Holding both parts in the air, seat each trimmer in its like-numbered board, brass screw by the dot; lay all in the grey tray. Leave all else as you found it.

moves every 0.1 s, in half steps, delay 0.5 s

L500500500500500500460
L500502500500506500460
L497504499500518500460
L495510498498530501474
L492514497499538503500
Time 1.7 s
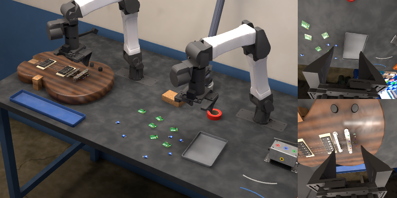C533 R435752702498600500585502448075 L557747616501600501585500448075

L489520496499542503500
L491524495498544501500
L489526496500546500500
L488526497500544500500
L487526495500544500500
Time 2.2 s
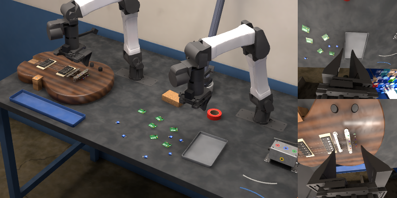C533 R435752702498600500585502448075 L556748616500600500576500435024

L484526494499544503500
L483526493499546503500
L484528494498546501500
L485530496500544500500
L485530496500544500500
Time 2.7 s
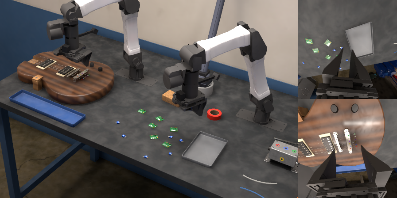C533 R435752702498600500585502448075 L553753615499600500551500414024

L482530495500544500500
L481530498500546500500
L481530498500546500500
L484530494500544500500
L484528494501544502500
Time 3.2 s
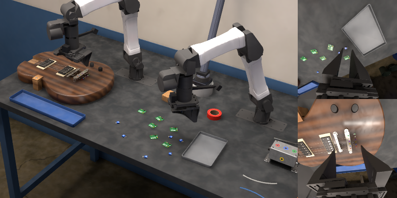C533 R435752702498600500585502448075 L550758613497600499517500401024

L482526495501544502500
L483526497500546500500
L483526497498546501500
L486528498500546500500
L486526498500544500500
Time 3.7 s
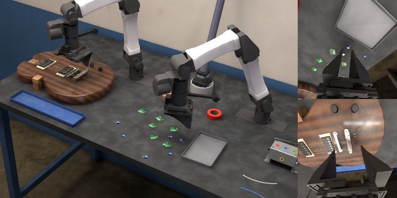C533 R435752702498600500585502448075 L545765611496600500478499403024

L488526497500544500500
L488524497498544501500
L490522498499542498500
L491518500499536498500
L494514501500526500500
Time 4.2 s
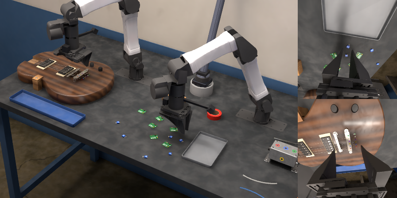C533 R435752702498600500585502448075 L542770610495600501447498415024

hold
L499506503
hold
hold
L496502506498502501500
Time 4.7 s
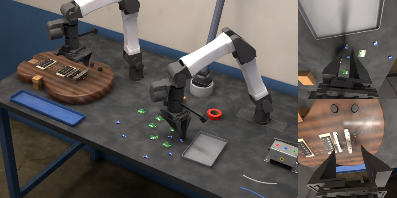C533 R435752702498600500585502448075 L539774609495600501423497436024

L495506513496502502500
L496512515
L500520509
L501522502
L502522499
L501518502499500498500
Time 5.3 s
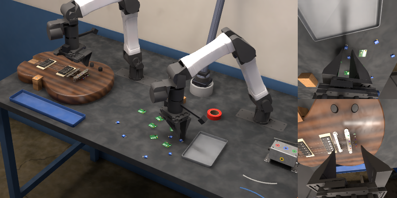C533 R435752702498600500585502448075 L539775610495600500421496439024

hold
L502510499
hold
hold
L501504502499500498476
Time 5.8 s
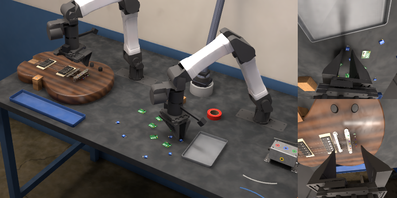C533 R435752702498600500585502448075 L538779612494600500421495439024

hold
hold
hold
hold
L502494499
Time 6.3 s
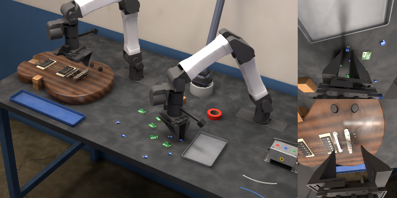C533 R435752702498600500585502448075 L539780612495600500421496439022

L502480499
L495466509503498505500
L487456520505496515500
L480450532510494526500
L480450541514494533500
L480456550517492536500
L480460554520492537500
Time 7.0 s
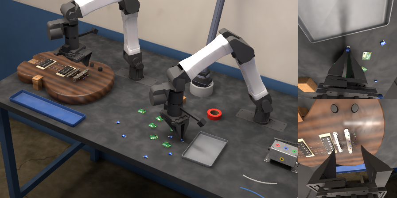C533 R435752702498600500585502448075 L539779611496600500421497439009

L480462554520492537500
L480464550520492537500
L482468544518494533500
L483472537516494528500
L489480528510496520500
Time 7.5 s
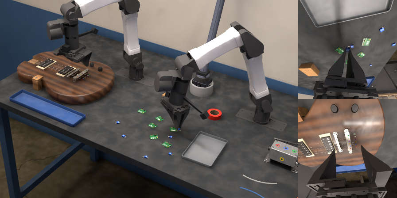C533 R435752702498600500585502448075 L535768619475597508425486435009

L494490516505498511500
hold
L499498503
R500500500500500500470
R513500489500502500500 L501494506502500504500
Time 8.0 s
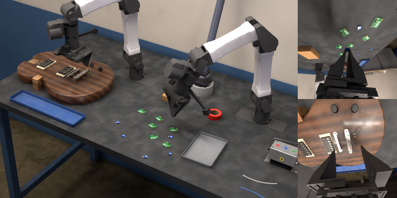C533 R435752702498600500585502448075 L530761629450584519435478428009

R531502472 L504488505503500505500
R553502454501506497500 L509480505504500509500
R570500442501508497500 L511474504505498511500
R584502435500510500500 L513470500506494513500
R598504431501512502500 L515466499505494515500
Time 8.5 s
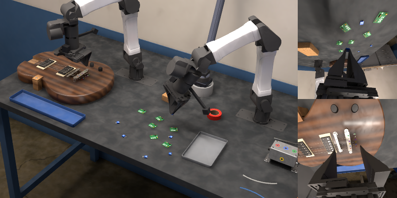C533 R435752702498600500585502448049 L530760631446581520437476426009

R604508430502512499500 L517464498505494515500
R602512426502512499500 L516462501506494517500
R600514427500514500500 L517462503506494517500
R600514427501514502500 L520462504507494519500
R601518429503514501500 L522462500509494518500
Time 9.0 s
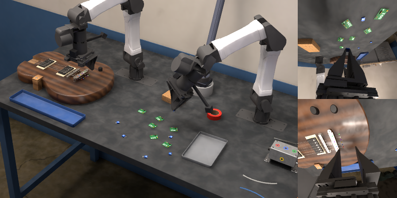C533 R450753689499600500582501443045 L532754631439576522440474424009

R600522432502514499500 L523462498509494518500
R598520432500514500500 L521462498506494517500
R599516430501514502500 L520462499506494517500
R603518428499514503500 L517464498506494517500
R610524429498514501500 L517466498506494517500
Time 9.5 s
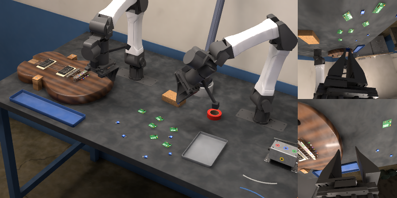C533 R474756671500600500576500435045 L536746631429566522448470420009

R610526433497514499500 L515468499506494517500
R606526433498512501500 L513470500505496515500
R596524440498510501500 L513474498506496513500
R581524452497508499500 L511480499504496509500
R556518469 L509488500503498507500
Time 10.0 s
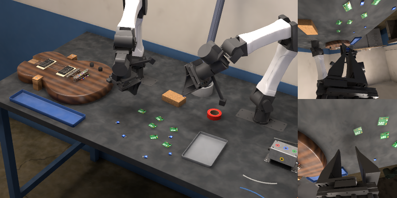C533 R496760657500600501568501427045 L541738631420556521455468417009

R528510484498502501500
hold
hold
R502506499
R501526506499506494500
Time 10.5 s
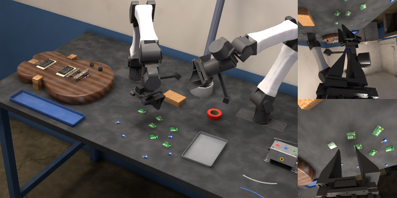C533 R520766641500600498561499420045 L544731631413546520462467414009

R500548513499510489500
R502558517
R501550506498504496500
R500538500
R498534501502502499500
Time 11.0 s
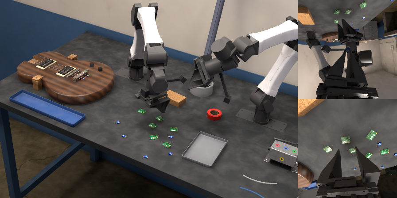C533 R523768640501600497559497419045 L544730631413545521462466414009

R497528504
hold
R499512503
hold
hold
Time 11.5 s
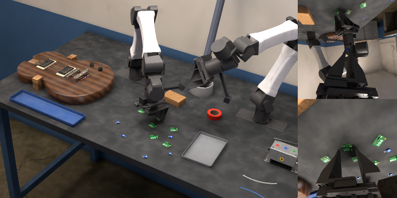C533 R523778642505600496557494418045 L544730631413545521462466414009

R499512503503502501460
R499512503503502501460
R496514502503502501460
R496514502503500501490
R500504504503500501490 L499498503
R498490505503500501490 L498498510504502503500
R497480504502496499500 L496498515504504505500
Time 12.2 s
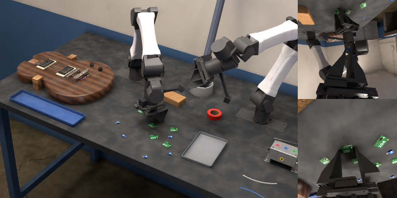C533 R523780642504600497557495418032 L544730631413545521462466414009

R504472498498484501500 L493500523505508506500
R508472494496470500500 L492500530506512508500
R510476493496462500500 L492502535508512507500
R513484494496458500500 L492500539508514507500
R513494496498456501500 L493500541509514509500
R513502496498456501500 L494500543509516509500
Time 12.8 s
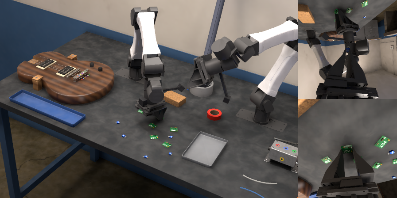C533 R523778644504600499558497419029 L544730633413543523461467414009

R513506496498456501500 L494504543511516508500
R513506496498456501500 L492502544511516508500
R515506495498454501500 L494500543509516509500
R514508493498454501500 L496498542508516507500
R513510494500456500500 L498500541508514507500
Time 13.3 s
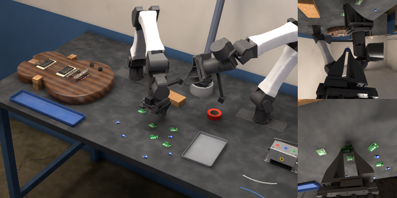C533 R526774642505600497582494444029 L542730642413535535454470416009

R513510496500456500500 L499502538508514507500
R513510496498456501500 L501504535508512507500
R513510496499458503500 L501500530507512505500
R512508497501462502500 L501500526506510504500
R507506497500472500500 L501500520
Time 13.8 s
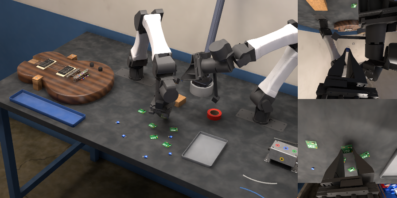C533 R528776641505600497596494474029 L541730650416527547447472420009

L502502513503504501500
R502502499500494500500
hold
R502502499
R500506500
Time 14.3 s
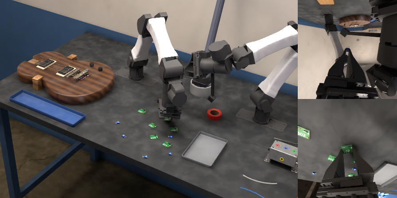C533 R531778640505600498600495507029 L540730657419521555441474423009

R501516502501496502500
R502520504
R499518503501498502500
hold
hold
hold
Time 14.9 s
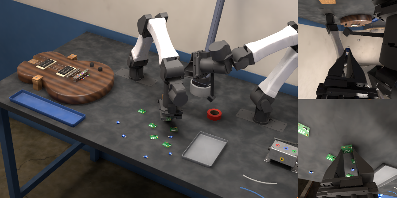C533 R531778639505600498599495510029 L540730658419520556441474424009

R498506501501498502510
R498506501501498502508
R500506500500500500500
hold
R502500504
R502490504 L499500503
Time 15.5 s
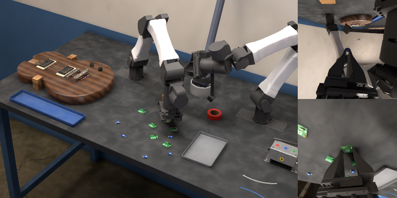C533 R531780640505600498599495511029 L540730658419520556441474424009

R499482503502504499503 L499498503
R499476498501514497500 L499498503
R501474497502524495500 L498496505
R498476496503534492500 L498494505501502502500
R496482497505538491500 L497492504
R496486497507542492500 L499492503
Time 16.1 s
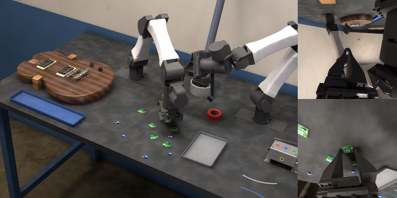C533 R531779640505600499599495511040 L540730658419520556441474424009

R497490499507542492500 L499492503
R497492499507542492500 L500492504
R496494502509542491500 L500490504
R496496502509544491500
R496496502509544491500 L499492503
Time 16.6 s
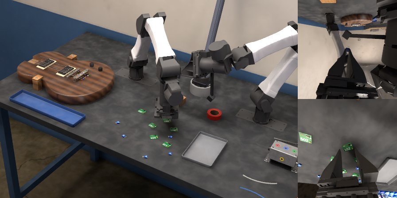C533 R530776640509600501599491488040 L540730658420520556440474424009

R496496502509542491500 L499492503
R496496500509542491500 L499490503501500502500
R494496496509542491500 L498490501
R496494495507542492500
R496494497507544492500 L499494503
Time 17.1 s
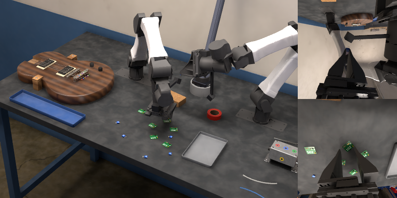C533 R529775640516599504588487454040 L540729659420520556440474424009

R497494499509544491500 L499498503
R497494499511542490500
R497494499509542491500 L497500499
R500494500509542491500 L496502500
R500494500511542490500 L496504502500502500500
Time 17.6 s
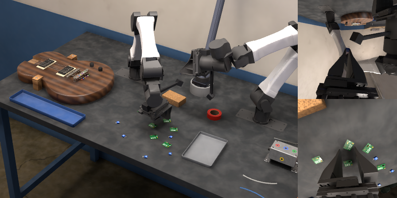C533 R528775640524597504566487426040 L540728659420519557440474424009

R499494498511540490500 L497506499
R498496496509536491500 L498506501
R499498498507532492500 L497506499
R499498498506524495500
hold
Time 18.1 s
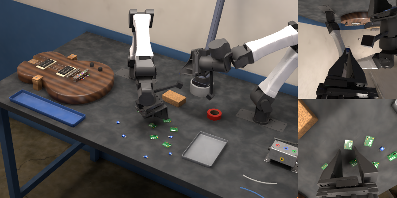C533 R528774640532595503533492406040 L540728658420519556440474424009

hold
hold
R499510498498502496500
R499522498500504496500
R500528500
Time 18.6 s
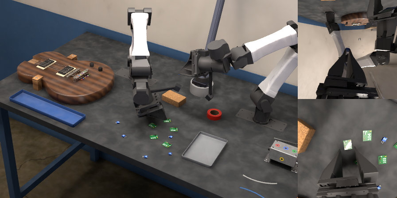C533 R527774640537593502512497401040 L539729659420519557440474424009

R500524500
R498518501
hold
R501506502
hold
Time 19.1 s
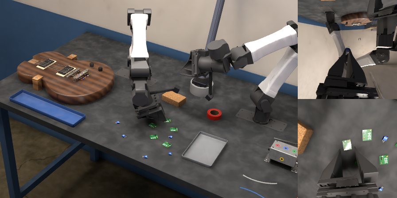C533 R527776639538592501510497401040 L539729659420519557440474424009

hold
R500506500502502499460
hold
hold
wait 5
R501498502 L500504500
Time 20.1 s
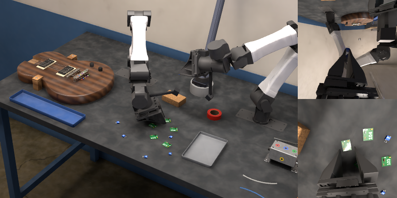C533 R527779639538592501510497401040 L539729659420519557440474424009

R502484499 L502508504
R497468499499496498500 L502512504501502497500
R489454501490486498500 L500514504
R485446505483474497500 L499514507501504497500
R478444510480468494500 L498516510503506496500
R478446515478464495500 L495520509502506495500
R481448520478462495500 L493524508502506495500
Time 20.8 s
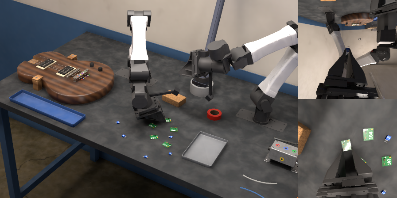C533 R527777640538592502510498401024 L539730659420519557440474425009

R489448523477462498500 L488524508502504495500
R497452521478462500500 L484524508503504496500
R502456519478462500500 L477522507503506496500
R508462516477462502500 L471522505502506495500
R516468515479464503500 L466522503502504495500
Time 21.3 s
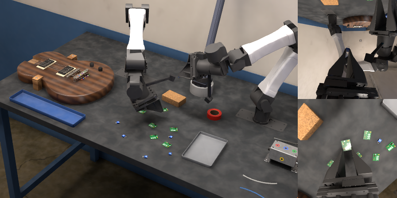C533 R523766642540591499532485407024 L539733660423521560437477426009

R520472513480466505500 L460518499501504497500
R516478510487476504500 L460518495
R512482507 L463522493
R506486504496496502500 L475520494500502500500
hold
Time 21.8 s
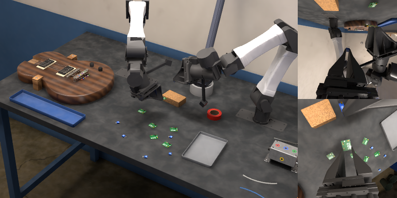C533 R523757647541591496559470425024 L534739661426523563433481428009

hold
hold
L495506489498500501500
L491512482497500499500
L492510484
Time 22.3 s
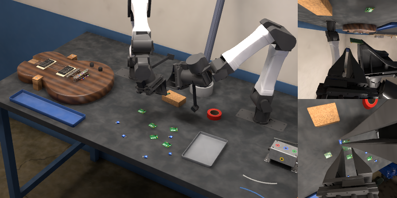C533 R526754649539592495569467436024 L526744660427524564432483429009

hold
hold
hold
L496506497501500497500
L498512496
L498510496501500497500
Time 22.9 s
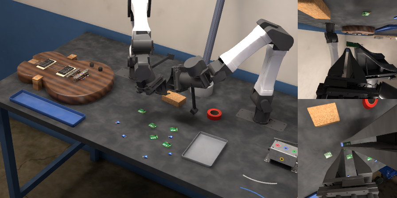C533 R526754649539592495569467436024 L525747658427525563432483429009

hold
hold
R503492501500500500500 L502506499502498495500
L504508498505498493500
L503508496
hold
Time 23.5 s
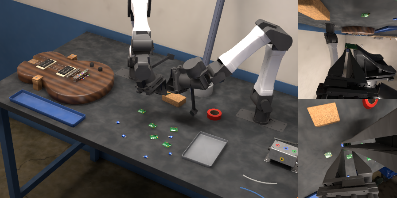C533 R526754649539592495569467436024 L525748657427526564432484429009

L504508498502498495500
hold
hold
L503508501504498494500
L504508503505496493500
hold
L504508498502498495500
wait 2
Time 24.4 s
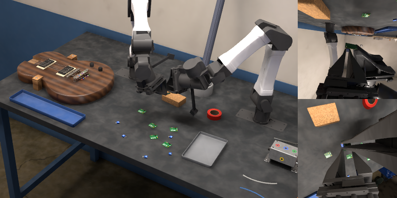C533 R526753649539592495569467436024 L525747658427525564432486428009

L504500505496502502500
L504494505492504506500
L505494502492504506500
L504498503
hold
hold
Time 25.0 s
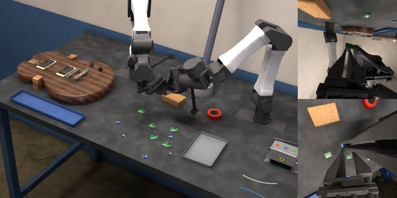C533 R526753649539592495569467436024 L525747658427525564432487428009

R501494502500502500500 L504500503501500497500
L504502505503500496500
R504496503500502500500 L504512503502498495500
L504520503503498492500
L504520503501500493500
hold
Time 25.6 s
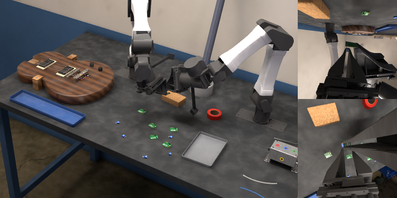C533 R526753649539592495569467436024 L525746658427525564432483429009

R501496502
hold
hold
R503496501500502500500 L503516501500500496500
L500516500496500497500
L501516502496502497500
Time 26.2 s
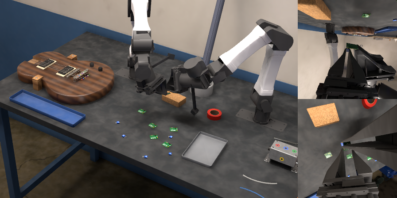C533 R526753649539592494568467435024 L526747658428526564432485429009

R503494501 L502516499
hold
hold
L502514499498500496500
R504496500499498498500 L502514499496500497500
L501514497496500497500
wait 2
R504494503499498498500 L502514499498500496500
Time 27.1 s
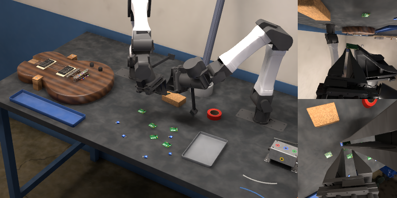C533 R526754649539592494568468434024 L526748658428526564431483430009

hold
R504496500 L501514502498500496500
R504496500499498498500
hold
hold
R503494501499496498500 L501512497498498496500
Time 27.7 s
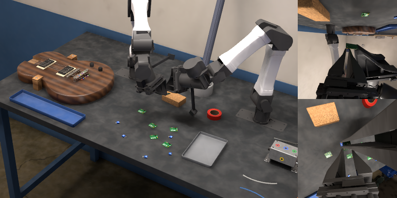C533 R526754649539592494568467435024 L525748658428526564431480431009

R503494501497494499500 L501512497496498497500
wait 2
R502496504499496498500 L501510497499498498500
R502496504499494498500
L500508500
hold
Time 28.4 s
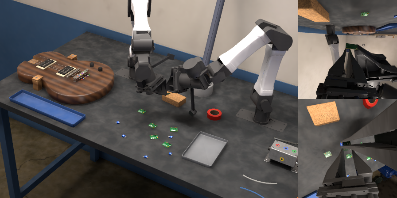C533 R526754649538592494570467437024 L525748658428526564431478431009

hold
R505492506501498497500 L506522495499496489500
R508486512502498495500 L512534492499494485500
R508486512504498494500 L514540493504488480500
R509484514 L516544492507482477500
R513480518505498493500 L521556488505480473500
R512478521 L526568485503484470500
R510478522507500492500 L526568485
L526566490
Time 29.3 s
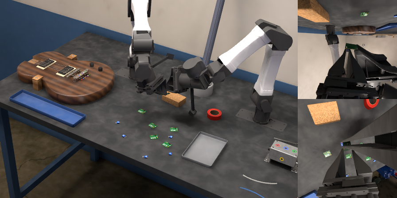C533 R526753649539592494571466439024 L525748658428526564431478431009

hold
R512478521505498491500 L526566490501488470500
hold
R513478523
R512476525 L527568487
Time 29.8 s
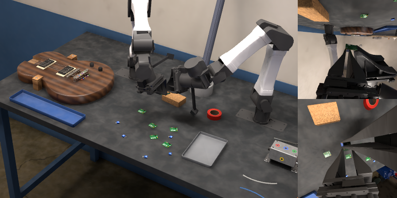C533 R526753649539592495571466439024 L525748658425527561434482427009

R514470529508500489500 L535584485503486465500
R518464533512500488500 L543600484501482457500
R520458537513500485500 L550614480502480450500
R522452541512500483500 L556626477502478444500
R523448542514500482500 L562634477502478439500
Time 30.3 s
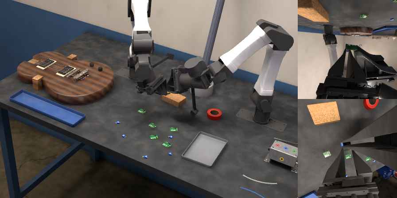C533 R526753649539592494571466439024 L525748658425527561434482427009

R524448544 L566640475501478437500
R526448545515498481500 L566638475
R524448544 L566638475502478439500
hold
hold
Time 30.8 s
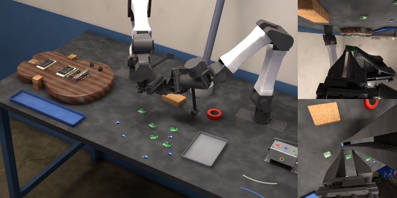C533 R526753649540592495571466438024 L526750658425528560435483426009

R523456538512500483500 L556620477501480446500
R517464532509500487500 L544600481501484455500
R515472526508500489500 L536582483500486464500
R511478519505500493500 L526562485501490475500
R507488510503498496500 L512530492501494488500
R500498500498500501500 L501502497500500500500
R496502497498500501500 L496486500499502507500
R496504495497500504500 L493476503499502512500
R498504496 L492474502499502512500
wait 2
R497502499498500501500 L496484502499502507500
R496498502 L498492501500500504510
R499498503500500500500 L499494503499500503507
L496492497
R499502503 L498486496
R495504504 L504476498
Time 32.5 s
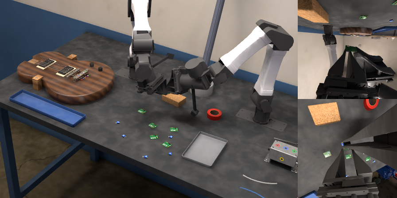C533 R526753649539592494571466439024 L525749658424526560435481426009

R487510506 L512462506
R482516504 L520450504
R491518495502504499500 L528450480498492501500
R507514483504510500500 L534458459498484501500
R526516465509516500500 L536470427499472498500
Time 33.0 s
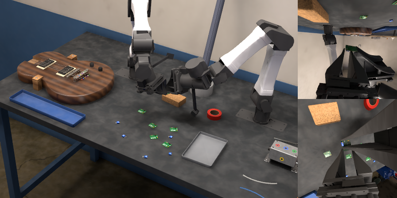C533 R525754649539592494571466439024 L526748658424526560435481426016

R542518453513520500500 L536478405498466496500
R557520444513522500500 L540486390497462495500
R564520440514526502500 L545488381497458495500
R570518437516528501500 L545484378496456497500
R574518433518530500500 L545480378496456497500
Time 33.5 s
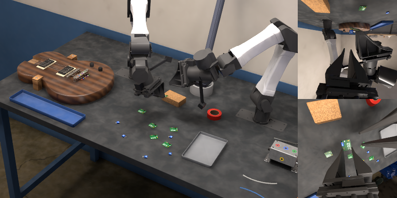C533 R524757648539592495569468435024 L531738653420526554440480422016

R581522432518532500500 L547482377496456497500
R583524433518534500500 L548486375496456497500
R584522435518536500500 L551490371496454495500
R581520434518536500500 L550488369496454495500
R581522438517534498500 L552488373496456495500
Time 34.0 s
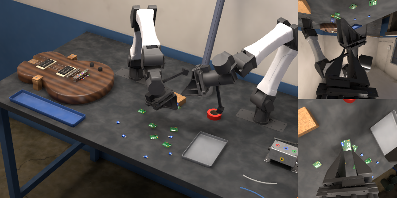C533 R540761633538592499552477417024 L543735624408530523471481406016

R579524442515534499500 L553492379496458495500
R571524445514532498500 L551492389497460495500
R562522450513528498500 L545492400497462495500
R552518460510524497500 L539492415496468495500
R542516471508520498500 L534494432496474497500
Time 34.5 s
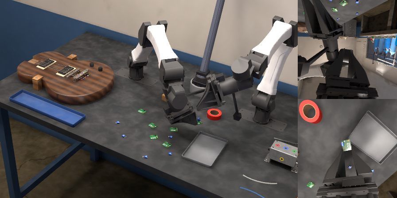C533 R560766616539592499525489404024 L554733594407534488505479402016

R524514486 L521496456499484498500
R510510497505506502500 L510496480500492500500
R500510504505502502500
hold
R504502505
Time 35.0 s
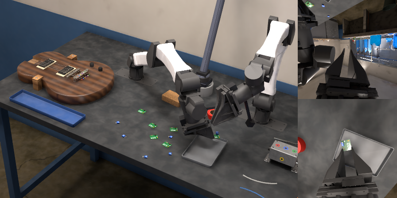C533 R573769605541591497505495400024 L563732574414536464529475407016

R505512511
R506522513
R507518510
R505508502496500497500
hold
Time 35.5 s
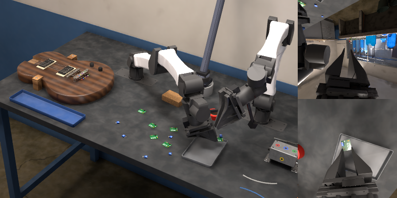C533 R575770603541591497501496400024 L565732570416537460533475409016

hold
hold
hold
R502496499500500500510
R502494499500500500508
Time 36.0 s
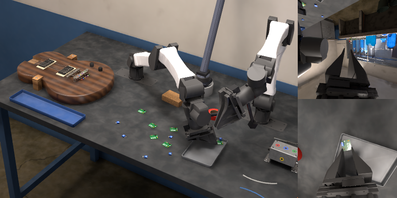C533 R575775605541591498501498400024 L565732570416537460533475409016

hold
hold
R501498502500500500500
R499488503 L501496497499498498500
R497474504 L499496498500498496500
R502460504 L501496497502498495500
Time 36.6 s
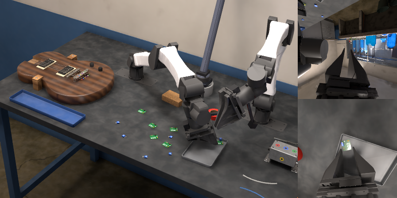C533 R576774605541591498501497400032 L565732570416537460533475409016

R501454502496494500492 L498496501501500493500
R496462502491484500500 L496498502501500493500
R493480512488472503500 L496498502500500491500
R486496518487466506500 L496500502502500490500
R479506521488462508500 L496498502502500490500
R478506515486460507500 L496498502502502490500
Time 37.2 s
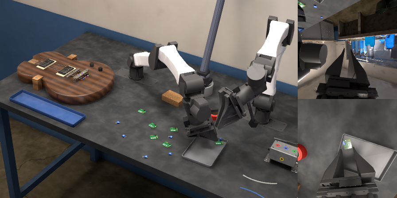C533 R575769605541591498501497400032 L565731570417539459533475409016

R476510514486460507500 L496498502502502490500
R473514518486460507500 L496498502502500490500
R473514518486460507500 L497498504501500488500
R472506516483460506500 L497498504501500488500
R472498511480460505500 L496498502501502488500
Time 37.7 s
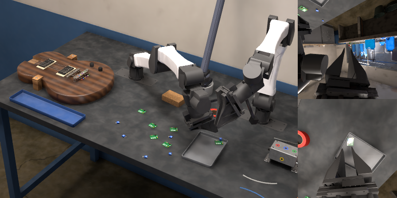C533 R573763608540592496526485405024 L565731571421545460531474409016

R472498511479460503500 L496498502501502488500
R473500509481460502500 L498498501501502488500
R474504510482458504500 L499498503501500488500
R473506509483458506500 L497498504501500488500
R471510509485460505500 L498498505501502488500
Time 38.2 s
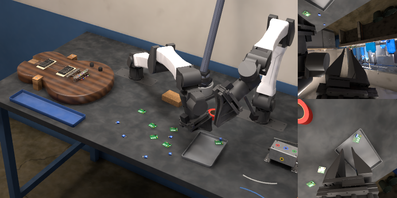C533 R567767612536593499556478420024 L564731571424552461529473408016

R470510508485460505500 L499498503501502488500
R468510507486460507500 L500498504501502488500
R469506504483458506500 L498498505501502488500
R470502503483458506500 L498498505501502488500
R470500503483458506500 L499498503501500488500
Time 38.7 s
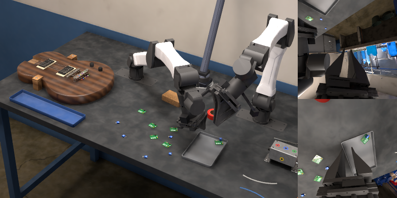C533 R561769615533594498582470450024 L564730572430560462525471408016

R471502501485460505500 L499498503501500488500
R470502499485460505500 L499496503503502488500
R472502498485458505500 L498496505503502488500
R472500498485458505500 L498496505501502488500
R474500497486458507500 L498496505501502488500
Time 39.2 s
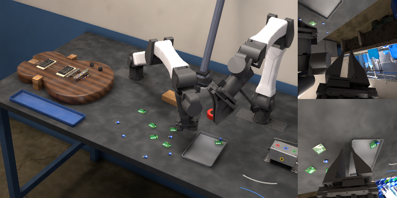C533 R554771617529596498594471480024 L564730573434566463522470407016

R475500494486458507500 L499496503501502488500
R472496493486460507500 L501498502501502488500
R473496495487458504500 L500498504501502488500
R472496493487458504500 L498498505501502488500
R475496490487458506500 L497498504501502488500
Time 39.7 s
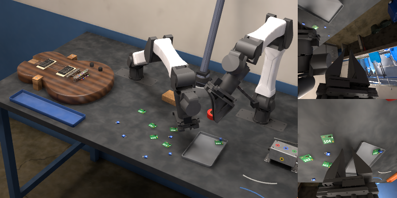C533 R548773618526597497596475516024 L563729574441572465519470407016

R477496489486458507500 L499498503501502488500
R479494488486458507500 L501498502501502488500
R476496487487458506500 L500498504501502488500
R478500486490460507500 L499498503502502490500
R486502489490458507500 L499498503500502491500
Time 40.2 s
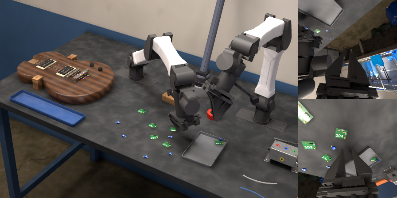C533 R542773617522597496585483550024 L563729575447578466515469406016

R485502487490460507500 L501498502501502493500
R489504490490462507500 L499500503501502493500
R492502493492472506500 L498500501
hold
hold
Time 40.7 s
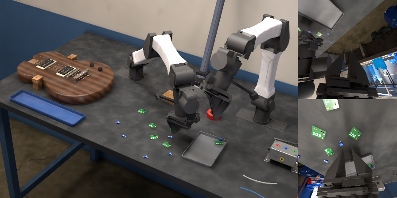C533 R538774614519598494563493577024 L563728576453582468512469406016

R503492496497498499500
R503492496
hold
R503496496
R498502496495498498500
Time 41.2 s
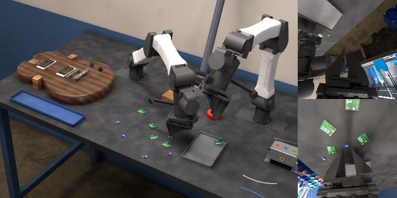C533 R535776613516599494545498589024 L563728576456584468510469405016

R499510498
R500514500496498500500
R501512497
R499506498
R501500497
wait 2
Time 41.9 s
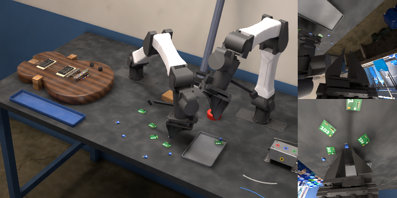C533 R535778613516598492545500590024 L563728576456584468510469405016

R501496497497498499476
hold
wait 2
R501488497 L498502505500504496524
R501472497 L495506513500510491500
R487464491496504497500 L491510522502516486500
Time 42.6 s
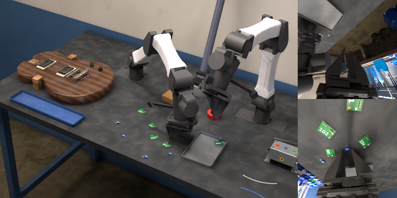C533 R535779613517598492544500590011 L563728576456584468510469405016

R465466477493512490500 L486516527502522481500
R440472467489520483500 L478522533502524477500
R418474460486528480500 L472528538502528472500
R405476459483532479500 L460536542503528470500
R399478460481532478500 L451544541502528468500
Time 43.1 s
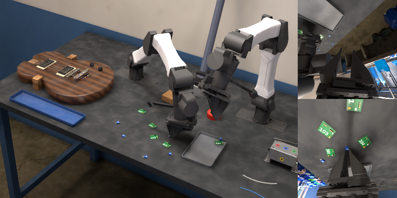C533 R535778613516598492544500590009 L563729577457585469507469405039

R394480465478532477500 L445556542501528466500
R393478467476532478500 L442564541500528464500
R394476469475532481500 L438570541500528462500
R399472471475532481500 L435574540500528462500
R401470475475532481500 L433580541498528463500
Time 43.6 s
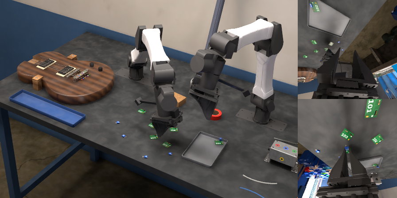C533 R520772605525595480559501581009 L557735585469593479483472405040

R405470477475532481500 L432588539496526464500
R410470479473532482500 L435588536494526465500
R418472482475532481500 L442584532495526467500
R427472486477528484500 L450574529495524471500
R438474488480524485500 L459566524496520478500
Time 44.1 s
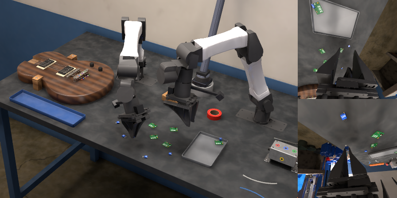C533 R495768597531584456578504562009 L543750595492598483456482412040

R454478493486518489500 L471548518497514484500
R479486497492510493500 L487526511
L495508504
hold
hold
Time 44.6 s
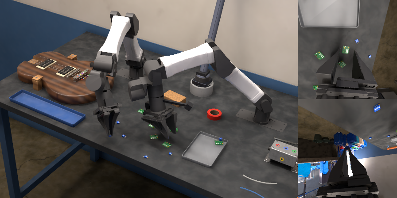C533 R474763593528569433592501540009 L528769603514597479436492424040

R500492500 L501516506500502496500
L501526511499502494500
L500530509
L500524504
L501516502
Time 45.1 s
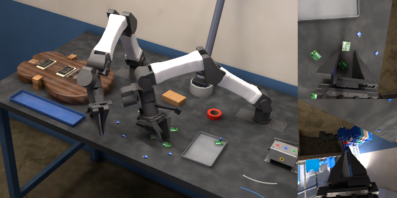C533 R468761592525563427595499532009 L524775605518596477431496427040

R502492499
hold
hold
L501506502499500498460
hold
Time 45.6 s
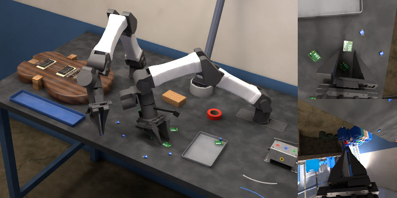C533 R468761592525563427595499532009 L524779606520595477431497428040

hold
hold
R503492501 L501502502
R515488504495496498500 L501488502
R529482508491492495500 L502472504499502498500
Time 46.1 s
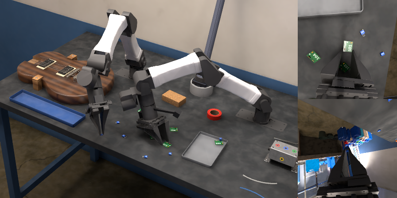C533 R468761592525563427595499532009 L524780606520595477431497428024

R547478515487486491500 L503462512497510499500
R561474521484482490500 L509458518497518499500
R574468529481480489500 L513450527498526501500
R582462532480478487500 L516446532496532502500
R589458537478476486500 L521450539495538503500
R593456542478474486500 L524454541495542503500
R596458547478472486500 L531456545495544503500
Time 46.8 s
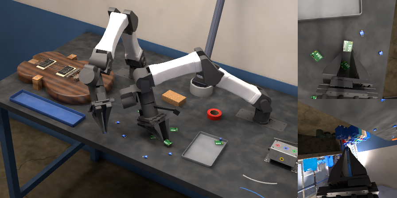C533 R473759593530559426593498536009 L525776607521595476429498429024

R596460547478472486500 L533458546495542504500
R597462549478472486500 L535462545495542504500
R601460553478470486500 L537466544495544504500
R601458558476468487500 L540468545494544505500
R599460559476468487500 L542468546495544507500
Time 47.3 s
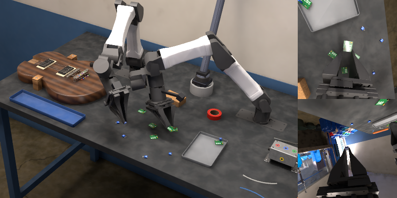C533 R492751601549543425585496553009 L529765615513594469413496451024

R597464558478470486500 L542470546495544507500
R594466557479470488500 L541472543495544507500
R591468556480472487500 L538474542495544507500
R587468556481472489500 L535474541495544507500
R580474555482474491500 L532476538495542507500
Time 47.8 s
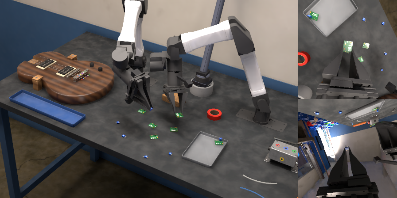C533 R515742612570524433569499572009 L537757626498593464402492484024

R574480553482476491500 L527478533495540507500
R566488548487480491500 L523482529496534506500
R557496544490484494500 L516484523496528506500
R542510533494490496500 L509488514497518504500
R529522524 L503490505
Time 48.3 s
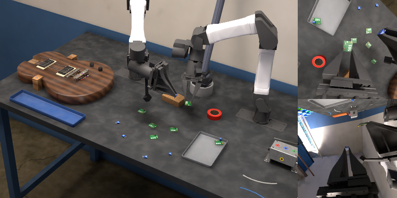C533 R539733626587504450549507587009 L547749638478591464404486523024

R515520513 L500494500
hold
hold
hold
R505520502501498502500
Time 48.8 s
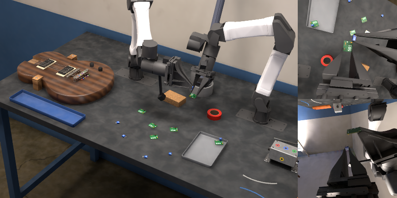C533 R551732635592496461539512591009 L552746643467589468411483543024

R509532505
R509528505
hold
hold
R500502500
hold
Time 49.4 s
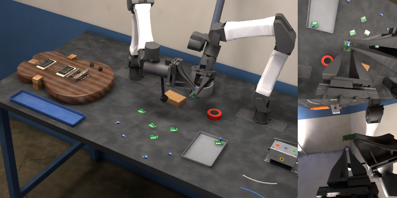C533 R554736636593496463538513592009 L552745643467589468412483544024

R502502499498500501500
R501502497496500502500
R502506499499500503500
R502510499
R499508498503500501500
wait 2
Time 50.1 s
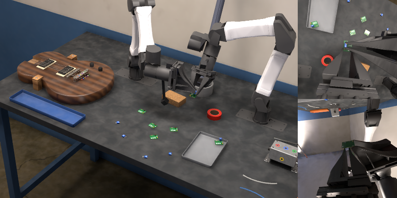C533 R554738637593496463537513592009 L552745643467589468412483544024

R499538507516500506500 L494478492495500507500
R497564512528502507500 L489466487490498511500
R497566512530502508500 L489464487489498514500
R494564512 L489464486
L489464486491498513500
L488466488
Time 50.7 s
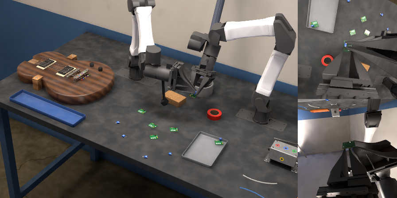C533 R554739637593497463537514592009 L552745643467589468412483544024

R496568515530500508500 L488464488
R492584520539502508500 L486456485488498517500
R490602525548502508500 L483448484485498520500
R488618530554504510500 L482440477483496524500
R488630535559504512500 L480432472481494525500
R487638537562504514500 L479428470480494527500
R486644540565502515500 L479424470478494528500
R486642540565502515500 L477424471
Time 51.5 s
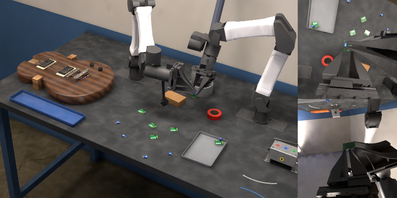C533 R554739636593498462538513592009 L552745643467589467412484544024

hold
L477424471479494530500
hold
hold
R487620533555502513500 L478434473482494527500
R490598525545502511500 L481446478486496522500
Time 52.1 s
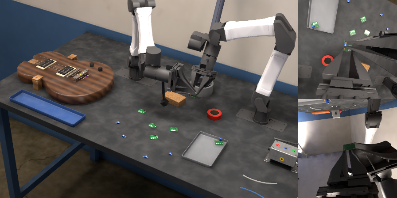C533 R554740636592497462538512592009 L552745643467589468412484544024

R492580520537502509500 L483456484489498519500
R494558514525500506500 L486466489492498515500
R497528508512500503500 L489480496497500508500
R501496502497498499500 L496494500501500502500
R502480499492498497500 L496500506503502501500
R504470500488498497500 L498506505504502498500
R502468499487498495500
L499506507
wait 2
R504480500490498498500 L498502501
R504488503493498499510 L498498501503500501500
R503490501495498498507 L498498501501500502500
R503488505
R500484504 L501500497
R496480506 L505502497
R493480508 L514508493
R486484507498500501500 L523516489500498500500
R482490504 L527522465502490499500
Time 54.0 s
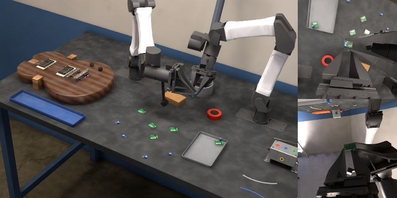C533 R554740636592497462539513591016 L552745643467589468412484545024

R482496504 L524528439503482496500
R485502505503500501500 L520532413505470496500
R487502506 L518536400506466495500
R491500504 L516538390506462495500
R495498503 L512540383505458493500
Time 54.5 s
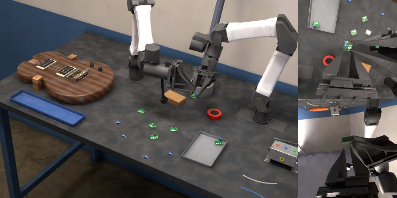C533 R553736637593496463538514592016 L554747642467589468412483544024

R498496501 L508546378505456491500
R502490499 L505548378504456489500
R505484496 L503550383502460490500
R505480493497500499500 L501554388501462493500
R508478494 L503552401499466494500
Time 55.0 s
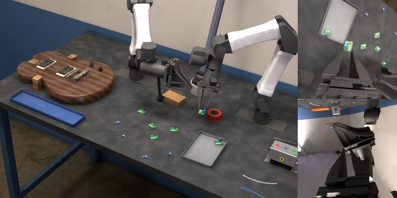C533 R549736638592496462538514592016 L559754622478591465404485522024

R509480496 L502546417499472494500
R507484497 L503528447500482496500
R504492498
hold
hold
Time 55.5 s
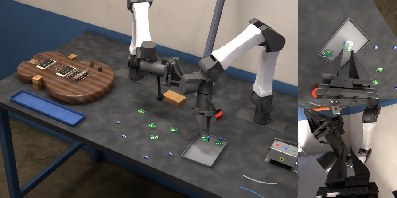C533 R550734637592497462538513592016 L560766595497593463401492489024

L504520498499496498500
L506540499498496496500
L510542497
L509530500
L503514501500498500500
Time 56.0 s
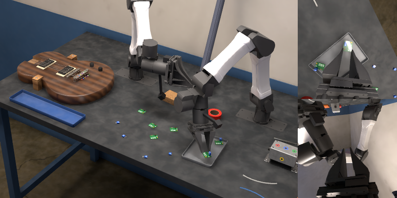C533 R551732637593496462538514592016 L560772584504593463403495477024

hold
L503506501
hold
hold
L503506501499498498510
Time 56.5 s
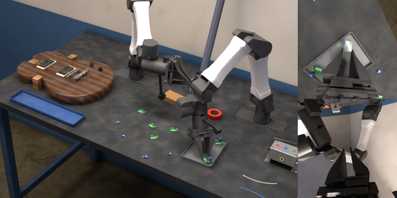C533 R551732637593496462538514592016 L561778584505593463403496475024

L503506501499498498508
L504506498
hold
L499500503
L498490501
L501476497
L497462499
L488456503504498505492
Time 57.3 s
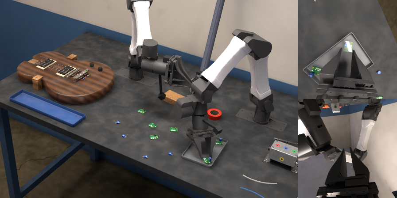C533 R551732637593496462538514592016 L561778584506592462404495474032

L472460511512494512500
L450472520520488519500
L434482530527484523500
L419494539531482523500
L409500546535482521500
L401502548535482521500
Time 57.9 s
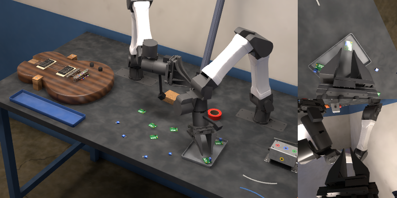C533 R551732637593496462538514592016 L561773584507593463404497474032

L394502547535482521500
L389504547535482521500
L389510547535480521500
L388512548535480521500
L386508549534482519500
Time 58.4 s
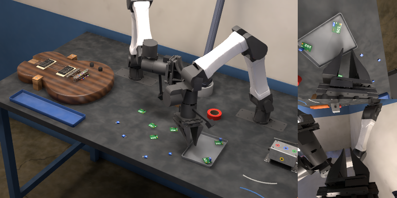C533 R551732637593496462538514592016 L545769591493598484409487460024

L388506548534482519500
L391506546534482519500
L404508544536482518500
L414506544537484517500
L427506537536486514500
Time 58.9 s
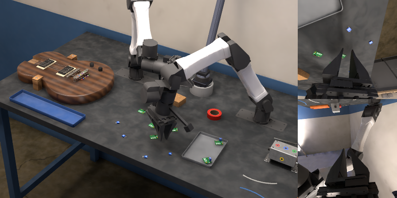C533 R551732637593496462538514592016 L519770601475596508420484443024

L437504530533486513500
L454504520524490508500
L477504516513496505500
hold
hold
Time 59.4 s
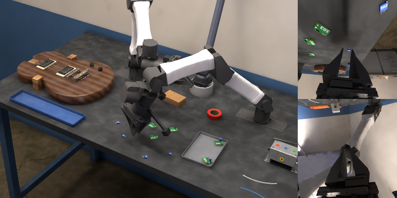C533 R551732637593496462538514592016 L494771611456585529432489428024

hold
L504518509
L508530512504498498500
L510532511
L503518507
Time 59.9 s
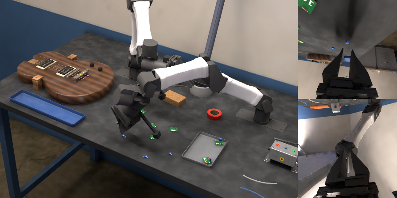C533 R551732637593496462538514592016 L484770614447576538437496422024

L497504504
L500504504
L500504504
hold
hold
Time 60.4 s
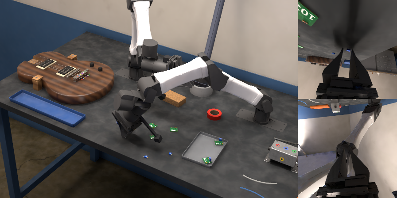C533 R551732637593496462538514592016 L486776616448576539438498421024

L498504505501500502476
hold
hold
hold
R483488502497504499500 L499496503
R451478504495514498500 L499480503
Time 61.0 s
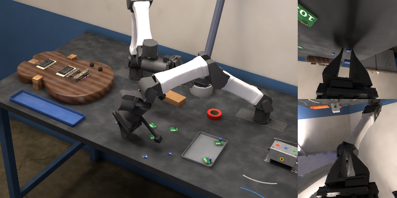C533 R551732637593496462538514592016 L486777616447576538438497421024

R421466507491524500500 L509470518502506499500
R399458507488532499500 L525470539502512499500
R389452505487536500500 L548476563501520497500
R383454501487538500500 L565482584502526499500
R382454499489540501500 L573492596501528502500
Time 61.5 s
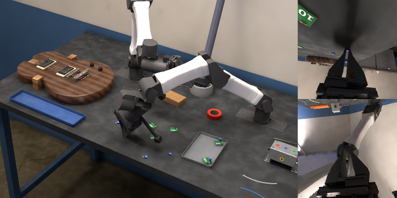C533 R550731637592496462538514591016 L486776615447576538439497421009

R382448495487540502500 L575502599499528503500
R393450494489536501500 L570514595497528504500
R404452489489532501500 L560522587497526504500
R431462491491524500500 L542520564497518504500
R462476496 L521510534
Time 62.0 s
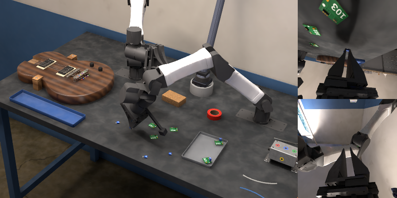C533 R527721637580491441560523577016 L494772626454576545430499429009

L508500512
R496492500498502501500
hold
hold
L501498497497504504500
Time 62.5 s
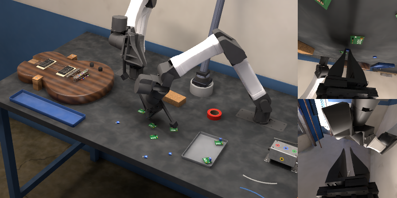C533 R503711635560486421578529555016 L509776647463576553417498444009

L504500494
L504498498
hold
hold
L501496497499500503500
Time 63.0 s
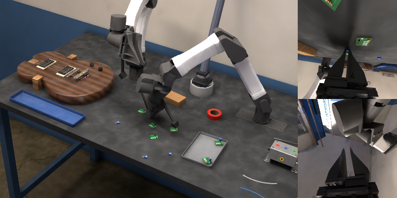C533 R502711635560486421579529554016 L510776648463576553417497445009

hold
hold
L498496496499500503510
L498496496499500503508
hold
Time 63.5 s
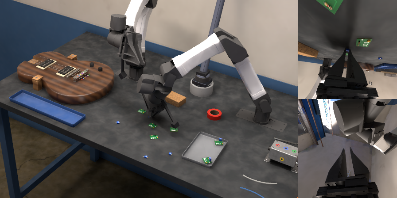C533 R502711635560485421579529554016 L510777647463576553416496446009

hold
R496492500 L498492496
R482492500501506497500 L498482496
R466492499503512496500 L500472496498500501507
R448496498505518493500 L498472496489500496500
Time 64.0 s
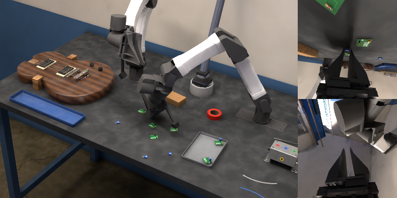C533 R502711635560485421579529554016 L510777648463576553416496446017

R436498500508520489500 L498478496480500490500
R428500502509522487500 L497486499472498483500
R425502501509524487500 L496498506467498478500
R425506501509526487500 L498510510465498473500
R425508501511524486500 L498514510465498473500
R427508500509524487500 L500512509463498474500
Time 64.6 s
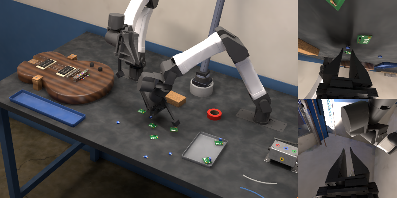C533 R496710635554486417583527549016 L511774648464578551416497446024

R430508498509522487500 L500508509464498475500
R439506498508520489500 L502506508465498479500
R450504498506516490500 L503506505472498483500
R469500500 L504506505481500489500
hold
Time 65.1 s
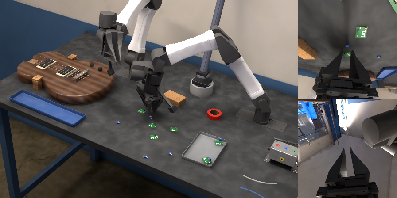C533 R479711636536488408593514534016 L510773648479593528416497446024

hold
hold
L496516502498502496500
L494530501498504496500
L496532500498504496500
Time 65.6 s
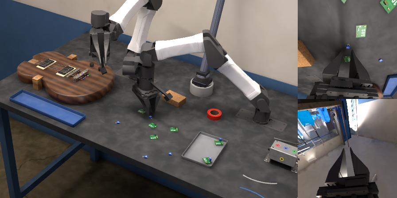C533 R467713636522491403597505522016 L511774650493600504416496446024

L498524501497504499500
L500516500
L500514500
hold
hold
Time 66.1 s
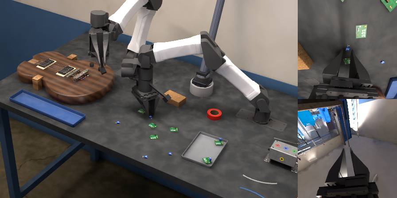C533 R467713636522491403598505521016 L510778650495600503415497448024

L500510500499502498476
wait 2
L501510502
R497502495504502494524 L503502501
R500508491509504487500 L504490503
R503516488516508477500 L503478505502500499500
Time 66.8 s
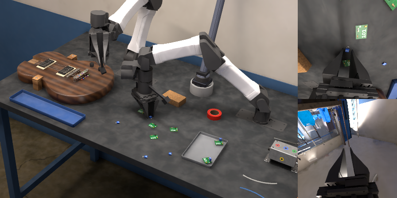C533 R466713636522491403598505521016 L510779649495600502415497448017

R512522483521508470500 L503472510504500503500
R515528480525510468500 L503474516505500506500
R515530480526510467500 L508474521509498509500
R516532479528512466500 L507478523512498512500
R520534477528512466500 L508484525513496514500
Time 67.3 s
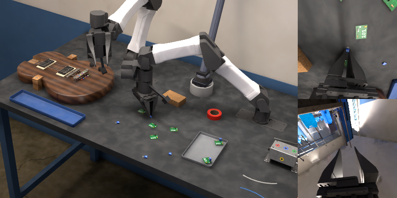C533 R467715634519494402598497519040 L510777650495600502414497448009

R523538478529512468500 L507488528513496514500
R525540479530512470500 L509492529515498513500
R525540479530512470500 L510492531516498515500
R527538478530512470500 L513492531517498516500
R527538478532512469500 L513488531519496517500
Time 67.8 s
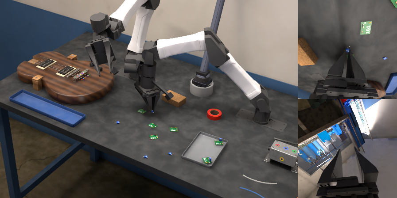C533 R470721630512510401595470508040 L511773654490599509415496447009

R532538480533512471500 L513486531519496517500
R535538481532514474500 L511484532519498517500
R538538482532514474500 L514484529519498517500
R540538483533514473500 L513482527520498519500
R542538486533514473500 L513482523522498518500
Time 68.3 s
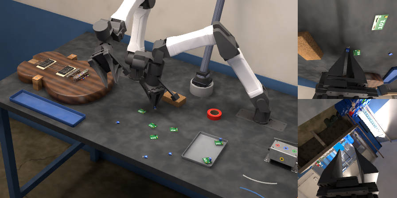C533 R477731624507533406583446487040 L514772660477595522418493444009

R546536489534514475500 L512480521523498520500
R548536490535514476500 L511478517523498520500
R551536491535514476500 L511476513523498520500
R552538493535514476500 L510474511523498520500
R554538496535514476500 L511472510522498518500
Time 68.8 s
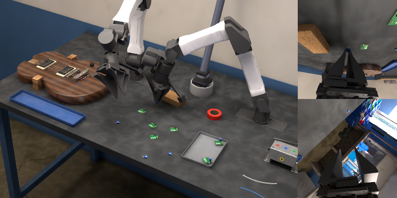C533 R486740620507555417567435463040 L517768666463586535420490441009

R556538497536516478500 L511468508522498518500
R559538498536516478500 L510466506522500518500
R560538500536516478500 L511464504523500520500
R563540501537516480500 L512462501521500521500
R563542503538514482500 L512460501520500519500
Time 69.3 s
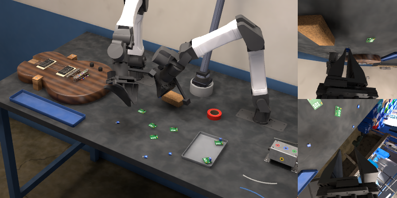C533 R496748619511572432551437441040 L519764670451573548422489438009

R564544504538514482500 L510458497520500519500
R560544509538516482500 L510458493520500519500
R556542515538516482500 L510458489519500517500
R554540520538516482500 L509456487517502516500
R552538521538516482500 L509456487516502515500
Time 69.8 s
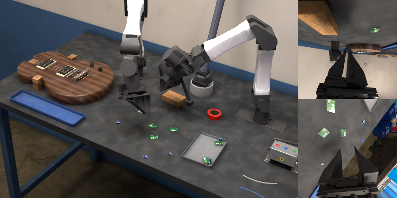C533 R511757618518587454531450419040 L521756671441555559425488435009

R552536519538516482500 L512458488514502515500
R545532516534516483500 L511464490512502512500
R539528512531514485500 L508470489510502511500
R529520510523510489500 L506478490508500507500
hold
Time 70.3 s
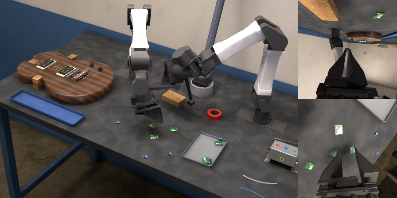C533 R524767621528594478514474405040 L523746668435537566426487434009

hold
hold
R505518502504500498500
R507532505
R505536506503500496500
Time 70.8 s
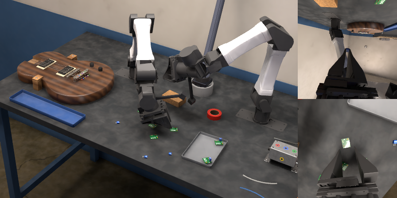C533 R533773625537593497502496400040 L525739666432526569427487433009

R503528507
R506518504
R504514503
hold
hold
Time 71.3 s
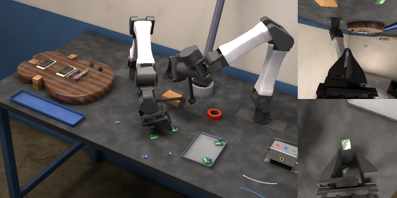C533 R534776625538593498502497400040 L525739666432526569427487433009

R501512502502500499460
hold
R504512505
hold
R503510505 L503498501
R502496504 L509498505501500502500
R500480504502498499500 L514498506499498503500
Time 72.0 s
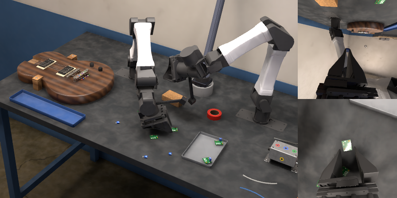C533 R534778625539592498501497400031 L525739666432526569427487433009

R490462507495488498500 L520500510
R479446512488476497500 L525502515497498504500
R464436517480468494500 L527504514
R454432524477464493500 L528502511499498503500
R454434538478462495500 L520502506499498503500
R460438550479462497500 L514502502499498503500
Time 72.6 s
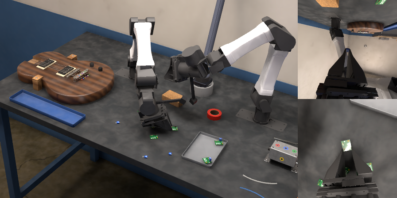C533 R533776626539592499504498400024 L527739667432526568427486433009

R470446561477462498500 L506504495
R479456566478462500500 L500504491
R490468567479462503500 L490504489
R504476563480462505500 L481510483
R509484556479466508500 L470510479
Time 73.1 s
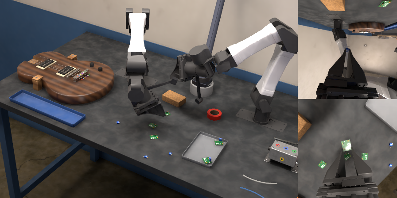C533 R523762634542591497532482407024 L532740669430525567429483432009

R518486547482468509500 L460506477499502503500
R515490531487478506500 L462510481
R509492514 L469518486
R503496505 L482516491
hold
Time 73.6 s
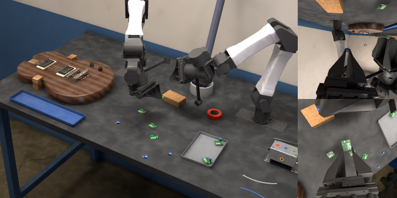C533 R522755648541591493559468426024 L530742666430526567429484432009

R501498502
hold
L495496498
L494500487499498503500
L491506478496494502500
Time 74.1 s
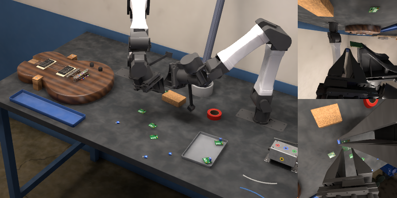C533 R524753652540592492566466433024 L524746663431525567428483432009

L493506481
hold
L498500496
hold
hold
R499498503498498501500 L499500498500498500500
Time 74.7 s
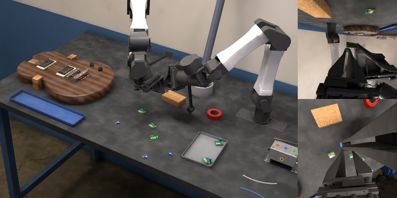C533 R524753652540591493566466433024 L523746661429526566430482431009

R499498503498496501500 L499500498502498499500
L500504496503498496500
L502510499502498495500
R500498500 L502510499
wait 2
R500498500500502500500 L502508499503498496500
R502496499501504502500 L504508498505498493500
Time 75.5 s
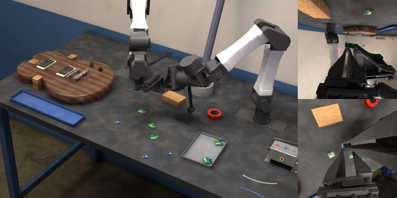C533 R524753652540591493567466434024 L523747660429526565430484430009

hold
R499496498500502500500
R499496498 L502506499
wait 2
R500496500500502500500
R502496499 L502506499503498496500
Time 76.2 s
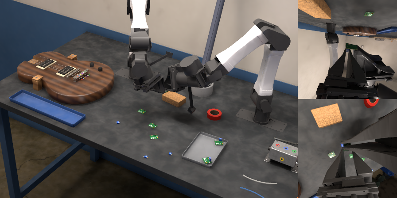C533 R524753652539592492566466433024 L523747660429526565430486430009

hold
R500496500500502500500
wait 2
R503490505501500497500 L506518495500496491500
R506484508502500495500 L512530492500496487500
R509484509504500494500 L514534491497500490500
R510484511 L516538492497502493500
R511480513504500494500 L518550491498498486500
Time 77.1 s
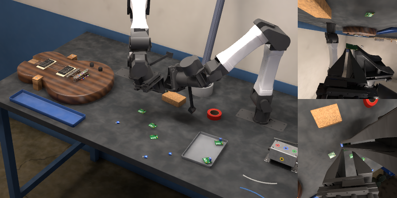C533 R524753652539592493565467432024 L524747660429527565431487429009

R510478515505500491500 L522560490498494479500
R510478515 L522560490499492476500
L522560490501492475500
hold
hold
R515472522506500488500 L529576486500490467500
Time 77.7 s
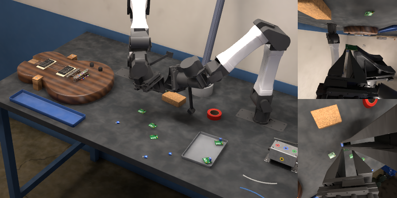C533 R524753652540592493565467431024 L524748660430526566429484431009

R518466527509500487500 L537594484501488460500
R520460532510498484500 L545610483502486453500
R522456536511500481500 L553624481501484446500
R526452541 L558630478501482442500
R529450542513498480500 L565636478502480439500
L562632477502480439500
R524450541513500480500 L562632477
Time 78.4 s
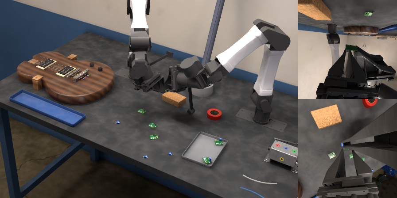C533 R524753652540591493565467431024 L524748660430526567429483432009

L562632477
hold
R525452539 L560630478501480442500
R521456534510500484500 L550612480502482450500
R521462530508500485500 L539592484502486459500
R515470522506500488500 L529572486502488468500
R511478514503498492500 L518550491502492477500
R505488506501500497500 L506522495502498490500
R502498499498500501500 L497496499502502504500
R496504495497500504500 L493480503500504509500
R495506494 L489470505500506513500
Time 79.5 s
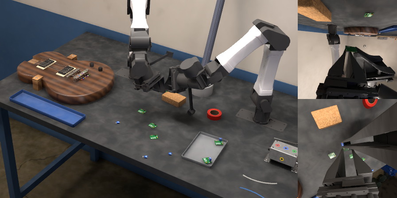C533 R524753652539592493565467431024 L524748661431526567428482433009

R495506494 L490470503
R496506495497500504500
L490470503500504513500
hold
hold
R496504497 L494480501500504509500
R499502498498500501500 L496488500501502506510
R497502499 L496488502501502506507
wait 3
R498504501 L500484500
R496506502 L504476498
R489512505 L512464501499502503500
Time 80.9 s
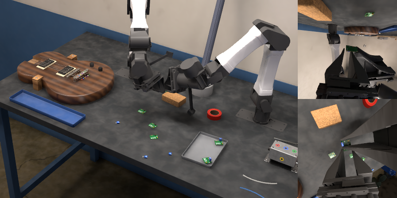C533 R524753652539592492565467431024 L524748660430525567428482432016

R482514504500500500500 L520456504
R484516485504506498500 L535452503500500504500
R495514458508512494500 L548456499499498507500
R514520433515518490500 L560462500497496508500
R532522415520524490500 L564470500497496508500
R549522408523532493500 L557472499497496508500
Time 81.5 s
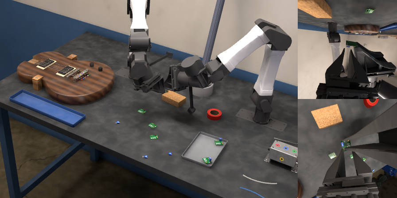C533 R523754652539592492565467431024 L525745660430525568428482433016

R566520411524534495500 L543472497498496510500
R581522414526534499500 L529470495498496510500
R589528417525536501500 L519470493498496510500
R593530422524536504500 L512472492497496508500
R596532427524538504500 L505472491499496507500
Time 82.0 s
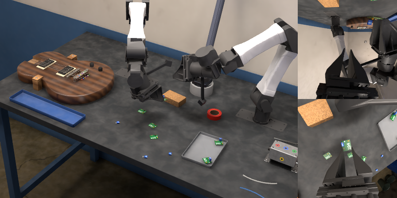C533 R525759639543590496553471420024 L537734661428521566431476432016

R600532432520536504500 L498468492499498507500
R601532438518534505500 L495466489497498508500
R592530447513530505500 L494468492497498508500
R575528457508524503500 L495476494499498507500
R546520476505516502500 L497484495
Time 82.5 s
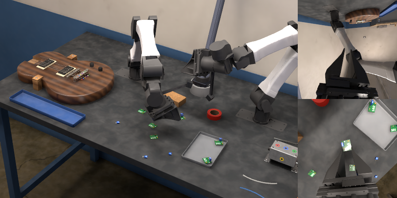C533 R542764621543590500529485406024 L542727659424517563435470430016

R521512492
hold
hold
R495522498505500502500
R492538497506500504500
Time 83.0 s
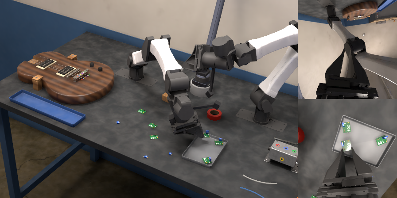C533 R564770605541591498504496400024 L542722658422514561438466429016

R493542499
R496530500
hold
hold
R495508498
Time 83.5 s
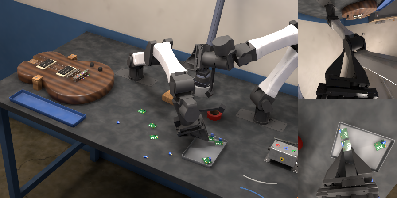C533 R566772604541591498501498400024 L541721657422514561438465429016

hold
hold
R496508500501500502510
R495508498501500502508
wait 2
R496500500 L496494495500496500524
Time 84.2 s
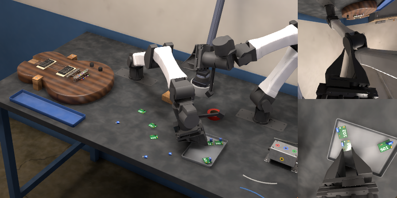C533 R566776604540592500501499400024 L541721657422514561438465429016

R495490498 L490494489500492496500
R494478496 L487494477501484488500
R496466497 L483496470503480483500
R487466502499496503500 L480498463503476479500
R468478507496486506500 L477498462504472476500
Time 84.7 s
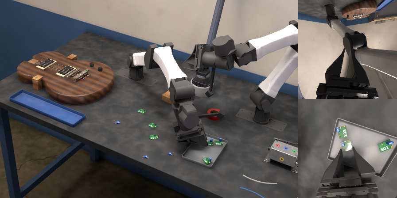C533 R566776604540592500501499400032 L541721657422514561438465429016

R444492514492476511500 L477500458502470472500
R425502519489468514500 L476502451503468470500
R408508522487464515500 L475506448503470470500
R398508518485462514500 L473510449503470470500
R389508518482460513500 L470514443504470467500
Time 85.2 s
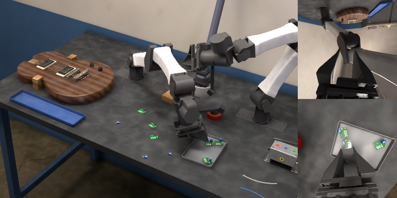C533 R564769604539592499503498400032 L538721651416523550446473421040

R386508522482460513500 L470516439504468467500
R382510528484460512500 L472520438503470465500
R380510527484460512500 L473526440503472465500
R377506526482460513500 L471536441503472465500
R377500526481460511500 L470548443502472463500
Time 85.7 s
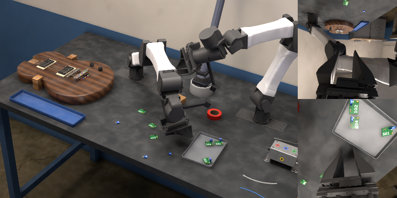C533 R547771608530595501527492404032 L532722641414540531460485410040

R382492526482460509500 L470564448504474462500
R390484524483460506500 L469580450503476461500
R397480521483460506500 L472598456503476461500
R404476518481460507500 L475610467503476461500
R416474514481460507500 L480618476505476460500
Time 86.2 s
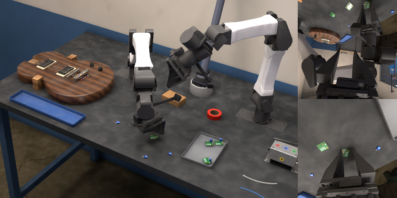C533 R516774614519598496561485422032 L525728626425565511482496402040

R426470512483462506500 L480626485504478458500
R437472508485466505500 L480620494502482463500
R450476506487470504500 L482604500502486468500
R465480501490478503500 L487572502502490477500
R482486500 L494538501501494488500
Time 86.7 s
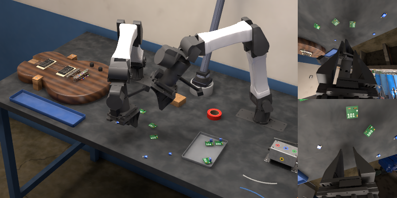C533 R494771619517598489581480445032 L518747617444583502498501400040

hold
hold
L501504502
L500512504501498497500
L497528508500498496500
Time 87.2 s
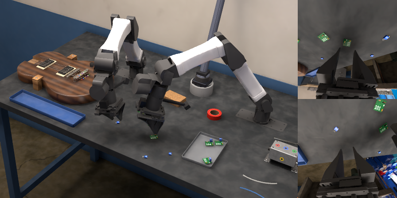C533 R479766621516597483594479472032 L513772614469595497513502401040

L495536509
L496534506
L500526504
hold
L500512500
hold
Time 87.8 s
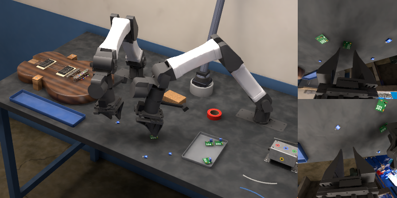C533 R479766621516597483594479472032 L513775615470595497514501401040

L500508504
hold
hold
L501508502501498497460
hold
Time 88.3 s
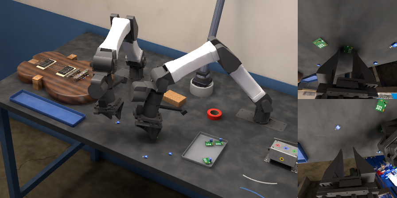C533 R479766621516597483594479472032 L512779615470595497515501401040

hold
L501508502499500498500
R498494501498496501500 L501500502
R496496502496490502500 L501488502
R494498505496484502500 L501478502499504498500
R495500509497480504500 L500474504500512500500
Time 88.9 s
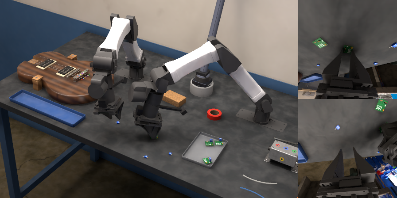C533 R479766621516597483594479472032 L512779616471596497515502401024

R493502512496474506500 L503478505498522501500
R489502514496472506500 L505480506498530501500
R489502514495468507500 L505482506496538502500
R488502512495466509500 L507484510496542502500
R489504514495464509500 L507490510498544501500
R488504512495462509500 L511496508498544501500
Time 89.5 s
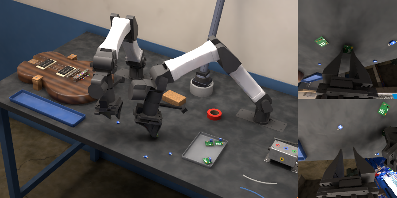C533 R479766622516597483596481482032 L513776616471596498512502401024

R489502514495462509500 L512498507498544501500
R490502511495462509500 L513498509498544501500
R492502511495462509500 L511498508498544501500
R490504511497460508500 L511500508498544501500
R490504511497460508500 L509500509498546501500
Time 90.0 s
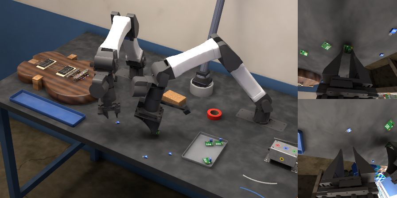C533 R476768625515598485599486507032 L514773617472596505482499402024

R492506511495462509500 L508500507498546501500
R492504511495464509500 L506500508498546501500
R492502511497466508500 L506500508496544502500
R490500507497468508500 L506500508497542504500
R492500506496470506500 L507502505499540503500
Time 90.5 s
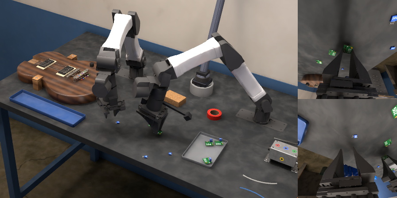C533 R474769629513598487592493538032 L517774618475596513449498414024

R492500506498474505500 L505502506498536501500
R495500504498480505500 L504500509498532501500
R496500502498486505500 L504500505500522500500
R499500503499492503500
R498498501
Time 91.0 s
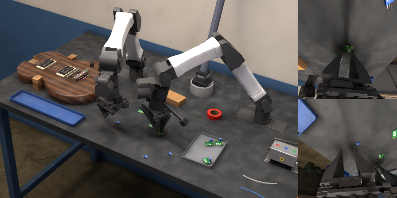C533 R471771631510599489576499565032 L518775619480596519420495440024

hold
hold
L500512504501502502500
L501522506
L503524505
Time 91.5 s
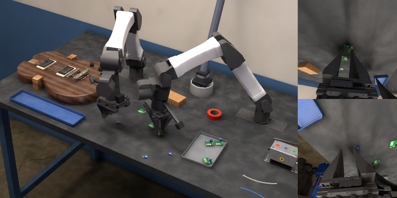C533 R471772632509599490568501573032 L519776620484596522411495456024

L502512504
L500506504
hold
hold
L500506504500502500510
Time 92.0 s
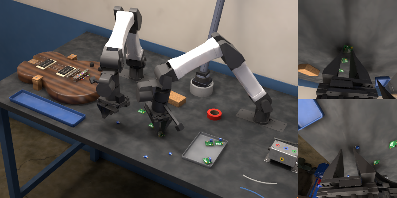C533 R470772632509599490568501574032 L519779620483596522410495456024

L500506504500502500508
hold
hold
R504496498498492501492 L502502504
R509496500497480504500 L504492503
R512498503498470505500 L504482500500500500500
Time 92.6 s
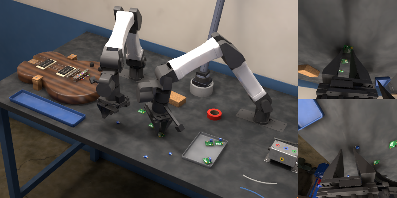C533 R470772632509599490568501574032 L519779620483596522410494456033

R515502504499462507500 L506472495497498499500
R517504503499456507500 L505462487496496500500
R519504502499456507500 L507458477491492500500
R519504502498456505500 L509458469489490501500
R517504503498456505500 L515462466488488499500
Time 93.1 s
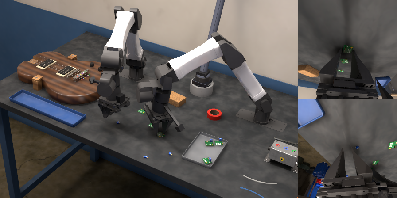C533 R471771632509599490564502577024 L519778620483596522411494456032

R518504505499456507500 L517464465490488498500
R520504504499456507500 L518468464490488498500
R519504502501456506500 L517470465488488499500
R517506503500456504500 L516470468488488499500
R514506502500458504500 L513472472490490498500
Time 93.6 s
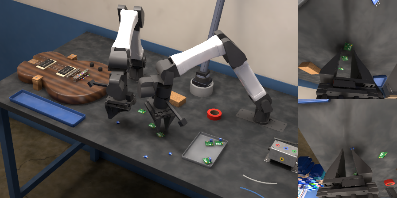C533 R475773633508599493535504594024 L522772617484597517412494452032

R512506503498462505500 L512476474491492500500
R509502500498470505500 L508482480494494501500
R506500499 L506488488
hold
hold
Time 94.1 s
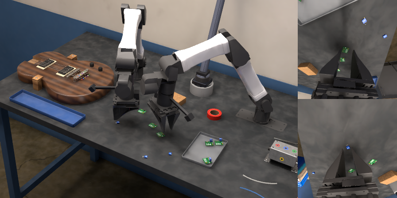C533 R480774634506600496499504600024 L526766609486599507417492445032

hold
R500514500501500502500
R503528501
R504532503501502502500
R502528504
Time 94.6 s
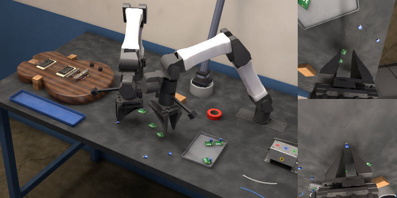C533 R482776634504600497480504598024 L527764606486599503418491443032

R501520502
R501512502503500501500
hold
hold
R498508501503500501476
hold
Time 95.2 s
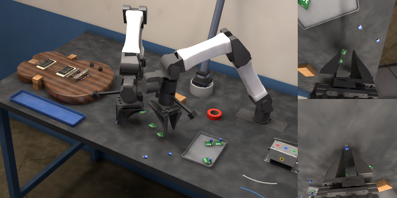C533 R482780634503600497481504598024 L527764606486599503418491443032

hold
hold
R501506502 L501492497498498501508
R501494502 L501492502496500500500
R496478502 L503494507493502499500
R475460512498506501500 L503500516488504494500
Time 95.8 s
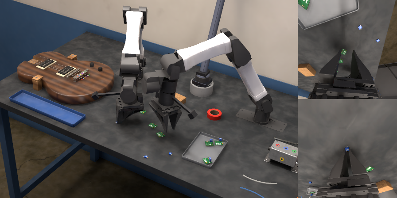C533 R482781634503600497481504598009 L527764606486599503418491443032

R453446523493512499500 L501506526485506492500
R429430532488522499500 L494510529482508491500
R422426540487526502500 L489516532481510489500
R423430553488528503500 L481524534480508485500
R429434559487528504500 L475534536478508482500
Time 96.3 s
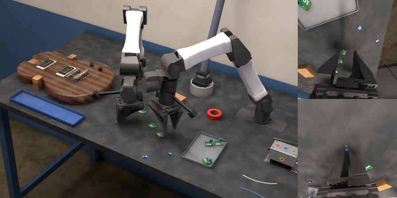C533 R482778635503600498481502598009 L528764607487599501418490444040

R436438560487528504500 L471536536478508482500
R444442554487528504500 L470534534479506484500
R456450546489524505500 L471528532481506485500
R466458541491520504500 L475524530482504486500
R480476527 L485516520
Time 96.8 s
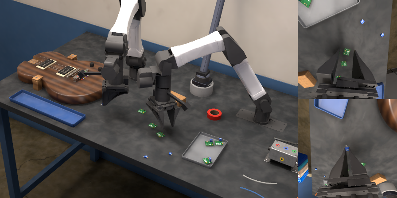C533 R463761645500599487502513599009 L525768615498599484413491452040

L494508510
R497500508
hold
R500500504500502500500 L500506500499500498500
R500500504 L505518502498500496500
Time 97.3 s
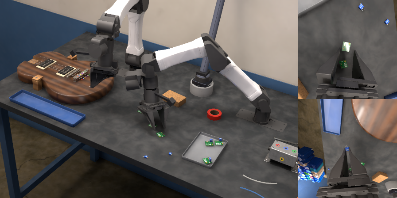C533 R453750654494597479518522596009 L519774621508595471410494456040

L511528504
L511530504498500496500
L507524501
L502512499
L500508500
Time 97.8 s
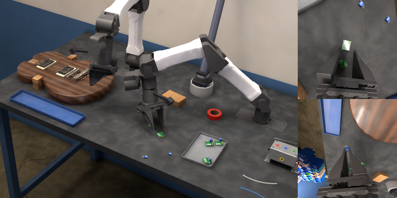C533 R453750655493597479519522596009 L519775622508595471410494457040

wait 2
L501506502500500500460
hold
L500508500
hold
R513498498499500494500 L500500504
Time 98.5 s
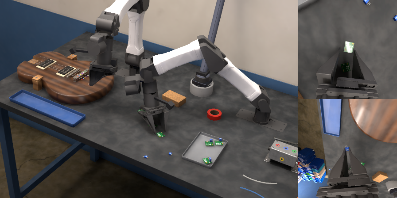C533 R453750655493598479519522596009 L520779623510595470410496457040

R537494493495500485500 L500484504
R564492485492500475500 L506472504499504503500
R588492475489498468500 L518462509497510508500
R608490470488496461500 L530458517495518513500
R619488467486496458500 L541460520494524516500
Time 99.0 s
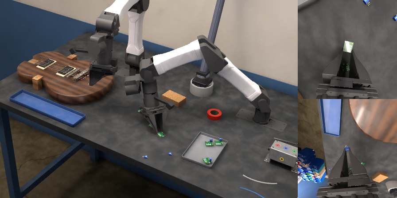C533 R453750655494598479519522596009 L520779622510595470410496457024

R623486465488496457500 L543466524493528519500
R627484463488496457500 L546474527493530521500
R630486466489496459500 L546476531493532521500
R633492467489496459500 L546478531491534522500
R633498471493496457500 L541478529492536524500
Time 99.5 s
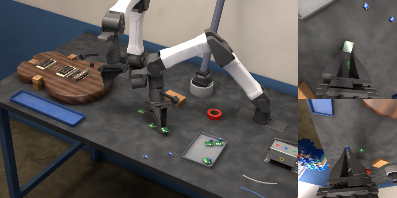C533 R471749650518594472523523594009 L524773625503595468407491464024

R632500474494496456500 L536478529492536524500
R632498474494494456500 L532478529492534524500
R629500473495492458500 L530480530493532521500
R626502472496490460500 L529482528493530521500
R625506473499490461500 L526482527493530519500
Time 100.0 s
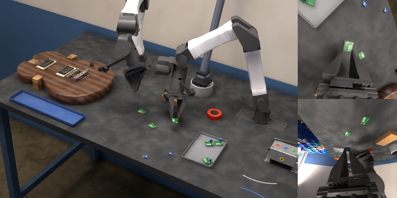C533 R505747641552578465529523593009 L536766632475590465405471492024

R617512479499490465500 L520484524493526519500
R605516487499490471500 L516484519494522516500
R580522499501492479500 L511486513496514511500
R545530511 L504488505498508505500
R519530515 L500490500
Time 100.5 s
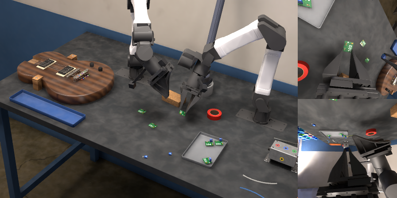C533 R535747633577554465530517594009 L543761639452582469413455518024

hold
hold
hold
R501506506497498495500
R500508509496498491500
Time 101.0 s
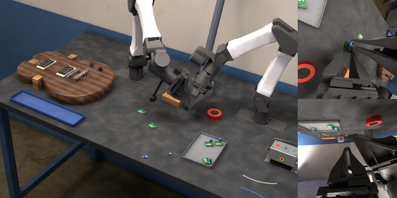C533 R550751632585542469528513595009 L545759641443577473418449527024

R501508511497498493500
hold
R498496501
R498496501499500498500
hold
hold
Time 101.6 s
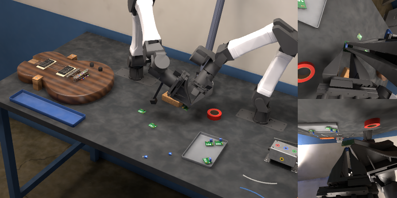C533 R551753634587539469528513595009 L545758642442577473419449528024

R498496501496498500500 L500500500500500500500
R500496500492496502500 L502500499501498502500
R500506500495498503500
R496514502501500502500
hold
R500508500 L500498500500500500500
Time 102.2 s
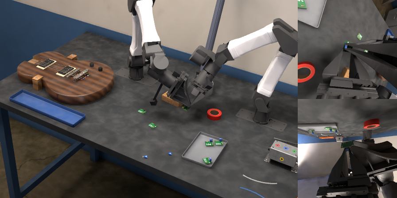C533 R550753634587538469528514595009 L545758642442577473419449528024

hold
R501508502 L500498500
R500504500
R500494496501504497500
R506482495500504496500
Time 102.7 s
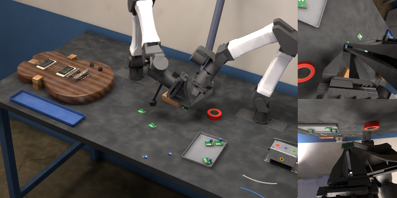C533 R550754634587538469527516595009 L545758642442577473419449527024

R503480492
hold
R502488495497502499500
hold
hold
L499498498501498502500
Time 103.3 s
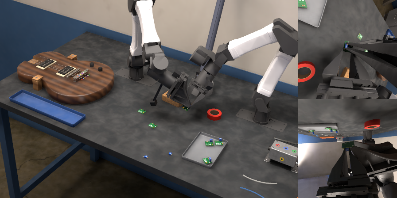C533 R551753634587537468528514595009 L545758642443577473418449527024

R501492497496500500500
R499504498498500501500
R500514500503500501500
R501516502504500503500
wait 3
R500508500504502500500
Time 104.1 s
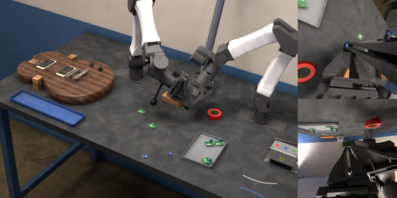C533 R551753633587537467529514595009 L545758641443577473418449526024

L500498500501498502500
hold
hold
R500506500504502500500 L499498498501498502500
R501506502 L499498498503496501500
hold
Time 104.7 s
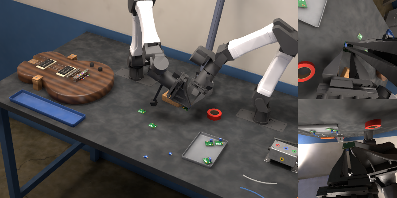C533 R551754633587538468530513595009 L545759642443577473418449526024

L500498500501498502500
hold
L498498496
R498508501504502500500
R495520503508504503500 L497492495497498504500
R493530508512504506500 L498486492495496504500
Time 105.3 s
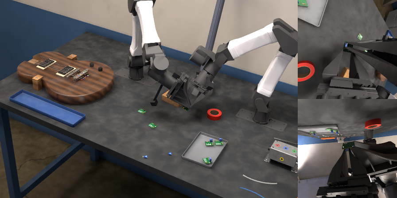C533 R551754634587538468530512595009 L545759641443578473418448524024

R491534509514502511500 L497484490
R490538511518500514500 L498482486494494505500
R481548516520504515500 L496478487493494508500
R479558521523508516500 L496474482491492509500
R478560524
L494472483
L494472483
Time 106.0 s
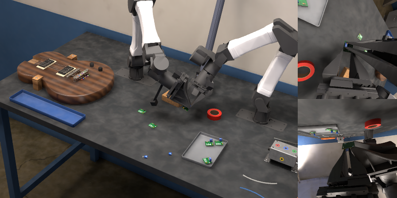C533 R551755633586539468530511595009 L545758641443577473418448524024

hold
R479554521521508512500 L495474485
R491528513512504507500 L497484490496496506500
R502504504503500501500 L498494496499498503500
R500500500500500500500 L500496500499500503500
R500500500
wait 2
L502500495501496502500
L502502495504494503500
hold
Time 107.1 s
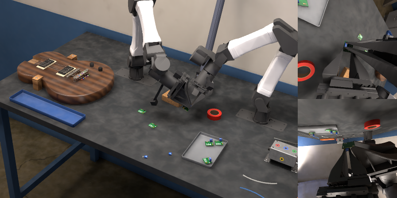C533 R551754633586540470528511595009 L545758642442577474418447524024

L501500497501496502500
hold
hold
L503500496503496501500
L502500499503494501500
L502500499
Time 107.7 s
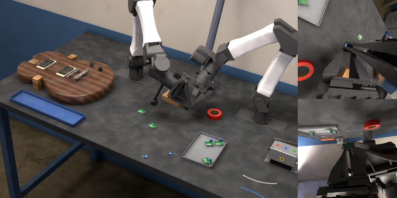C533 R551754633586540470528511595009 L546758641442577473419446522024

L500498496501496502500
hold
hold
R500500500498498501500 L498498501497502499500
L497496499495506498500
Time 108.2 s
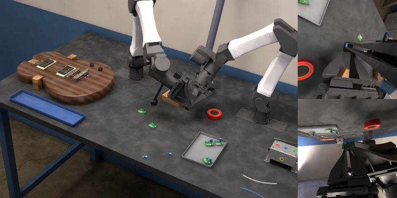C533 R551754633586540470528511595009 L546759641442577474418446520024

R503498501498498501500 L496496497
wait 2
R494514505506502504500 L499492494496498502500
R486526509510504506500 L497486490495496504500
R487530511512502507500 L498486487494496505500
R486534513518502509500 L497484490
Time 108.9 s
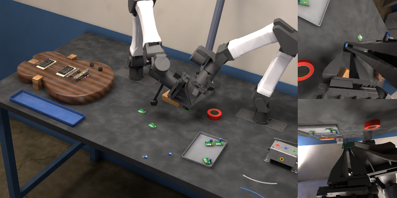C533 R551754633586540470528513595009 L546759641442577473418447522024

R480546519523504511500 L498480486492494506500
R476556523524506513500 L498476483490494507500
R475556526524508513500 L498474481
R476556525
L498474483491492509500
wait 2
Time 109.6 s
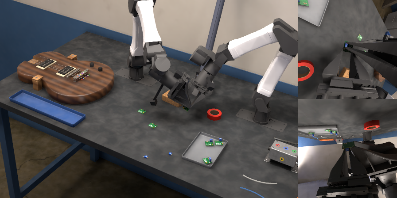C533 R551755633586542471527512596009 L546758641443577472418447522024

R491526513513502505500 L497486490495496504500
R503500505504498498500 L497496499499500503500
R504496503502498499500 L498498496501500502500
L498498496
R499500498
hold
R499500498500500500500
R497504499498498501500 L503500496500496500500
R499506498495496504500 L504502498503492501500
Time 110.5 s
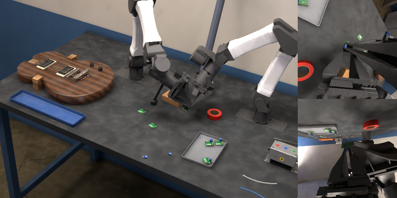C533 R552754634587541472525512596009 L545758641442577473419446522024

hold
R496504497
hold
hold
R503500496505498497500
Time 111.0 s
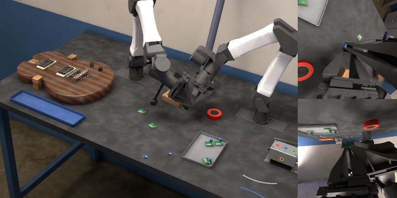C533 R551754633587541472525513596009 L545758641442577473419446521024

R504498494509498496500
R502496495
hold
hold
hold
R499500498504500500500 L499498498501498502500
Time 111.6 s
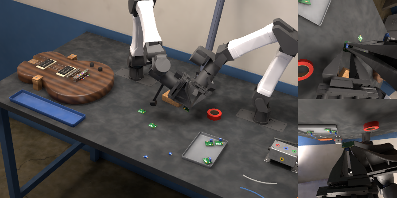C533 R551754633587541473523513596009 L546759641443577473418446519024

R500502500 L502498499
R498508501506502499500 L501498502501498502500
R496514502507502501500
hold
hold
R496510502504502500500
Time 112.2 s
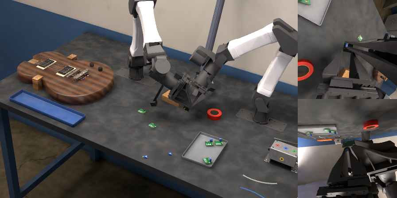C533 R551754632587541475523510597009 L546759641443577473418446518024

R497510504506502499500 L499498498
hold
hold
hold
R499510503507502501500
hold
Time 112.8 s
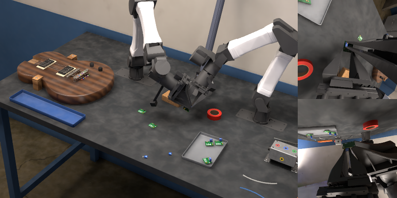C533 R551755632587542475524508597009 L546759641442577473418445518024

hold
R489522505508504503500 L499492494496498502500
R486534507512506507500 L499488489495496503500
R486536511511504510500 L497486490494498505500
R484540512511502513500 L497484490494496505500
R479548517513504514500 L498480487492494506500
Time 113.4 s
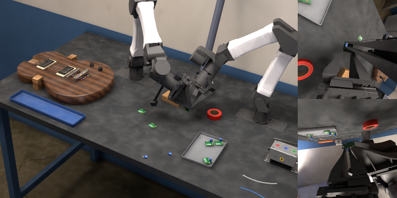C533 R552755633587542475525506597009 L546759641442577473418445517024

R476556520519508515500 L499474480490492507500
R476556520
R475556521522510514500
R477554522522508514500
hold
hold
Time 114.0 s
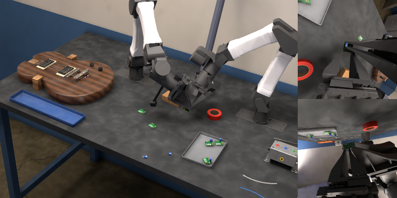C533 R551756633587543475523508597009 L546759641443577473418445518024

R475556521519508517500
R473560522520508519500 L498472481
R465574528527512523500 L498466479487492511500
R455588535533516526500 L499460474484488512500
R447600541539518530500 L498452468482486513500
R439612547542520533500 L500446462478484515500
R434618552546522536500 L500442462
R429622555549522536500 L500440458477482518500
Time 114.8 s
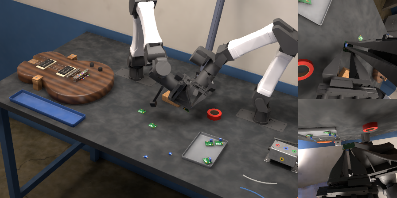C533 R551756633586544476523509597009 L546759641443577472418446518024

R429620556549522536500
hold
hold
R442602546542520531500 L499450465481486516500
R453584536534516524500 L499460471484488512500
R465566528527512518500 L497468479487492511500
R476546520520508513500 L496476482493494508500
R490518511509504505500 L496486491496496506500
R502492504499498498500 L496496502501500502500
R508480498494496496500 L496502506503502501500
R512472497492494493500 L497506508504502500500
R512470497 L496508506
L496508506504502498500
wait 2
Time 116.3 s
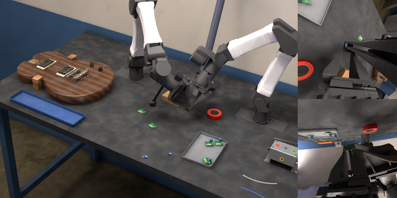C533 R551756633586545476522510597009 L546759641442577473418445518024

R508478498494496496500 L498504505502502499500
R504486500496498497510 L499500503502500499500
R502486499498498496507 L498500501
L499500503500500500500
R507488505 L499500503
hold
R504482503 L500502500
R503472501 L501506502
R501460497 L508514503
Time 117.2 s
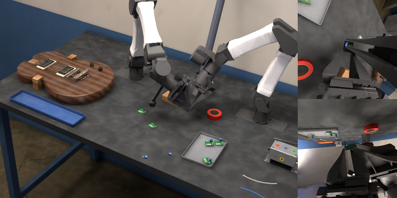C533 R551756632586545475523510597016 L546759641442577473418445518024

R498454492498498501500 L515524495
R482452491500502509500 L523526465501496493500
R464454491502506519500 L525522432501492484500
R447456492502512528500 L523516400502486477500
R440456496501514535500 L522516385501484470500
R442454499501512539500 L520516377501484466500
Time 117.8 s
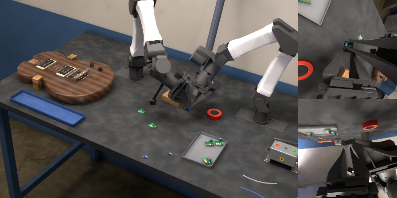C533 R551752632586544476522510597016 L546760641442577473418445518024

R448452498502512541500 L520518375502484463500
R454454496503512543500 L515520370501482462500
R464460495504512540500 L508522374501480460500
R479468497504510536500 L500524389500482462500
R488474497503508530500 L495524407497484466500
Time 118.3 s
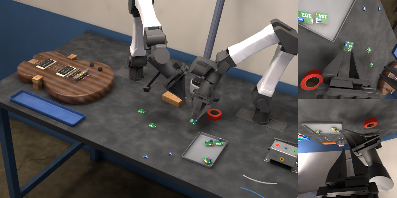C533 R543743631576558472526512596016 L552765624456584469410457511024

R495484498502504519500 L500516440
L503508474499494489500
hold
hold
L501516493498498496500
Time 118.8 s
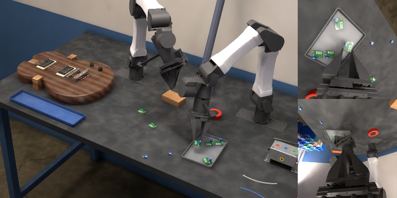C533 R533732630549581468530519594016 L553770593490593466401488497024

L501532493
L503536492
L503526496497498499500
L502516499
hold
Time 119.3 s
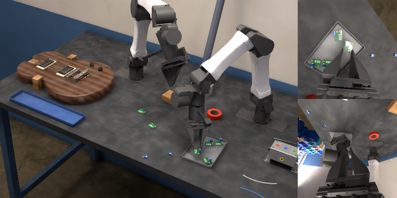C533 R532731630544584468529520593016 L553772589497594465400495494024

hold
hold
L504504498501498497510
L504504498501498497508
hold
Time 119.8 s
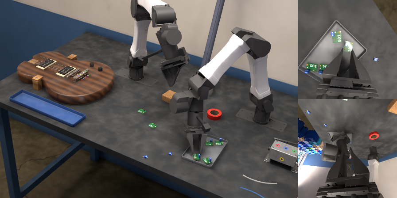C533 R532731630544584468529520593016 L552778588498593464400495493024

L503504501500500500500
L503498501
L503488501
L503472501
R499500498 L498456501
L495452498499494503492
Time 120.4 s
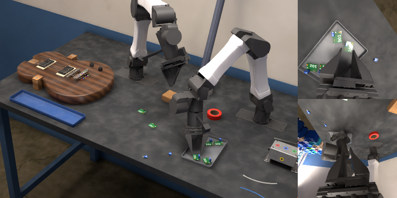C533 R532731630544584468529520593016 L553778588499593464400496492032

R500500500 L492458497503486505500
L490470498506476508500
R500500500501500502500 L485478501509468509500
L481490502509464509500
L477498502511462510500
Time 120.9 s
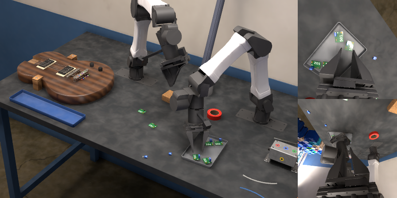C533 R532731630544584468530520593016 L553773588500593464400497492032

L478504500511458510500
R499500498501500502500 L472506502511458510500
R499502498 L470506503511458508500
R499502498 L470508503511460508500
R501504497501500502500 L471508501511458510500
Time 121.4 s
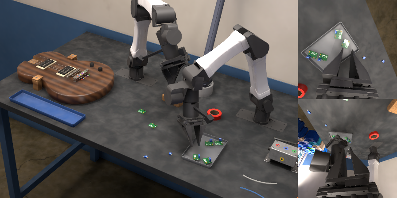C533 R532731630544584468529520593016 L550768587501595470406490466024

R500504496 L470510503513458509500
R500504496 L470512503512458507500
R500504496501500502500 L470512501512458507500
L470512503511456508500
R500504496501500502500 L470512503511456508500
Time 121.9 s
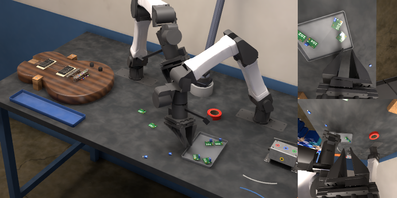C533 R532731630543584468529520593016 L543769588501598479424487436024

R501504497 L473512504512458507500
R501504497501500502500 L473512504512458507500
R500504496 L475510503512458506500
R500506496501500502500 L479512502512458506500
L483512502512462506500
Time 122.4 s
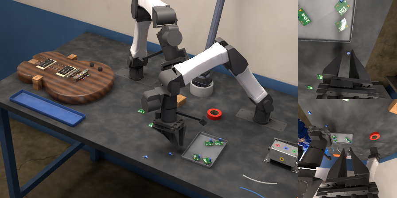C533 R532731629542585468529520593016 L535771589499599488451489413024

R501502497 L487512502509468505500
R501502497 L489510501506476504500
hold
hold
hold
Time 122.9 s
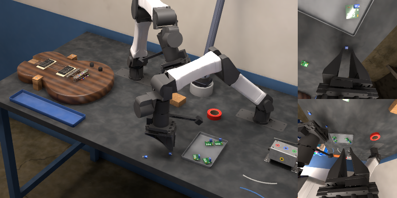C533 R532732628542585469529520594016 L530773589496600496480495402024

L510520502505498496500
L513536505
L513540505505498496500
L508532503503498496500
L502516499
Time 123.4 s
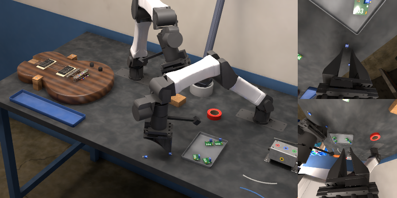C533 R532732628542585469529520594016 L528774589494600498493498400024

L499510498
hold
hold
L499510498500498500476
hold
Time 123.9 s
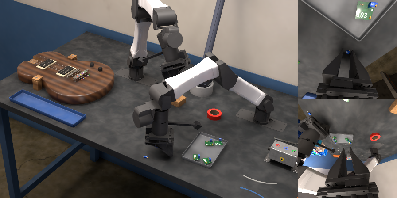C533 R532732628542585469529520594016 L529780590496600500493500400024

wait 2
R497494504499500503500 L502500504
R491480513497500504500 L500484504
R483462528495500504500 L495472518503500501500
R480446541494500505500 L485466543503506501500
R479436548492500506500 L477472576502512499500
R474434548490502507500 L471480601501514502500
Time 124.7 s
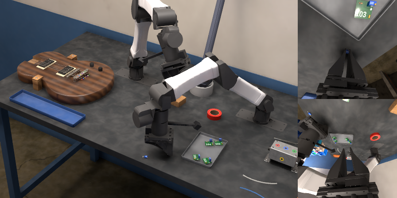C533 R532732628542585469529520594016 L529780590496600499493499400009

R473440546489502505500 L472492607499514503500
R475448541491500504500 L477506600499514503500
R483462533 L482512578498510501500
L491508542
hold
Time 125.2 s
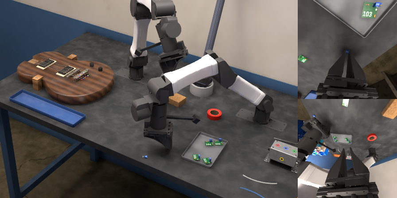C533 R528723636538586466529524593016 L526775599498600501489501401009

hold
hold
L499504494500500504500
L498512487498500505500
L499512489
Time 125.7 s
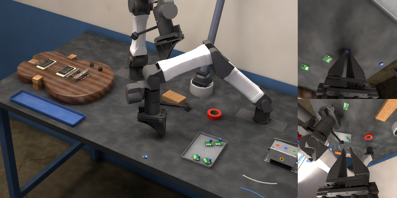C533 R524715643536585462529528591016 L522777617497600501481500402009

L499506494
hold
hold
L500496496
hold
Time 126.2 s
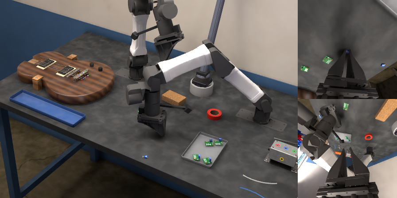C533 R524715643536585462529528591016 L522779616496600500480500402009

L498496496499500503510
L498496496499500503508
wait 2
R493494503498502501500 L500496496
R471488505496508502500 L500486496
R445484511496516502500 L498474496498502501523
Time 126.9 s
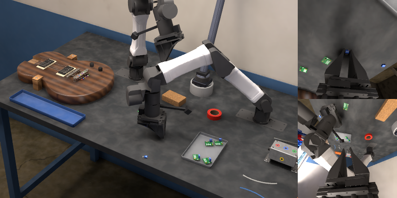C533 R524715643536585462529528591016 L522780616495600500480499402019

R417482516498524501500 L490468507499512503500
R400482517498530501500 L485470519499524503500
R393486514497534499500 L480476536501534502500
R394488511496536500500 L477480549501542502500
R401492506497534499500 L472488553501544502500
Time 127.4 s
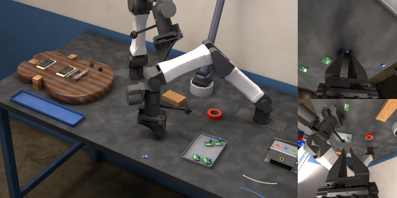C533 R521713643534585460532530590016 L522779617496600500480499402017

R412494498497532499500 L472498553501544502500
R428496493497528499500 L470506552498542501500
R447496488496522500500 L473510549497536499500
R469498491 L481510534497524499500
R486498494497506499500
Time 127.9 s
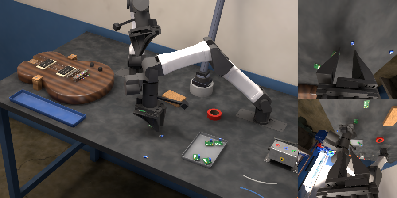C533 R497710646522584450554532578016 L518773623494600502458499409040

hold
hold
L500518504
L502532508
L503536507498500496500
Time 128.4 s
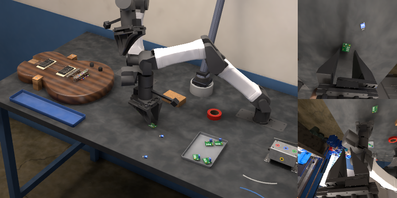C533 R484710644513583446567533567016 L512774633494600502435497424040

L505528502
L502518499
hold
L502510504
hold
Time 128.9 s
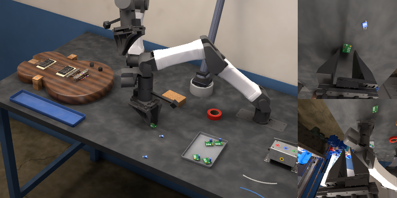C533 R484710644513583446567533566016 L512778635494600502435498424040

hold
L503510501499500498460
hold
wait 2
R499504489503500501500 L503502501
R500512473504498500500 L504488503
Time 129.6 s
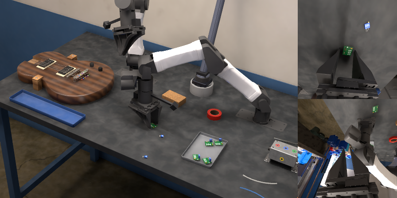C533 R484710644513583446567533566016 L513779635495600502435498424040

R499526461509498500500 L505478506497506499500
R502538453514496502500 L504472509496518502500
R504548445517492503500 L506474513495530503500
R506556439518490505500 L511478513493538503500
R509566440520490506500 L515486513495542503500
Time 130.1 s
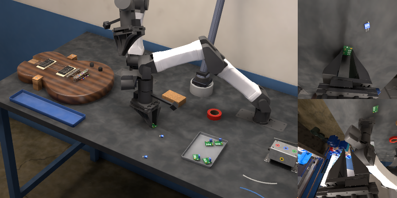C533 R484710643513583446567533567016 L513779635495600502435498424024

R518574445521490507500 L520492510496544502500
R523580451521490507500 L523498507498544501500
R525580459520490508500 L524504508500546500500
R525574464517490507500 L520506508501542502500
R525564468512490507500 L513508509501536502500
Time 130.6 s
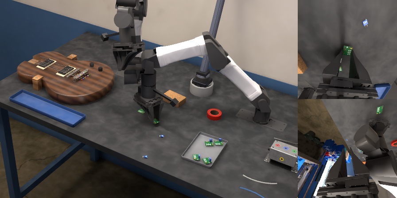C533 R484721631514589457563526574016 L515775637495600499421496439024

R522548476509494505500 L508504507501526502500
R513526485504496505500 L503502505501516502500
L502498504
hold
hold
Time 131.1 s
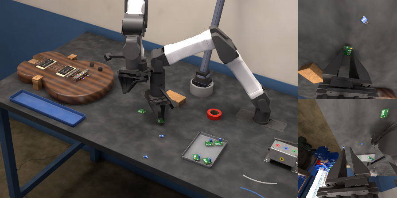C533 R490738621511596473556517581016 L520776639495600500405496469024

L499506507
L501512511502502504500
L503510510
L503506505
hold
hold
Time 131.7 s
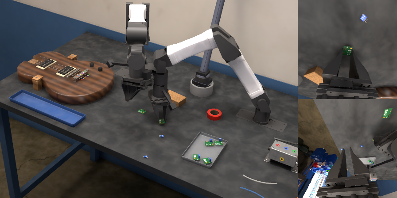C533 R492743619510597476554515583016 L521777639495600501403495478024

L497498504501502502510
L497498504501502502508
L497498504
hold
R499508494500498500508 L497492504
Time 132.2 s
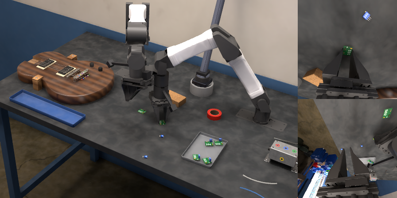C533 R492743619510597476554515583016 L522779640494600501402495478024

R497518488502498499500 L497480504
R498532483505496497500 L509468491502496504500
R499544480506494495500 L528460466503490505500
R501552479506492495500 L551456440501482506500
R504554480506490495500 L569458418499476507500
R512558483507490497500 L577466407502470508500
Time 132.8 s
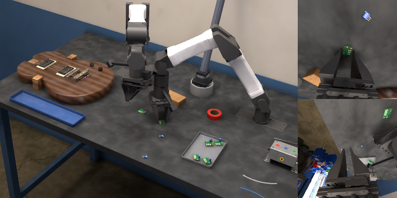C533 R491743618510597476554515583024 L522779640495600501402495479032

R518560487510488497500 L575476402502466508500
R526558490511488499500 L570484397503462507500
R539552494509486500500 L566490397504460505500
R552546497507484501500 L564492394504460505500
R560540504508482503500 L560492391504458505500
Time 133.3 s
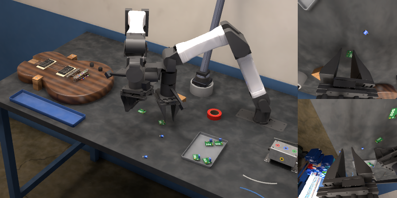C533 R493754614515597481549509587024 L532770628490600501406491467032

R568540507509482505500 L559494387504458503500
R572538507508482507500 L554498387502458499500
R574536506508484512500 L548502383501460497500
R574534502504486513500 L546506384500464496500
R572528498502488514500 L543508391497468495500
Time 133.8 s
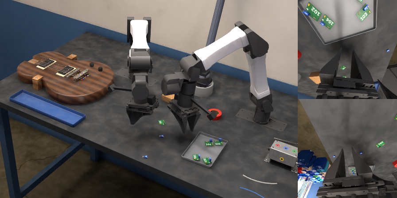C533 R499764612516598489541504591024 L546767605486599500420489441032

R567520501502490513500 L536508405497472493500
R552514502502492508500 L527506431497480495500
R528508502 L516504464500488496500
L510502489
R503504501501500502500
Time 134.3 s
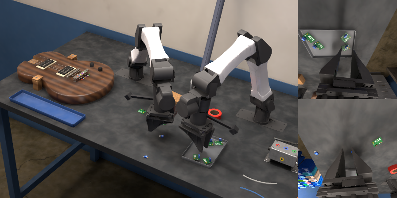C533 R516772614511599496528501596024 L558767578487599496443489419032

hold
R496508500501500502500
R494518501500498504500
R495530504
R494534505504498503500
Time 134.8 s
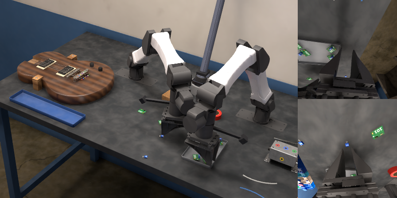C533 R527775614506600497522501598024 L563768564491599493454489412032

R499526503
R502514499
R500510500
hold
hold
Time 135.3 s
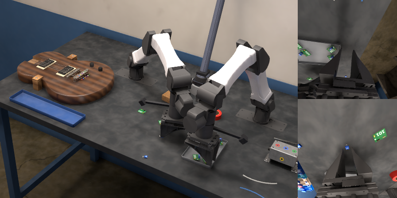C533 R525779614504600498521501598024 L563768564491599493454489412032

R500512500501500502476
hold
hold
hold
R499502503 L503502507500500500508
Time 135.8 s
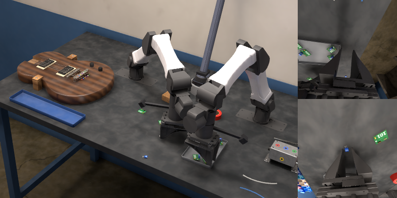C533 R526780614504600498521501598024 L563768564491599493454489412032

R499488503 L506504522500506500500
R487466502500502496500 L509506538502512499500
R473442500496508491500 L506506553502518499500
R460420499491514482500 L498504565499524503500
R451402499486522476500 L495506573498528501500
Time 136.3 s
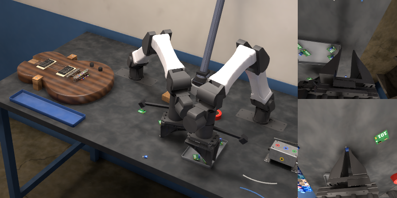C533 R526780614503600498521502598009 L563768564491599493453489412032

R444392505482524473500 L490506585496530500500
R444392514481522474500 L484506596495532498500
R451400517482520476500 L480506605491534495500
R465410515481518478500 L474504608489536492500
R480418510480516481500 L466504610486536489500
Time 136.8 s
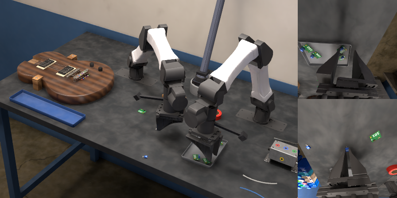C533 R519767614513599493529503596009 L564770577490599495441490420040

R495424507478512482500 L457504609483534488500
R510432502474510479500 L449506605483532488500
R525440497470510475500 L437506599482530486500
R536450496468508471500 L425506594482530486500
R546458498469508468500 L415504590484528485500
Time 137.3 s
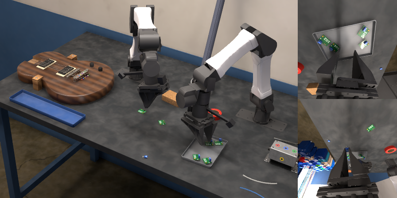C533 R509746616527593476544510589009 L559771599493599492422489438040

R548466499471506467500 L409504588485524487500
R554474501474504464500 L408506586486522489500
R553482503479502466500 L416508578489518490500
R547488506485500474500 L428510568490514494500
R534492506490500485500 L450510549493510495500
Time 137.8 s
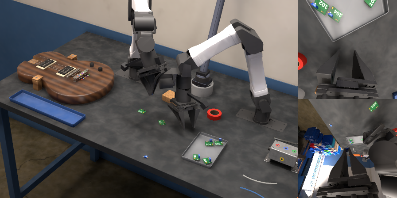C533 R514732616541579454554519582009 L545773623499598479408491461040

L475508526
hold
R504496503
hold
L496508502498500501500
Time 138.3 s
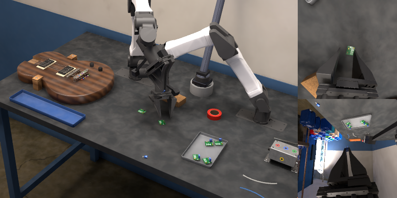C533 R525728616557557440562519577009 L524774642502595470403494477040

L492522502498502501500
L490530503
L495528503497502499500
L498520501
L500514500
L500510500
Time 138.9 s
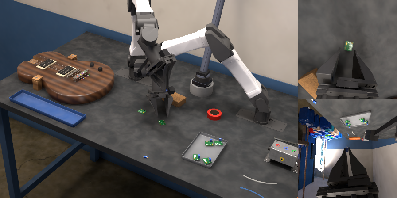C533 R526728616557557440562519576009 L523775643502595469403495478040

hold
hold
L502508499499502498460
hold
hold
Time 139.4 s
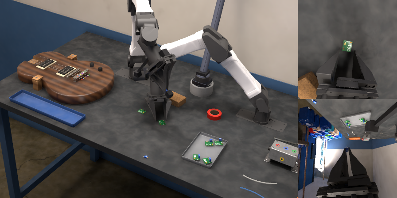C533 R526728616557556440562519576009 L521779643501595468403494479040

L499510503
R506498504497496495500 L498502501
R513500505495494489500 L498486501
R526504508493488481500 L508468503498504501500
R530506508492486475500 L529452508498512505500
R537508511492482470500 L552438511495522509500
R543510519492480470500 L570428511494532512500
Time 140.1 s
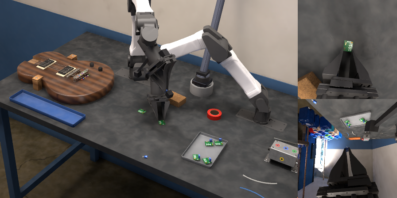C533 R526728616557556440562519576009 L521779643501595468402494479024

R548510530491478471500 L579430506495536513500
R552512539490476469500 L585436501495540513500
R558518545492474470500 L585444497494542512500
R566522550494474474500 L578448491496542511500
R567526552496476478500 L565452488498540510500
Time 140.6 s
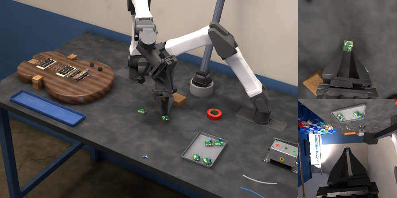C533 R533730618572542445556512582009 L528770645496594467401492488024

R563526552496480482500 L552456488498536510500
R550528545496486487500 L536468492499526507500
R534530530 L514482493500514504500
R522526518 L501492497
R511518508
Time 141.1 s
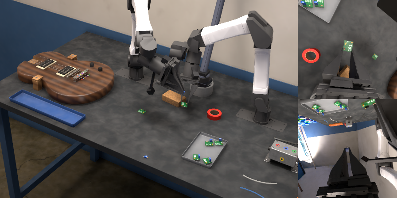C533 R546734627588520458542506591009 L547755645476592469404481520024

R504510505502498499500
hold
hold
R503516507504496503500
R503526512506494504500
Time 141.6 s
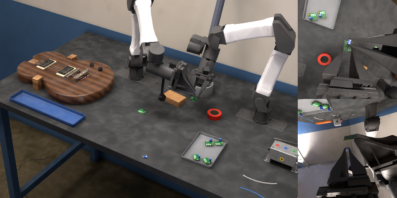C533 R555740634593513465535506594009 L552749643467590472409478534024

R501524511
R501514506504498503500
hold
hold
R500502500498498501500 L500498500
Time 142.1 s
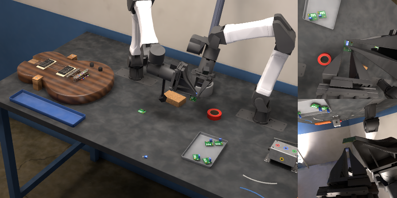C533 R555741635593513466534506594009 L552749643467590472409478534024

R501502497 L502498499502502499500
R503508501499498503500
R502512499504500503500
hold
L499496498
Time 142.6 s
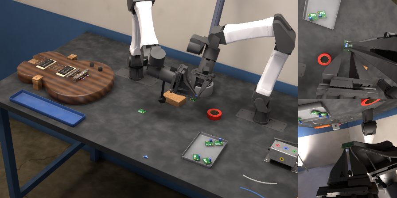C533 R555743636593515467532504595009 L552749643467590472409478534024

hold
hold
R498510501501500502500 L500496500498502501500
R497508499499500503500
hold
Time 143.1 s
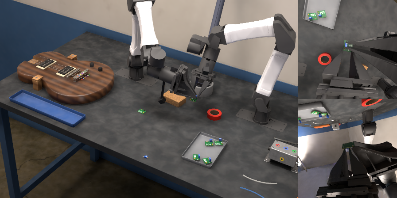C533 R556744636593516468532505595009 L552749643468591472409478535024

hold
R500510500501500502500 L499496498
R500508500499500503500
R497508499499500503500 L499494498498502501500
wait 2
R501508502 L500496500500500500500
R501506502
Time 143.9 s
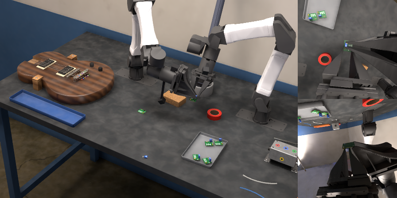C533 R555744635594515468531507595009 L552749643468591472409478535024

R498506501504502500500 L500494500
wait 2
R501506502503500501500
R499510503 L499494498499498503500
R495522504509502505500 L496486495497498504500
R498536510515504504500 L495480489495496507500
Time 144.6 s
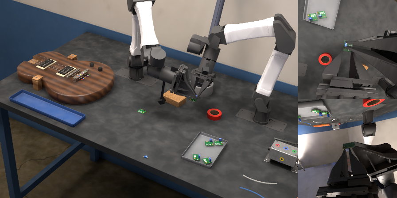C533 R555744635593515468531508595009 L552749643468591472409479536024

R494542510521508503500 L494478492
R492544511525512501500 L494476487493498508500
R492554515530512503500 L492472488492498511500
R488564517532510507500 L492466484490496511500
R489564519
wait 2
R484584526536506509500 L488458479485496516500
R481602534542506513500 L487450473483496519500
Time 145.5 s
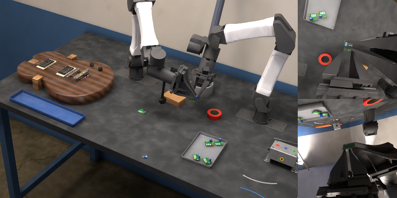C533 R556744635593515465535504594009 L552749643468590472409479535024

R480616541549508514500 L484442468482494522500
R477628549557508517500 L483436468478494524500
R474638552560508518500 L483432466476492525500
R472642553562510519500 L482428462
R474640552562510519500 L481428460477490527500
L482428462477492527500
R472640553
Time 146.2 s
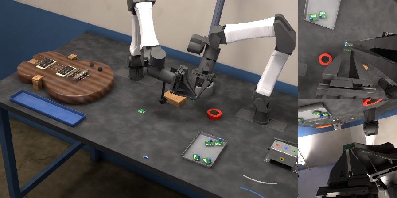C533 R555745635592515464536503593009 L552749642468590472409478535024

hold
R474638552 L481430465
R478618546554508516500 L483440468480494523500
R480596536545506514500 L487450473485494519500
R486578531536504509500 L488460479487496515500
R493558521526502508500 L490470485490496511500
R497528512512500503500 L492486493496498506500
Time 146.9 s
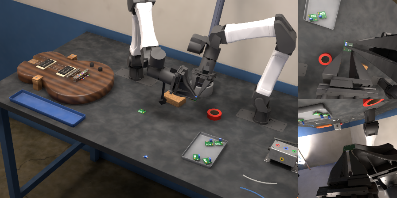C533 R555745635592515464535504593009 L552748642468590472409478535024

R501502502500498500500 L496498497501498502500
R504486498494496496500 L499506503502500499500
R505478497489496496500 L500510504503500496500
R508476498 L501512502
R505476497 L502512504503500496500
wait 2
R504486500494496496500 L500506500502500499500
R504494503496496497510 L501502497500500500500
R506494504497496499507
R507494505
hold
R503494505
R501488506 L503504496
R496480506 L506508495
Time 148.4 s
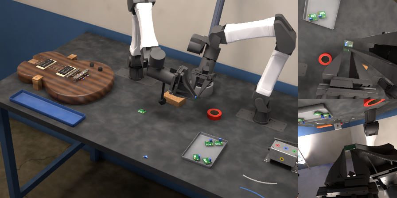C533 R555745635592514464535505593016 L552749643467590473409478536024

R489464501 L513512496
R479450493498500501500 L522514494500498500500
R468454484498506510500 L526518481502488499500
R459466480500510522500 L526522461503476496500
R452480479502512532500 L522526445502466495500
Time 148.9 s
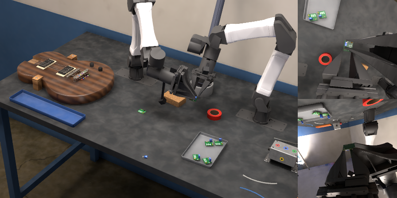C533 R555744636593514465534504594016 L553750642468591473409478536024

R444484476502514537500 L522530430504460494500
R436486473502514541500 L519538420503458492500
R431484473503512543500 L517544412503456492500
R431484473505512542500 L516546410502456490500
R430490474507510541500 L517544407502456490500
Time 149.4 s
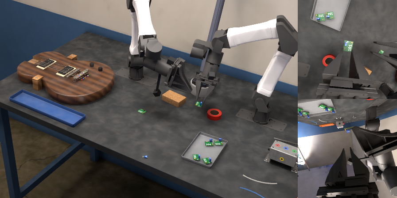C533 R547736632589525461538508592016 L558754636474592470405480523024

R432494475507510541500 L514540409503456492500
R439496474507510543500 L511536412504454494500
R447494477507510543500 L507534419503454492500
R448492476507510543500 L505534424503456492500
R456494483507508541500 L505530433501460493500
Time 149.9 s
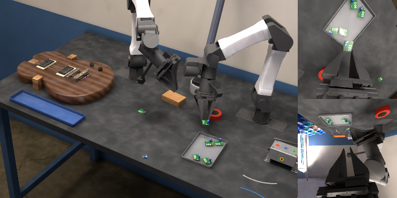C533 R533733627573551455542518589016 L562763618490593465401486493024

R467496487507506537500 L509524445501466493500
R479500493505504524500 L506514466502478495500
hold
R497502499500500504500
R500500500
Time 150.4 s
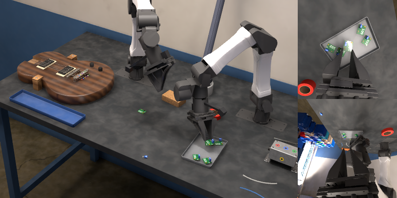C533 R520732622547575454541527587016 L564771598508594467409493459024

hold
L504504498
L506516499499498498500
L512528501
L512532503
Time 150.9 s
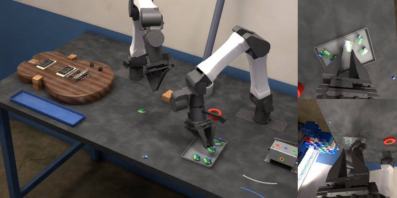C533 R516732620535582455539531587016 L564774593514594469415495448024

L506524504501498497500
hold
hold
hold
L500502500498498501510
L500502500498498501508
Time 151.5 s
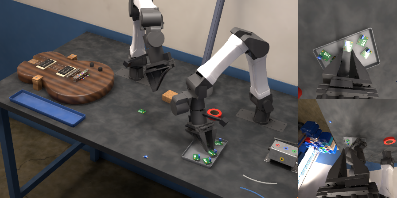C533 R516732620535582455539531587016 L565778593514594469415496448024

hold
hold
L502500499
R502502499501498502500 L500490500
R502504499 L497476504
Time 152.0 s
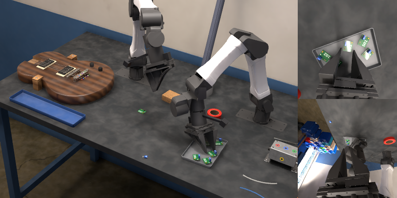C533 R516732620535582455539531587016 L565779593515594469415496447032

R499506498502498504500 L497462499500500500500
R498508496503498505500 L493456495499498503492
R500510496504498505500 L480460496503492510500
R502510495504496505500 L468468498509484518500
R500508496504496505500 L454474498514476524500
R500508496505496506500 L445484496515472526500
R501510497 L437494493518470527500
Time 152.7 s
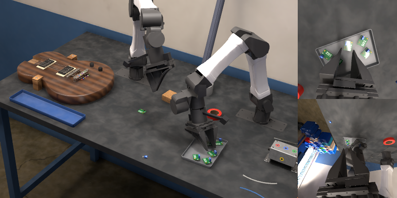C533 R516732620534583456538531587016 L566775593516594469415497447032

R503510496503498507500 L431502491518470527500
R500510496503496507500 L424506490518470527500
R499514494505496506500 L420508492519470526500
R500516496505496506500 L416508492519470526500
R503514496505496506500 L414508488519470526500
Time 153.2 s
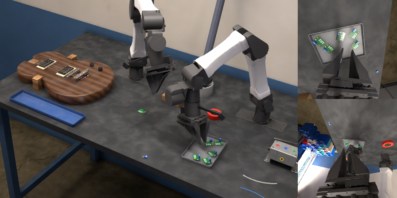C533 R516734619532585459535529589016 L556768592504598479426488434024

R501510497505496506500 L416510487518470524500
R500510496505498506500 L415512485519470526500
R500510496503498505500 L419512488519470526500
R498512496503496505500 L421510487519470526500
R499510498504496505500 L425508487519470526500
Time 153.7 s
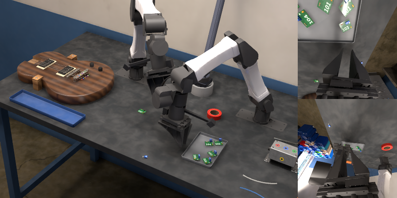C533 R516737618529588463532528591016 L537770590485598492447485416024

R502512499504498505500 L428508484519470526500
R501510497504498505500 L439506485518472523500
L453506485516476519500
L471504492512486512500
hold
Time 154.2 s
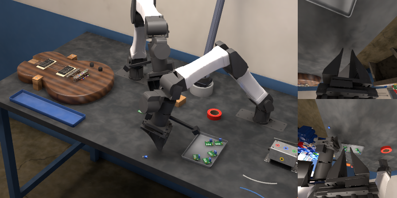C533 R516739618527590466529527592016 L518772587464593500472490405024

hold
hold
L501518497500498500500
L501532497500496500500
L505538496
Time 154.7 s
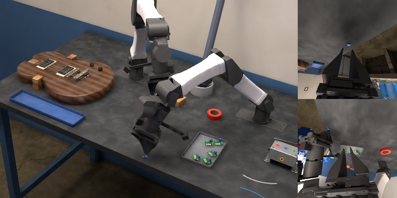C533 R516740617525591468527525593016 L506773585450587504490499400024

L508528494
L503518496
hold
hold
L503510496501498497476
L503510496
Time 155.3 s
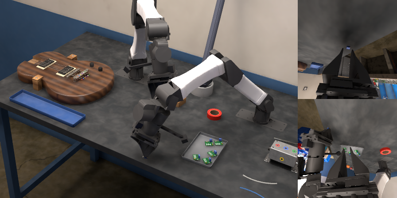C533 R516740617525591468527525593016 L506777585450587503491499400024

hold
hold
R491496504502500504500 L503500496
R476486514502500508500 L504486498
R461476525503502510500 L507478514502498499500
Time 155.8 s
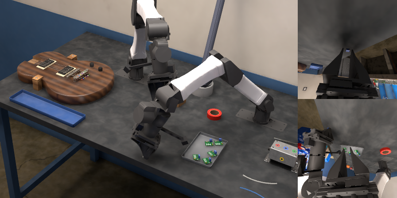C533 R516740617525591468528525593016 L506778584450587503492499400012

R443462534503504510500 L514476542
R435454536501504511500 L518476578503496501500
R436452533502504513500 L514478607
R445456529502504513500 L512490616
R451462524502504513500 L516506610499498503500
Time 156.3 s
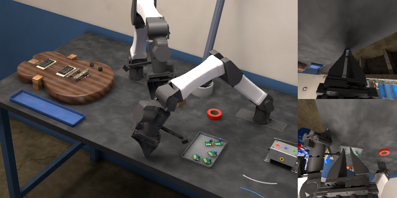C533 R514739619523592469527525593016 L506776585450587503491499400009

R465472519500504509500 L518514583
L514510542
R493490503499500503500
hold
hold
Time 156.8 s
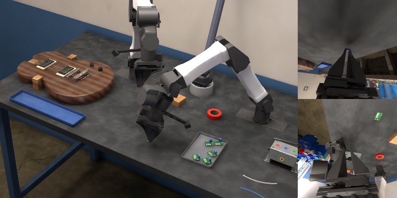C533 R499730627512595471528525593016 L510774609450586504493501400009

L496506502499498503500
R496498502 L493516503
L495516503
hold
hold
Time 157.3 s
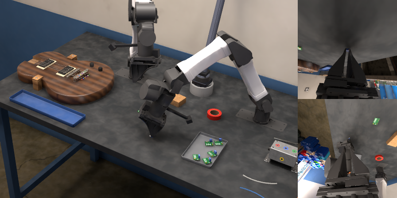C533 R497728628510595471528525593016 L512776614450587504494501400009

hold
L502508504499500498510
L502508504499500498508
hold
hold
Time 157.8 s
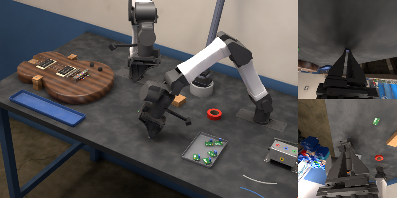C533 R497728628510595471528525593016 L511777614449586503494500400009

R495496498 L501504502
R484488490496500497500 L500494504
R473480477490500494500 L502484513501500497523
R467478465488500493500 L503470543498508496500
R468480458489498492500 L505460580496518497500
R477490453491496491500 L503464612493526495500
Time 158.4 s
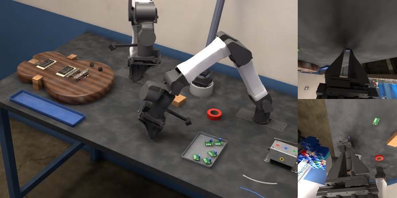C533 R497728628510595471528525593016 L511777614449586503495500400017

R489504454495496494500 L502476623489532490500
R514526469504494500500 L494490621487536486500
R536548483512490506500 L478492611488538484500
R557568499519488511500 L458498596494538483500
R569580509520488515500 L451506583498536481500
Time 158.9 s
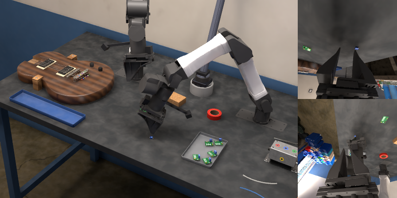C533 R491723621515592464529531591016 L512773624452587506487499401040

R572584516521488516500 L457514567498534483500
R563576521520490513500 L468516549499528485500
R539550517513494509500 L483512528501518488500
R517524507
hold
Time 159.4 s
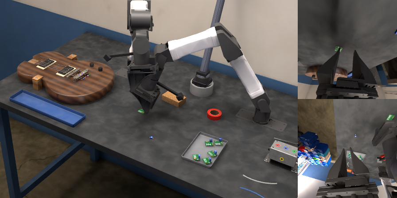C533 R498732616514595471522526594016 L506770651464593512459495409040

hold
L504516509500502500500
L506528513501504502500
L508532512
L505522506
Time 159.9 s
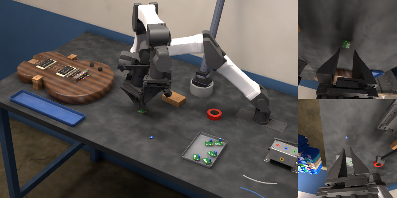C533 R508744619509598481515517597016 L500772658474595516445499417040

L499508503
L499506503
hold
hold
L499504503500502500460
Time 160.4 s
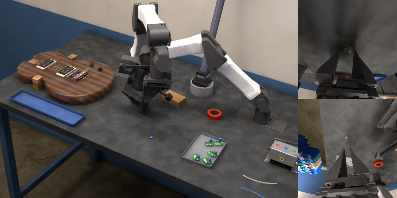C533 R508744619509598481514517597016 L501777660475595517444500417040

hold
hold
hold
L497500504
R496508497 L499488503
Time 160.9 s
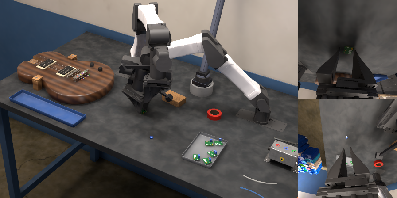C533 R508744619509598481514517597016 L502778660474595517444499417037

R494510496 L500472500
R491512495503502501500 L506468499498514501500
R486514494503504501500 L516472501498528501500
R484516490 L524478495499538503500
R484514490502504499500 L530482492499542503500
R486516489 L534488488496544502500
R486516489503502501500 L537494484496544502500
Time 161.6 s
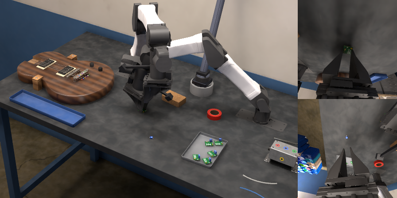C533 R508744619509598481515517597016 L502776659474595517444499417024

R488518488503502501500 L542500482496544502500
R490520489 L543504479498544501500
R491520491501504502500 L541508480499544503500
R491520491501504502500 L537512480497542504500
R491522491503502501500 L532512484497540504500
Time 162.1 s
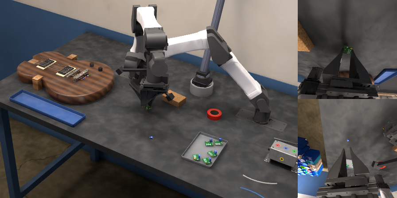C533 R505747618508598483517515597016 L507772658479595521423497437024

R492522493503502501500 L524510490499536503500
L513506496499524503500
hold
R499506498503500501500
hold
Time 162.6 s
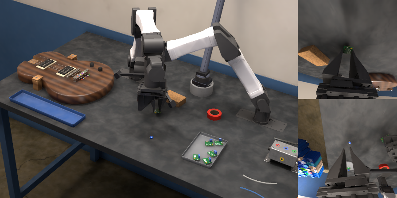C533 R502751615507598484520515597016 L518775653488596525404496471024

hold
L498506496
L499516494501500502500
L499514494
L498508496
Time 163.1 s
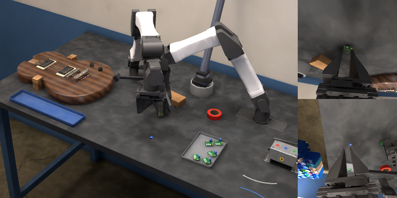C533 R502753615507599485520514597016 L520776652491596526401495484024

hold
hold
L501506497501500497510
L502506499501500497508
R497502499500500500508 L500502500
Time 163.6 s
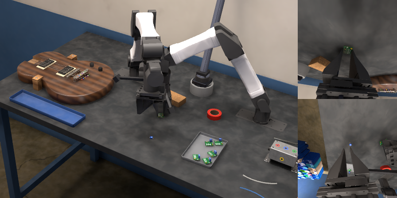C533 R502754615507599485520513597016 L520778652490596526401494484024

R496506495502500499500 L498492496
R495512494504500498500 L501480493500498500500
R493518490505498496500 L515468480501494502500
R495522489505496496500 L532456460500488504500
R495524489505496493500 L548446439497480508500
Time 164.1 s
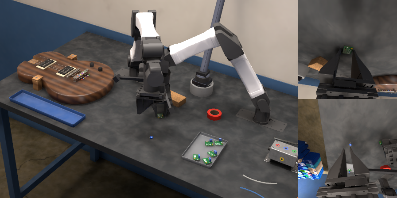C533 R502754615507599485520513597016 L520778652491596526401495484032

R496526491506496495500 L556444428495474509500
R500528491506496495500 L562448417497470508500
R505532491507496497500 L561452410498466510500
R509532496507494497500 L562454403498464510500
R513534498506494499500 L561454402498462510500
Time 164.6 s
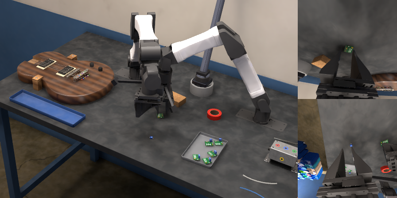C533 R501756613509599487519511598024 L523774648489596526402494481032

R520532499505496502500 L555452398498462510500
R530536499504494505500 L554452396497460508500
R538538500505492506500 L553454394496462506500
R538538501503494507500 L548452392496462506500
R538534504504494509500 L543452397497464508500
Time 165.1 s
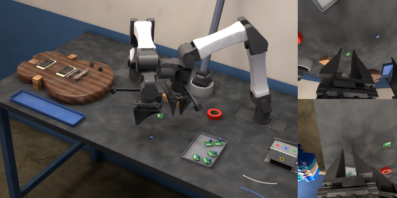C533 R502763611513599493516505599024 L536761628476595519411486458032

R536530505504496509500 L542454404497468508500
R532528502502496508500 L539466419498474505500
R525522501501496506500 L533478435499480503500
R514514502 L521490461501488502500
R507510501 L511496481
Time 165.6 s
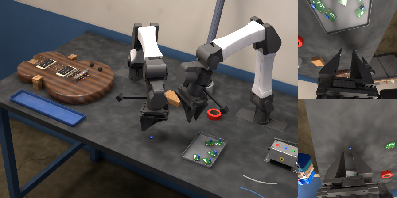C533 R508770611510599496511503599024 L548751603466594507429480433032

L502498495502498499500
hold
hold
R502520499
R503534496499498503500 L502500499
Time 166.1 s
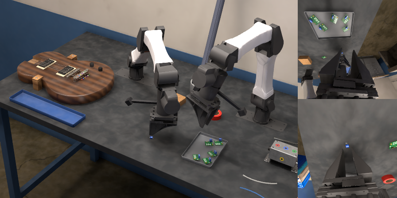C533 R515774612505600497508502600024 L556744585461592498444475421032

R502538499
R500530500
R498520501
R499514503
R502512504
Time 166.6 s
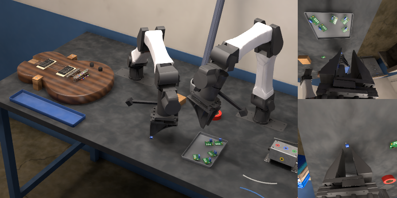C533 R515775611505600497507502600024 L556743585461592498445476420032

hold
hold
R499510503503500501476
hold
hold
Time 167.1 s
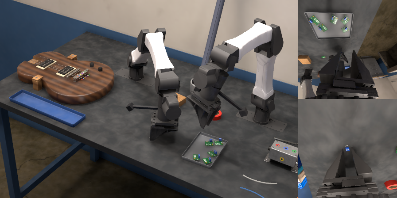C533 R516780611504600497507503600024 L557743585462592498445476420032

R500510500
R500502500 L497502512499502498508
R503488501 L492506535496508495500
R501472497497502495500 L490514562491514491500
R502458495492506484500 L487518584488522488500
R506442495486508471500 L484522596485526487500
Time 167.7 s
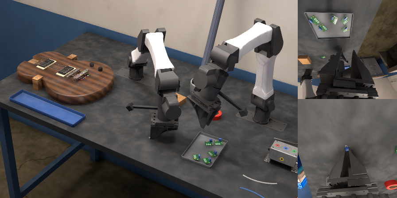C533 R515780611504600497507503600009 L557743585462592498445476420032

R505426493483512464500 L479526603482528486500
R509418496480512463500 L474530606481530483500
R515414499478512464500 L467534607480530481500
R523416511478512464500 L462536605479530479500
R528416517477512462500 L455544604481530478500
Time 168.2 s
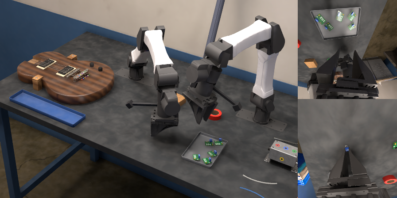C533 R516774611513599493510505599009 L554747599468595497433475430040

R536414525477512462500 L447552601482530476500
R543410530476512465500 L440552596482528477500
R543410535476512465500 L435550591481526480500
R546414540475510463500 L437550586481524480500
R550422543475510463500 L439548576482522482500
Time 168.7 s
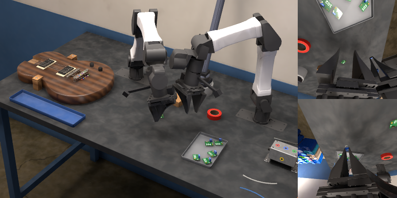C533 R520754612540588474523518596009 L545755625481597488415478453040

R549428541475508463500 L442546564485522483500
R543436535479508466500 L447542552486518485500
R534446528482506467500 L454536542489516487500
R526462521486504476500 L466526532491512491500
R513480514 L484514517
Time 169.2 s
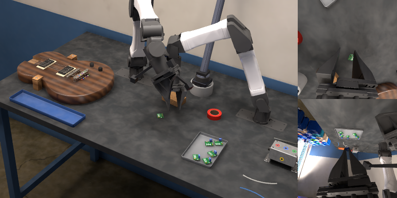C533 R529736618558569456537526589009 L532766644493597477405487473040

hold
R504496503498498496500
L500502500
hold
L502510504499502498500
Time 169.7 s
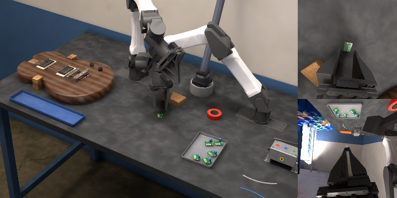C533 R537723625569545443549529582009 L521774654499595469401494486040

L503524505498502496500
L503532505498502496500
L504532503
L503524501
L502516499
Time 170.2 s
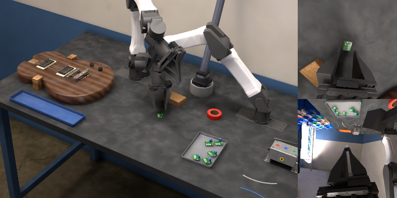C533 R538723625569544443549528582009 L521774655498595469401494486040

L500510500
hold
hold
L500510500499502498460
hold
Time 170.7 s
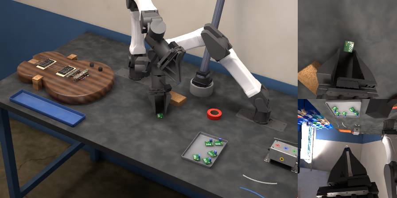C533 R538723625569544443549529582009 L521779655499595469401495487040

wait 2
R499498503498500496500 L503504501
R497500504497498490500 L504490500
R496506506498494483500 L515472499498504501500
R492508506499492476500 L532452502498512505500
R494512510500490473500 L549436501497520508500
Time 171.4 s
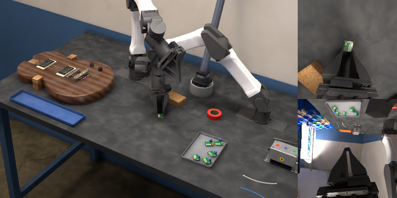C533 R538723625569544443549529582009 L521779655499595469401495487024

R498516514499490471500 L563428496495528513500
R507520519499488471500 L570428488494534514500
R517524525500488473500 L575432480494538514500
R528526531501486475500 L569438473494540512500
R536530538503488479500 L561446470496540511500
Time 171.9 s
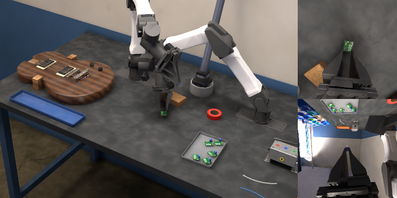C533 R537725626576536446549523584009 L525774655497595468401494492024

R542532540502488481500 L550452471496540511500
R546534540503488483500 L541456476497536508500
R541532534501490488500 L527464478498524505500
R533536526 L511476486499512503500
R524532517 L501490493
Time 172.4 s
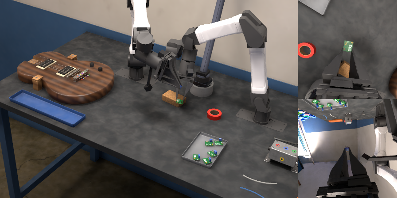C533 R540731631587518454545512589009 L541757651478592468403484520024

hold
R504508503502500499500
R501504502 L502498499
hold
hold
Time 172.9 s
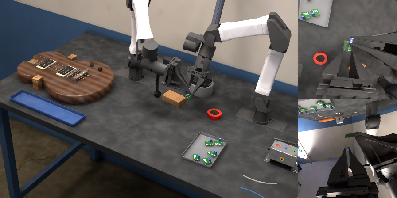C533 R549738638591510460540507591009 L547749647467590472411479539024

R502514504503500501500
R503522505504500500500
R503520505
hold
hold
hold
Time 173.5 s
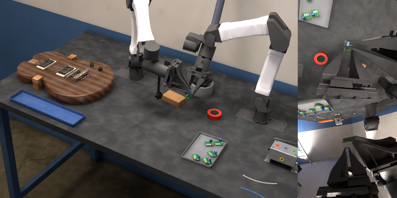C533 R550740639591510460540507591009 L548749646467590472411479540024

R502502499 L499498498500502500500
R502502499498500501500 L499498498499504498500
R502508499501500502500
R500512500
R500512500503500501500
R501510502
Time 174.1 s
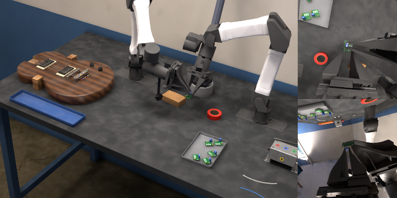C533 R550742639591511460540506592009 L548749646467590472411480540024

hold
hold
R499510498502500504500
R499508498499500503500
R499508498
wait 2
R500522504508502503500 L496490495497500504500
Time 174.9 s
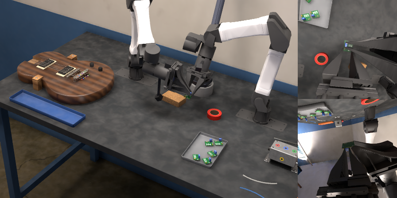C533 R551743639591511460539506592009 L547749646467590472411480541024

R496534506513502505500 L494482492496500506500
R495538507517504503500 L493480490495498507500
R496542511521506501500 L492478493
R493554512524508504500 L489472487494498510500
R490564516528506507500 L487468486493498512500
R490566516529506508500 L487468486
hold
L488468488
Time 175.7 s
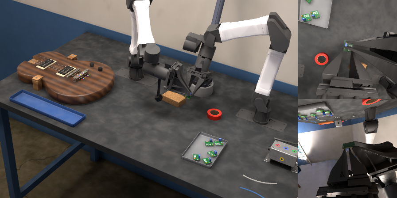C533 R551743639591511459540506591009 L548749646467590472411481541024

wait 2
R491564518527504505500
R489566519529504504500 L488466488491498513500
R490582525537506507500 L486458485490496516500
R487598533545506510500 L482450477487494520500
R483614537553508512500 L480442476484494523500
R482626544558508514500 L479436475481494525500
R479636548561508515500 L478430468480492527500
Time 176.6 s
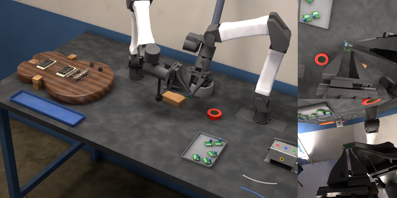C533 R550743639590510458541506591009 L548748646467590471411481541024

R479642552563508516500 L477426467
R480638554 L478426468480492527500
R477638553563508516500
hold
hold
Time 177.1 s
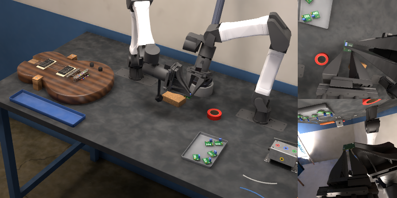C533 R550744639590511458542504591009 L547748646467590471411481541024

R483618544554506511500 L478438473484494526500
R488596535545504510500 L482450477486496522500
R491578527535504508500 L486462485490496516500
R494556516525502506500 L489474487493498512500
R499524507512500501500 L494488492496498506500
R503496501499500498500 L499502503500500500500
R504480498492498497500 L502510504504500498500
R504470498488496497500 L504512503505500496500
R506470499487496495500
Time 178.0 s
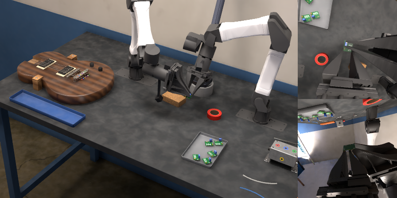C533 R550744639590510458542505591009 L548748646467590471411480541024

R507470501
L504512505
R506468499488496497500
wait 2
R504480500492498497500 L503508501503502496500
R504488503495498498510 L502504499501500497500
R504488503495498498507
hold
L500502500500500500500
L500504500
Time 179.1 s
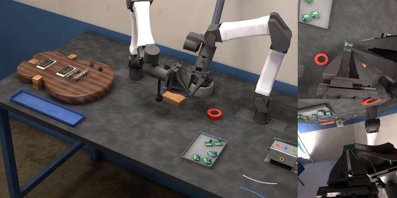C533 R550744639590510458542505591009 L547748646466590472411480541024

R502482508 L503506496
R495472509496496497500 L507508497
R487460506 L514510498
R479454502 L520514490502498499500
R476458501498500501500 L525520464502492499500
R479470508 L524528435503486496500
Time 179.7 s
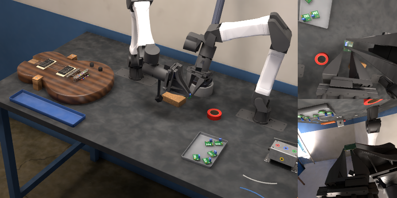C533 R550744638590510457543506590016 L547748646466590472411480542024

R484484512 L525534406505476496500
R486490513496500500500 L523538391505472493500
R491494513 L522542385505468493500
R495498513496500500500 L519546384505468491500
R504494509496498500500 L517556388501466488500
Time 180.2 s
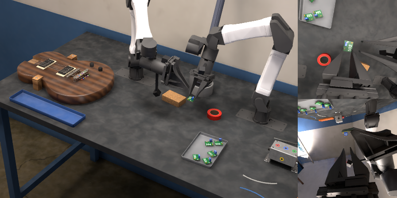C533 R546735640590509458542507591016 L552752642469591472410481539024

R512488503495498498500 L512564392498466486500
R518484496 L507560410496470487500
R521480492495498498500 L503546428495474489500
R514484491 L501526455495484494500
R506490495
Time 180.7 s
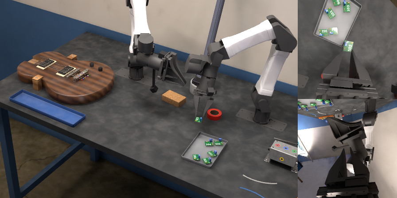C533 R544734642590508458542509590016 L556760618479593469403484518024

L501502493
hold
L499502494
L498514492497496499500
L498526487
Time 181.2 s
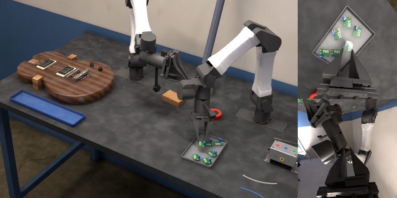C533 R547731642591506459541511591016 L558773599495593464400494497024

L499530489
L501524493
hold
hold
hold
L503504496501498497510
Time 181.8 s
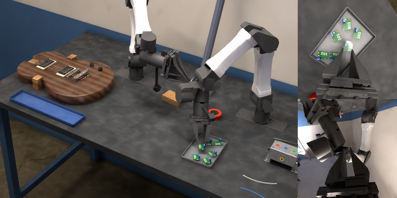C533 R547731642591506459541511591016 L557776598497593463400494495024

L503504496501498497508
hold
L502502499500500500500
R501496497500502500540 L502500499
R501496497500502500540 L503490501
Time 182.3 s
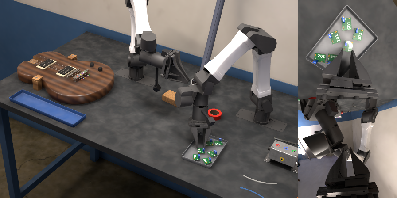C533 R547731642591506459541511591016 L557778597496593463400494495024

R502496499500500500540 L503478501
R502496499500500500520 L503462496
L503450492499498503528
R502496499 L519440484495494509500
L541436476494488514500
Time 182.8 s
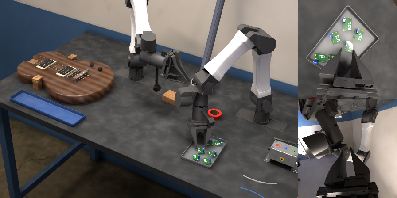C533 R547731641591506458541511590041 L557778597497593463400495495032

L557436470491482518500
L558446474491482518500
L541468484494488512500
L522488494
hold
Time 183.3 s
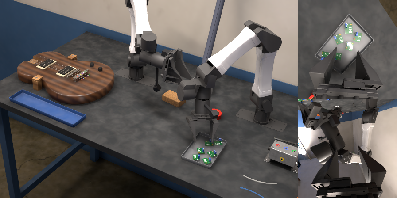C533 R547731641591506458541511591061 L561766595495592461401490491060

hold
hold
hold
hold
hold
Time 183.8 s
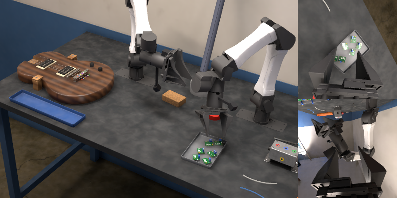C533 R547731641591506458541511591061 L569759591491590457403482483060

hold
hold
hold
hold
hold
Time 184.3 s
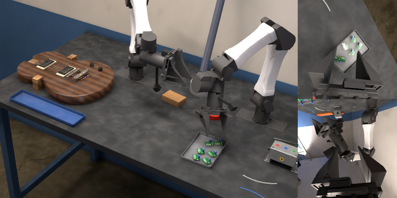C533 R547731641591506458541511591061 L569759591491590457403482483060

hold
hold
hold
hold
hold
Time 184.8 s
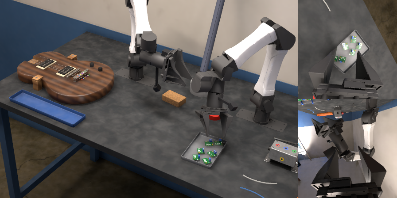C533 R547731641591506458541511591061 L569759591491590457403482483060

done
